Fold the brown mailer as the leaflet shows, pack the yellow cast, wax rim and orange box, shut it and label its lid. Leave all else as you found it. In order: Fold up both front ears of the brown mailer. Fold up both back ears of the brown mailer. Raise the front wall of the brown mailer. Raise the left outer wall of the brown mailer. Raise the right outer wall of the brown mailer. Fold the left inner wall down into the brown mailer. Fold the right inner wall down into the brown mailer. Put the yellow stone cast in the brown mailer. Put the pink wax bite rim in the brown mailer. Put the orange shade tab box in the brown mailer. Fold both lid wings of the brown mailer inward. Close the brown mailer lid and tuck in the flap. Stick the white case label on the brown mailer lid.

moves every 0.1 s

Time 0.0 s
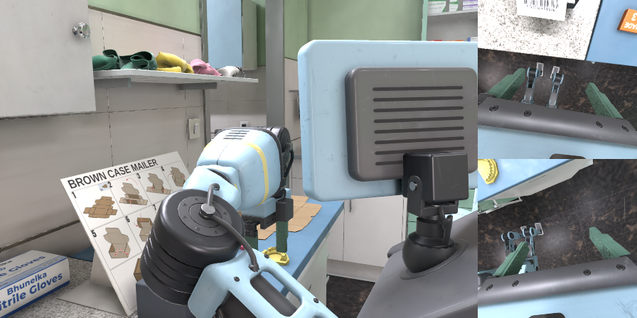C509 R585552511500600500551500586110e649521473 L514576426500600499550501586110e489539356

hold
R500498500 L500498500
R501493500e503501507 L500493500e497503504
R501486499e504498511 L501486499e496502505
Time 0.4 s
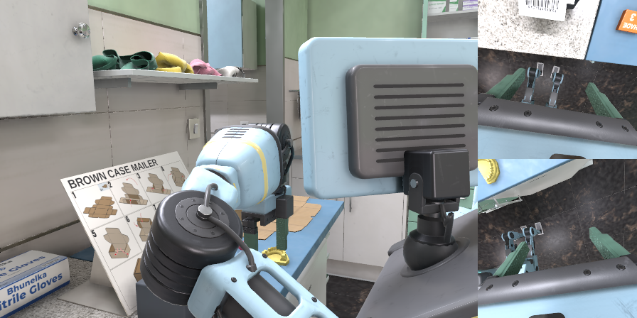C509 R585550511500600500551500586110e649521474 L514574426500600499550500586110e489540357

R500482500e503492510 L501481500e498496505
R500477500500500500500e501487508 L500477500e501491505
R500474500e500484506 L500474500e502487504
R500475500e500483504 L500475500e502485503
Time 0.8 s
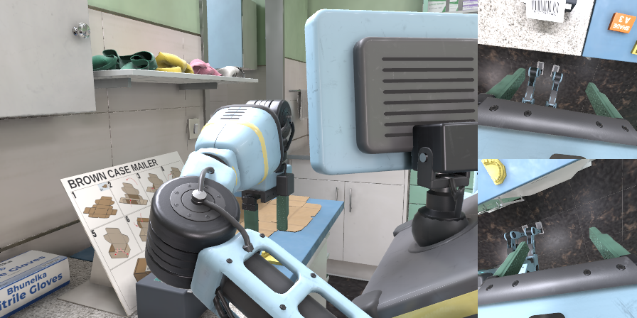C509 R586541511499600500551500586110e650516478 L514565426500600500550500586110e489536359

R500476500e500482503 L500477500500500501500e503485502
R500478500e500482502 L500478500e502485502
R500479500e501482502 L500479500e502484501
R500479500501500501500e501481502 L500479500e502483500
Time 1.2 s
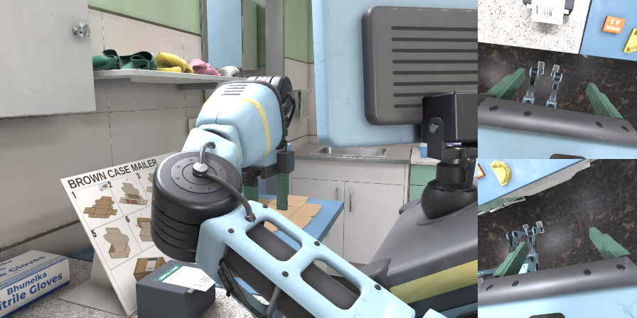C509 R586531511499600500551500586110e649508479 L514554426499600500550501586110e490529359

R500480500e501482501 L500480500e502483500
R500480500e500482501 L500480500e503483500
R500480500e499482502 L500480500e503484501
R500480500e500481502 L500480500e503484501
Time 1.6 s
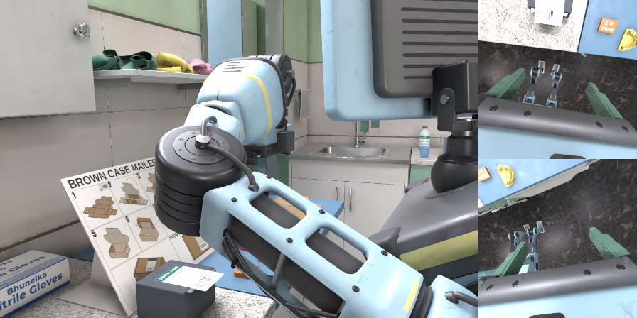C509 R586522511499600501551500586110e650500480 L514546426499600500550501586110e491521360

R500479500e500480501 L501480500e503483500
R500480500e499480502 L500480500e503483500
R500482500e500481503 L499482500e503484500
R499487501499500499500e501482504 L499487500e501487499
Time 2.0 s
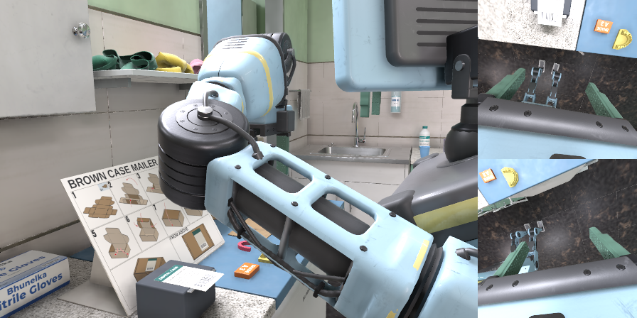C509 R586512511499600501551500586110e650492480 L514536426499600500550501586110e493514360

R498493501e500488504 L499494501500500499500
R498499501e499497503
L499502500
hold
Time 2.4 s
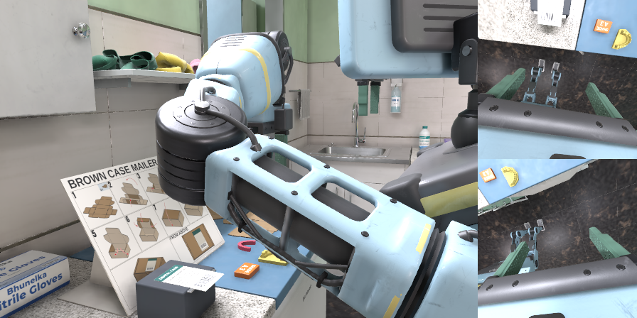C509 R585512511500600500551500586110e649489482 L514536426500600500550500586110e492513360

hold
hold
hold
L501499501
L503499501501499498500
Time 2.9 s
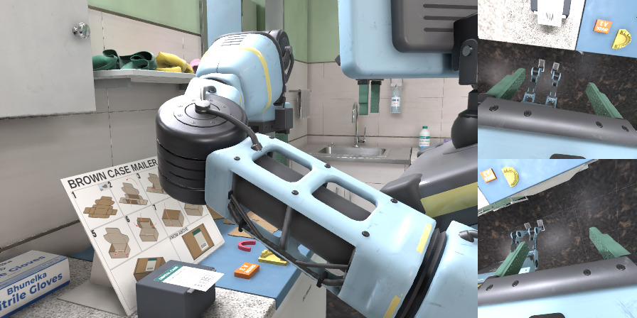C509 R585512511500600500551500586110e650489482 L514536426500600500550500586110e493513360

L506500502501498496500
L508500503502498495500
L510500504503497494500e498500496
L512500504504496492500e497497494
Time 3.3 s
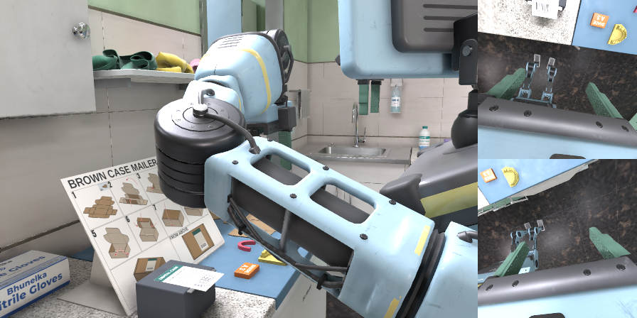C509 R585512511500600500551500586110e650489482 L517536427506600502548495588110e492513359

L515498505504496490500e498496494
L518497506504495489500e498498495
L519497506504493487500e497499495
L521494507504492485500e496501494
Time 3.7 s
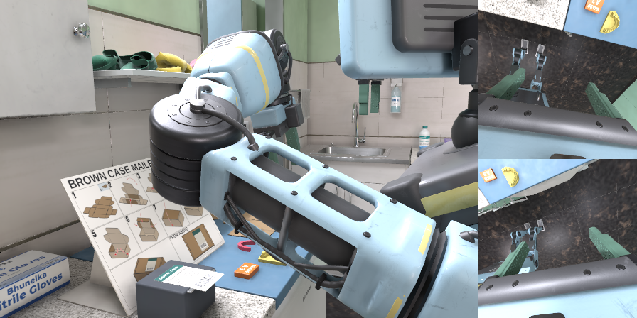C509 R585512511500600500551500586110e650489482 L525535430523597510538482591110e491512357

L523492507504491483500e496500494
L526488507503490481500e496499491
L526485507503489479500e496498492
L526482507502487477500e495500492
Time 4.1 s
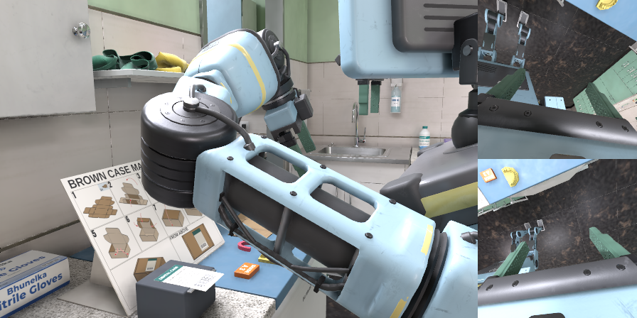C509 R585512511500600500551500586110e650489482 L534531432543588518520471594110e489512354

L525478508500486475500e495500490
L524474508499485473500e495500491
L521470509497484471500e495499489
L517466510496483469500e495498488
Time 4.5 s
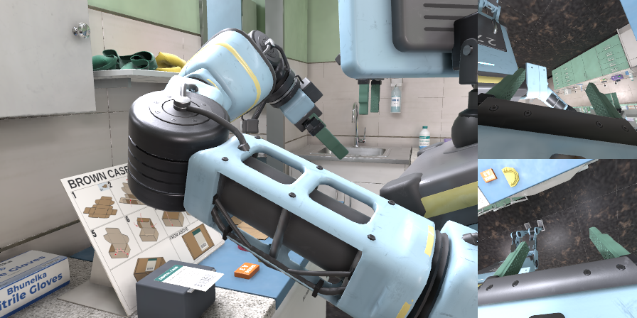C509 R585512511499600500551500586110e650489482 L545521436568567530487470595110e487511350

L512463511494482468500e495499488
L507461512492482466500e495500488
R500500500 L500459513491482464500e495500488
L492460514489481463500e494502487
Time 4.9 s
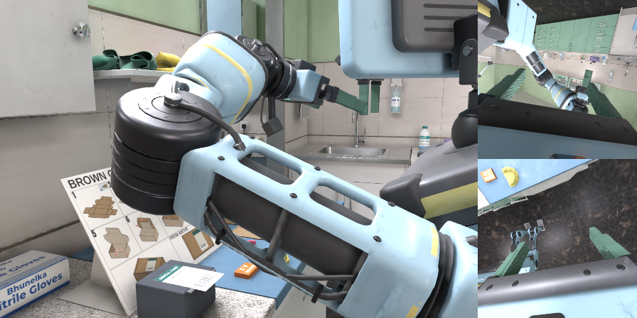C509 R585512511500600500551500586110e650489482 L549503442583528548449501586110e485511344

L484460515487480462500e495500487
L475464517485480460500e495501486
L467468518485480459500e495502487
L459475517484481458500e495502486
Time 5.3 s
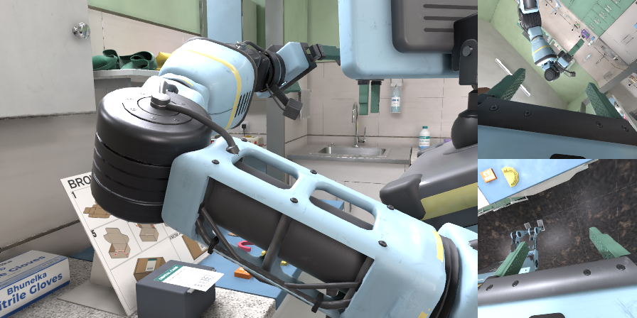C509 R585512511500600500551500586110e650489482 L539487449571494570442552563110e483511339

L452483516483480457500e496499484
L447492514482480457500
L443501512482480456500
L441511508482480456500
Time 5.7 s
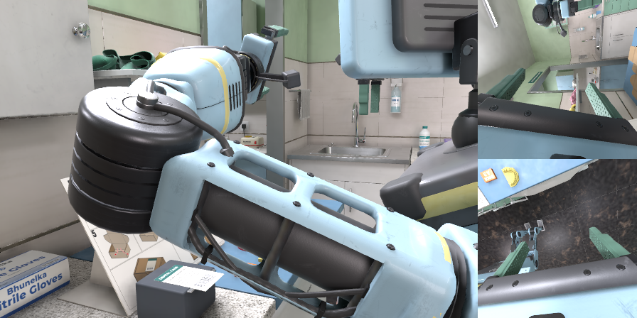C509 R585512511500600500551500586110e650489482 L517483455537480591478593529110e481511332

L439521504482479457500
L440529498482478457500
L444537492482478458500e497503487
L447543486483477459500e497503486
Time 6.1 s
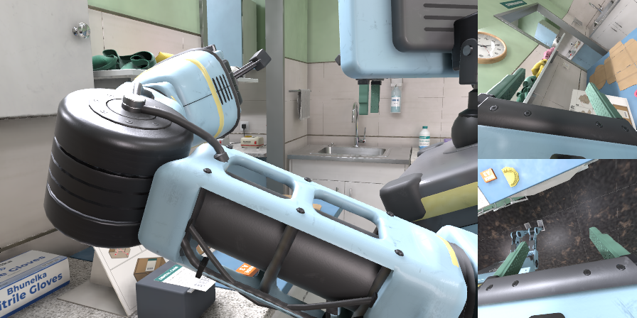C509 R585512511500600500551500586110e650489482 L491495455496497600537593504110e480512326

L452548480483477460500
L459549475484476461500
L464552470484476463500
L471551465485476465500
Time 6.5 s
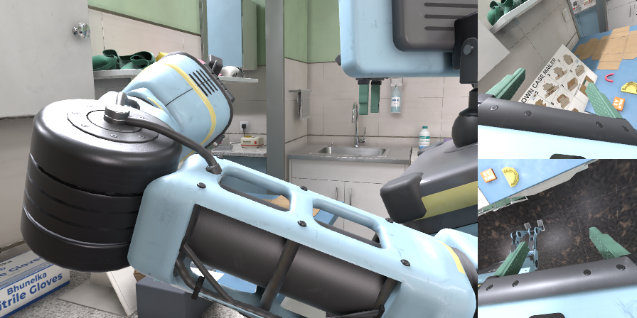C509 R585512511500600500551500586110e650489482 L474514446472526592577563506110e479513320

L477549461485475466500
L484545459485476469500
L490541458485477471500
L494538457486477473500
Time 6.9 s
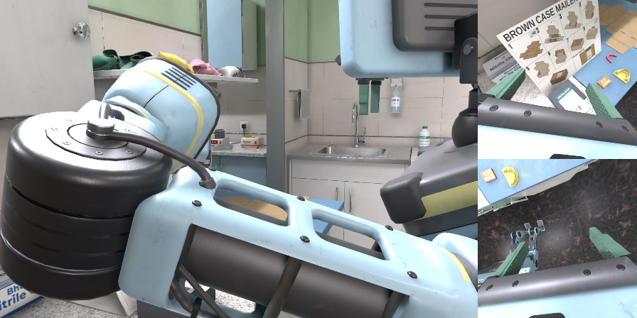C509 R585512511500600500551500586110e650489482 L465537426464565567593519531110e478515315

L499533457486478476500
L503528458486480479500
L506523459487481480500
L507519461487482482500e499505493
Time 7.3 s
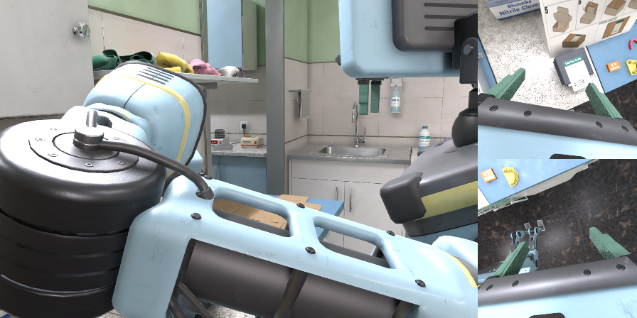C509 R585512511500600500551500586110e650489482 L466549408473587541581498558110e478516310

L508516463487484484500e499505494
L509513466488486486500e499505495
L510509469489487488500e499505495
L510508472489489490500
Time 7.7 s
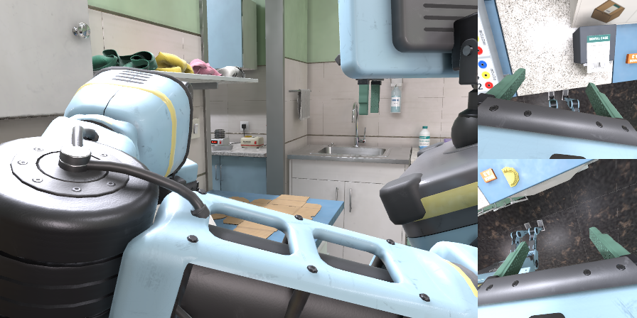C509 R585512511500600500551500586110e650489482 L469555394485596522567494574110e477519307

L509505476490491491500
L508504478491492492500
L506502481493493494500
L505502485494495495500
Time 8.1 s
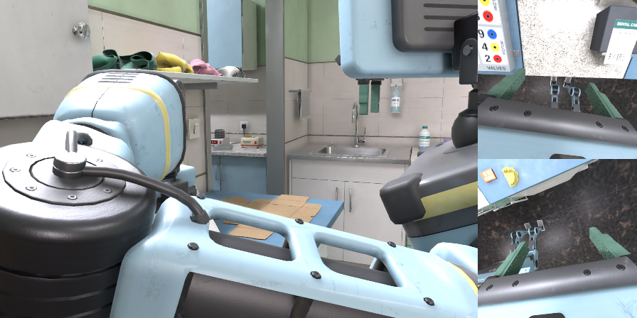C509 R585512511500600500551500586110e650489482 L473557383496600506554497584110e478519305

L504501489495496496500
L503501492496497497500e499503501
L502500495
hold
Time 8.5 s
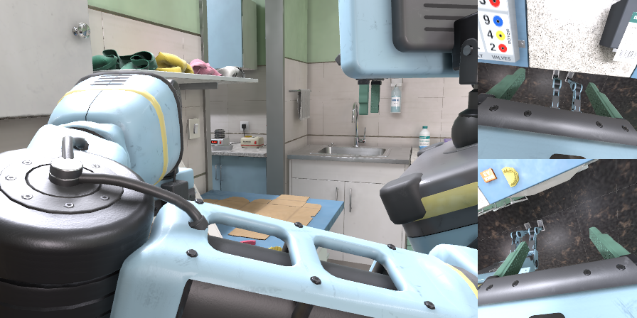C509 R585512511500600500551500586110e650489482 L475557379500600500551500586110e477520304

hold
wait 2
R501501501
R504502502
R507504504500501501500
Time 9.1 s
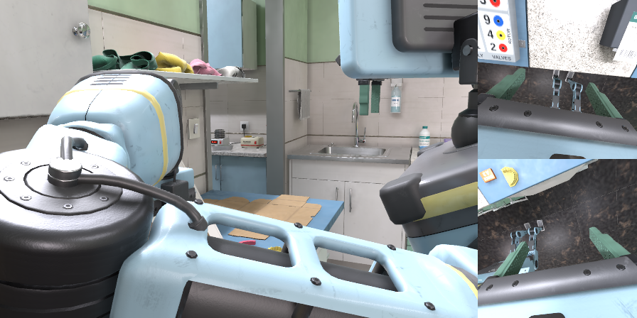C509 R586512512500600500551500586110e650489482 L475557379500600500551500586110e478520304

R509506506500502502500
R512508508500503502500
R513510509500503502500
R514513510500503502500
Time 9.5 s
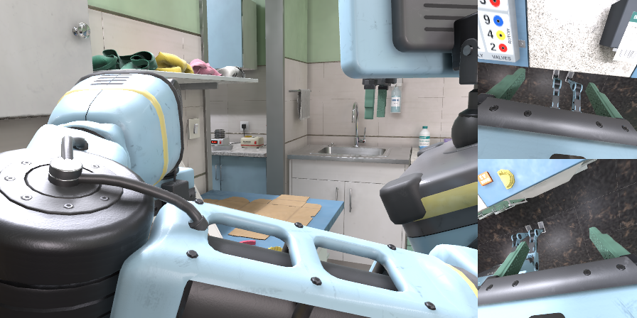C509 R591515515497600500554502584110e655494484 L475557379500600500551500586110e478520304

R515516510500503503500
R514518510500502503500
R512520510499502504500
R509523510499502504500
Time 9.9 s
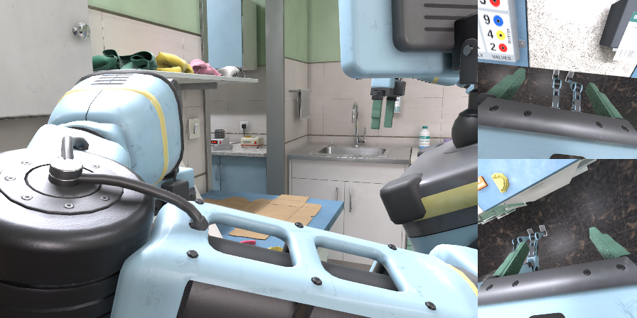C509 R597523519491600500557505582110e662505487 L475557379500600500551500586110e478520304

R506526509500501504500
R501527507500500504500
R496528506499500504500
R490529504498499505500
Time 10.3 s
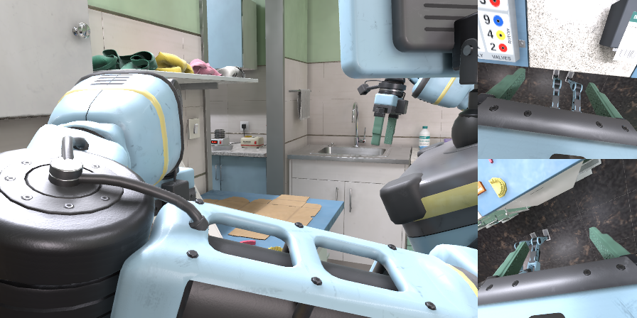C509 R598533522486599500558509581110e665520492 L475557379500600500551500586110e478520304

R483529501497498505500e494534513
R477528497497498505500e488533514
R470527493497498504500e482533515
R465525489496498504500e477531515
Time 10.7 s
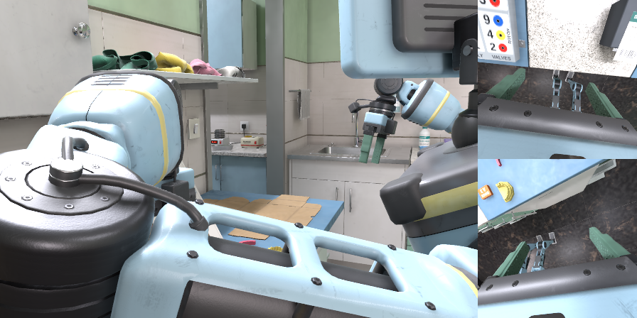C509 R588548522478597494554517582110e660535498 L475557379500600500551500586110e477520304

R461523485494498504500e472528515 Le501499500
R457521480492498503500e468522515
R454517475491498501500e465517513
R452514471491497500500e461514512
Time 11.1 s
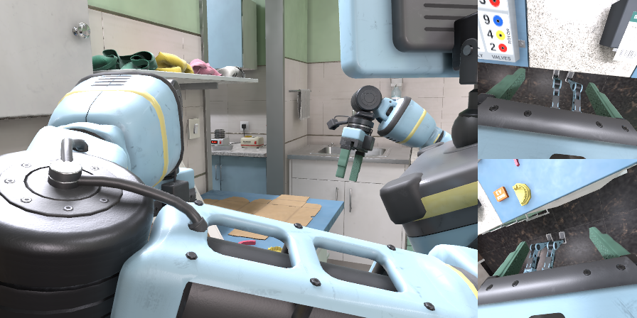C509 R573556515475596485552526581110e647545504 L475557379500600500551500586110e477520305

R453509468493497499500e460507510
R457507466495497497500e460501508
R460503465497497496500e459497506
R463500465499497496500e460492504
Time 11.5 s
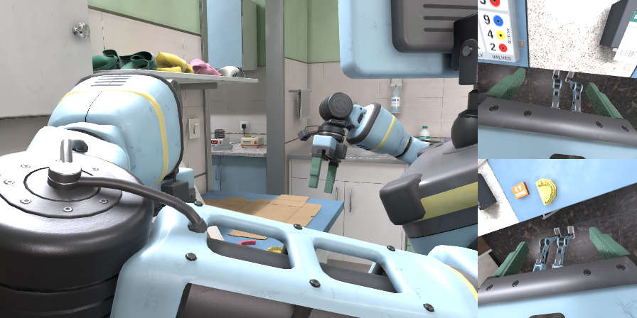C509 R550560499480594474549533581110e628546508 L475557379500600500551500586110e477520304

R467499465501497496500e464488502
R470499465502497496500e463485499
R474497467504498495500e464481497
R478497470505499495500e469480496
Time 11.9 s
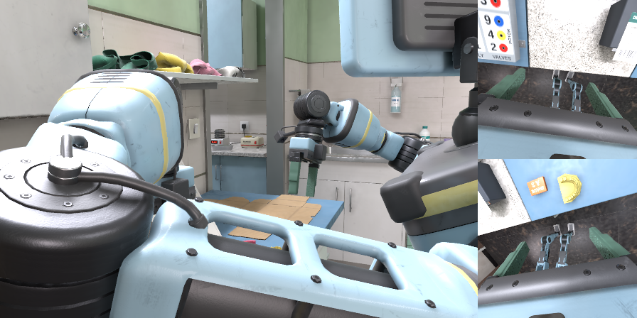C509 R537559484487597477547526584110e612540508 L475557379500600500551500586110e478520304

R481499473505499495500e472482495
R484496476506499496500e474478493
R487497479507500496500e477477492
R490498481507500497500e480480492
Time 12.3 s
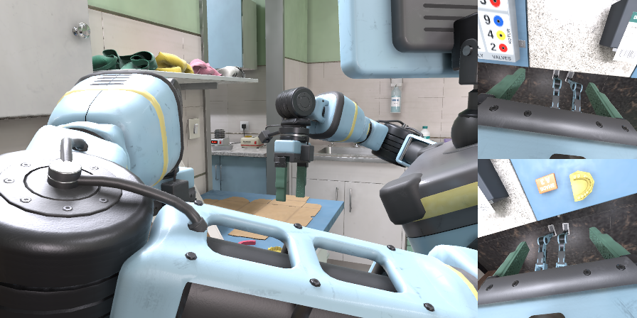C509 R529558473495599486548515586110e600531505 L475557379500600500551500586110e477520304

R492499484506501497500e484483493
R493499488506501497500e487483492 Le500499501
R495498491506501498500e490484493
R496499492505501498500e492487494
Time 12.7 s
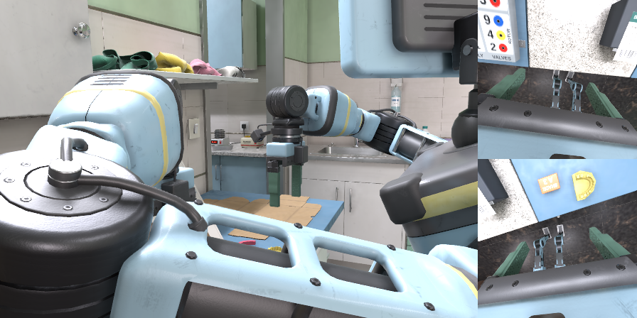C509 R526558467499600496550504587110e594523502 L475557379500600500551500586110e477520305

R497499494504501499500e493491495
R498499496e495493496
R499500498501500500500e498496498
hold
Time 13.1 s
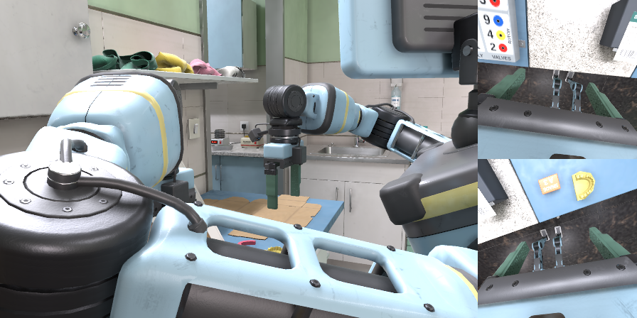C509 R525557465500600500551500586110e592520500 L475557379500600500551500586110e477520304

hold
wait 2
B500499500
B500497500
B501494501
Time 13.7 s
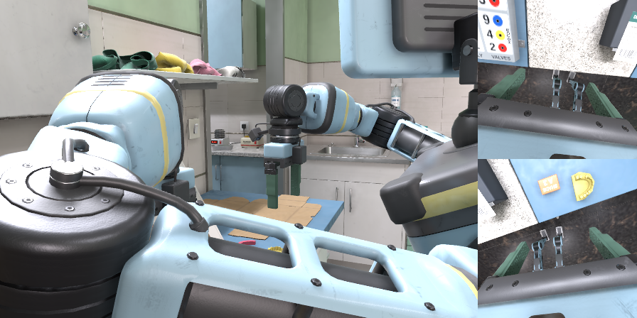C509 R525557466500600500550500586110e592520500 L475557379500600500551500586110e478520305

B501492501
B501491501
B502489501
B502487501
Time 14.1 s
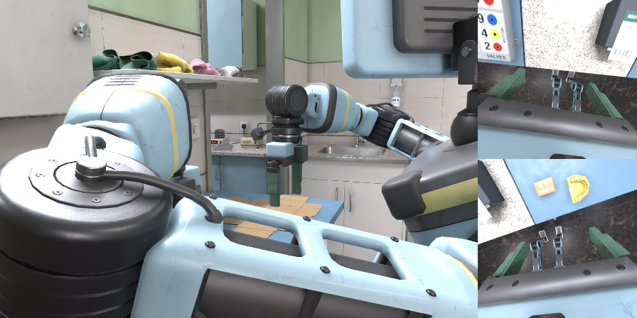C509 R527557470500600500550500586110e593520504 L477557383500600500551500586110e479520308

B502485501
B502483501
B502482502
B503480502
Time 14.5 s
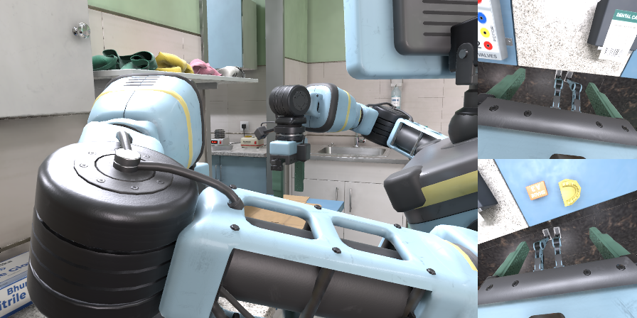C509 R529557477500600500550500587110e596520511 L479557390500600500550500587110e482520314

B503478502
B503477502
B503475503
B504473503
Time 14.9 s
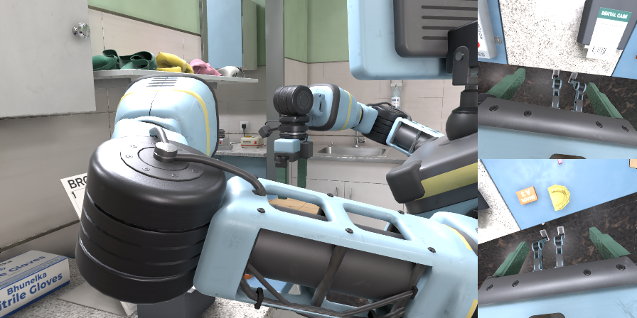C509 R532557486500600500549500587110e598520520 L483557399500600500549500587110e487520323

B504472503
B504471502
B504470503
B505468503
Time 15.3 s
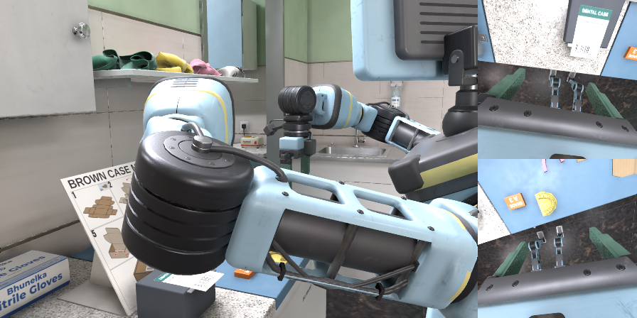C509 R536557497500600500548500588110e602520532 L488557410500600500549500587110e492520334

B505467503
B504466503
B504464503
B505464503
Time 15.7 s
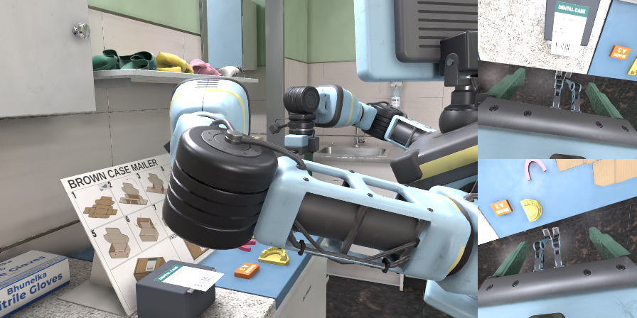C509 R540557509500600500548500588110e606520546 L493557421500600500548500588110e498520347

B506463504
B505462504
B505461504
B505461504
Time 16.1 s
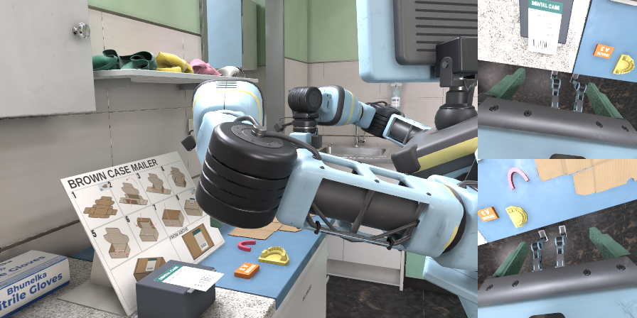C509 R546557526500600500547500588110e610520561 L499557437500600500547500588110e504520361

B506460504
R500500500 B506460503
B506460503
B505460504
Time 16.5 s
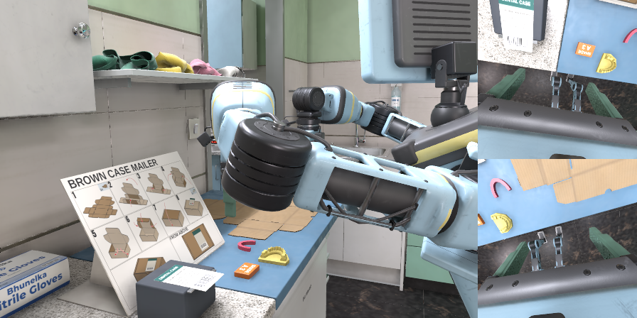C509 R550557542500600500546500589110e615520578 L505557453500600500546500589110e511520376

B505459504
B505459504
B506459504
B506460504
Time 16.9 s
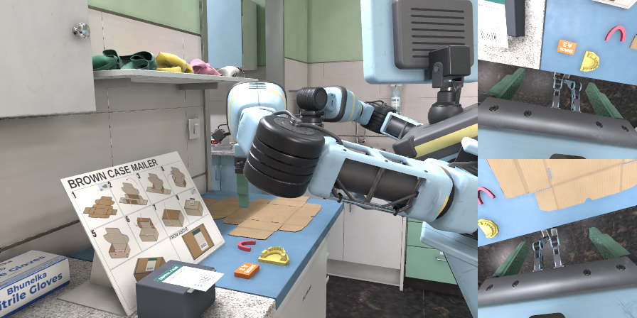C509 R555557558500600500545501590110e619520595 L511557468500600500545500589110e518520392

B506460504
B505460504
B505461504
B505461503
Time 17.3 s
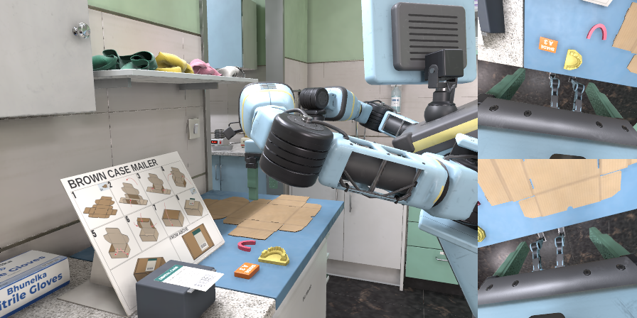C509 R560557573500600500543501590110e623520611 L516557483500600500544500590110e524520407

B505462503
B505462504
B506463504
B505464503
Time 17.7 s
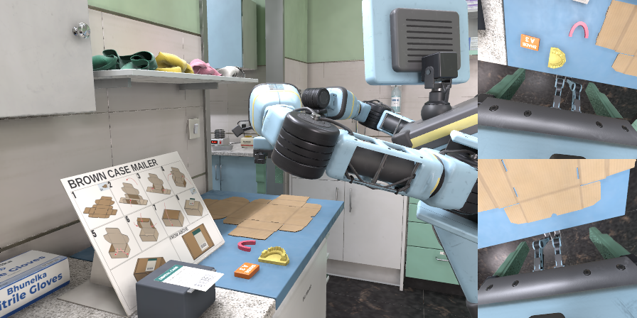C509 R564557588500600500542500591110e627520627 L521557498500600500543500590110e530520422

B505465503
B505466503
B504467503
B504469503
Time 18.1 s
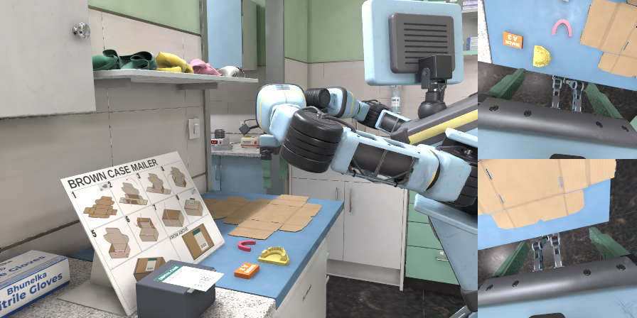C509 R567557602500600500542501591110e630520641 L525557511500600500542500591110e535520435

B504470503
B504471503
B504473503
B504474502
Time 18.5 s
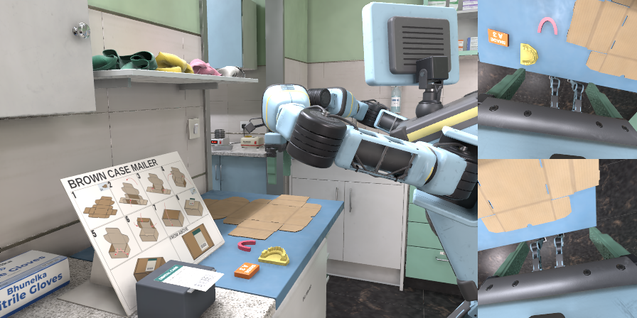C509 R570557611500600500541501591110e632520653 L529557520500600500541500591110e539520446

B503475502
B503477502
B503479502
B503481502
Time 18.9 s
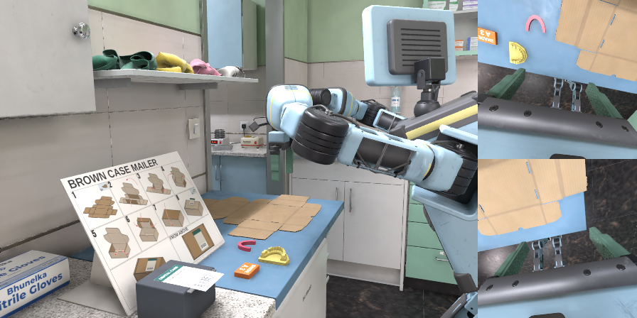C509 R572557622500600500540501591110e634520663 L532557530500600500541500591110e543520455

B502482502
B502484502
B502485501
B502487501
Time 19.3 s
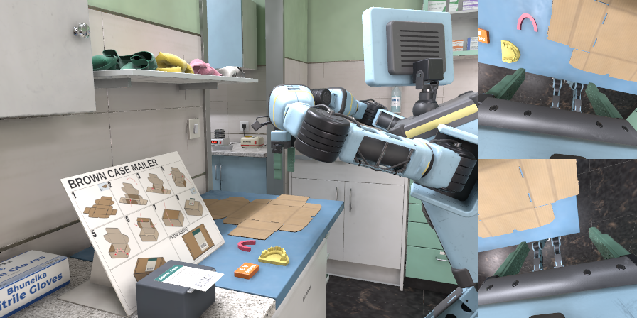C509 R574557628500600500540500592110e636520670 L534557536500600500540500592110e545520462

B501490501
B501492501
B501493501
B501495500
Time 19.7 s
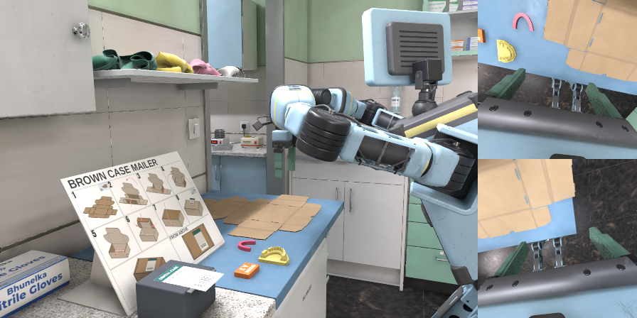C509 R574557631500600500540500592110e636520673 L535557539500600500540500592110e546520465

hold
hold
hold
R497514494499500500470 L502515505501500500470
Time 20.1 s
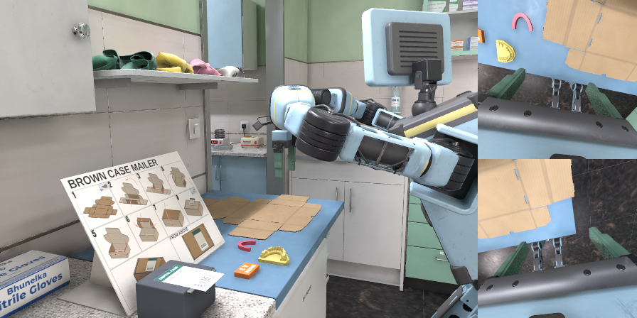C509 R574558631499600500540501592110e637520674 L535558540500600501540500592110e546520466

R494530489 L505531513501500499500
R491541485498500501500 L506542518502500499500
R490545483497501501500 L506546520503500499500
R491548482497501501500e488520497 L508549520e494519510
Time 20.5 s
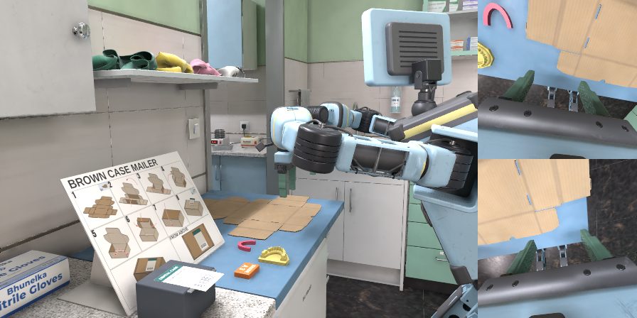C509 R570576624499600496541504591080e633527674 L538576547502600503540496592080e544528469

R491547482498500501500e488518496 L508549520502500499500
R491541484498500501500 L507542518503501499500
R493535486498500501500 L506536514
R496520492 L503520508
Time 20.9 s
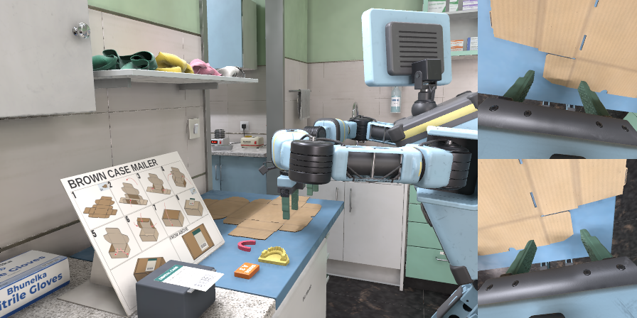C509 R567593618498600494541506591080e627535672 L541594554503600506541494591080e542536474

L501506503501500500500
hold
hold
R500511500 L500511501
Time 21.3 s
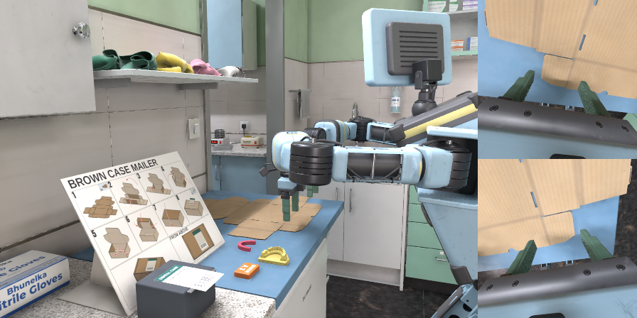C509 R567593618497600494540507591080e627536671 L541594555503600507541493591080e542537474

R499522500 L501521502
R500524500 L501523501
R500518500 L500517500
R500512500 L501513500
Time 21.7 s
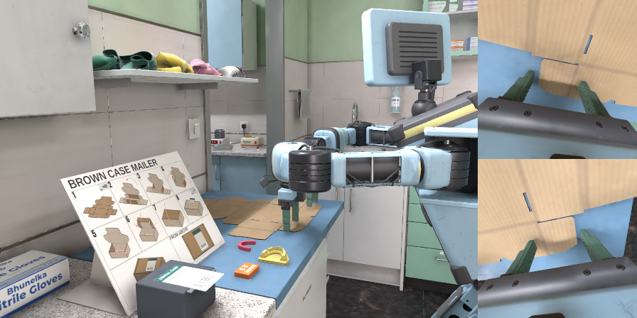C509 R567603618498600494540507591080e627541671 L541603555503600506541493591080e541542475

R500508500 L500508500
R500504500 L500504500
L500504500
hold
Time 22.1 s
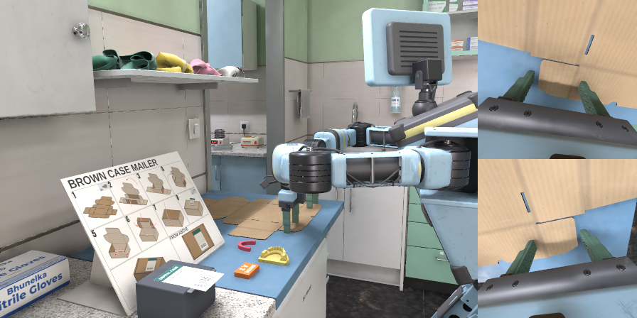C509 R567604618497600494540506591080e626542671 L541604555502600506541494591080e541542475

hold
R499502500 L500503500
R499502498 L501502502
R497502494 L503502506
R496502490e493498495 L506502510501500499500
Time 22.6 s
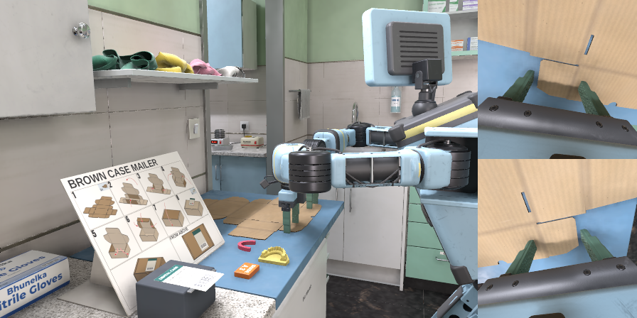C509 R567604617498600495541505591081e625542671 L541604556502600505541494591080e541542476

R501501489 L510502506e500498504
R509501490 L513502500
R517501488 L521501496
R521501486 L525501494
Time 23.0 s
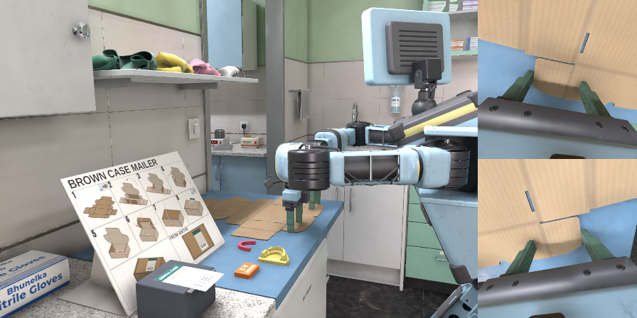C509 R570604614498600496541504591081e625541671 L545604555502600505541495591081e541541476

R520501486 L523501495
R515500488 L519501497
R508499491 L513499499
R502496494 L507497502
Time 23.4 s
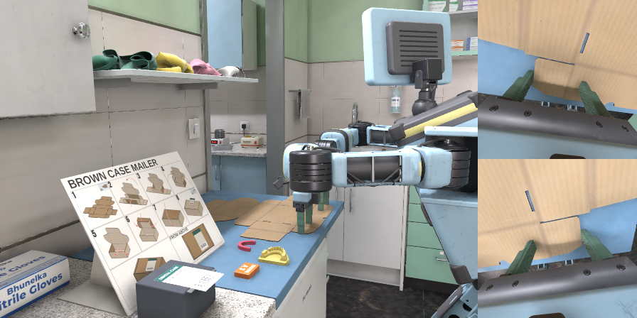C509 R576604611498600496541504591082e627541672 L552604552502600505541495591081e542542474

R499490494 L504490505
R497483493 L503484507
R496478489497500501500 L505478510503500499500
R495477485495500502478 L507476514505500498478
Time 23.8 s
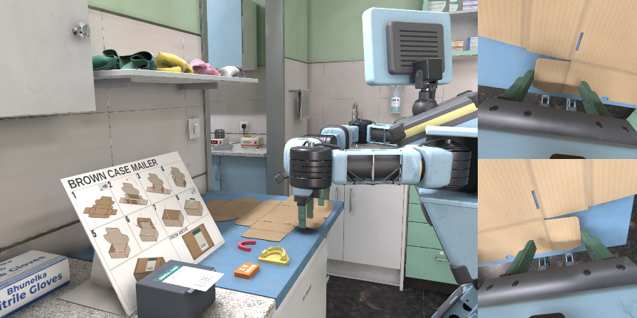C509 R576598610498600495541505591082e627538671 L553598553502600505540495591081e542539475

R494481485492499504500 L507480514508500496500e500494498
R494488485488499505464e507500505 L506486513511501495460e501499491
R493499483485499506500 L507498515514501493472e501510488
R493507481484499506489 L508507518515500492483e501516488
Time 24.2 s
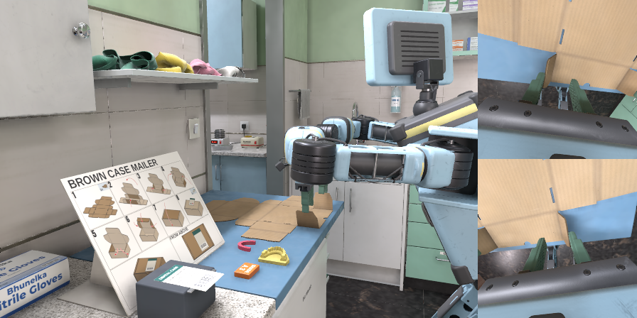C509 R574588605491598484540518590040e629536673 L555588558507598517540482590041e542536472

R492514480484500505500 L509514520515500492500e501520491
R491518477485500505500 L510518523514500492500
R491524479486500504500 L509524520512500493500
R493528483488500504500 L507527517512500494500
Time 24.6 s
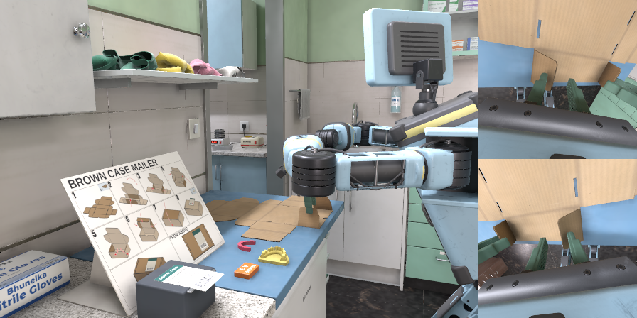C509 R571593597485592465538538584036e630543674 L559593566516592535537462585036e542544471

R493514486489500506500 L505514515511500497500
R497513489492500504500 L506513509508500498500
R498511494 L503511506505500498500
R498508497 L501508503
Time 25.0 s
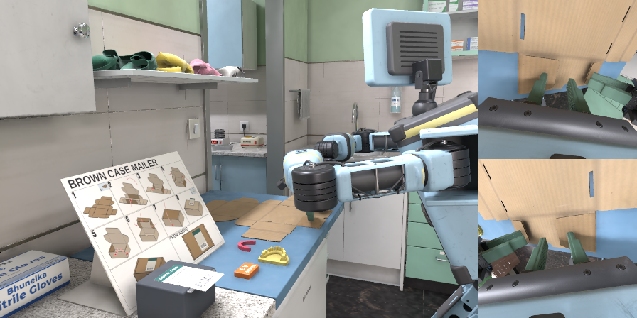C509 R569599593480587455535549579036e632550674 L561599571520587546535450579036e543551469

R499504499499500500500 L500504501
R500501500 L500502500
R502492503501500499500 L498493497498500501500
R504482508504500498500 L496482492495500502500
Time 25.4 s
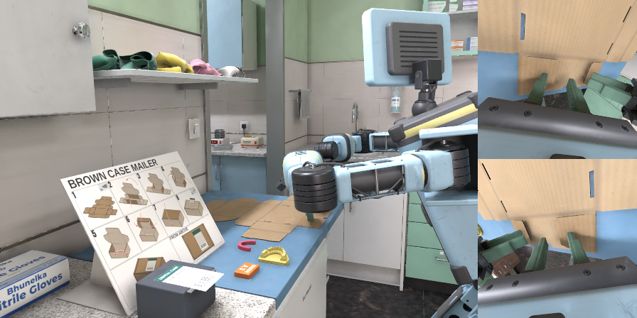C509 R569598593480587455536549580036e632549674 L560598570520587545535451580036e543550469

R505477513508500497500 L495476487492500503500
R506477517512500495540 L492476484489500505540
R502476521515500493540 L486476485485500506540e498469513
R493478525517500493537 L478478488483500507540
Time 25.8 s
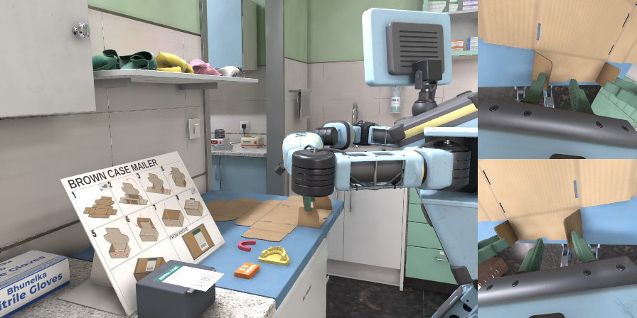C509 R571589599485593467538536585050e630540673 L557589565514593533538464585043e542540471

R476487531514500494500 L462487496486500506530
R460498537509500496500e483490487 L446498503490500504500
R452503541507500497500e482495486 L437503507493500503500
R450504542507500497500e478498482 L436504508494500503500
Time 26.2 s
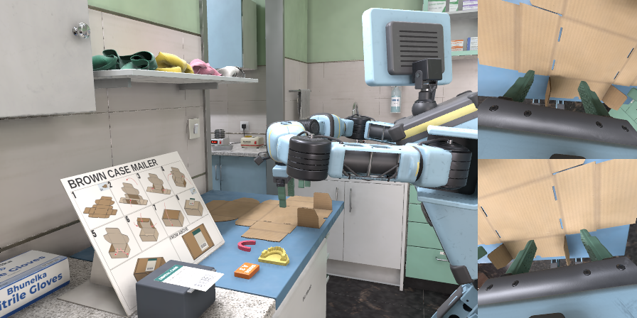C509 R556585616494599486540516590080e622534668 L535585565507599514540484590080e541535481

R450506540507500498500e475500478 L438507509494500503500
R451511537506500499500e473504475 L441512510494500503500
R459519529e476508477 L451520510
R468525520502500500500 L464524510
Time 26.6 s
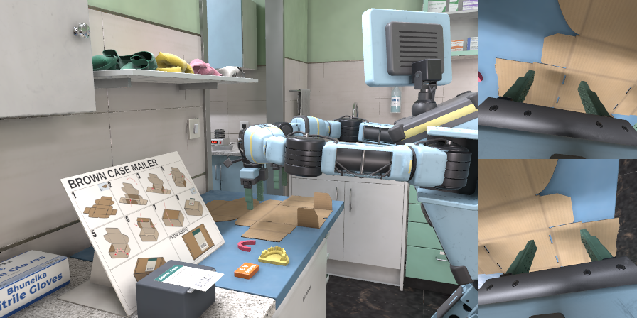C509 R538588630498600493541508591080e612536658 L513588568504600507540492591080e541537496

R481516510 L481517507
hold
hold
L500501500500500501500
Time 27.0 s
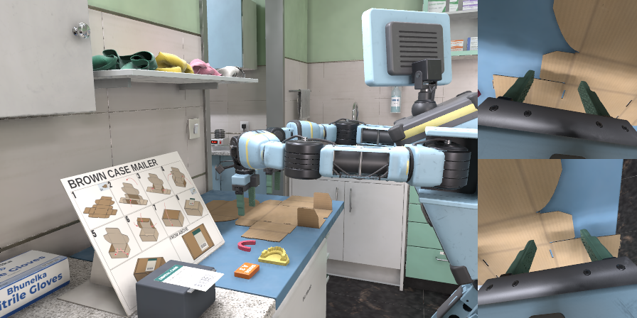C509 R532594634498600494541506591080e608538654 L506594570504600507540493591080e542539500

R500502500
L500501500
R500507500 L500507500
R499518501 L498518499
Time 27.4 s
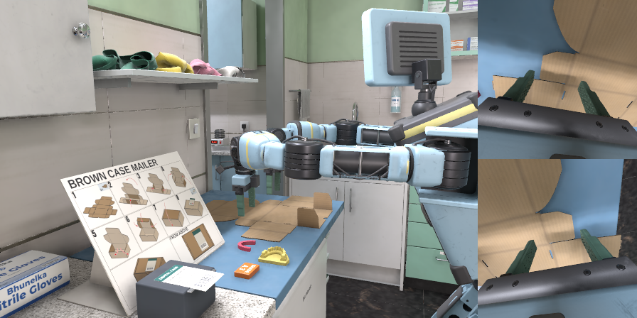C509 R532595634497600494541507591080e609538655 L505595570503600507540493591080e542540500

R499525501 L497525499
R499523500 L497522500
R500515499 L500515501
R500508499 L501508502
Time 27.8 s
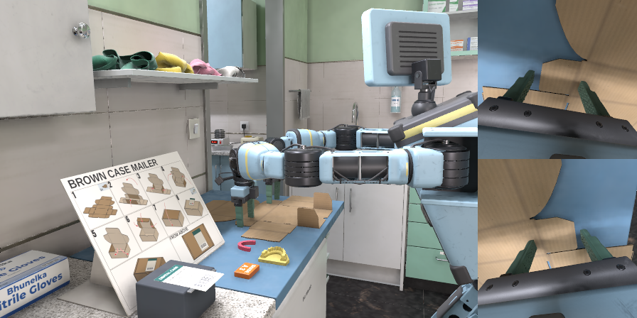C509 R532604634497600494541506591080e608543654 L505604570503600506540493591080e542544500

R498504496 L503505505
R496503491 L505505509
R500503487 L510504510e500499503
R509502488 L516504504e498498493
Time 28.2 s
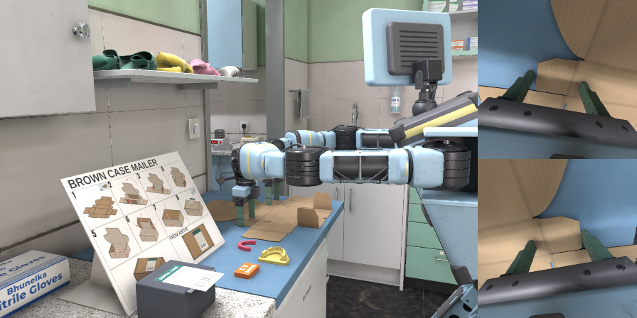C509 R531604631498600496541505591081e607544653 L506604572502600505540495591081e542544502

R520502488 L524504496
R529502484e516498519 L534503492
R531502483e517498519 L535503490
R526502484e514499515 L530503492
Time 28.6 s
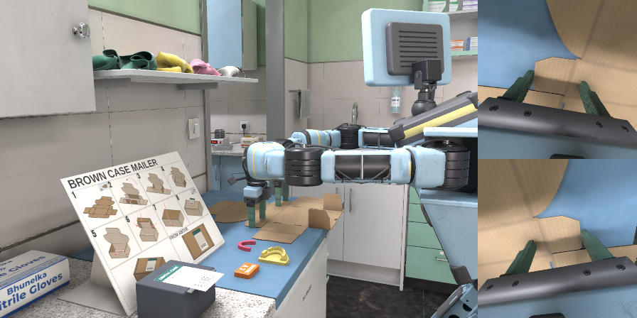C509 R539604628497600496540505591081e613542660 L514604569501600505541495591081e541543493

R517502488 L520502495
R509500492 L512501499
R503495494 L507496502
R500488494 L505489504
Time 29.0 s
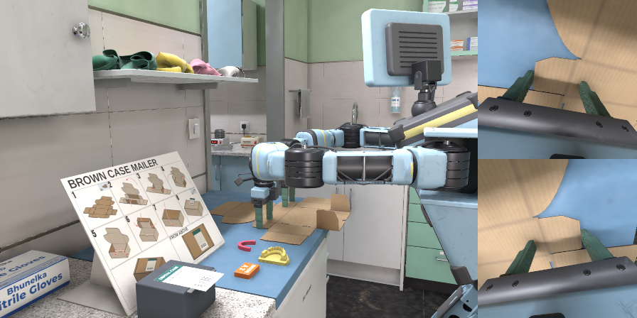C509 R546604625498600496541505591081e615542662 L520604566502600505541495591081e541543490

R497480492497500501500 L505480508
R495477487 L506476512503500498500
R494478485494500502478 L507477515506500497478
R495483486490500504500 L507483514509500496500
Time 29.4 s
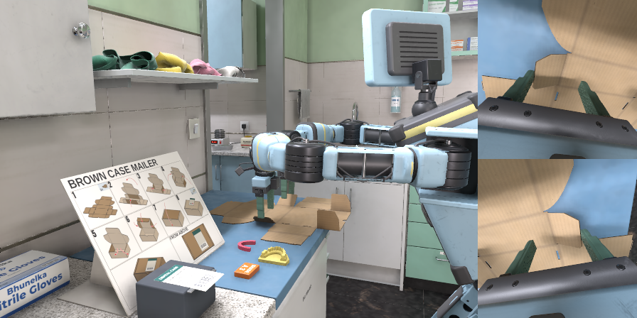C509 R544594622497600493541507591077e615538661 L521594568503600507540492591074e541539491

R495491485487499505463 L507492515513501494466e500503491
R494502483485499505500 L508503517514501493500
R492511479484499505489 L509512520515501492489
R491517477485499505500 L510518522514501492500
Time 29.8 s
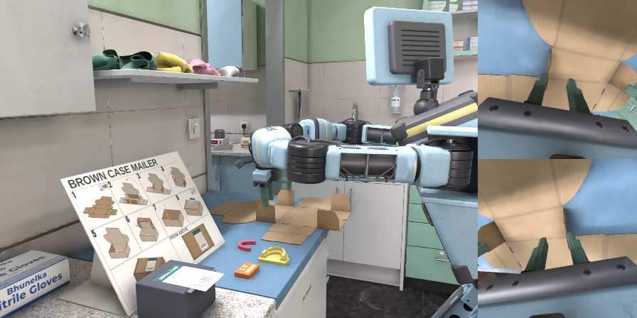C509 R542588618489597479540524589036e617539664 L524588573508597522539476589035e541539488

R491522477486500504500 L510524522513500493500
R492528480487500504500 L508529519511500494500
R491519484488500505500e504518503 L505519517512500495500
R496512488491500504500 L506512511510500496500
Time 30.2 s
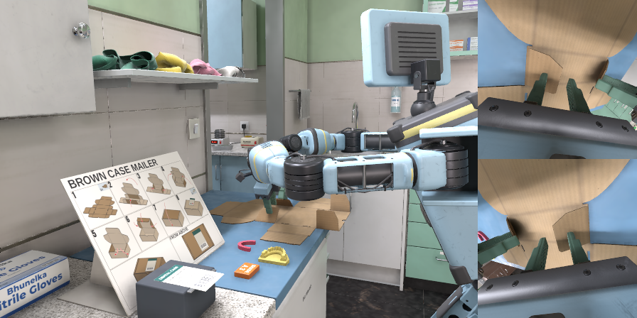C509 R538596609482589459536545582036e618548664 L527596583518589541536455582036e541549487

R499512492494500503500 L505513506506500497500
R498509496 L502509504
R498507499 L500506503
L501505502
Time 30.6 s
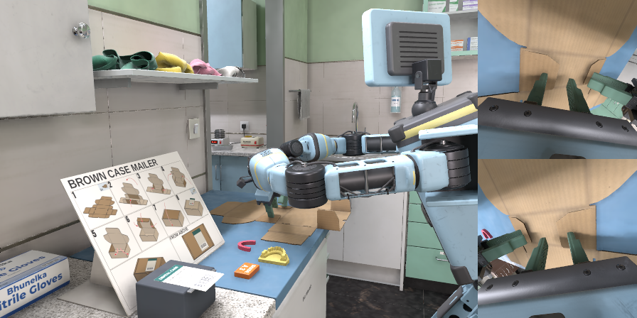C509 R538600607480587455535550579036e618551665 L529599584520587546535450579036e541553486

R500498501501500499500 L500499499499500500500e500495500
R502488505502500499500 L498489496498500501500e499488499
R505479511506500498500 L495479490495500503500
R508477516510500496500 L494476484490500504500
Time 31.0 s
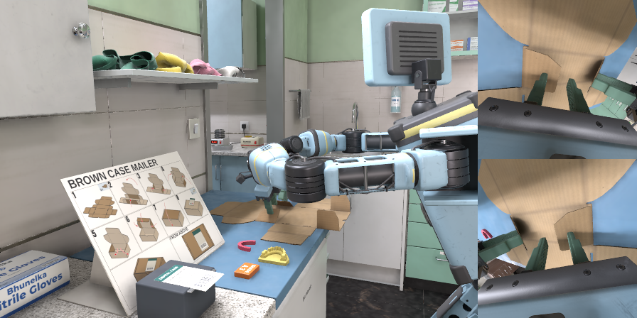C509 R538595609481589458536546581036e619548665 L528595582519589542536454581036e541548486

R512476513515499494528 L496477483487500506500
R519474508520496493500 L502480485484500507500
R527477499522488496500 L511485485483500507540
R534486490519477502500e500477498 L520491483485500507540
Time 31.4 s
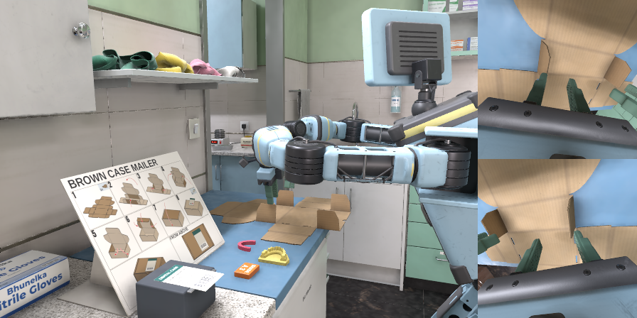C509 R546584612490598483531519593064e617535663 L529586575509597521540477589044e541538489

R537495484516470505500e505483502 L527500482486500506540e501484501
R539497481515467505500 L532509481486500506540e501488503
R538497480515467505500 L529516485489500505537e501494503
R538499480515467505500 L519524490494500502500e500505502
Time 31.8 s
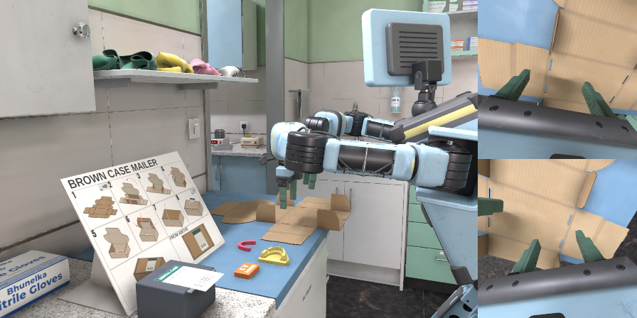C509 R563582604486599501483496599064e618529664 L541589567500600502541498591101e541533489

R537499478514467505500 L508526495498500500500
R536504477513466504500 L503529498
R533507476513466503500 L500521500
R533510474512466501500 L500510500
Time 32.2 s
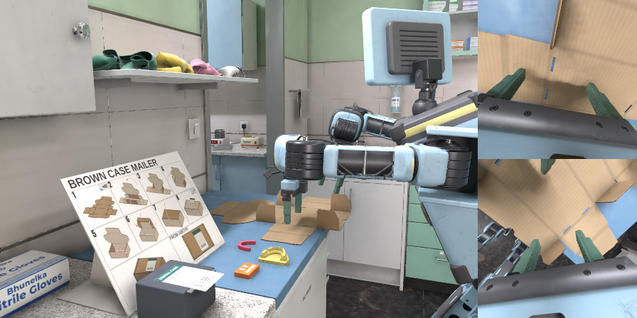C509 R578583594475596512439475575064e616525660 L543600566500600500541500591110e541538489

R530515475511468500500
R525520478510472500500
R517524485507480500500e485505483
R508527493503490500500
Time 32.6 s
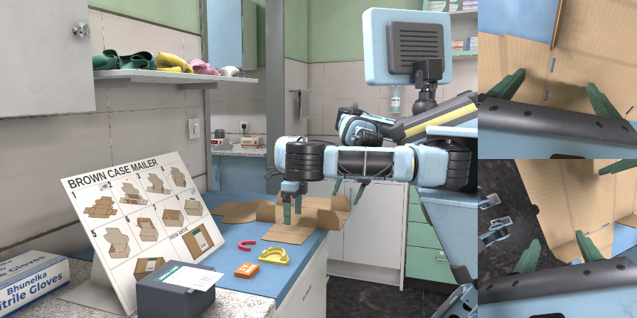C509 R589591584469594514415466540064e609525652 L543600566500600501541499591110e541539489

R501522499
R499511500
hold
hold
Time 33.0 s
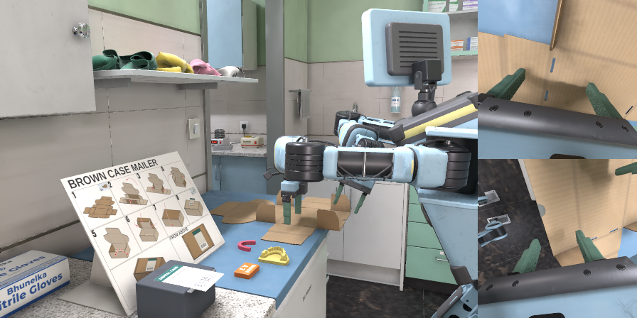C509 R589597584469594514414466538064e608529652 L543600566500600501541499591110e541539489

R498510500 L498508500
R495520501 L497515501
R492523503 L498517501
R490518504 L499512500
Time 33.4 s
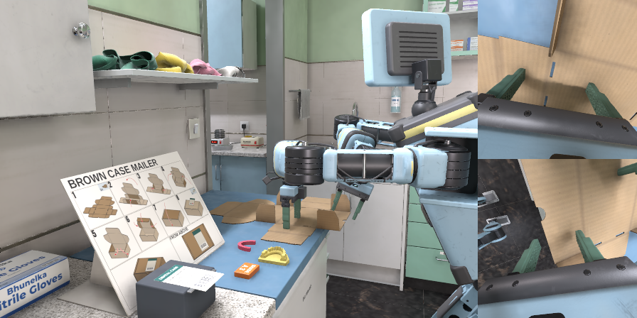C509 R587603584469594514414466538064e607533652 L543604566500600500541500591110e541541490

R489511505 L499511500500500500500
R489503505
R493491503
R497480501
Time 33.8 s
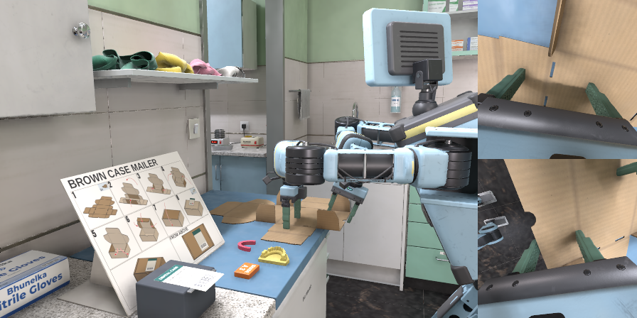C509 R584606586469594514414466538064e608534653 L543604566500600500541500591110e541541490

R496474502e505480502
R492473503
R486474505
R484478506500500500460
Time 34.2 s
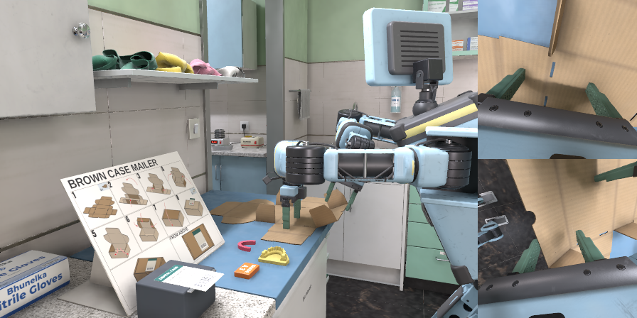C509 R582594587469594514414466538065e610527654 L543604566500600500540500592110e541541490

R486487505500501501460
R489497504499501500460
R489502504496500493500
R488504505493500485500
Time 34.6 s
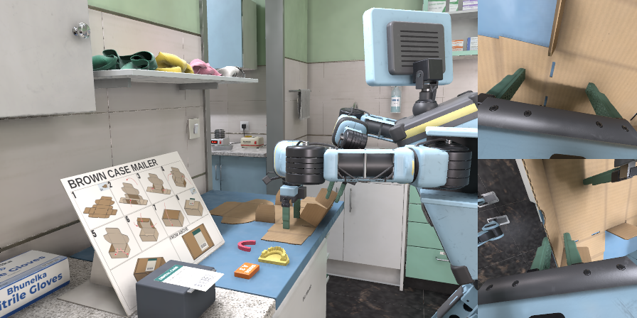C509 R578590588473596512412471539020e612526656 L542604566500600500540500592110e541541490

R490505504492501482500
R494505502493501483500
R496503501496500490500
hold
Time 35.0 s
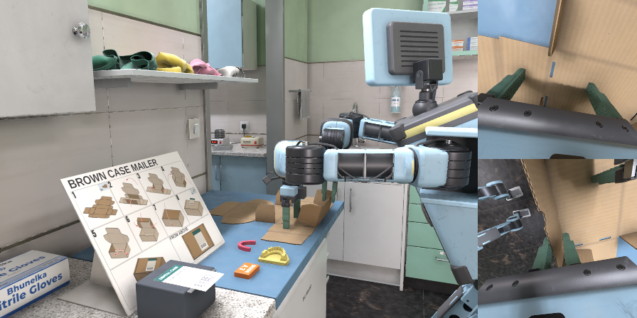C509 R576592589495600503409494541020e612531657 L542604566500600500540500592110e541541490

hold
R497502502499500499500
R496502503499499497480
hold
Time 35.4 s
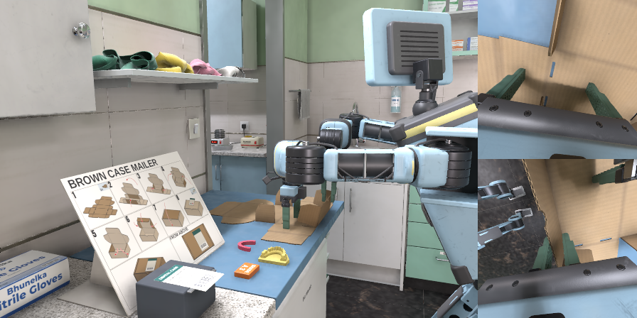C509 R575592590498600501408497540012e612531658 L542604566500600500540500592110e541541490

hold
hold
L499509498500501499460
R501502500498500497500 L494500494499500498460
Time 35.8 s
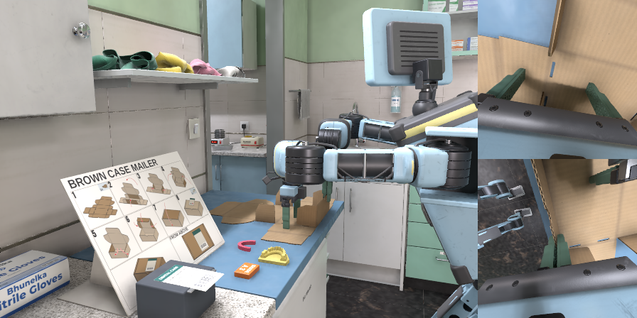C509 R575592590497600502408497540003e612531657 L543604566500600500540500592110e541541490

R501503500498500495500 L487490492498500496460
R500505500498500494500 L476484498497500491460e500494507
R501505500498500494500e499503499 L469487506495500486461e501496523
R501506500 L469494509494500486500
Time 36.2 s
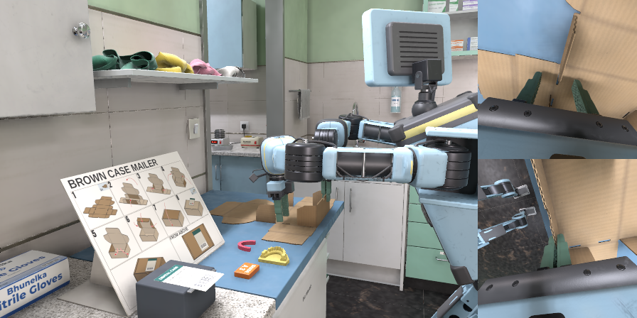C509 R574592590503600499408503540003e612532658 L533599566513599495539500592048e541540493

L473498510494500488500
L476501510495500489500
L481501509496500491500
L487500506497500494500
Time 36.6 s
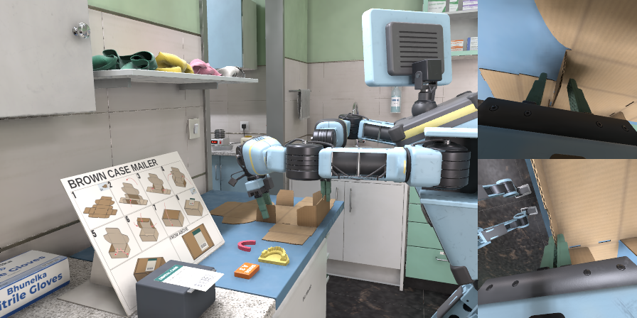C509 R574592590504600499408504540002e612532657 L523599570530595488540500592038e544542510

L490500504498500496500
L490501503498500497500
L490501504498500496500
L489501505498500496500
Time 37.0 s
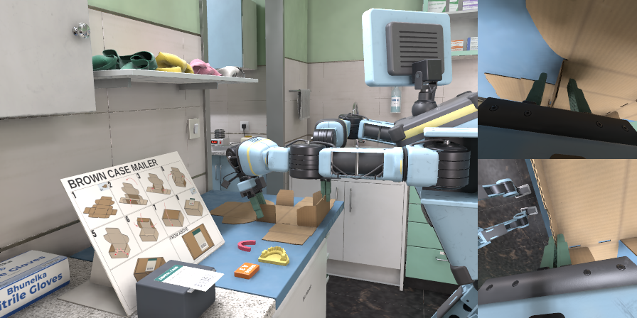C509 R574592590504600499408504540002e612532657 L519599571535592485540500592038e548544521

L491500504498500497500
L494500502499500498500e525503539
L497500500500499500462e522504534
Le515503521
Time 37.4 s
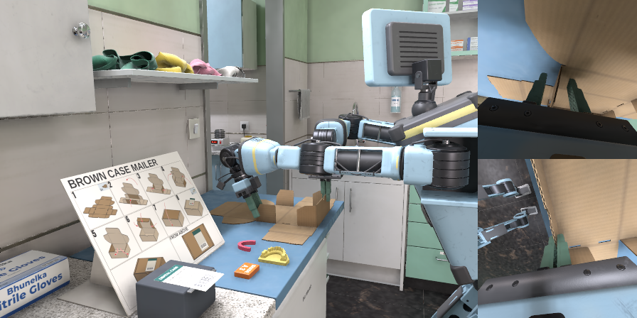C509 R574592590504600499408504540002e612532657 L516598573539591484539500592031e558546537

hold
hold
hold
hold
hold
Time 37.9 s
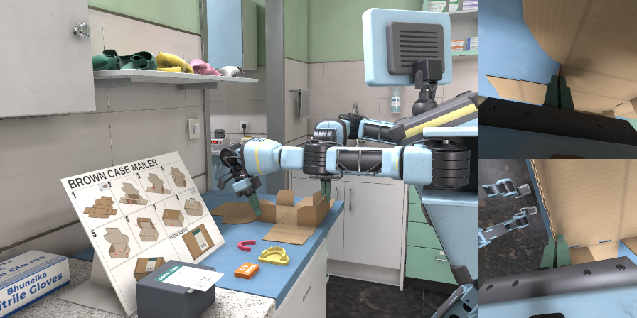C509 R574592590503600499408504540002e612532657 L516598573539591484539499592002e559546539

L496500500500500502500e484496482
L495499500500500504500e473492462
L497498499502500505500
L499497498502500506500
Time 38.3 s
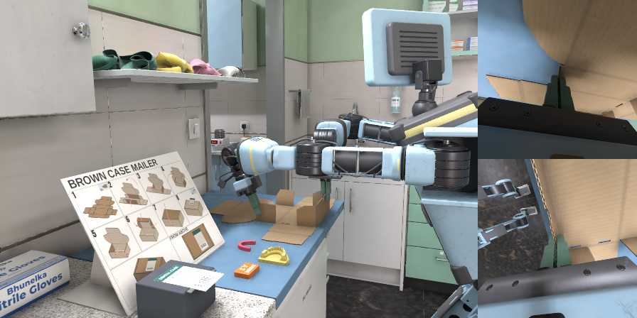C509 R574592590503600499408503540002e612532657 L516598573537592484540500592002e551544528

L499496498502500506500
L499496498502500506500
L499494498504500510500
L500492498505499514500
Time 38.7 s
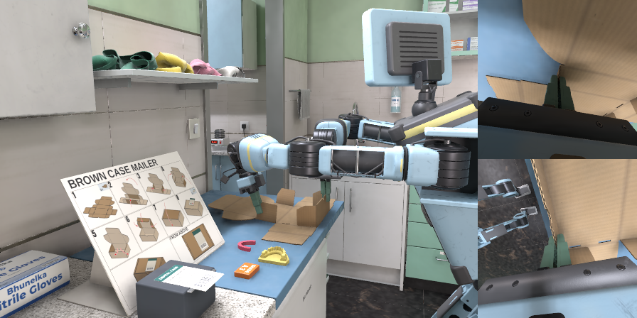C509 R574592590503600499408504540002e612532657 L517597573529595488540500592002e546541516

L501490497506499516500
L502490497507500518500
L503490496509500521500
L504489495510500524500
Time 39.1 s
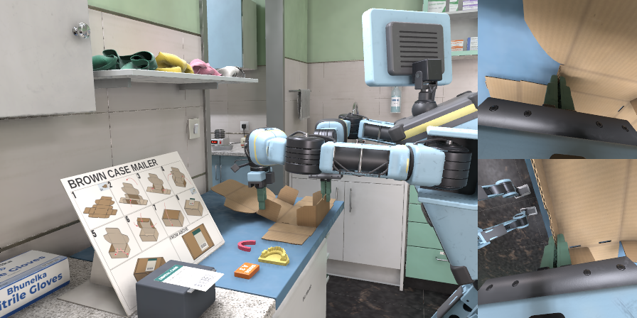C509 R574592590503600499408503540003e612532657 L519593572502600499540500592002e542536499

L506488495510499526500
L508489494511499528500
L510490493512500530500
L512492492514500533500
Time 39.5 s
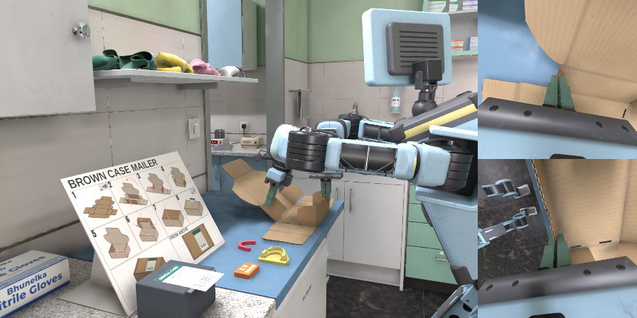C509 R574592590503600499408503539003e612532657 L524589570464592515539500592002e541532485

L514493492514500535500
L515496492514500534500
L515499493514500532500
L514502494512500527500e498517509
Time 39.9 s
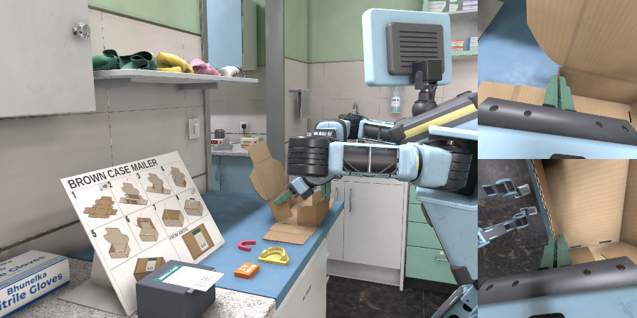C509 R574592590503600499408503539003e612532657 L530587566426559531539500592002e541536481

L512504495509500522500
L509505496507500516500
L506507497505500511500
L504507499503500506500
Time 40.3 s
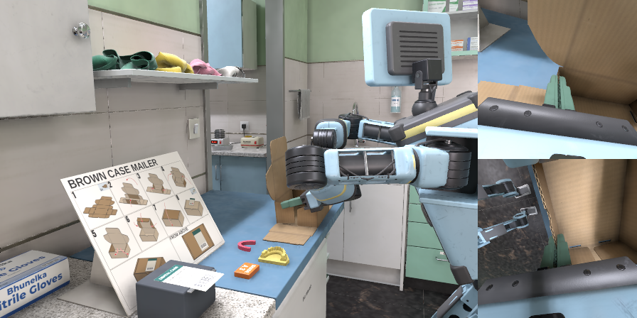C509 R574592590503600498408503539003e612532657 L535588565413534537539500592002e541543486

hold
hold
L500506500
R502506501499501498519 L499506501
hold
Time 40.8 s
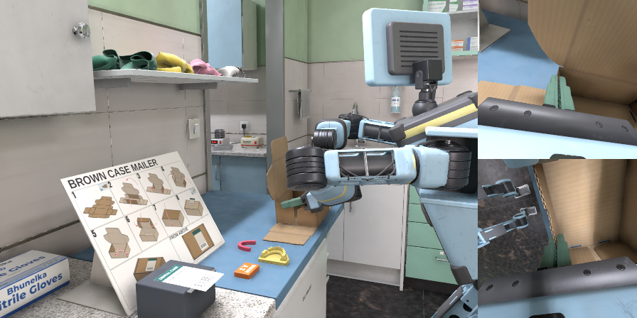C509 R574592590503600499408503539005e612532657 L535588565413534537539500592002e541543486

hold
hold
R499498500500500499500 L499506501
R499487501
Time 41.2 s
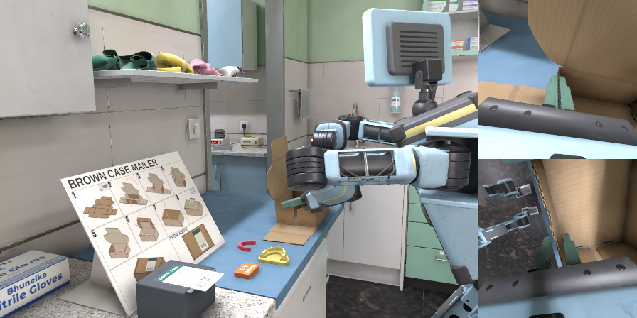C509 R575593590505600498408505540022e612533658 L535588565413534537539500592002e541543486

R500475503500501500500
R500471510497507501500
R500475519493514502500
R499485531488523504500 L498506500501500502500
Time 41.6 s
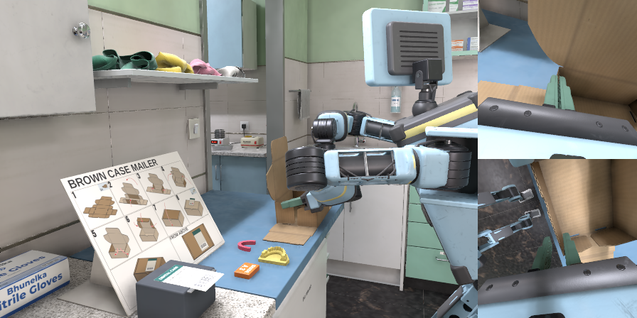C509 R575582595502600493413506549022e617529662 L535588565413534537539500592002e541543486

R499495538485530505478e549508540 L498506500503500501500
R499500542484534505500 L498506499503500501500
R498501543484534505500 L498506499503500501500
R498502545484534505500 L498506499504500501500
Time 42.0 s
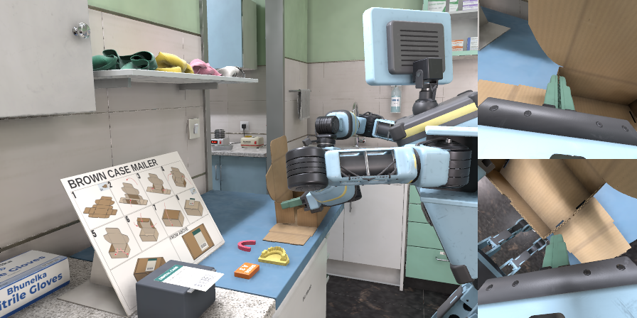C509 R575580610488596475440513579000e640534679 L535588564414534538539497592002e541543484

R498502545484533506500 L498506499504500501500
R497501545484533506500 L498506499504500501500
R496500547483534506500 L498506499504500501500
R496500547484534505500 L498506499504500501500
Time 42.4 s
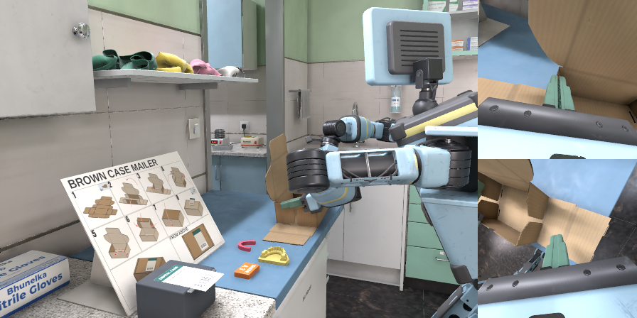C509 R574581633461585464489534593000e665541686 L534588564414533539539492592002e541544482

R497502547484533505500 L498506499504500501500
R497506543484532505500 L498506499503500501500
R497512536486529505500 L498506499503500501500
R497524524491519503500
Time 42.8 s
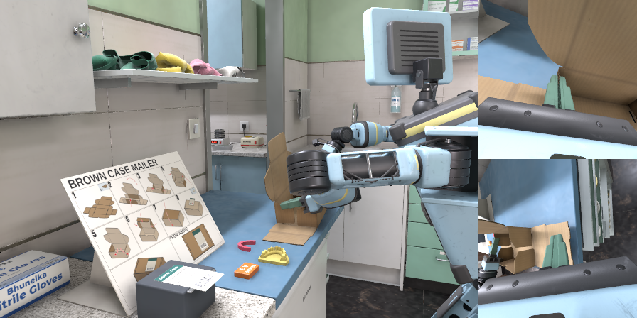C509 R574583650441574469524553581000e682544686 L534588563415533541539488591002e541545480

R497534510
R497538502
R497534499e495504501
R499521498 Le499502504
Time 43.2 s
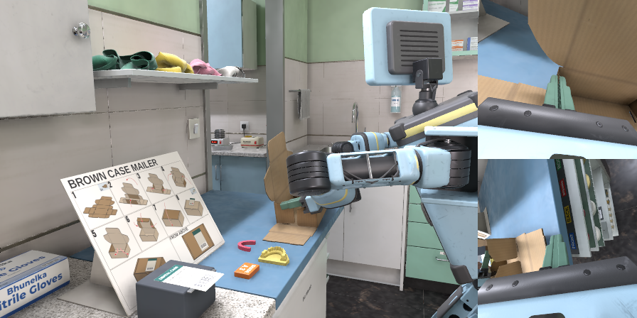C509 R573599654436572472531557576000e682547686 L534588563415533541539487591002e541545480

hold
hold
R499500500
hold
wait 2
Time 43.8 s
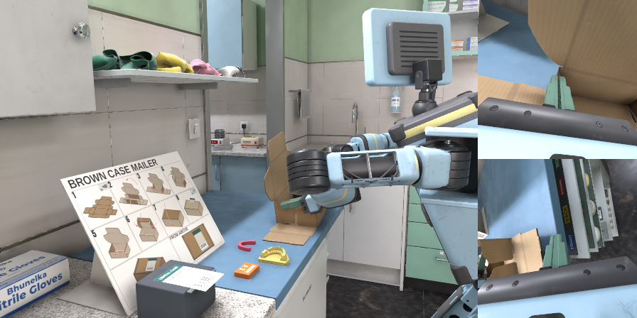C509 R573600654436572472531557576000e682547686 L534588563415533541539487591002e541544480

R498501501
hold
hold
hold
R496501492
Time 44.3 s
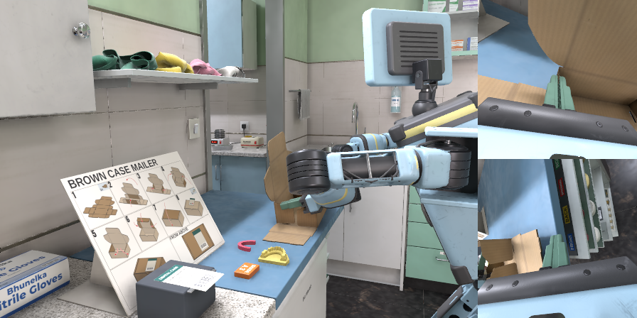C509 R573600654436572472531557576000e682547686 L534588563415533541539487591002e541544480

R493499484
R493484484 L499506501500500502500
R495470489500500500540 L499506502499500503500
R496468489500500500540 L500506503497500503500
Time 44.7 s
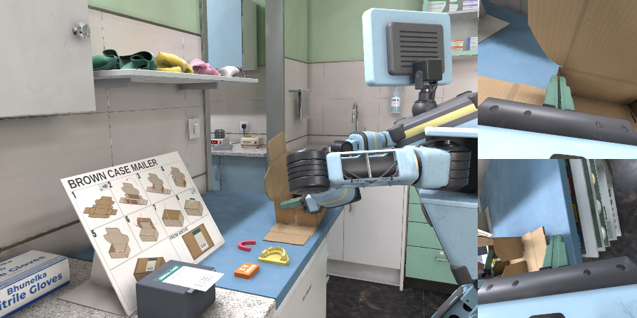C509 R570593649436572472531557576001e679546686 L534588563415533540539489591002e541544481

R495474488500500500540 L500506503496500504500
R494480486500500500534 L500506504495500504500
R493483484 L500506504495500504500
R491486480 L500506503496500504500
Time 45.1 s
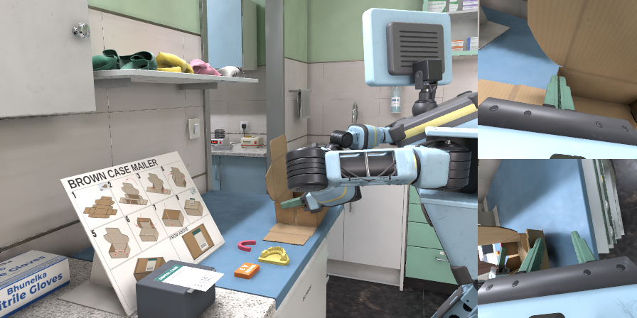C509 R568584642436572472531557576050e675544686 L535588564414533538539497592002e541543484

R489487477e478493499 L499506502498500503500
R487486469 L499506502499500502500
R484486462 L499506501
R483492461
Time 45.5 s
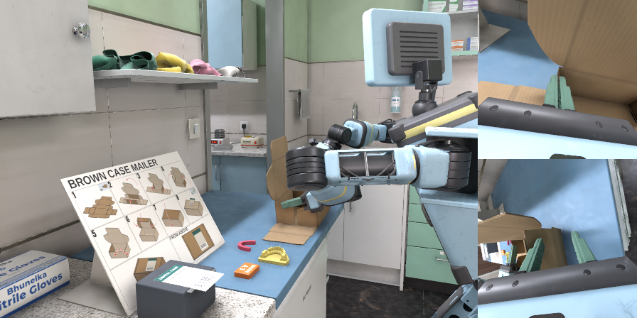C509 R562577629436571472531558576050e663541685 L535588565413533537539500592002e541543485

R484500464
R487509467
R489517472501500499500e471503492
R492520481504499498500
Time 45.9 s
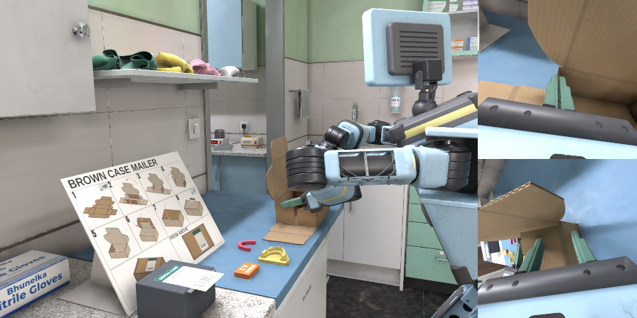C509 R557579616436571472531558575050e648542682 L535588565413533537539500592002e541543486

R495520490508499497500
R496518494512500495500
R497516494516500493500
R497513496516500493500
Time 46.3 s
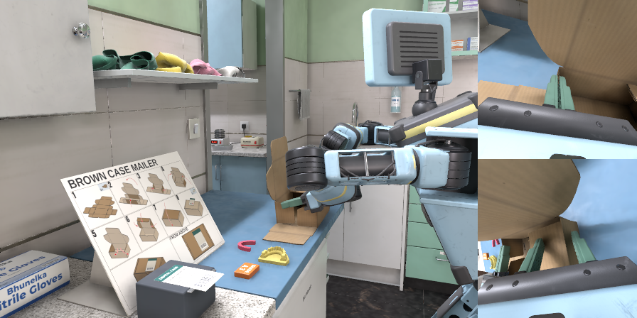C509 R555587610441579485535542584050e637541678 L535588565413533537539500592002e541543486

R498514499514500494500
R499515500514500494500e477492486
R499515501515500494500e477491485
R498515500514500494500
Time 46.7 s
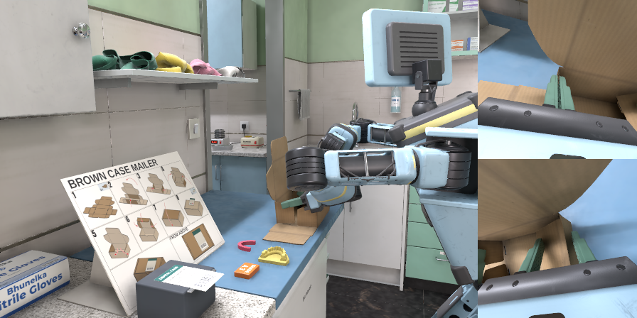C509 R554592610448585502537520591050e627538671 L535588565413533537539500592002e540543486

R499515501512500495460
R501515505511500495460
R502514509510500496464
R502509508507500497500
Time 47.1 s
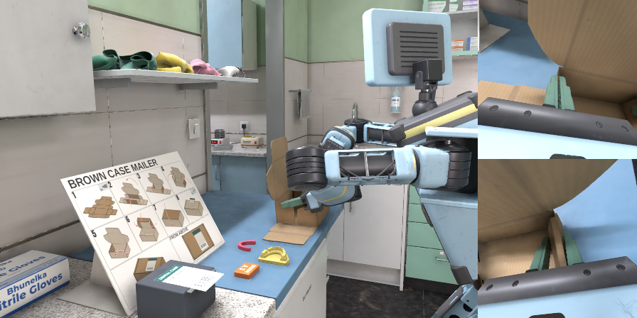C509 R555597612454587517538502592024e621537667 L535588565413533537539500592002e541543485

R503507509505500497500
R503507509504500497500
R502508507504500497491
R500506503503500498495
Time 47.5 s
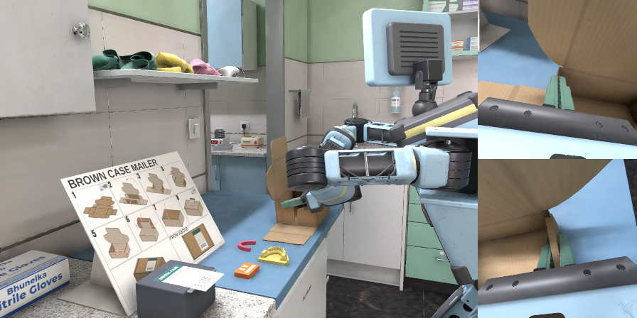C509 R556598614455587520538498592010e621537667 L535588565413533537539499592002e541543486

R500505503502500498495
R500505503501500498495
hold
hold
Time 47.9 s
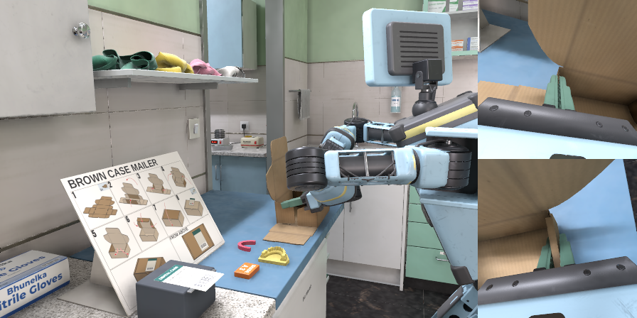C509 R556598614455587520538498593009e621537667 L535588565413533537539499592002e541543486

hold
hold
R499509501502501498509
R499513500
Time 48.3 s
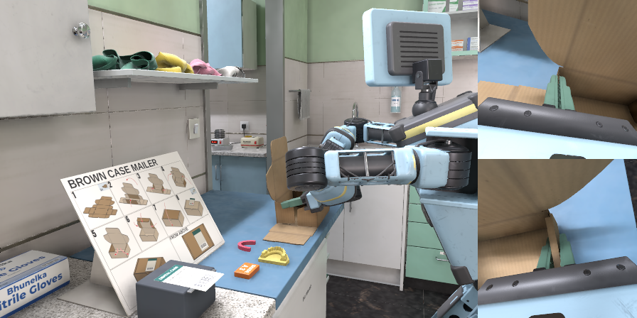C509 R556598614455587521538498593010e620537667 L535588565413533537539499592002e540543486

R499517499501500499509
R499519499e495506496
R498517499
R498519499
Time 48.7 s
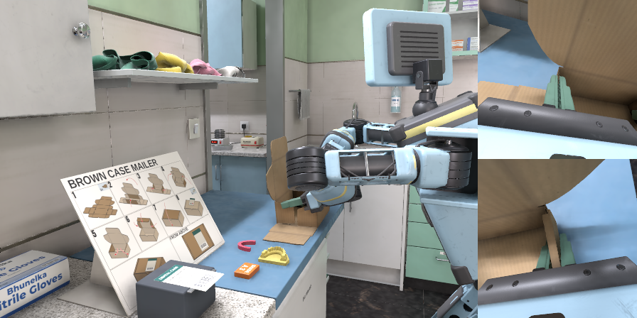C509 R556601613457588521538497592011e620538666 L535588565413533537539500592002e540543485

R498521500
R497523500
hold
hold
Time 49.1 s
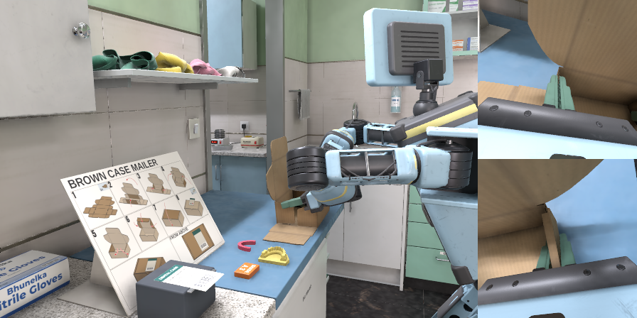C509 R556602613459589519538497592011e620538666 L535588565413533537539500592002e540543485

hold
R497510500501500504490
R497501500499500505500 L499506501500500502520
R496499499
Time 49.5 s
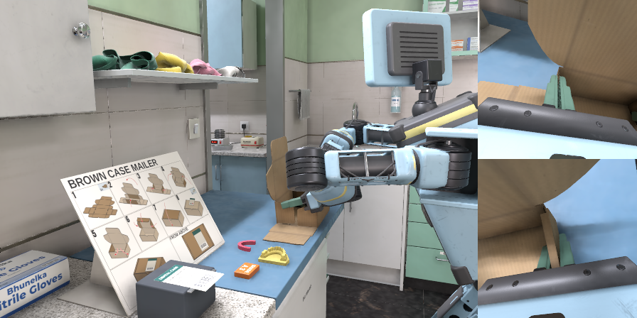C509 R557602613459589518539499592009e621539667 L535588565413533537539500592008e540543486

R496498499
hold
L498504500
L497493500e500492500
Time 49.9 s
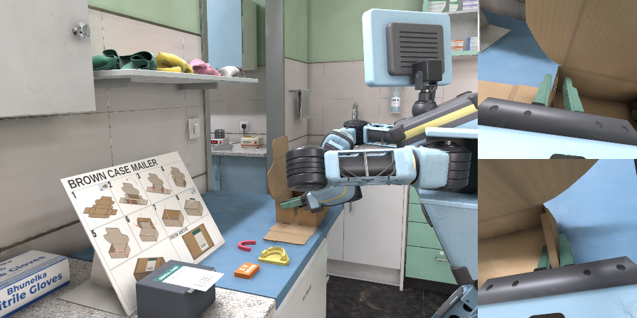C509 R556601613457588518538499592009e621539667 L535588565413533537539500592022e540543486

L495480497501500500500e501484491
R499501500 L489473487503502493500e504478463
R499502501 L483477475505504484500e510478432
R494502503498501501500 L477489466507506478500e521486415
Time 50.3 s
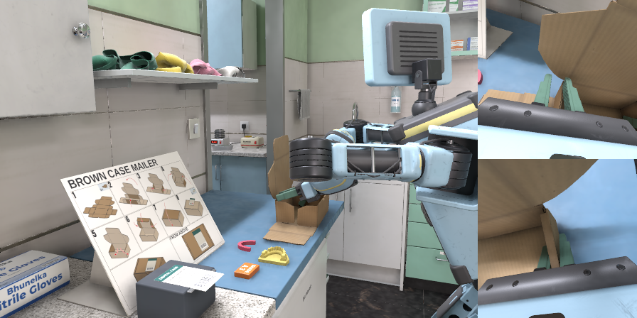C509 R556601613456588518538500593009e621539667 L530579559418541540541492591022e543535470

R489501505497501502500e504502503 L475501461508507475478e531495413
R487501506496500503500e505501504 L476505462507506475500
R487501505496500503500 L478504466507506477500
R489502506496500502500 L480506468507506478500
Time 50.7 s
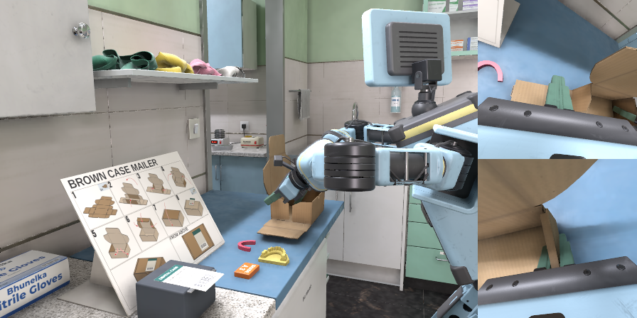C509 R552601615455588514538505592009e622539668 L521580545439560551542470586000e556534439

R488501506497500503500 L482505471506505479500
R490501505496500502500 L484508475506505480500
R490501504497500503500 L486509477506505481500
R491501504497500503500 L487511479505505482500
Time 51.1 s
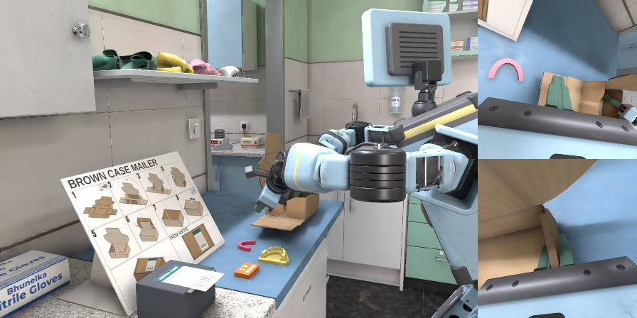C509 R547601617452587509538511592009e624541669 L513582531466570562534448578000e565536428

R494501502 L491522486503503489500
L495534493
L499539499
L501535502
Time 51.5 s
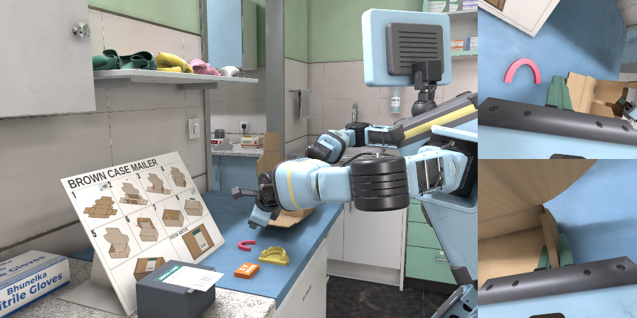C509 R546601618451587508538513592009e624541670 L510595527474572565531443576000e565540428

L501522502
L501508501
hold
hold
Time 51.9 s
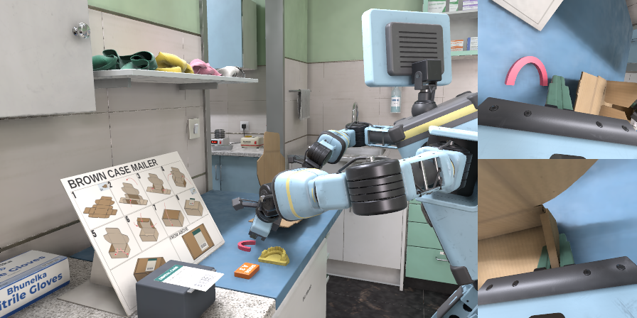C509 R545601618451587508538513592009e624541670 L510600528474572565531443576000e564541429

L503501509
L506498516
R500501501501500500500 L506484516
R500501500502500500500 L505469511500500500540
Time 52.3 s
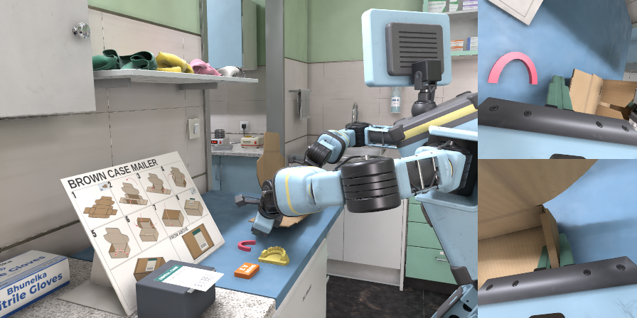C509 R545601618451587508538513592009e624541669 L512599532474572565531443576000e562540431

R500501500504500499500 L505467510500500500540
R500502499505500499500 L505473511500500500540e497488504
R499502499506500498500 L505479514500500500531
R499502499506500498500 L506483517
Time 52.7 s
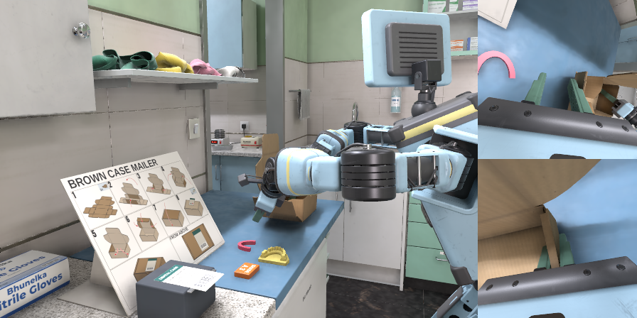C509 R545601618454588514539506592009e621540667 L514585538474572565531443576047e561535433

R499501499505500499500 L508486520
R500501500504500500500e496495496 L510487524
L513485532
L516485539
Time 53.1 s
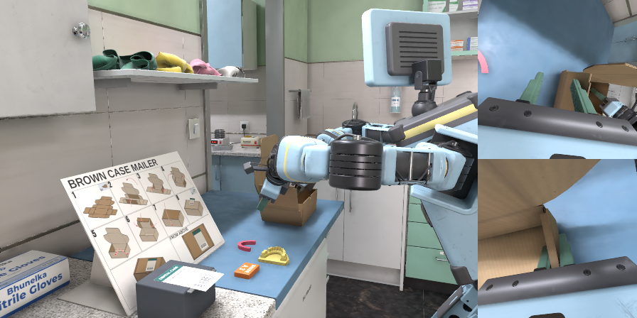C509 R545601617455588518539500592009e619538665 L519579548474572565531443576049e556531440

L516492540
L515499538e484492531
L514509533e485495529
L512517528
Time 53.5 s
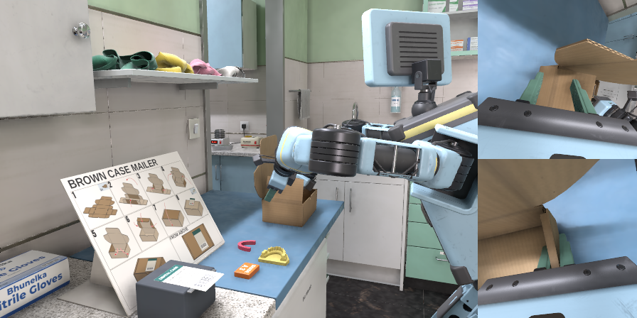C509 R545601617456588518539500592009e619538665 L525578564474572564531443576050e549528453

L508520519497501501500
R499501500 L505520511493501503500
L504517508488500505500
L504515508484500506500
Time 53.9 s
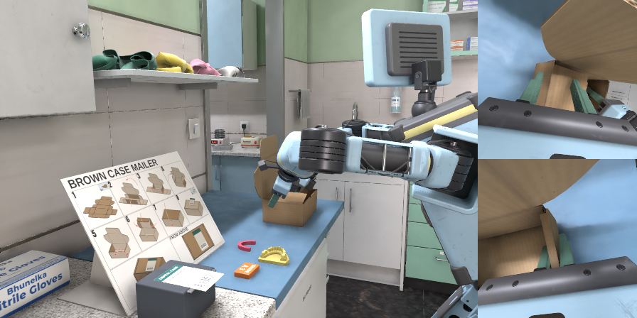C509 R546601617456588518538500592009e619538665 L528585570471576558533452581049e545528464

L502513506484500506500
L501513503485500505500e496488529
L501515502486500505500e497490529
R498500499501499503500 L500517501486500505500e498493529
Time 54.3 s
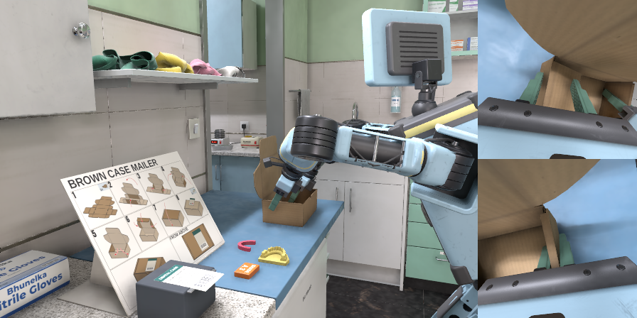C509 R546602618457589518539500592009e619538665 L529590572463584539537475590050e543523477

L500519501487500505500
L500517501488501504490
L499516497489501503460
L498516494490500503490
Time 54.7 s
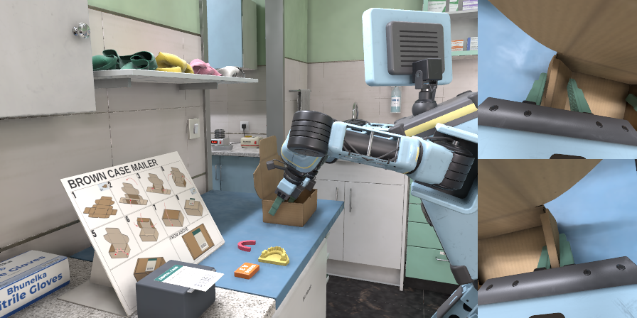C509 R546602618458589518539499592009e619538665 L528596571456587522538495593031e543522487

R497499498 L499511494493501502490
L496505491495500501474
L496500492498500501500
L497501494498500501500
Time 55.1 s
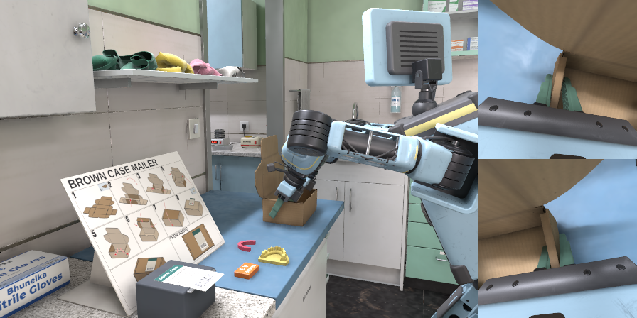C509 R546601618457588518539500592009e619538665 L527598568454587517538502593009e543522488

L500502499497500501495
L499501500497500500495
L499502500498500500495
L500502500
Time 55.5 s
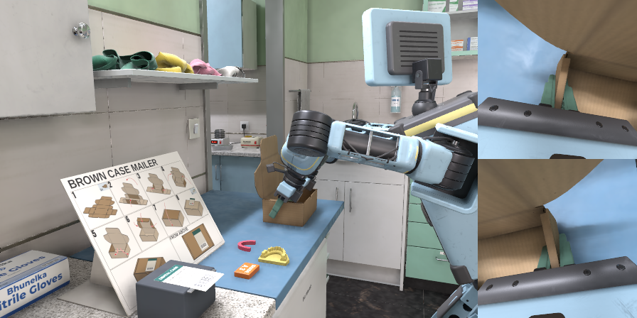C509 R546602618457589518538500592009e619538665 L527598568455587517538502592008e543522487

hold
L500501500497500501500
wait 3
L499506499497500501509
L499510499
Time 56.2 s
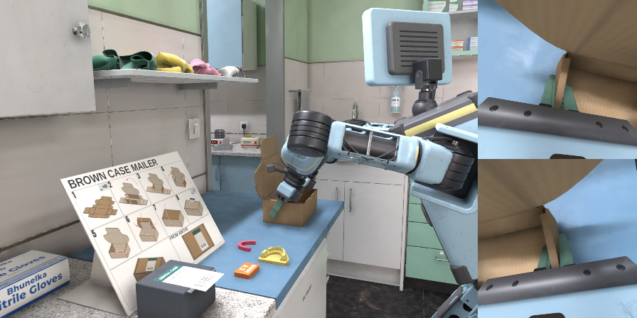C509 R546601618457588518538500592009e619538665 L527599568454587517538502592009e543522487

L499514499e499503507
L500518499498500500509e499505507
L500518498
L500519499
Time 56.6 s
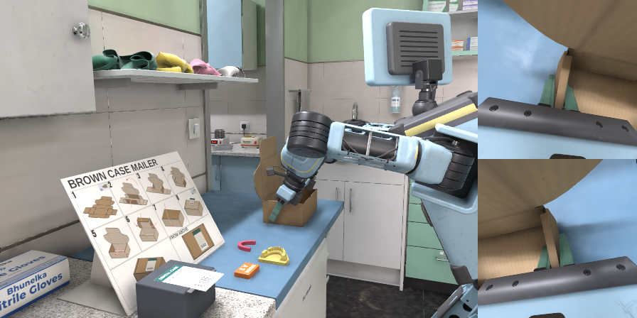C509 R546602618458589518539500592009e619538665 L527601568455588516539503592010e543523489

L499521498
L499523498499499502510
L499522498499499503508
hold
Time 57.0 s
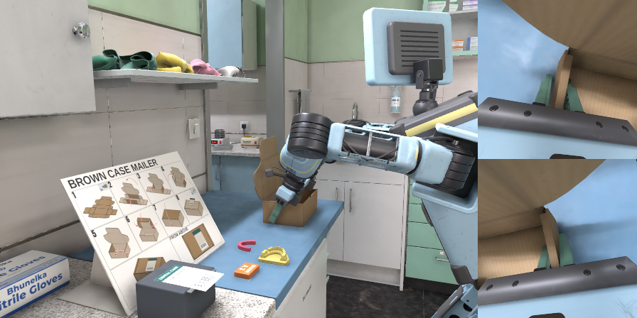C509 R546602618459590518539500592009e619538665 L527602568458589516539502592020e543524489

hold
hold
L497520499500499506500
hold
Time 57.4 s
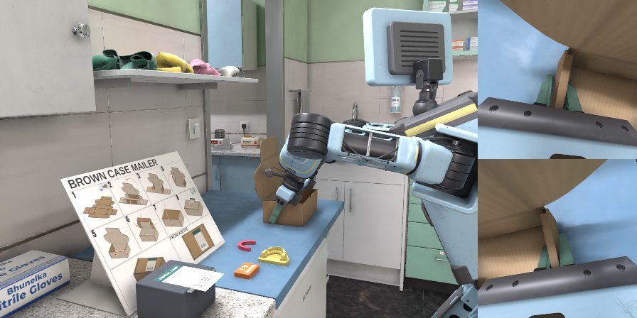C509 R546602618459590518539500592009e619538665 L527602568458590515539502592018e543524489

hold
L498508498501499504500
L498494498502499504500
Re501501501 L499480498e503488494
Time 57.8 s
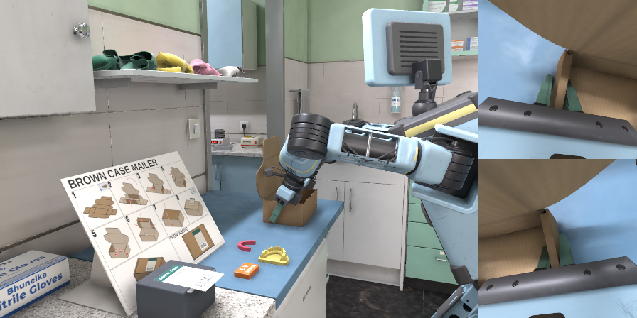C509 R546602618457589518538500592009e619538665 L527601567458590516539502592018e543524488

L501467498503499504500e506479492
L504457495
L505454489501500499500
L504461473496500490500
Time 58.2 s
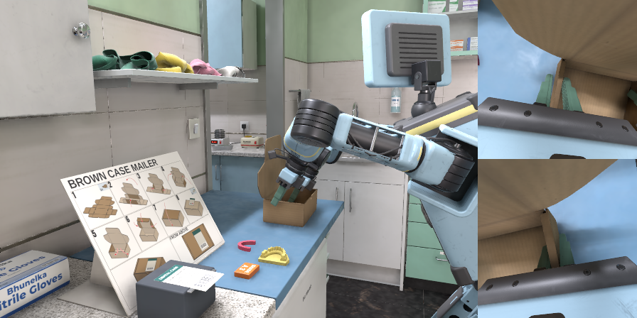C509 R545601617455588518537501593009e619539665 L529584565456588518538500592019e546514481

R498502503 L503471455492500481540
R490503507 L500481443491500479540e509498455
R479501508 L498493438492501481540e510504454
R475501510 L495503436494501485540e512511451
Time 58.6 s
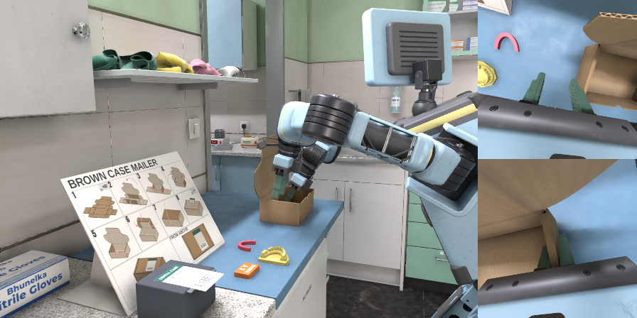C509 R543601618456588518538500593009e618538664 L529575546478597509538500592044e550513463

R475502510 L493509436495502489532e514516452
R475501510 L492510436496502491500e516518455
R476501510 L492510437496501492500e518518458
R485501507 L493511443496501493500e518517464
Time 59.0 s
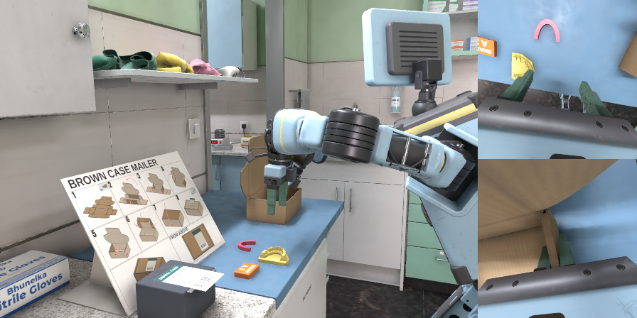C509 R532601623456588518538500592009e614539661 L527578519494600503541499591083e557520443

R495501502500500501511 L495511450497501495500e517517470
L496509459e517513474
L497508468e514510481
L499506482e508508489
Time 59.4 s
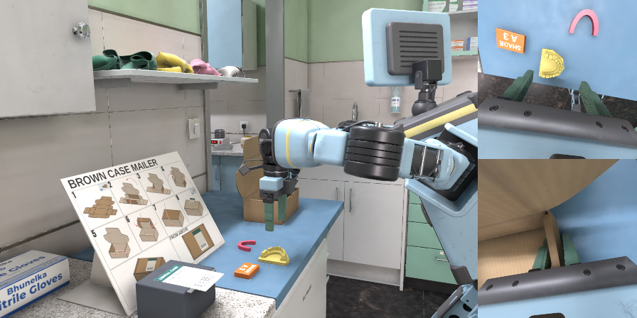C509 R530601624455588518538500593020e614539661 L524583497500600501542500591083e564526431

R500502501
L499500500
hold
L499503500
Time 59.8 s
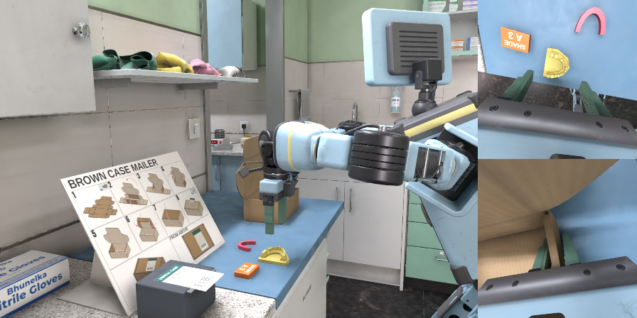C509 R530601624455588518538500593020e614539661 L524584496500600500542500591083e565528430

L500515500
L501528500
L501534499
L500533500
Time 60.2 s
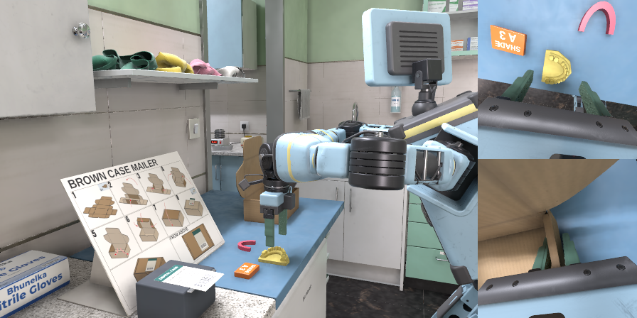C509 R530601624455588518538500593020e614539661 L525593495500600500542500591083e564531430

L500530500
L500525500500500500497e498504503
L500516500e498501502
L499507501500500500497
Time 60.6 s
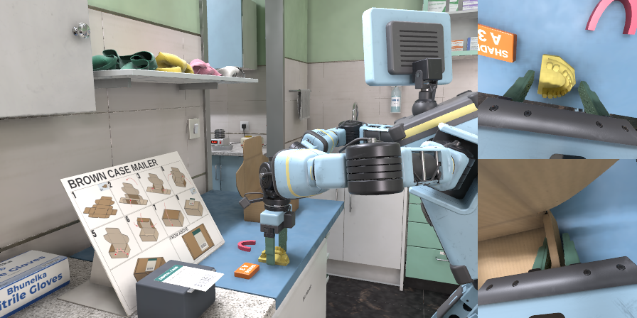C509 R530601624455588518538500593020e614539661 L525604495500600500542500591080e563533431

hold
L500500500500500500497
hold
L500500500500500500497
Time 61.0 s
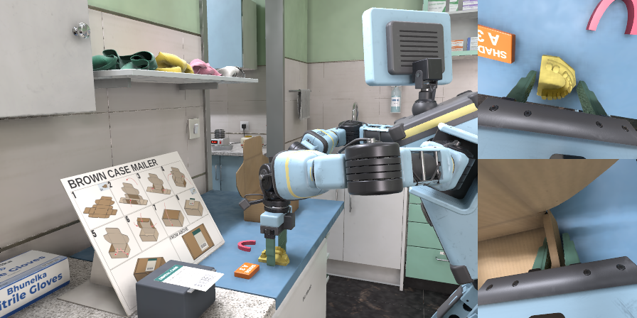C509 R530601624455588518538500592020e614539661 L525604495500600500542500591074e563533431

hold
L500500500500500500497
hold
L499500500500500500497
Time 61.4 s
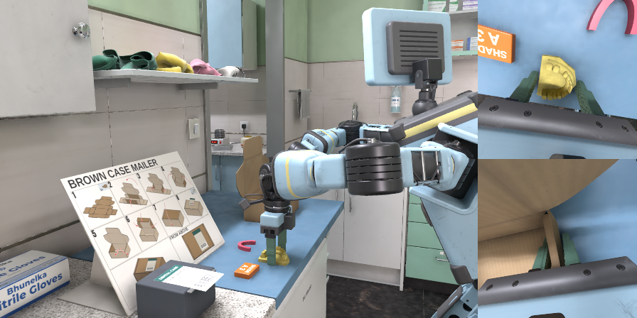C509 R530601624455588518538500592020e614539661 L525604495500600500542500591068e563533431

hold
L500501501500500500497
hold
L500501500500500500497
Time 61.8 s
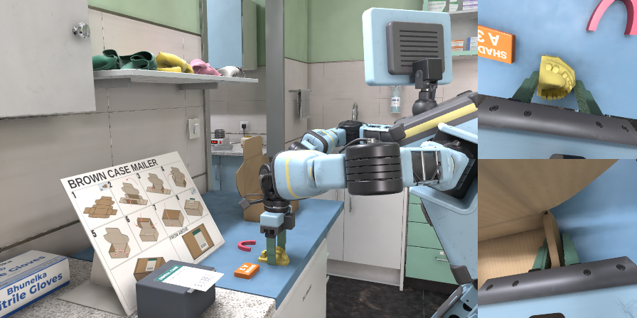C509 R530601624455588518538500592020e614539661 L525604495500600500542500591063e563533431

hold
R500500500 L500499500
R500488500 L500487500
R501472500 L500472500
R502458500 L500459500
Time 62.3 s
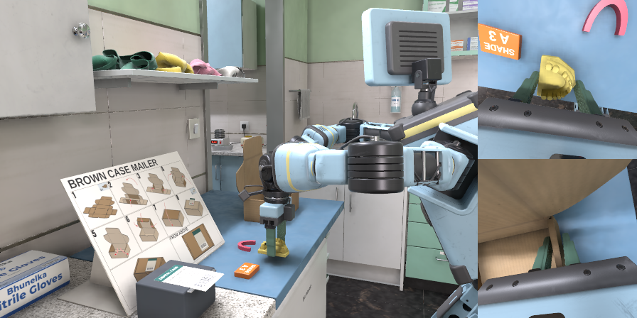C509 R530593624455588518538500592020e615537661 L525596495500600500542500591063e564532430

R503454502500499500506 L501452501e503484501
R506459509498489499500 L501451509
R510468518495477497500e528490523 L502455519
R512475525493470497500e534498527 L503470534
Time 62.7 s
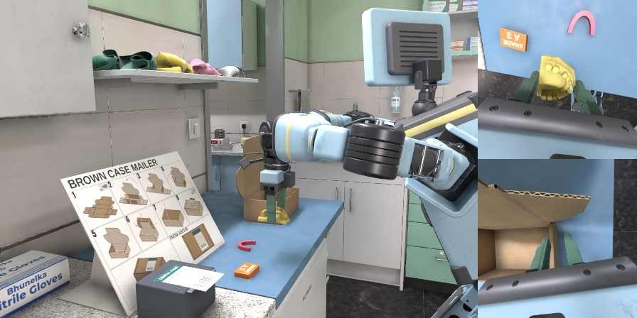C509 R532578628455589508522503597026e622530666 L525578499500600500542500591063e563525433

R514479527492467497500e530505523 L504487547500499500500
R513482527492467496500e522508516 L503497554
R510482526492467496500e511508508 L503501557
R505485521493466501500e503507503 L504503559
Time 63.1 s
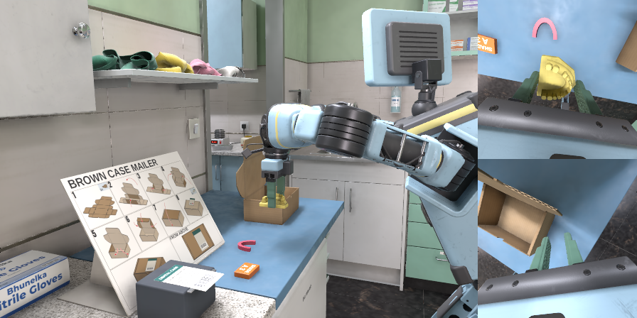C509 R538569641465589472468517593026e631532674 L527575524500600500541500591063e554517450

R497488513494466509500 L505502561500499500500
R490491505494467514500 L505501562
R485492501494466516500 L505502562e488495557
R482492500495466517500 L505502560501499500500e493495556
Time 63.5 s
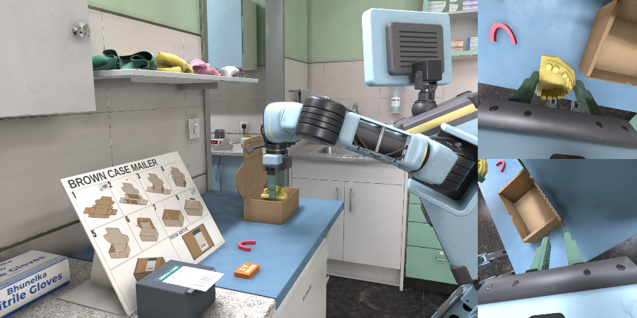C509 R535565643468580450429515569026e628538672 L528576548500600499540501592063e547514474

R483493500495468517500 L505502557e496499554
R487494500495474515500 L504501557e499502555
R493498500498486508500 L504502559e503504558
L505502561e508506559
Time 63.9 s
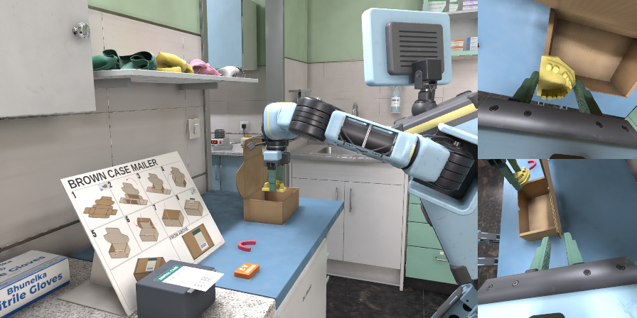C509 R529563643474571434407502538026e617539664 L530577573500600500539500592063e546514499

L506502561501499500500e512509561
L505502559e517511560
L504500553
R500501500 L503502540
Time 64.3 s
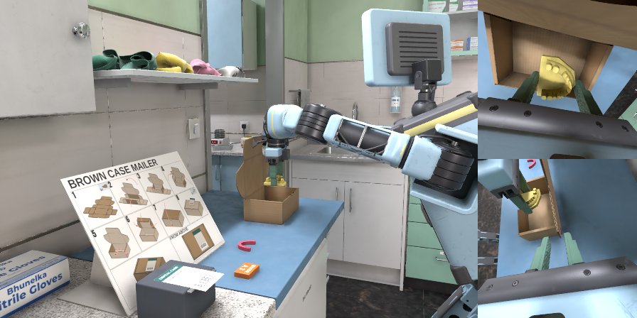C509 R529563643474571434407502538026e617540664 L533578601501600500538500592063e554519525

L500500520
hold
hold
hold
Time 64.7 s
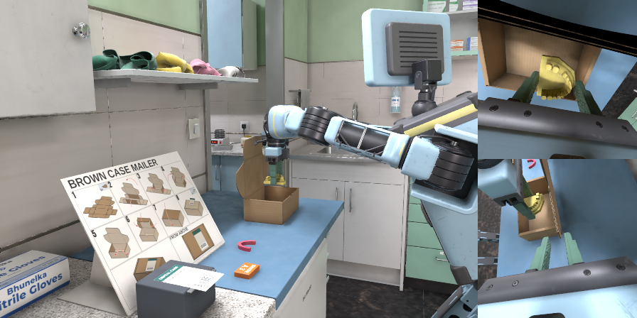C509 R529563643474571434407502538026e617539664 L533578604500600500538500592063e556521531

L500500500
hold
R501500501 L500500500
hold
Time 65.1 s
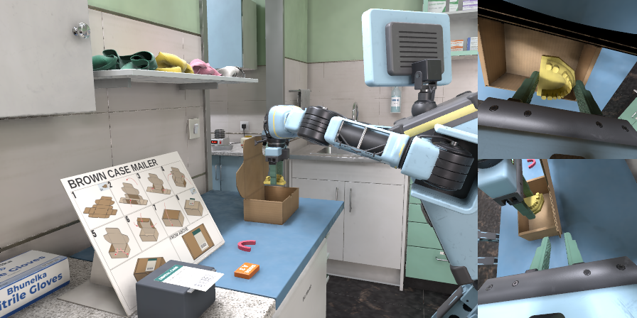C509 R530563643474571434408502538026e618539664 L533578604500600500538500592063e556521531

L500500501
hold
hold
L500516500
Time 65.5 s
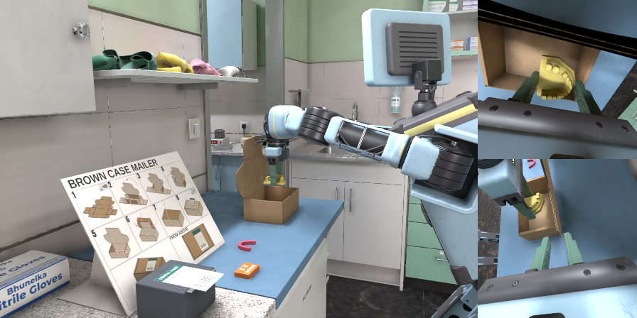C509 R530563643474571434408502538026e618540664 L533578605500600501538499592063e556521531

L500533500
L499542500e495520501
L499540500e496519502
L500533500e498515502
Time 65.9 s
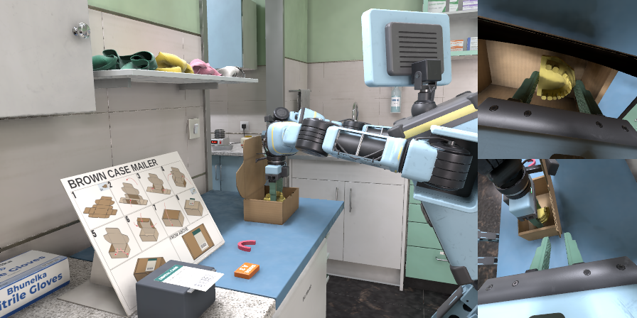C509 R529563643474571434408502538026e618540664 L533594604500600500538500592063e555529531

L500524500
L500518500
R500501500 L501516500500500500506
L500509500
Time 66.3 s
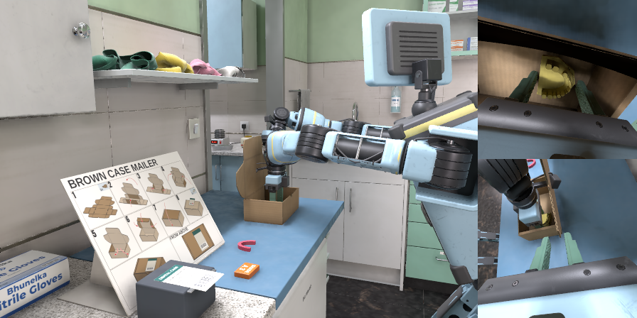C509 R530563643474571434408502538026e618539664 L533603604500600500538500592069e554533532

hold
hold
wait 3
R500500499
hold
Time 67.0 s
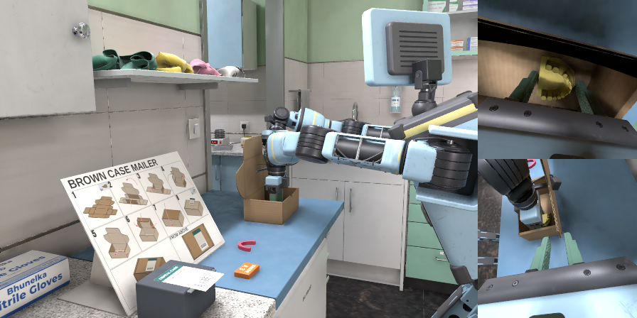C509 R530563643474571434407502538026e618539664 L533604604500600500538500592069e554534532

hold
hold
L500485500
L500469500
L500457500e503477499
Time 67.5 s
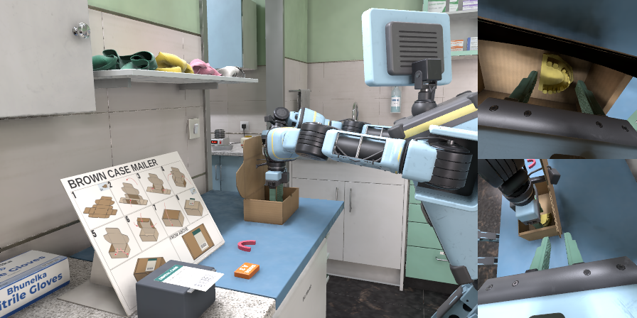C509 R530563643474571434408502538026e618539664 L533597604500600500538500592069e554531531

L500452498500500500510e504473498
L497453489e499472489
L493460476499499500500
L488479459499498500500
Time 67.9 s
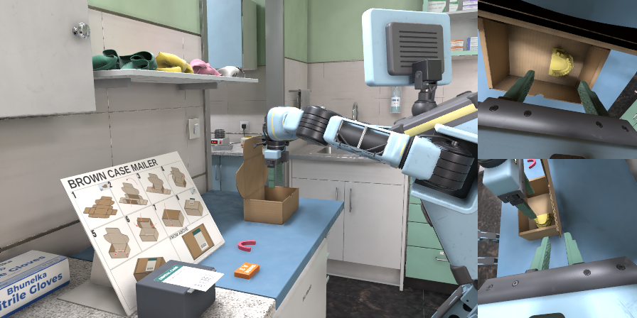C509 R530563643474571434408502538026e618540664 L531578599500600500537500593079e554519526

L485495447500498500500
L482503440500497499500e482493441
L482504439e487494443
L483504440500498500500e491497444
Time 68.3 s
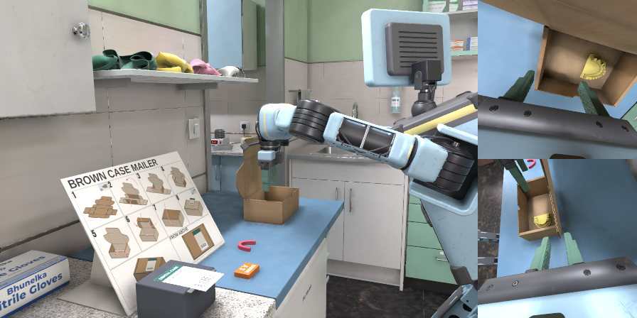C509 R529563643474571434407502538026e618540664 L524577575500600500534500594079e546516501

L483504440500497500500e495499444
L483505440e498503447
L482504440499498500500e502504448
L483505440499497500500e505504451
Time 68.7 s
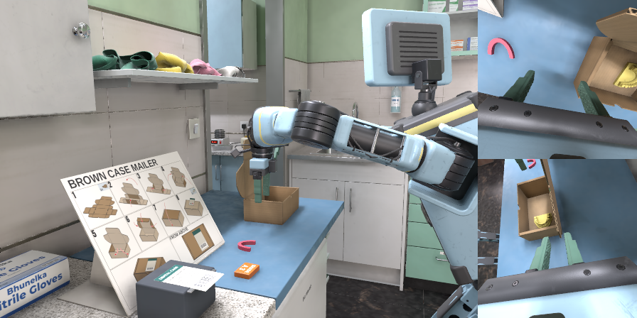C509 R530563643474571434408502538026e618540664 L518579552500600501532499595079e545517477

L483503442
L484506445499498499500
L486507451
L489508460
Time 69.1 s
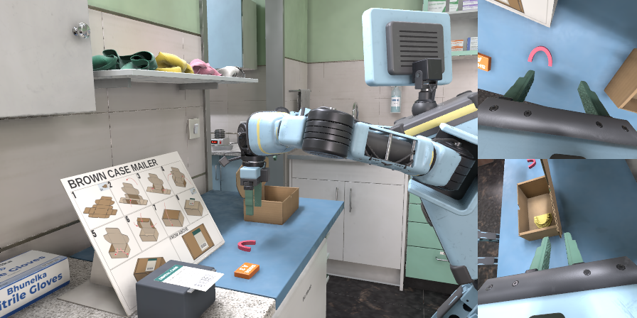C509 R530563643474571434408502538026e618539664 L510582525501600500528500596079e549520459

L491507470e507505480
L495505483e505500489
hold
hold
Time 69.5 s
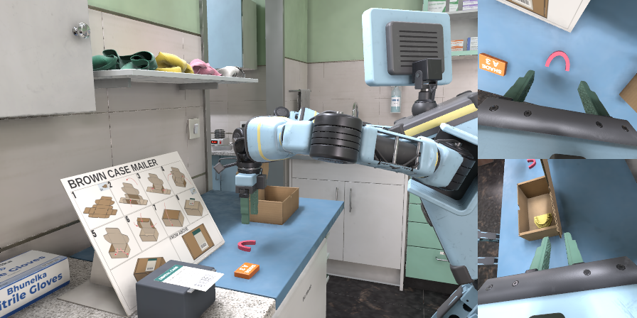C509 R530563643474571434408502538026e618539664 L508584516501600500528500596079e551521453

hold
L500514501500501500500
L500529500
L500535500500501500500
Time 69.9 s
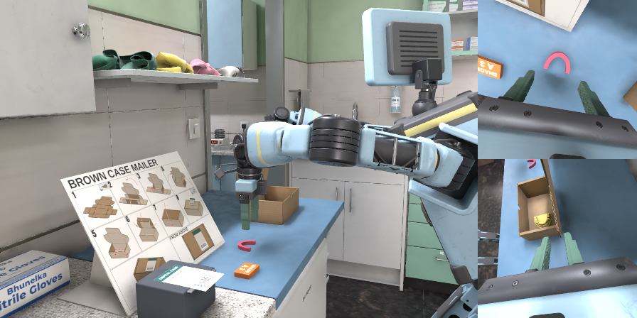C509 R530563643474571434408502538026e618539664 L508590517501600500529500596079e550524453

L500533500500501501500
L500529500
L500525500500501500497e497508503
L500515501e498503503
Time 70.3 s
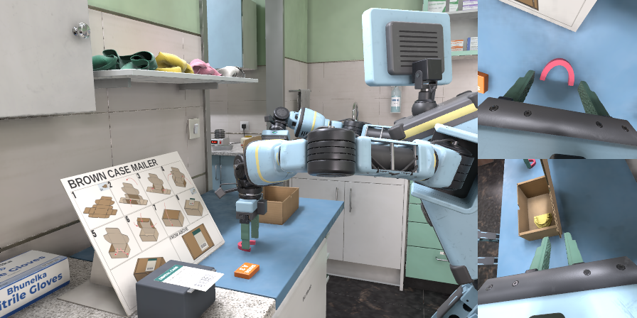C509 R530563643474571434408502538026e618539664 L508603516500600500531500595076e548529454

L500507501500500500497
hold
L500501500500500500497
hold
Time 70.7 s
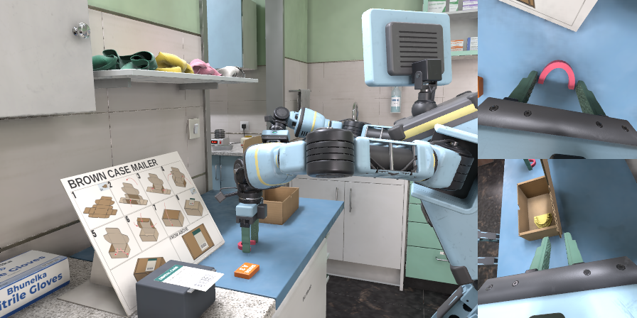C509 R530563643474571434407502538026e618539664 L508605517500600500531500595070e548529455

L500500500500500500497
hold
L500500500500500500497
hold
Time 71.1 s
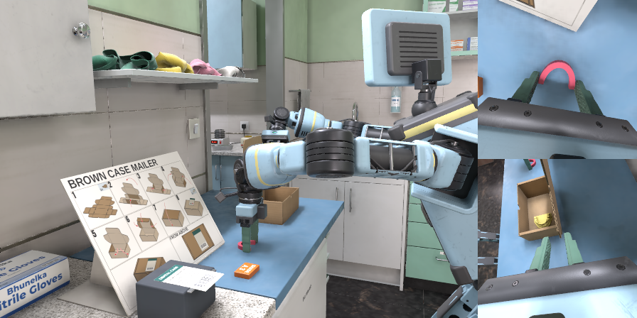C509 R530563643474571434408502538026e618540664 L508605517500600500531500595064e548529455

L500500500500500500497
hold
L500500500500500500497
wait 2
L500485500
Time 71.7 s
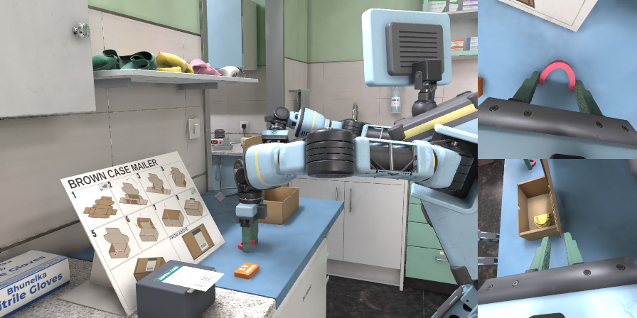C509 R530563643474571434408502538026e618540664 L508605517500600500531500595062e548529455

L500469500
L500456500
L502452501e506480498
L504451509e504477505
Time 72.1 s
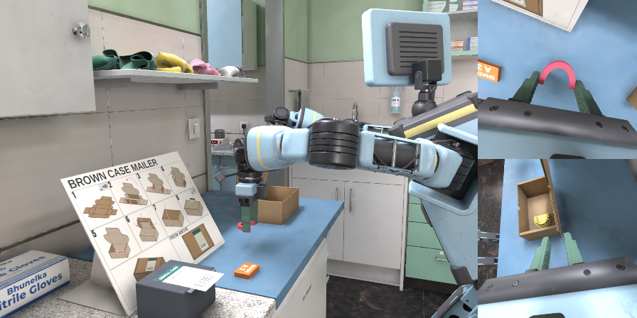C509 R530563643474571434408502538026e618540664 L508588517500600500531500595062e550523453

L508457519e501479512
L515472537500501500500e495483525
L521491551500502499500e492489533
L523500558500503500500e490493541
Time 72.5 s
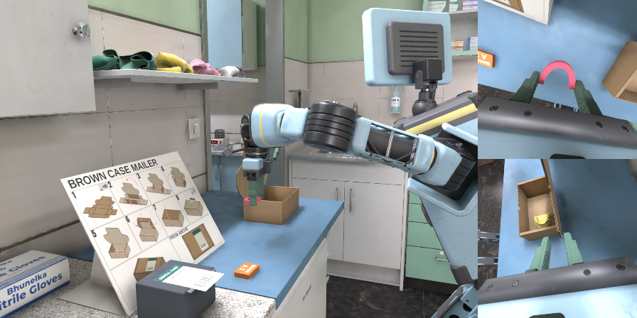C509 R530563643474571434408502538026e618539664 L514575531500600500532500595062e549516463

L523502558e491495544
L524503558500502500500e494495546
L524504558e497495548
L524504557501502500500
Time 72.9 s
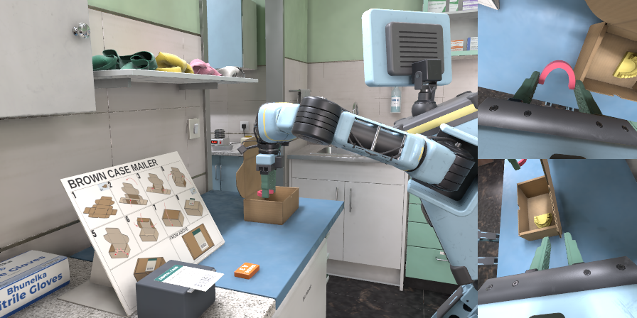C509 R530563643474571434408502538026e618540664 L523576553500600499535501594062e546514484

L523502557501503500500
L521504550
L517502542e506501538
L510501524501501500500e505498521
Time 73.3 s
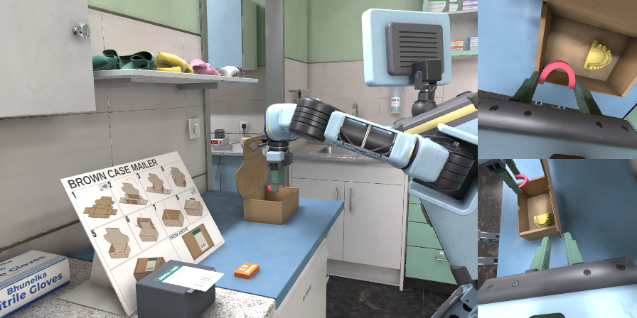C509 R530563643474571434408502538026e618540664 L532578576500600499537500593062e547515504

L503500507
hold
hold
L500500500
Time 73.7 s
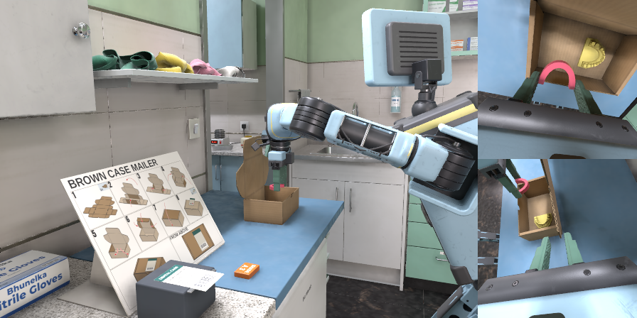C509 R530563643474571434408502538026e618540664 L534578580500600500538500593062e548514505

hold
L500509500
L499525500
L499538500
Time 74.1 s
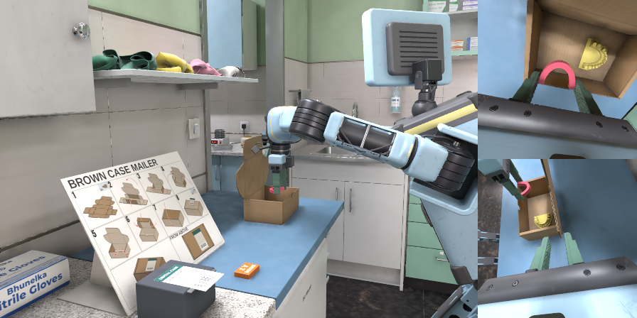C509 R530563643474571434408502538026e618540664 L534583580500600500538500593062e547517505

L500542500
L500537500e496517504
L500528500e498511504
L500520501
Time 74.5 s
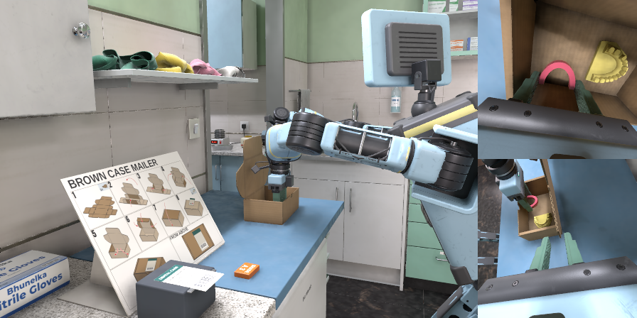C509 R529563643474571434408502538026e618540664 L534597580500600500538500593062e545524507

L500517500
L500512500500500500504
L500506500
L500501500
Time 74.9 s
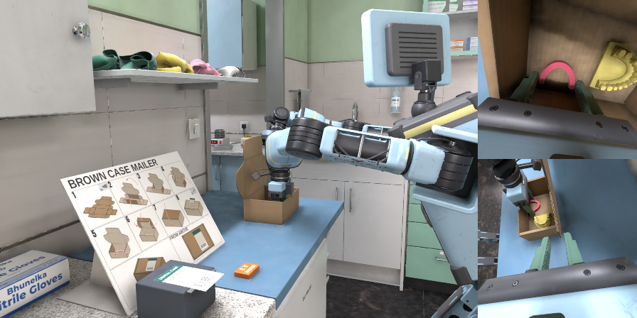C509 R530563643474571434408502538026e618540664 L534604580500600500538500593066e545527507

hold
hold
hold
L500485500
L500468500
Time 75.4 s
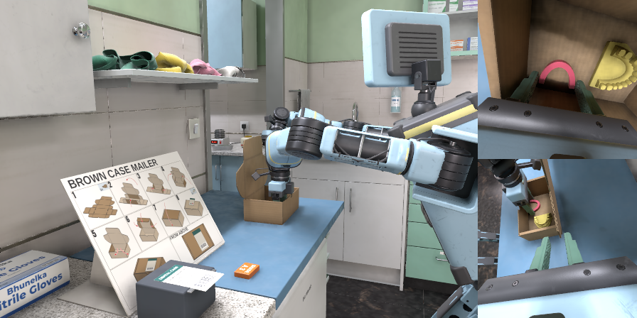C509 R529563643474571434408502538026e618540664 L534602580500600500538500593066e545526507

L500455500e504477496
L500451497500500500513e506474494
L497453487e504476485
R500502500 L494464473e501482474
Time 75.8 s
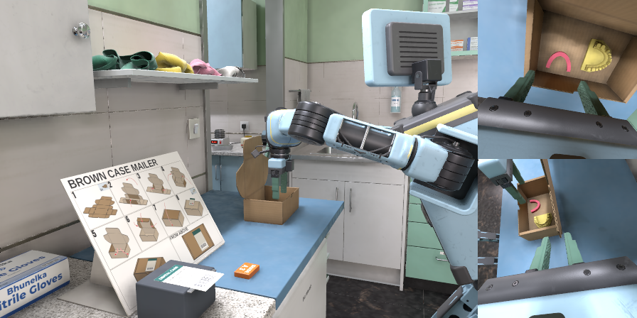C509 R530564643475571434408502538026e618540664 L534582578500600500538500593079e546516503

L489477457e499487458
L486495443e497498447
L484504437499501499500e499503444
L484503437e503505443
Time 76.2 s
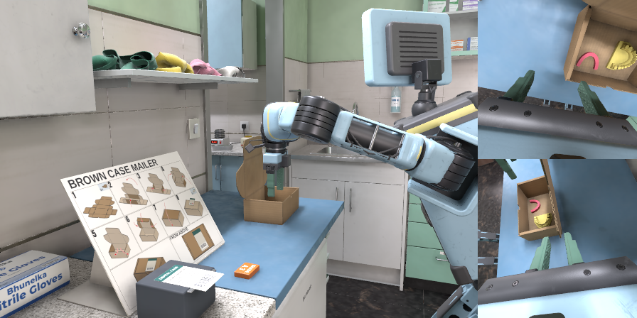C509 R529563643474571434408502538026e618539664 L528577556500600501539499592079e546513481

L485504438499501500500e507506445
L485504437e510509446
L484503438e513510449
L484504437e516512451
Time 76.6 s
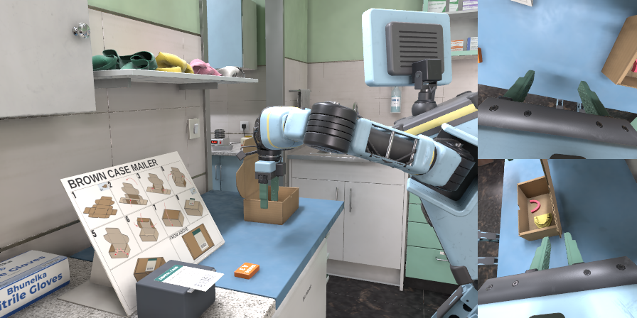C509 R530563643474571434408502538026e618539664 L522578532500600500539500592079e550517458

L485503437500501500500e519511454
L485503438
L485503439499501500500
L485505439
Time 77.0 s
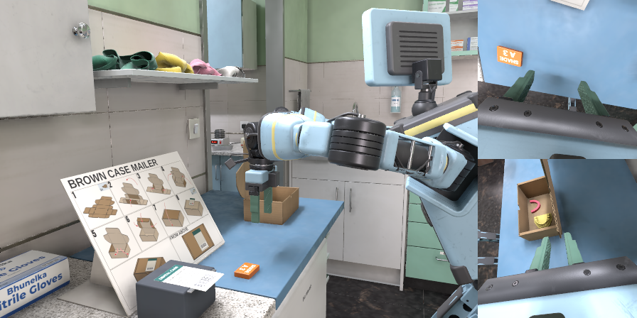C509 R530563643474571434408502538026e618539664 L515580502500600501541499591079e559523439

L486505442
L488506449e518511477
L490507459e514507484
L492507468
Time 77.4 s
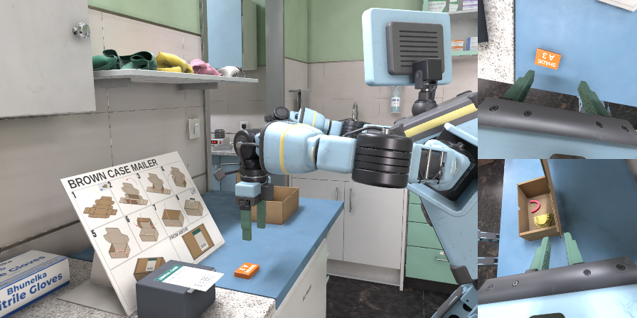C509 R530563643474571434408502538026e618539664 L509582479500600500541500591079e566529428

L495505482
L498501495
hold
hold
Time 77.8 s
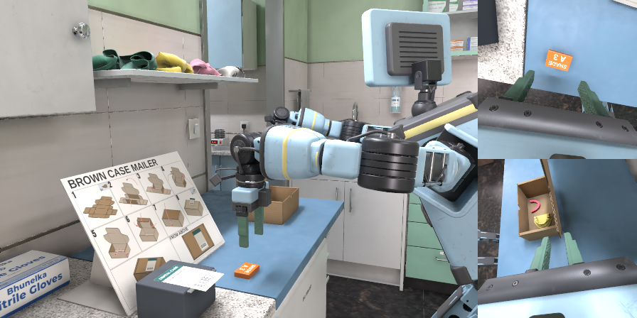C509 R530563643474571434408502538026e618540664 L508584475500600500541500591079e568530427

L499515500500502500500
L499529500500503500500
L499535500500502500500
L499532501500502500500
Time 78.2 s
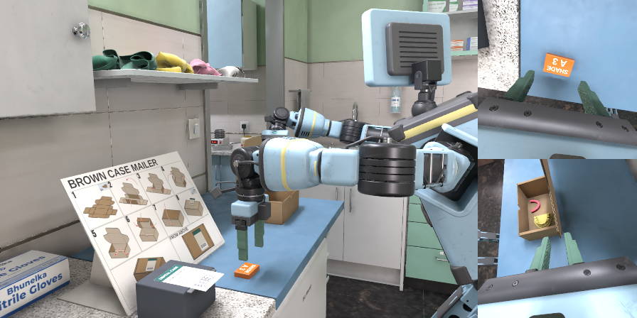C509 R530563643474571434408502538026e618540664 L508592475500600500543500590079e567533427

L499530500
L499526500500500501497
L500516500
L500507500
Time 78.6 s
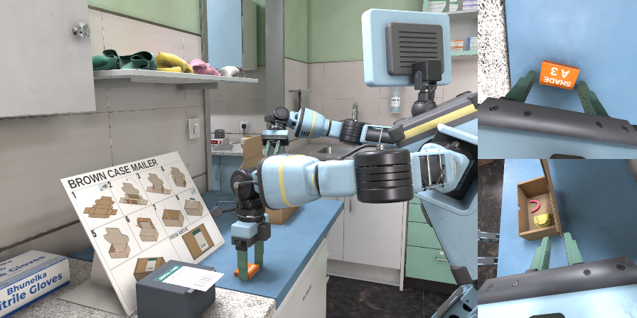C509 R529563643474571434408502538026e618540664 L508604475500600500544500590076e566536427

L500502500500500500497
hold
L500500500500500500497
hold
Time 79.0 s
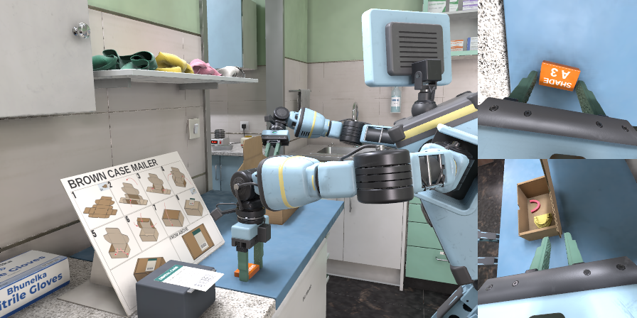C509 R530563643474571434408502538026e618540664 L508605475500600500544500590070e566536427

L500499500500500500497
hold
L500500500501500500497
hold
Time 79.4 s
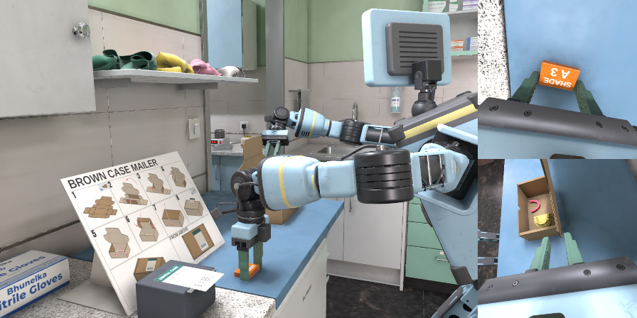C509 R530563643474571434408502538026e618540664 L508604475500600500544500590064e566536427

L500500500500500500497
hold
L500500501500500500497
hold
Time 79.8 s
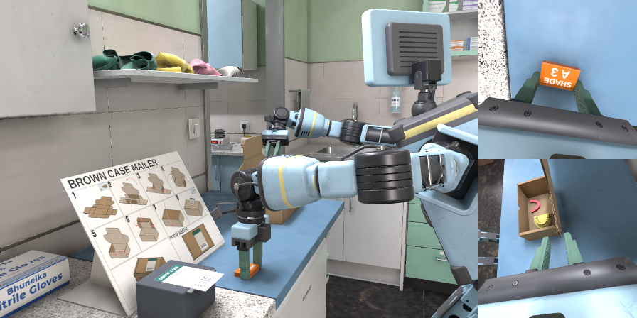C509 R530563643474571434408502538026e618540664 L508604475500600500544500590059e566536427

L500500500500500500497
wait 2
L500485500e501494499
L500469500e503491500
L500457500e503489499
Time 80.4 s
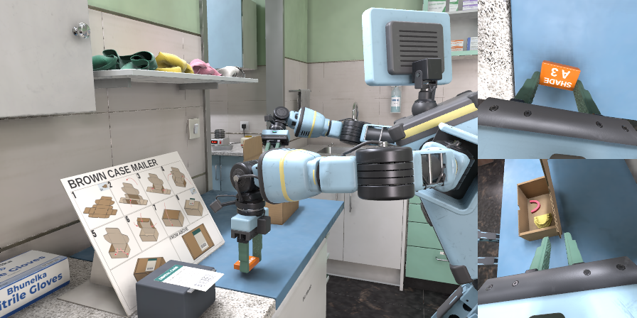C509 R529562643474571434407501538026e618539664 L507598475500600500544500590059e567533427

L502453501e501489501
L501451510e498485505
L503457522e492482512
L505472539
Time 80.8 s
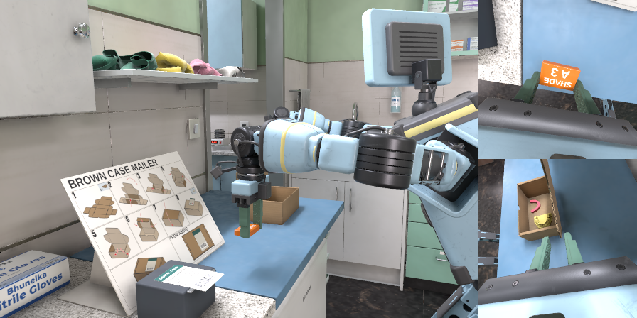C509 R530563643474571434408502538026e618540664 L508578480500600500544500590059e566527429

L507488554500499500500
L508499562
L508502564500499500500e477485537
L509503563500498500500e478485541
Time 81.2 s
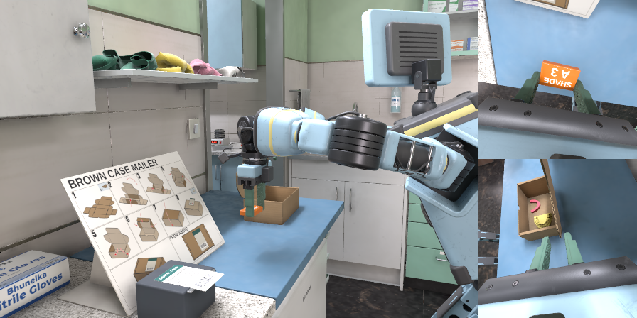C509 R530563643474571434408502538026e618539664 L512575505500600500543500590059e557521442

L509502563e479487545
L508502563e481489548
L508501562501499500500e484492548
L509502563e486495551
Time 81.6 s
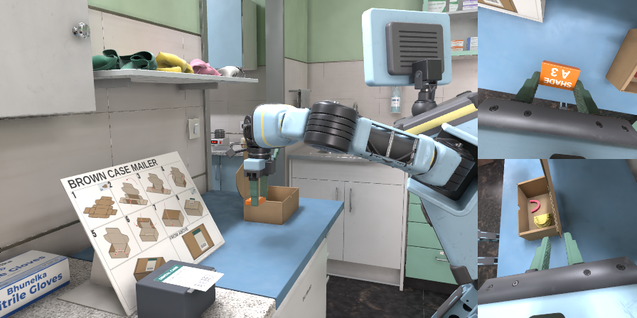C509 R530563643474571434408502538026e618539664 L515576532500600500541500591059e549516463

L509502562501499500500e489497552
L508502561500499500500e493497555
L508502562500499500500e497498557
L509503562501499500500e499503559
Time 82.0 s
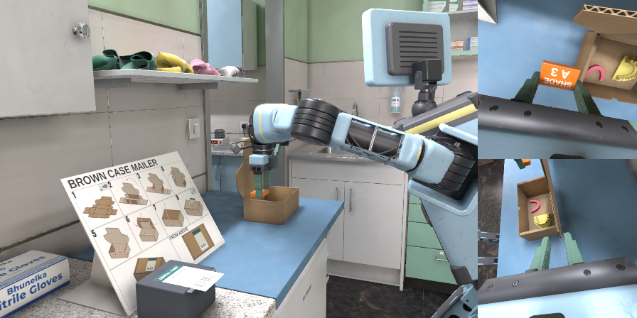C509 R530563643474571434408502538026e618540664 L519577559500600499540501592059e545515488

L508501561501499500500e504504558
L508502555500499500500
L507501547
L504501527
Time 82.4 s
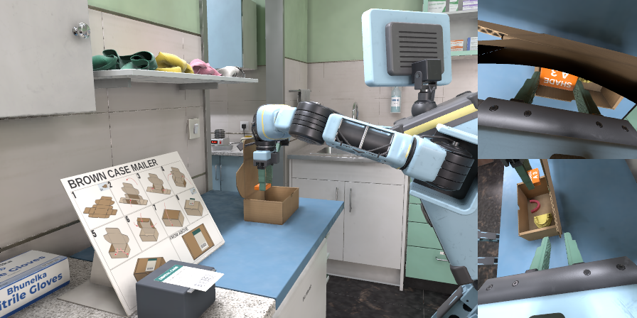C509 R530563643474571434408502538026e618539664 L522578581501600499538500592059e548518511

L501500508
hold
L499500499501500500500
L499503500
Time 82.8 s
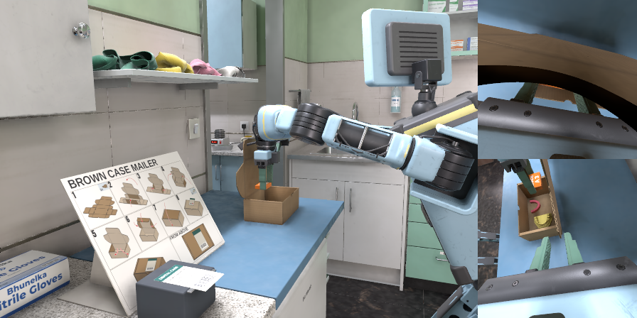C509 R530563643474571434407502538026e618539664 L523578585500600500538500592059e549518513

L500517500
L500532500
L499541500e496517502
L499541500
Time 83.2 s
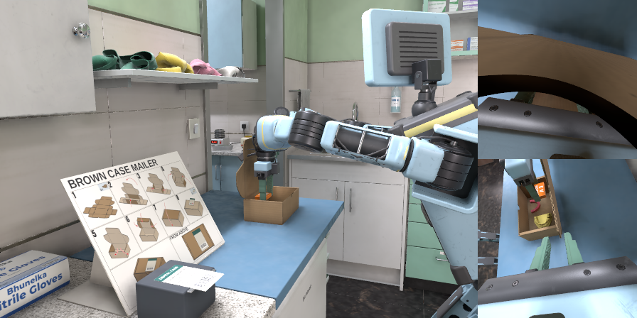C509 R530563643474571434408502538026e618539664 L522590585501600500538500592059e547524513

L500533500
L501524500
L500517500
L500515500500500500508
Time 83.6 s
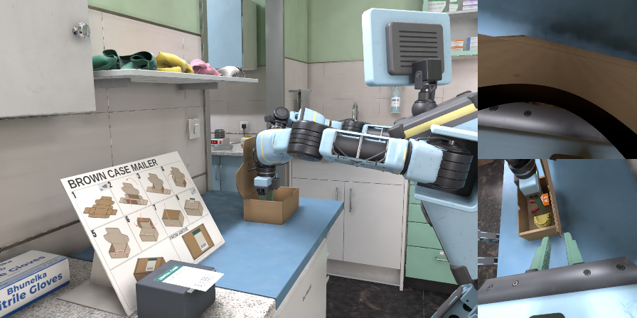C509 R530563643474571434408502538026e618539664 L523601585500600500538500592059e546530514

L500509500
hold
hold
L500500500
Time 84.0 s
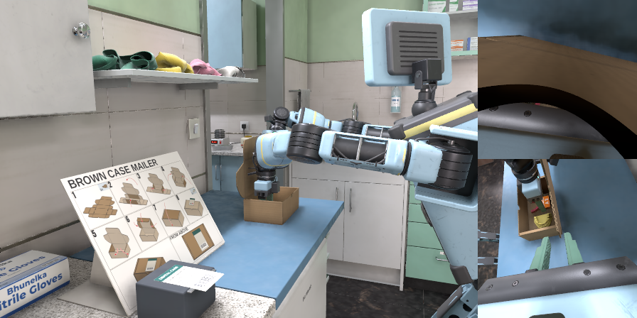C509 R530563643474571434408502538026e618539664 L523604585500600500538500592059e546531514

hold
hold
hold
L500485500
L500468500e503480499
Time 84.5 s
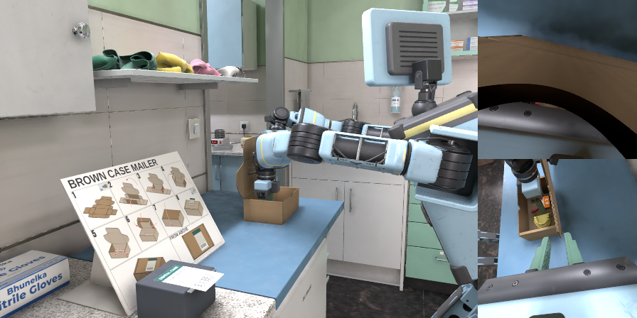C509 R529563643474571434408502538026e618539664 L523602585501600500538500592067e546530514

L500454500
L501450499500501500473
L498450492502506500500
L495453483505514500500
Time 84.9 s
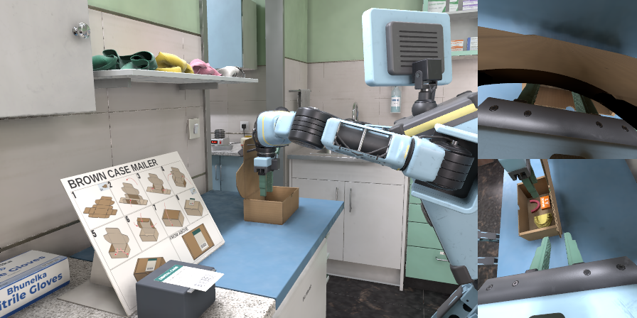C509 R530563643474571434408502538026e618539664 L522581584500600501542499591046e547520511

L492458471509526500500e495484455
L491463461513535500500e493492442
L490467458514538500500e495500441
L488470462514538500486e498505452
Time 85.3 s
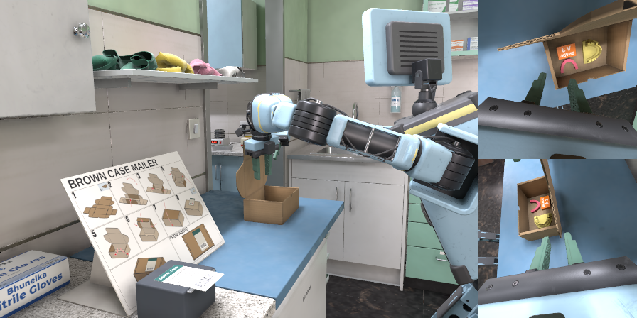C509 R530563643474571434408502538026e618539664 L519564569504598518578485561040e545516488

L483477474515537503500e498512465
L478485487517535506500e497514480
L473494496518535507500e496518492
L469497502520536508500e495521505
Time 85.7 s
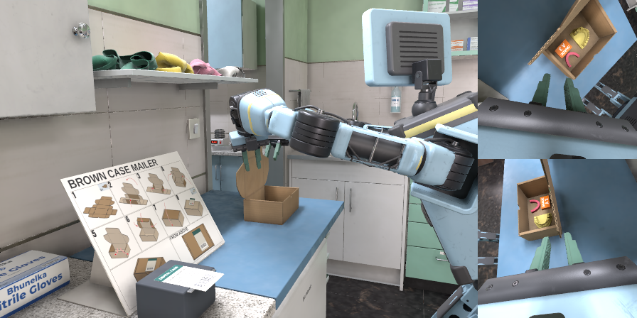C509 R530563643474571434408502538026e618540664 L509557561513592538598483508026e544522478

L469496504520535509500e495519513
L472498503519532509500e494517521
L483498502512520506500e498509515
hold
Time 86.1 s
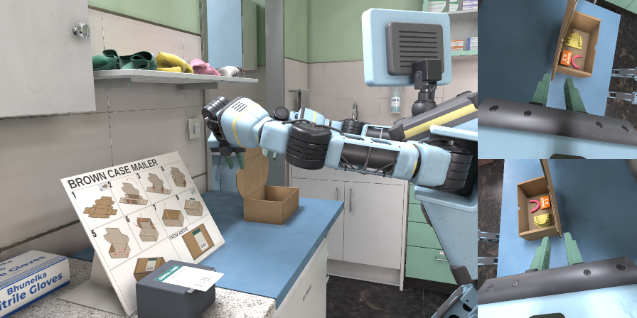C509 R529563643474571434408502538026e618539664 L499555562523582552593496465026e542529485

hold
hold
hold
hold
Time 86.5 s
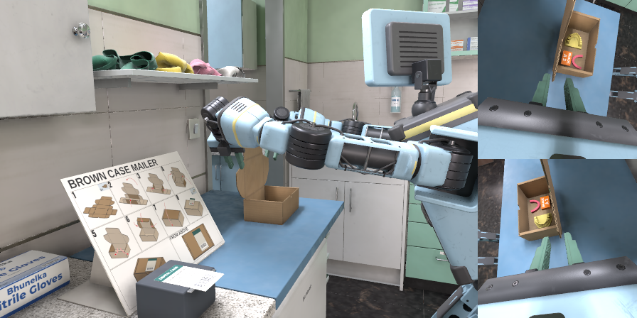C509 R530563643474571434408502538026e618539664 L498555563523582553593498462026e542528485

R498505496500501500500 L500506505500501500500
R497511490 L500512510
R495516487499501500500 L502518514500501500500
R494516486 L504519513
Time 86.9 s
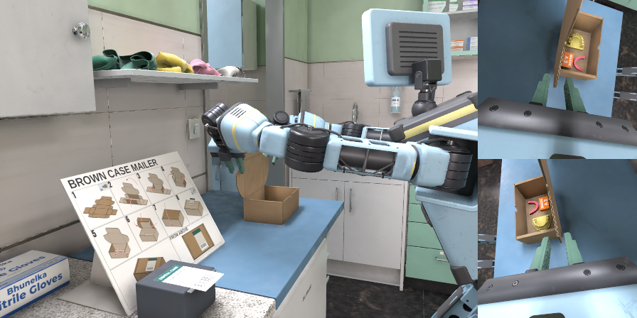C509 R528568639473571434408502539026e618542664 L499561567524582552592498461026e541531487

R494514486 L505517511
R496510489500500500497 L504513508500500500474
R498506494 L502507504
R499503499500500500497
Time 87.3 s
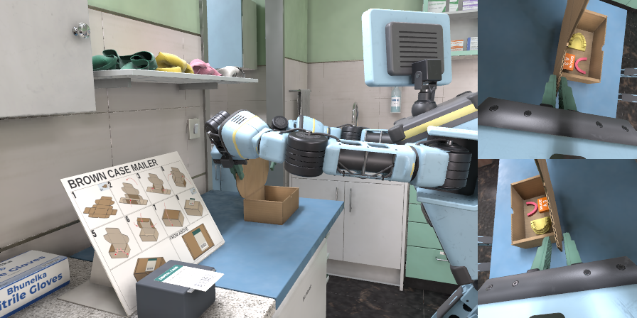C509 R526572635474571434408502539020e617545663 L500566570524582552592498461002e541534488

R500500500
R500500500500500500497
hold
R500500500500500500497
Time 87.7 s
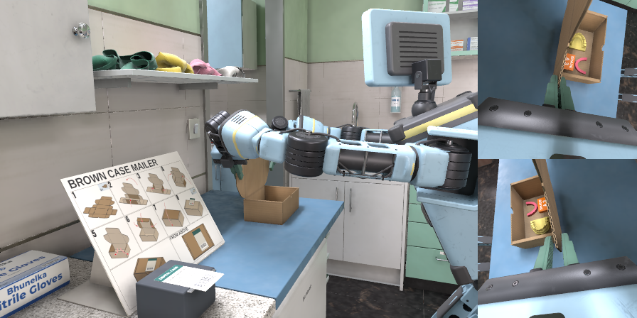C509 R526572635474571434408502539014e617545663 L500566570524582552592498461002e541534488

hold
R500500500500500500497
hold
R500500500500500500497
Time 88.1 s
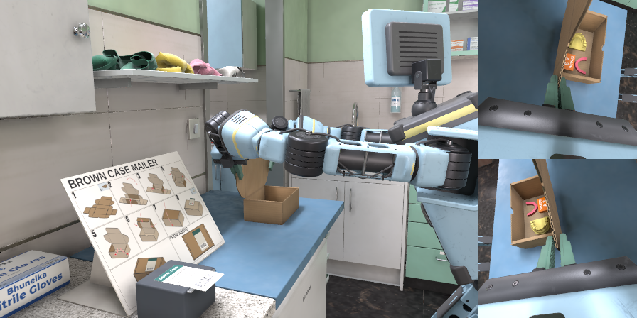C509 R526572635474571434408502539006e617545663 L500566570524582552592498461002e541534488

hold
R500500500500500500497
hold
R501500500500501500500 L501500500500499500500
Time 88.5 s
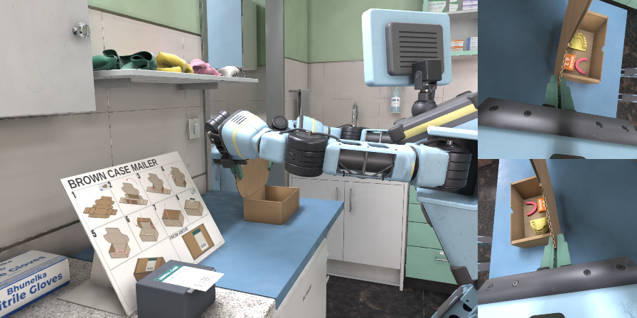C509 R526572635474571434408502539002e617545663 L500566570524582552592498461002e541534488

R502500499500505500500 L502500500500495500500
R504500498500510500500e517500515 L503500499500490500500
R506500496501517500507 L505500499499483500500
R508501494501523500500 L508499498499477500500e503492470
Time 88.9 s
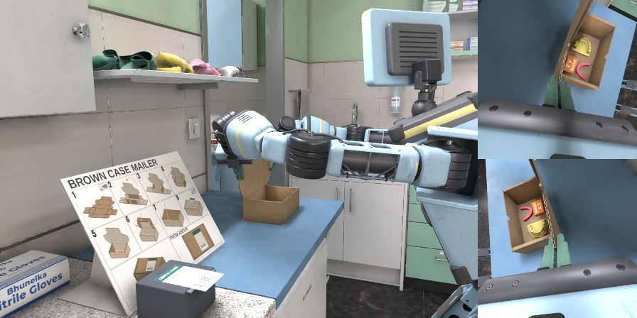C509 R528572634461571441418501557002e624545669 L502566569513582556598498480002e541534481

R509501492501527499500 L510499499499473500500e505488470
R509501491500529499500 L510499500499471500500e506487475
R508502490500528499500 L509500501500471500500e505487483
R507502490500528499500 L509500502499471500500e505483490
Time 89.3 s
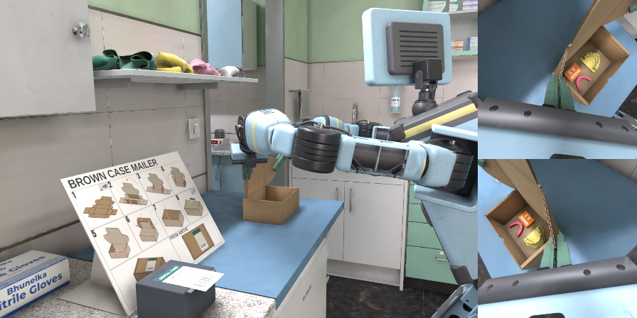C509 R531571631442571461444501583003e636542677 L506566569491582556599499517002e544528469

R506502489500527499500 L509500503499472499500e503483498
R505503489500527499500e494499497 L508500504499472499500e503482505
R503503489500528498500e486504493 L508500506499471499500
R500503488500530498500 L508500507499470499500
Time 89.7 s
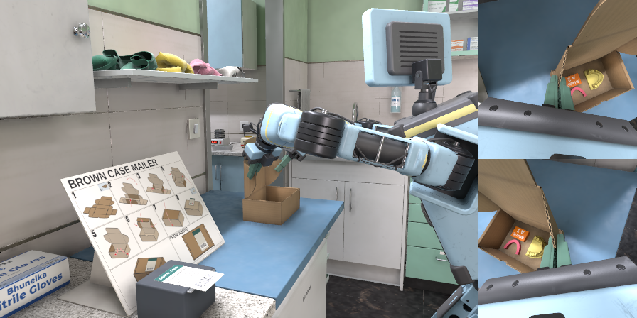C509 R533571626430571492489501599003e635539676 L510565571465582545579499561002e545521470

R499503488500531499500 L507499508499469499500
R498503489501529499500 L506500508499471499500
R497503490500526499500 L505500508499473499500
R496503492500524499500 L504500508499476499500e502489532
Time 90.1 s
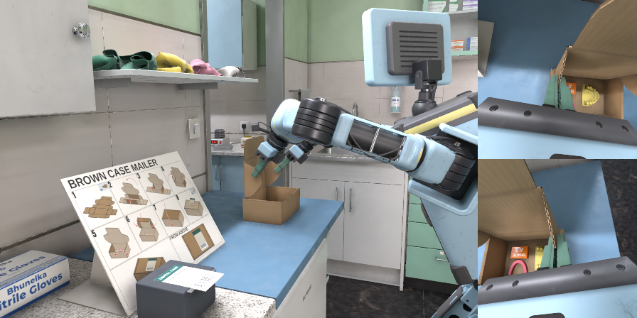C509 R533571621433571522532501595003e622537668 L513565574449582526546500589002e546514482

R497504494501518502500 L505501506501483502500e503490522
R501508495504510509500 L508504501504491508500
R505511496507504515500e499510500 L510507497506496515500
R507513497508501518500e502513503 L512509496507499518500
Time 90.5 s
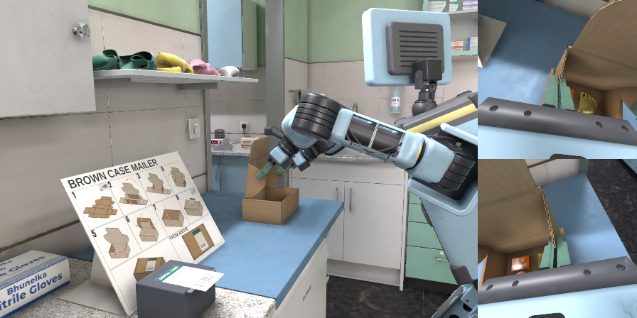C509 R534573619426556536544501590003e617539664 L516568574433570525534499594002e546512486

R507514498508500518500e501517501 L511510496508500518500
R505514499507500517500e500519500 L509511497507500518500
R504512499506501514500e499516499 L507509498506500514500
R503509500504501510500 L506507499504501510500
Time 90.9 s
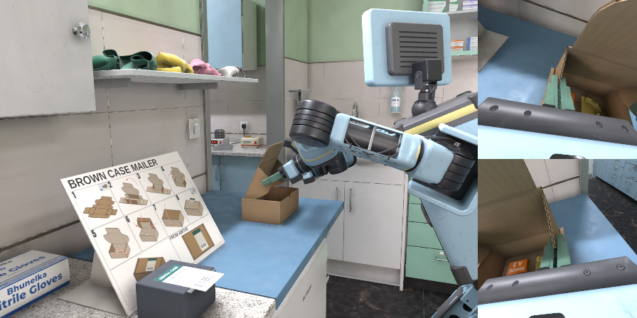C509 R537577618414532540543503590003e617546664 L520572572418549531534498594002e545516487

R501506500502501505500 L503503500502501506500
hold
hold
L500500501
hold
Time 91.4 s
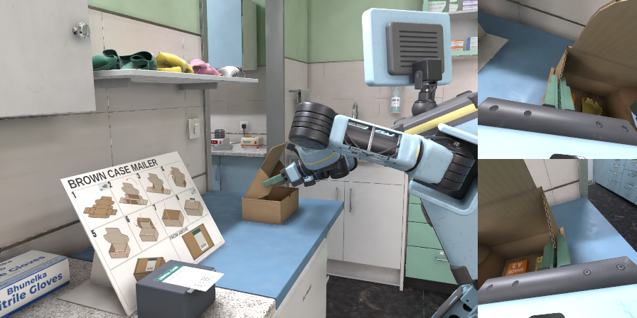C509 R537578618413529541544503590002e617548664 L521572572417545532535498594002e544517487

L500500501500500500514
hold
hold
hold
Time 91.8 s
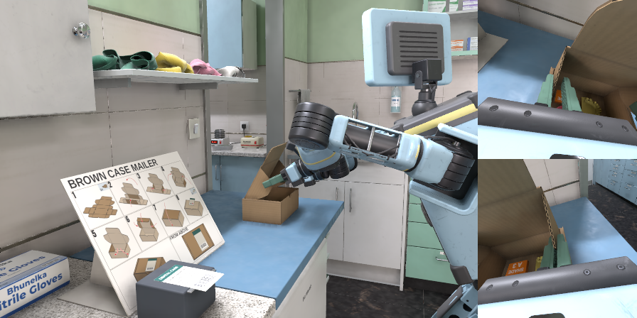C509 R537578618413529541543503590002e617548664 L521572572417545532535498594016e544517488

L505496497
L516488492
L519480489496505499534
L510477488486515497500e512474469
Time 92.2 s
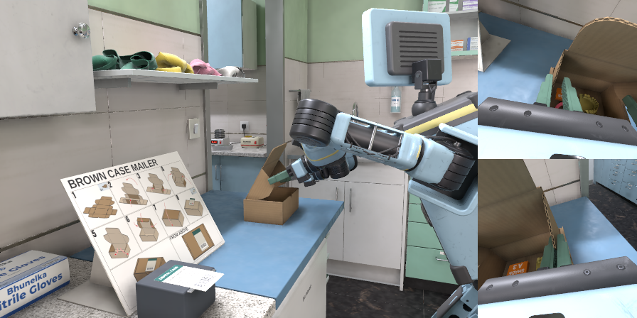C509 R537578617413529540543503590002e617548664 L526568569418547533538500593025e545514484

R499502502501501499500 L498477489478522496500e518466460
L490478490477524496500e521469465
L487480492478523496500
L486481495479523496500
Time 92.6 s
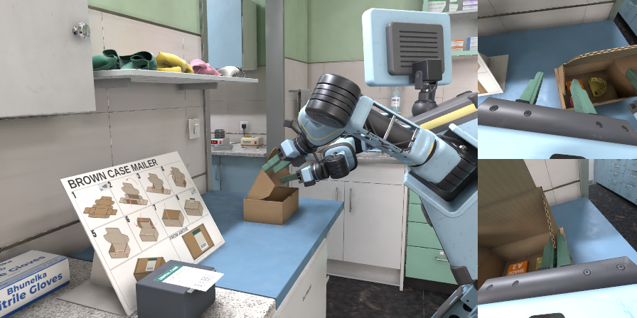C509 R537578617413529540543503590002e617548664 L524558565434563541566524571050e553502469

L486483498479522496500
L486484500479522496500
L486486504479523496500e494506509
L485487508478523496500e485517518
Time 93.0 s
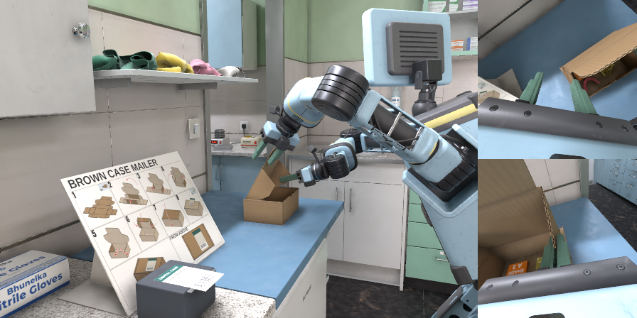C509 R537578617413529540543503590002e617548664 L517551565452579539586536535050e555500468

L484489510477524496500e483519529
R499502502 L485489513475527495500e487513541
L488490516474529495500
L498491526479524497500
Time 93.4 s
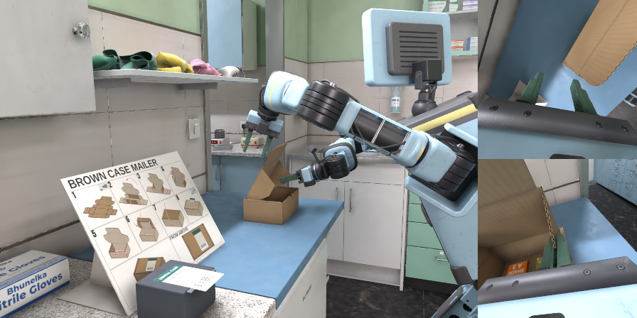C509 R537578617413529540543503590002e617548664 L511546570471593522593533486050e549505486

L508494535486515498500
L515498539490510499500
L519500537493508500500
L522505520496505500500e507496520
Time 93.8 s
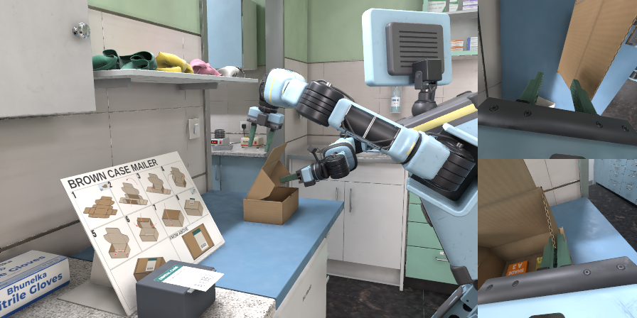C509 R537578617413529540543503590002e617548664 L517544586476596511589526464050e553505508

L522510501e501495495
L518514492499500497500e497500489
L514518492497500493500
L511525495495500490500
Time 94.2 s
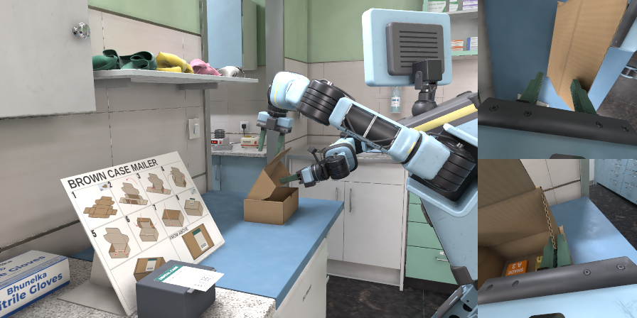C509 R537579617413529540542503591003e617548664 L524548586479597510590523462049e552504506

L508530497494500488500
L501530499495500488500
L495526500495500489500
R499499502500501500500 L493522501495500490500
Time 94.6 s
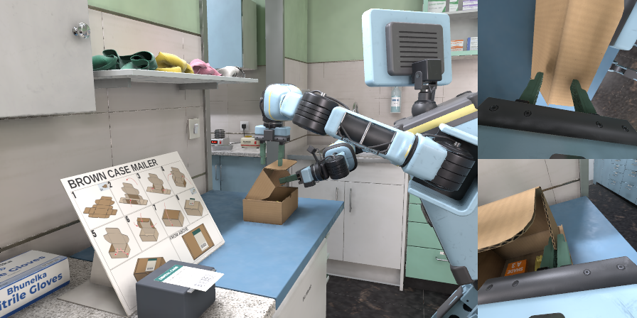C509 R537579618413529540543502590003e617548664 L527558585497600502592504461050e550512511

L492520503496500491488
R500499501 L491515503500500501500e499506504
L492511502505500513480e497492484
L493506501508499519500
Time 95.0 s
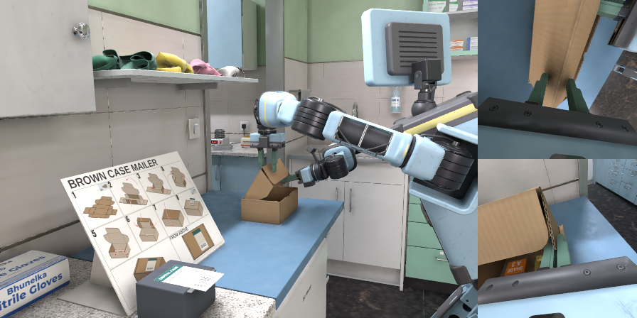C509 R537579618414530541543502590003e617548664 L524564586497600501592503461030e550514513

R500499499 L495506500507500517500
L495505500504500510500
hold
hold
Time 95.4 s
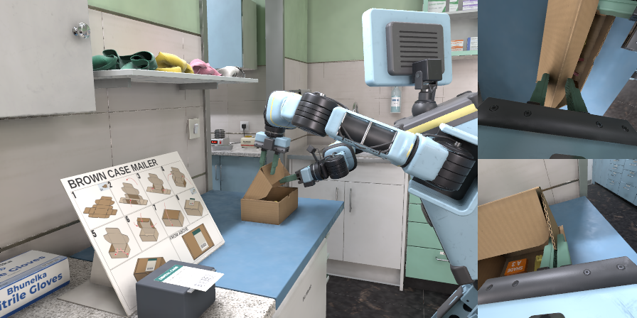C509 R537579618414530541544502590003e617548664 L523565586482598508590519461030e549511507

hold
R500499499500500501513 L499502500500500501500
hold
hold
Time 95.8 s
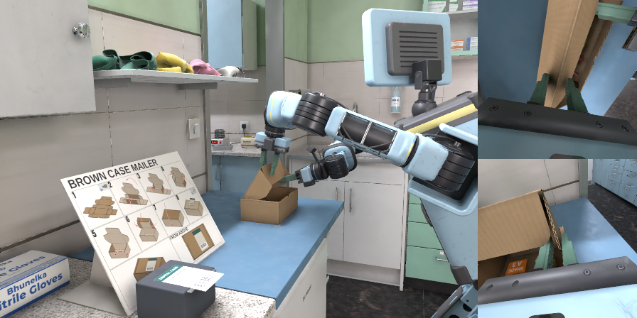C509 R537578618414529541544502590016e617548664 L523565586482598508590520461030e549511507

hold
R501501500 L498502500
R509498497
R517495493
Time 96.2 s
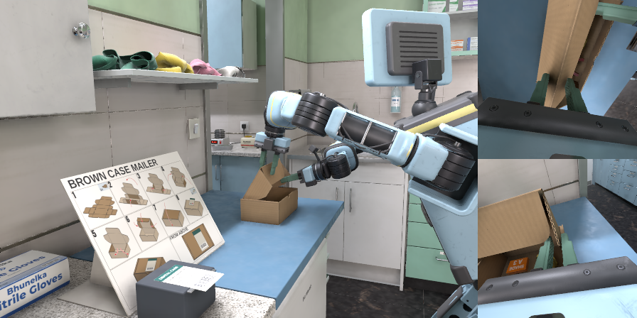C509 R539578617414529541544502590016e617548664 L523565586482598508590520461030e549511507

R523493490e500496501
R525492491499500499500e500494500
R524490505497500492500e512489511 L500505499503500506500
R521489523494500485524e528483523 L502509498505500513500
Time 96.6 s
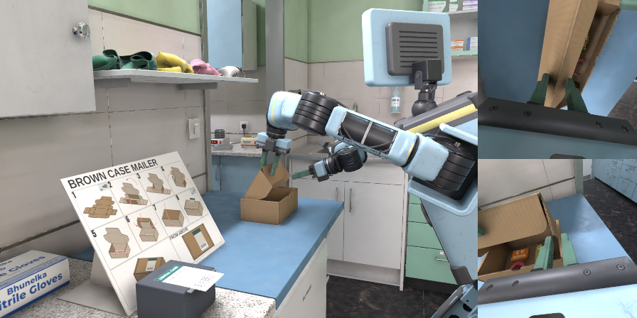C509 R549574615415534540543502590016e619545666 L523566586478597510589524461030e549511506

R514491528492500481500 L506514497507500518500
R505494524491500479500 L509517496509500522500
R495496520491499477500 L510521495510500523500
R490496518491499477500 L510522494510500522503
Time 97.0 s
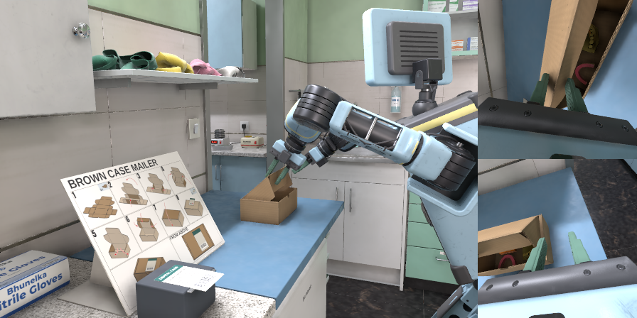C509 R551571627432566532543500590040e630538674 L528573584447582523575558467031e549507499

R488496518490499476500 L509522495509500520500
R489496518489499476500 L507521497507500516519
R489496517489499476500e492488493 L507515497500500500500e500502503
R489495517490499477500 L507508497492500482500e501497497
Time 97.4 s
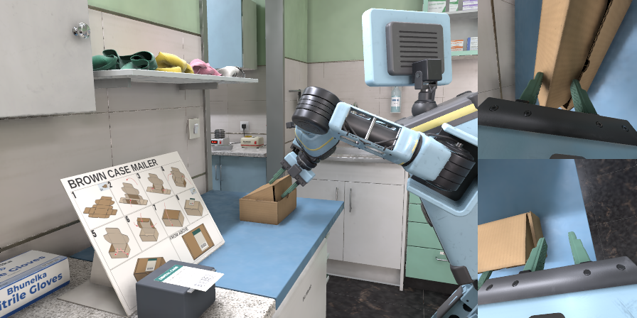C509 R546569635460590518542500591040e629533672 L531580583439575526569566470050e549509500

R490494517491499477500 L506502497488500473500
R491494515491499478500 L507501497488500470500
R494496509494499486500 L507502497488500469500
R498499504 L506503498488500471500
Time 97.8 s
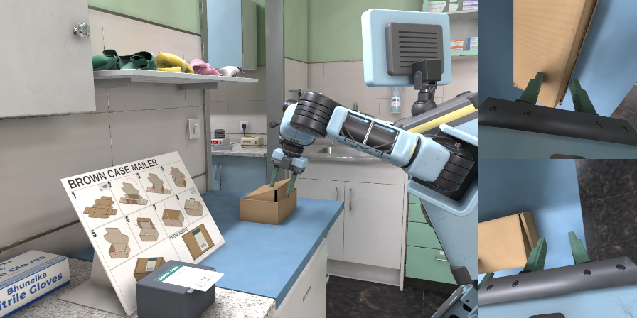C509 R543567640484598507540500592040e621531666 L534580581477597510589525462050e548511500

R500500502500500500500 L505505498489501474500
L504508499490501477500e498517520
R500501500 L503511499493500485500e499513516
R500501500 L502513499496500492500
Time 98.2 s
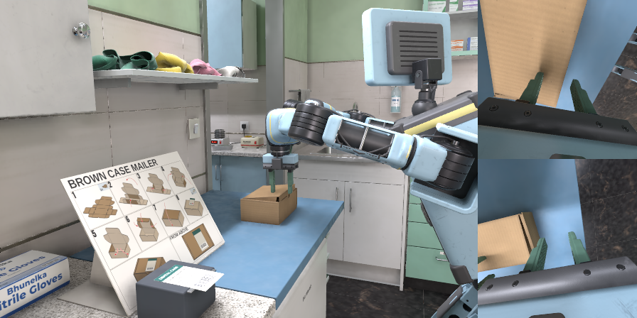C509 R543567640484598507540500592040e621530666 L536582581505600498591495460050e547518506

L501513499
L500509499
L500506499
hold
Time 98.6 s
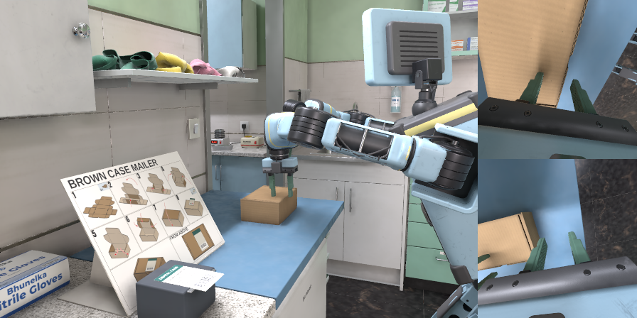C509 R543567640484598507540500592040e621530666 L536585581506600498591493460050e546520507

hold
hold
L498488496
L497475491499499500480
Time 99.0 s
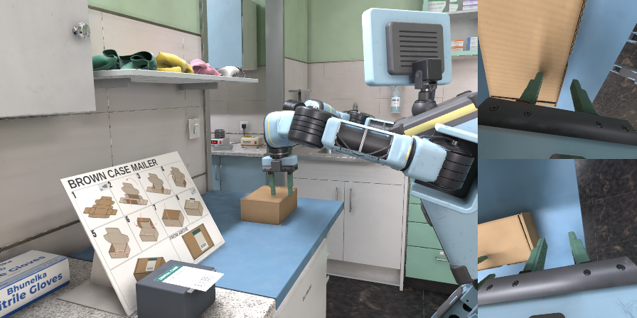C509 R543567640484598507540500592040e621530666 L536584580507600498591493459050e546520507

L494467479500499502500
L493468466501499504500e501479463
L490477451502498506500e501481448
L489488442502498508500e502489438
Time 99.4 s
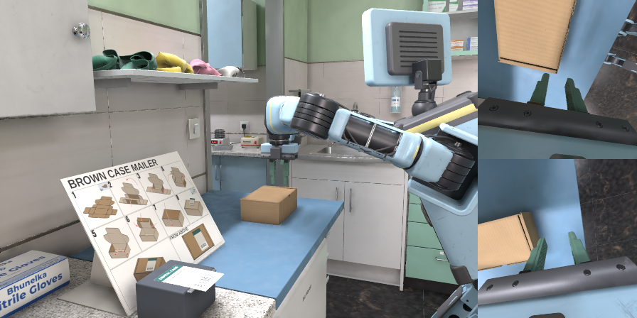C509 R543567640484598507540500592040e621531666 L532570563499600500592501462030e546512491

L489493439502498509500e506494435
L489494438502498509500e510498435
L489494439502498508500e514503437
L488494438502498508500e518508438
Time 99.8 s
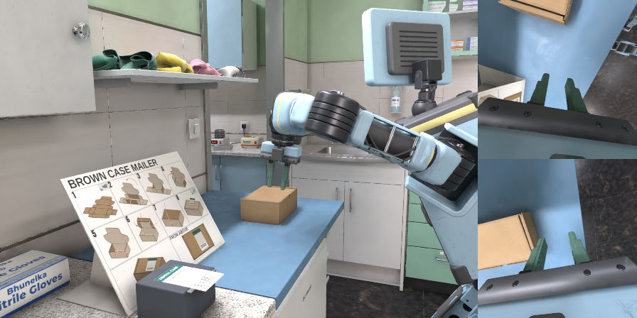C509 R543567640484598507540500592040e621530666 L527568536486599504592514465030e551511463

L486498437502497509500e522514439
L485498437503497511500e527519439
L486499439503497512500e530524444
L485499439503497512500e532534447
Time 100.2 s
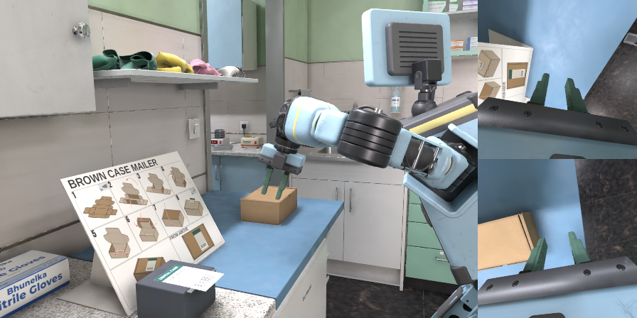C509 R543567640484598507540500592040e621531666 L521567510469595508590532470030e562519436

L485500439503497511500
L484500437503497511500
L485500438503497511500
L485499438503497511500
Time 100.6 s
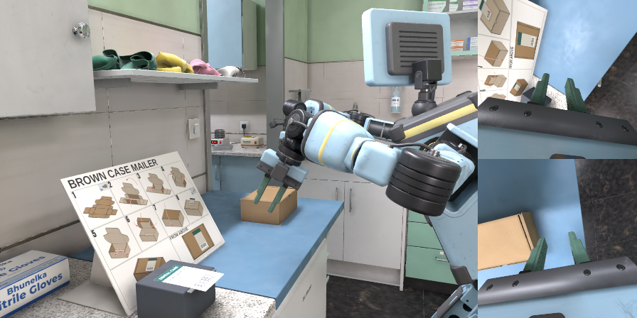C509 R543567640484598507540500592040e621531666 L514567483454588511584548476030e579536417

L485499438503496512500
L486499438503496512500
L486499437503497511500
L486498439503497511500
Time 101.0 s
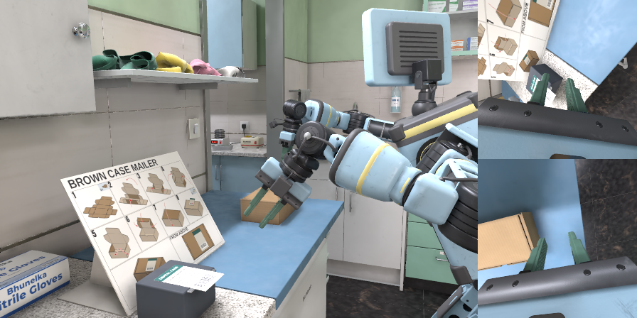C509 R543567640484598507540500592040e621531666 L508566456439578513576562482030e598549408

L485498439503497512500e533523494
L486499439503497512500e528522497
L488499446502497510500e520517499
L490499456502497508500e515509499
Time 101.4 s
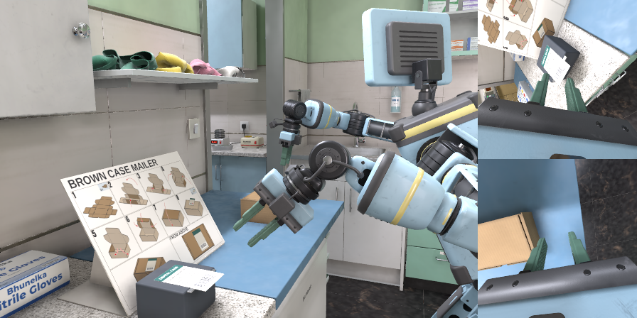C509 R543567640484598507540500592040e621531666 L502566431427567513566574488030e610558406

L494499475501498505500e509502499
hold
L500499500
L500500501500500500500
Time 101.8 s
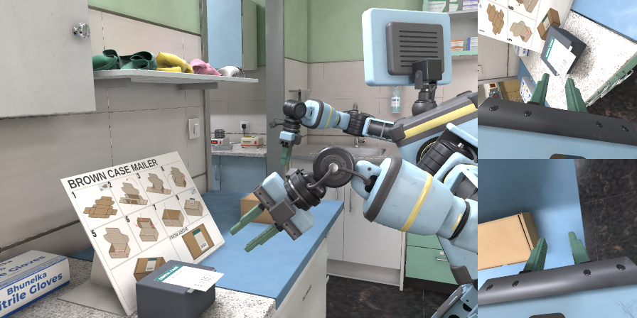C509 R543567640484598507540500592040e621530666 L501565427425564512564576489030e613558406

L499502500500500502497
L496511499501499510500
L493521497503498519500
L492526496504498524500e529523504
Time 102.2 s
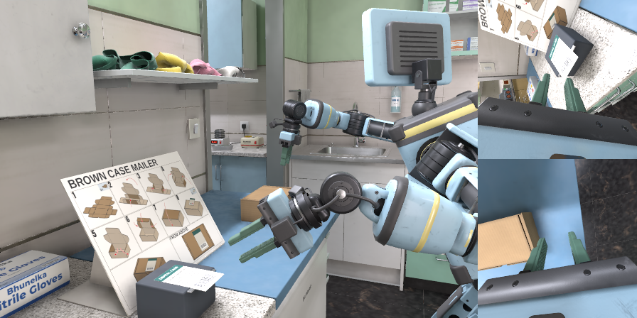C509 R543567640484598507540500592040e621530666 L499571426413548512548587493027e618563406

L493527495503498527500e527524506
L493527495503498527500e520530510
L493526497504498526500e510543517
L488521503503499519500
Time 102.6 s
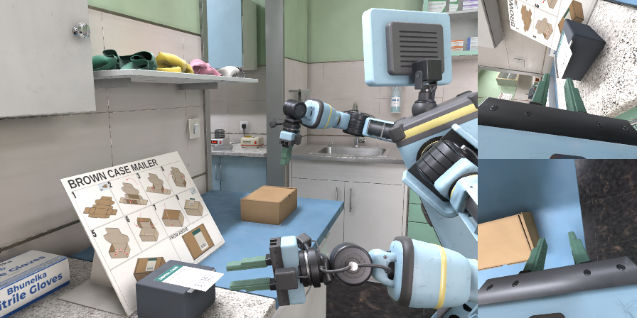C509 R543567640484598507540500592040e621530666 L496581425402515511515599498027e627577411

L482515508501500511500
L478506510
L481502508500500501473e480505504
L489500504e488498500
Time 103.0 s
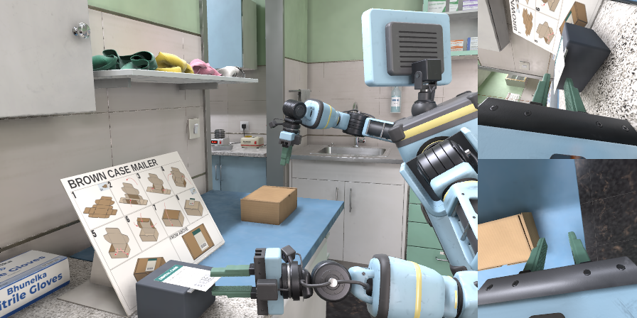C509 R543567640484598507540500592040e621531666 L488586428401505512505600499026e619585415

L496500501e496498499
L500500500
hold
hold
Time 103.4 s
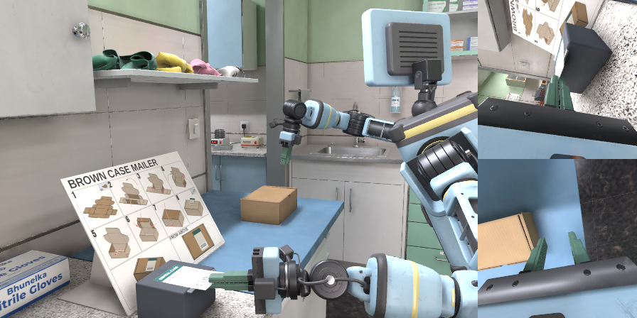C509 R543567640484598507540500592040e621531666 L487585429401505512505600499000e618585415

L502495499
L504489498
L507483497500500499500
L507478497500500498500
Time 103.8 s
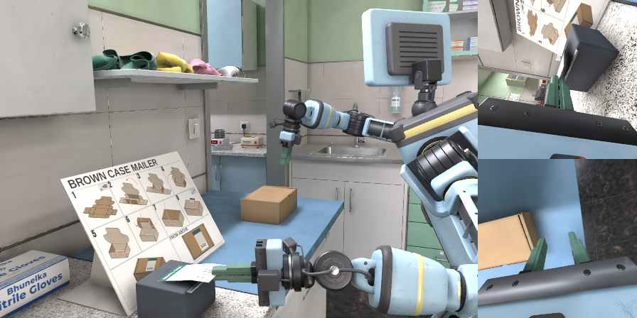C509 R543567640484598507540500592040e621531666 L489580428401506511506600499000e619582413

L507473497500500497500e505473487
L508470501500500495500e505468486
L509475521499500490500e500469488
L511484542499500486500e492469490
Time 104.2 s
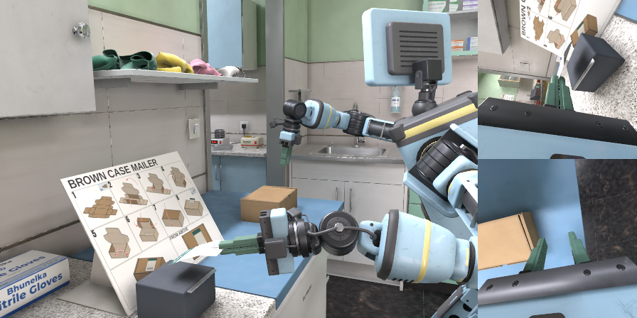C509 R543567640484598507540500592040e621530666 L493569433402518511518598498000e621570408

L512487554498499484500
L512488557498499482500
L513487559498500481500e463475499
L514488558498500481500
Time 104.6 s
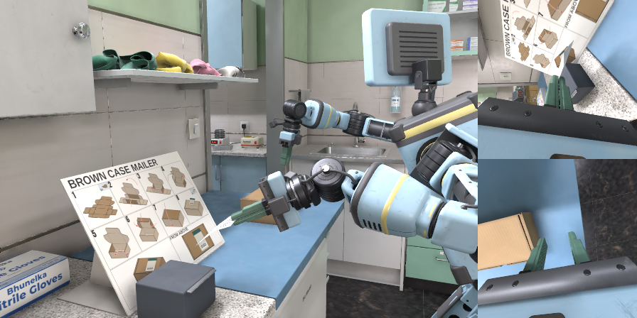C509 R543567640484598507540500592040e621531666 L499564458410543510543590495000e610558406

L515486558498500481500
L515487559498500481500
L516488559498500481500
L517489559498500483500
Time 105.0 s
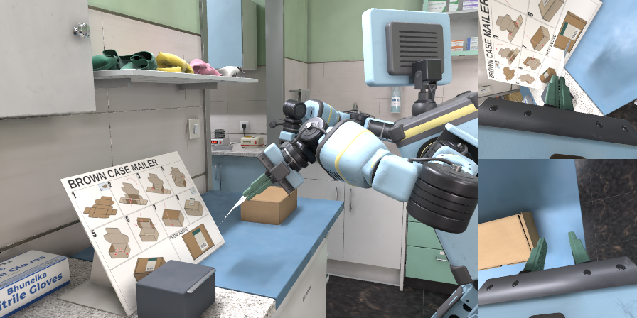C509 R543567640484598507540500592040e621531666 L506558483426567508566575493000e586542412

L516491559499500489500e454461532
L516494560500500494500e459461536
L517495560500500497500
L518496560500500498500
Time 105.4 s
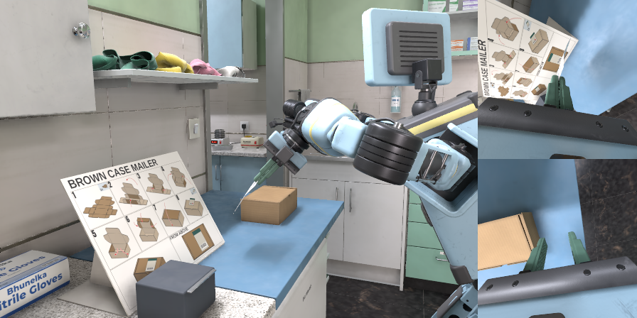C509 R543567640484598507540500592040e621530666 L513555509432573507572568492000e568525428

L519499560500500500500
L519500560501500503500e471473552
L520501559501500505500e475474557
L520502559501501507500e479477562
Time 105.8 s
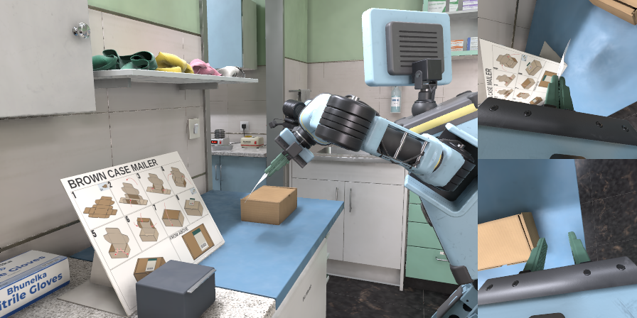C509 R543567640484598507540500592040e621530666 L522555535428569507569572493000e555513451

L519505559501501509500
L518508557501500511500e487486570
L516510556502500514500e493489575
R499500498 L513512554502501518500e497497575
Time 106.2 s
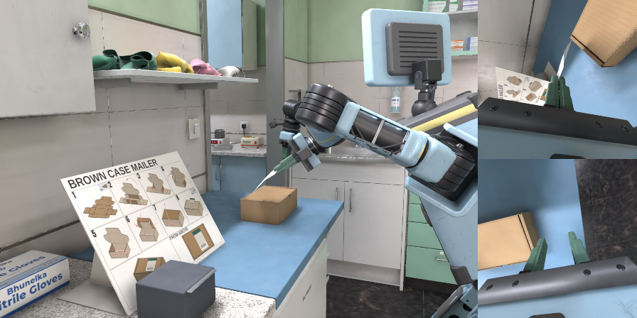C509 R543567640484598507540500592040e621531666 L529559559417555508554584494000e549507482

R491500489499500498500 L512514553502501520500e501507577
R481500478498500495500 L512516553502500520500e507513578
R472500468498500494500 L512517549503500518500e517509574
R467499462497500493500 L512516544502501517500e523508567
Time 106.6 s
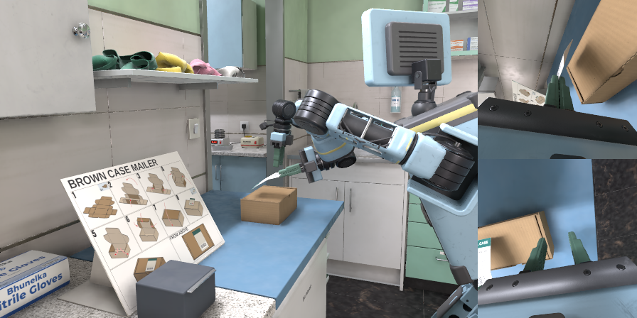C509 R534567629491600504540500592040e612529657 L534566581405528510528596497000e552510515

R468500462497499493500 L511514534501501515500e520511551
R470502464498499494500 L510514525501501513500
R474508465498500496500 L509516521502500511500
R479514467499500498500 L507517518501500510500
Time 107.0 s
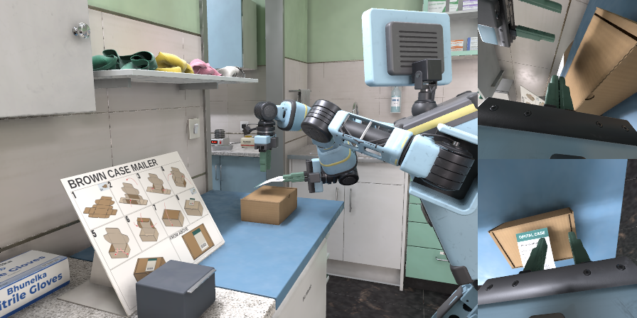C509 R522570614500600500540500592040e597528633 L538573592401509510509600499000e560518534

R485519471 L505518513500501507500
R488520475 L502518506500501504500e502521510
R493515483 L500513501501500502500
R497507492 L500506500
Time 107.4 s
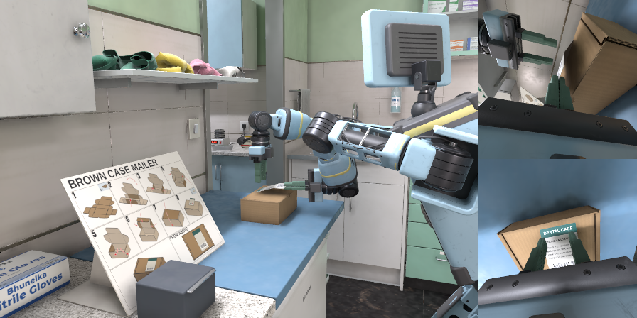C509 R518577604500600500539500592040e593533621 L538579595401503511503600500000e562526540

R499500499 L500500501500500500500
hold
hold
R500506500 L498500499
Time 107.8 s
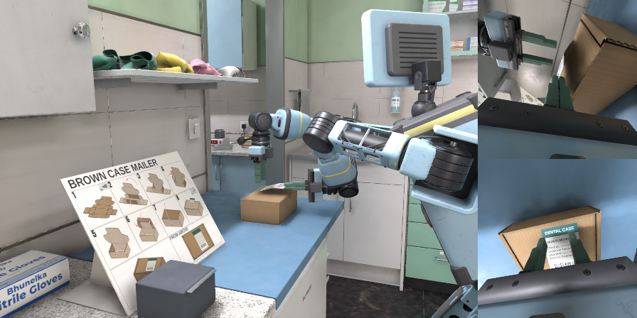C509 R518577605500600500539500592040e593533620 L538579595401503511503600500000e562526540

R500515500 L496500497
R500519500e501507504 L496500498
R500517500 L497499499
R500513500
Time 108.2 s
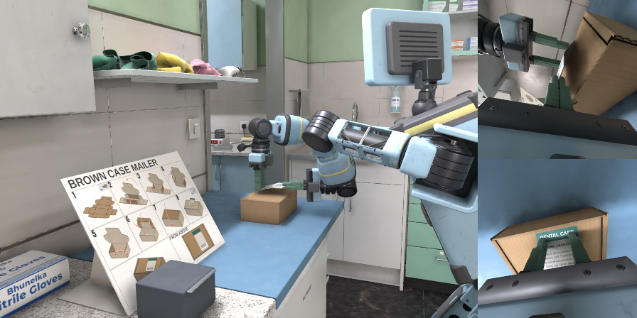C509 R518583604500600500539500592040e593535622 L537579594401503511503600500000e561525540

R500512500 L500502500500500500513
R499506501 L501500500
hold
hold
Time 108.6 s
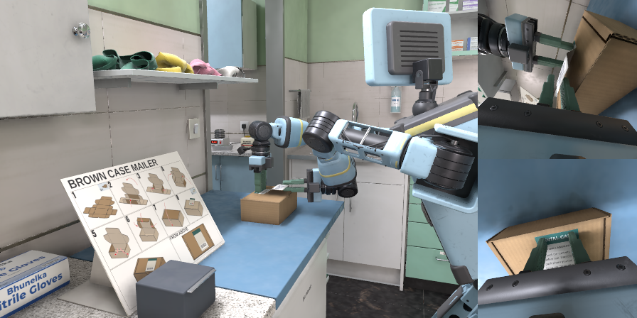C509 R518586604500600500539500592040e593537622 L537579594401503511503600500013e561526540

hold
L502500498500500497500
L508500494499500492500
L512499489498500487500
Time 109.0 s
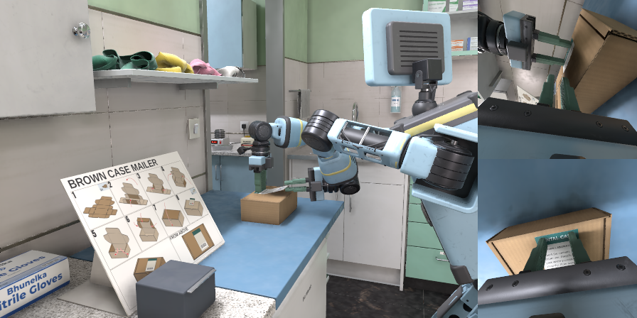C509 R518586604500600500539500592039e593537622 L540579592401511511511599499013e560525538

R499503501 L512498484498500484500e490484481
R500499501e500501502 L504494476498500483500e492469473
R501492500e501495503 L493489467498500483540e493457463
R509489496 L484485461498500483540e489459447
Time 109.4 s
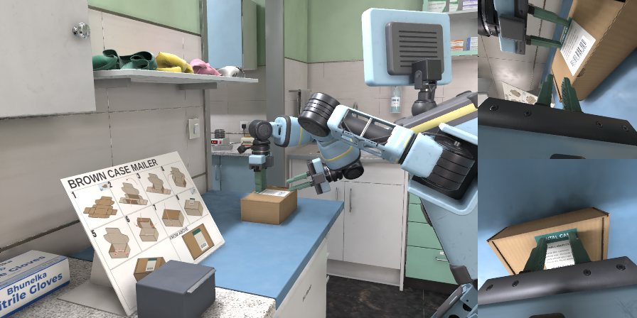C509 R519584604500600500539500592040e593536623 L540575581407536510536593496024e557513526

R521491491 L481482458498499483540e485470435
R525500490 L479480457498499481529e486480426
R519507493 L476476458498500480500e492483420
R510511496 L475476459498500479500e499488422
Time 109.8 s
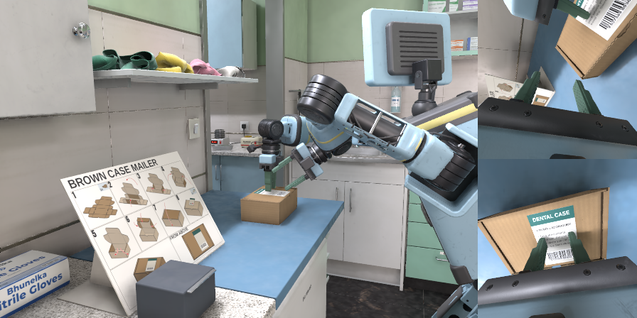C509 R527584601499600501539500592040e596536633 L531566562421561509561579493060e551502495

R503510498 L474477458498500479500
R501503499 L473480456498500480500
R501492500 L472484454498500481500
R508489497 L474489457498500482500
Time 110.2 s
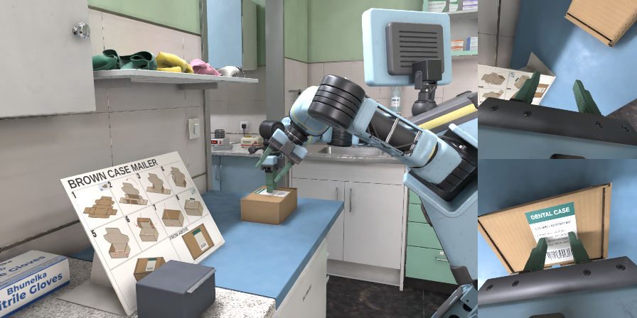C509 R528584600499600500539500592040e597537634 L519558543443582507582557492060e553503466

R520492492 L479491464498500485500e502518468
R524500491 L487494476498500490500
R517507494 L494498489
R509511496
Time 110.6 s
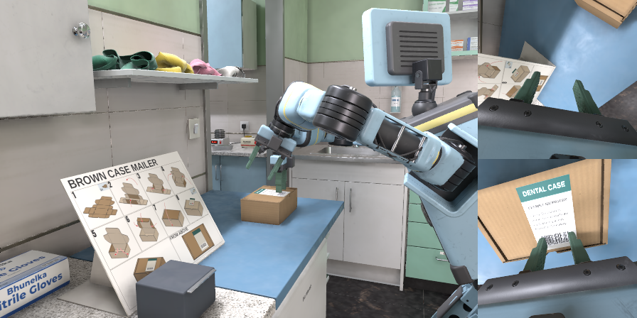C509 R536585597499600500539500592040e599538640 L514556534454589506588546491060e554509456

R503510499
R501507500
R500503500
hold
hold
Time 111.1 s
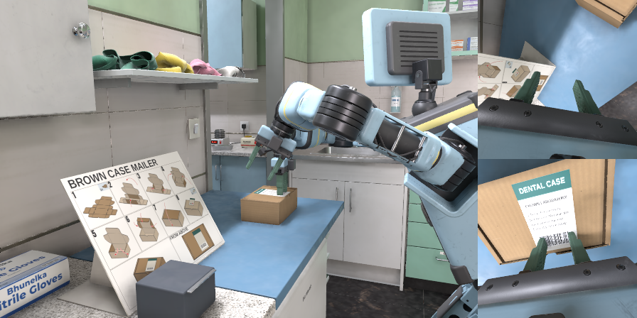C509 R537586597499600500539500592039e600539641 L514556534453588505588547491060e554509456

R500490500
R502476503500500499520
R509465511501500502500e508479512
R517465522502500504500e517478525
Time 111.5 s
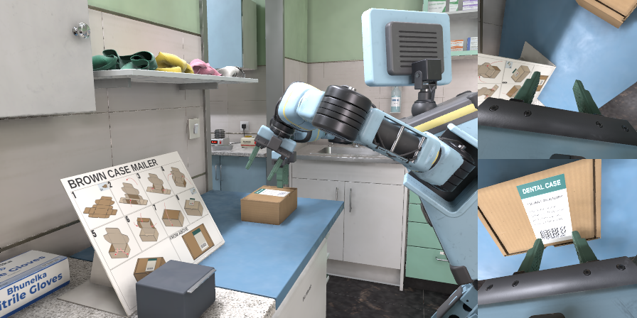C509 R538577599498600501539500592059e601534643 L514556534454588505588547491060e554509456

R524471533502500505500
R528478540502500506500
R530484542503500507500
R531482541503500507500
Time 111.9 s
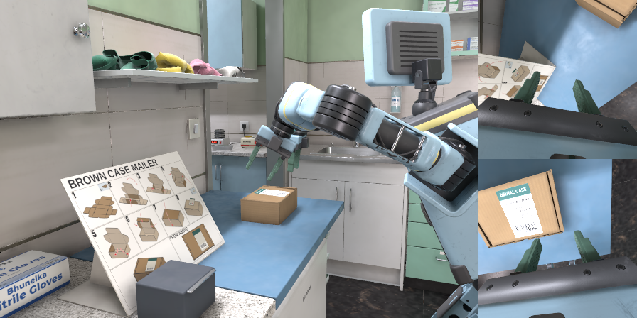C509 R548568613490599504539500592059e614530660 L514556535453588505588547491060e554509456

R531482541503500507500e540494535
R530482541503500507500e543493532
R527485536503500506500
R521486528503500504500
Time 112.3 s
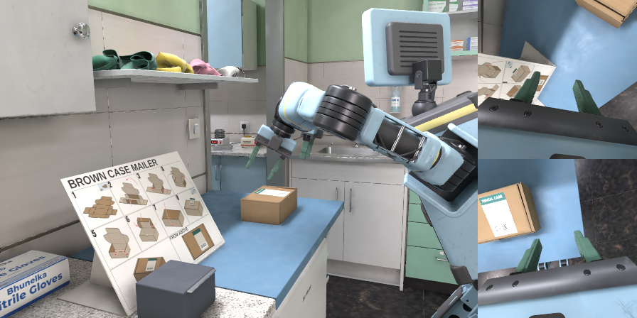C509 R563559632477597509539501592059e632528673 L514556535453588505588547491060e554508456

R511495516
R503498505500500500500
hold
hold
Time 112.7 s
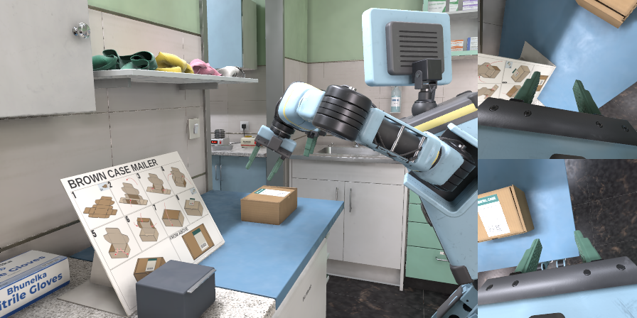C509 R565557636476597510539500592059e636528676 L514556534453588505588547491060e554509456

hold
hold
hold
hold
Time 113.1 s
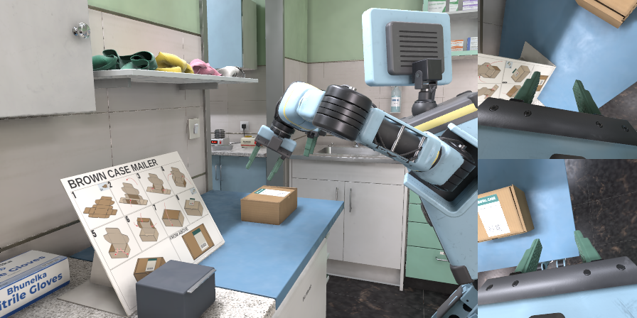C509 R566557636477597510539500592059e636528676 L514556535453588505588547491060e554509456

hold
hold
hold
hold
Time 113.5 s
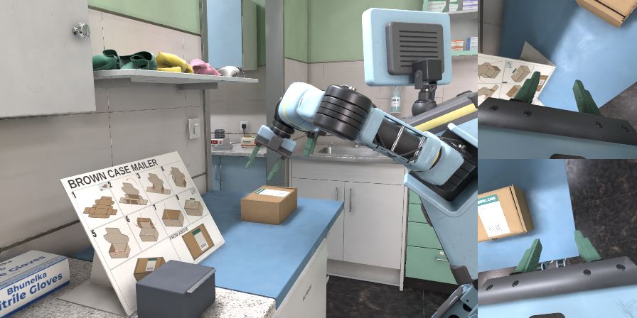C509 R565557636477597510539500592059e636528676 L514556535453588505588547491060e554509456

done
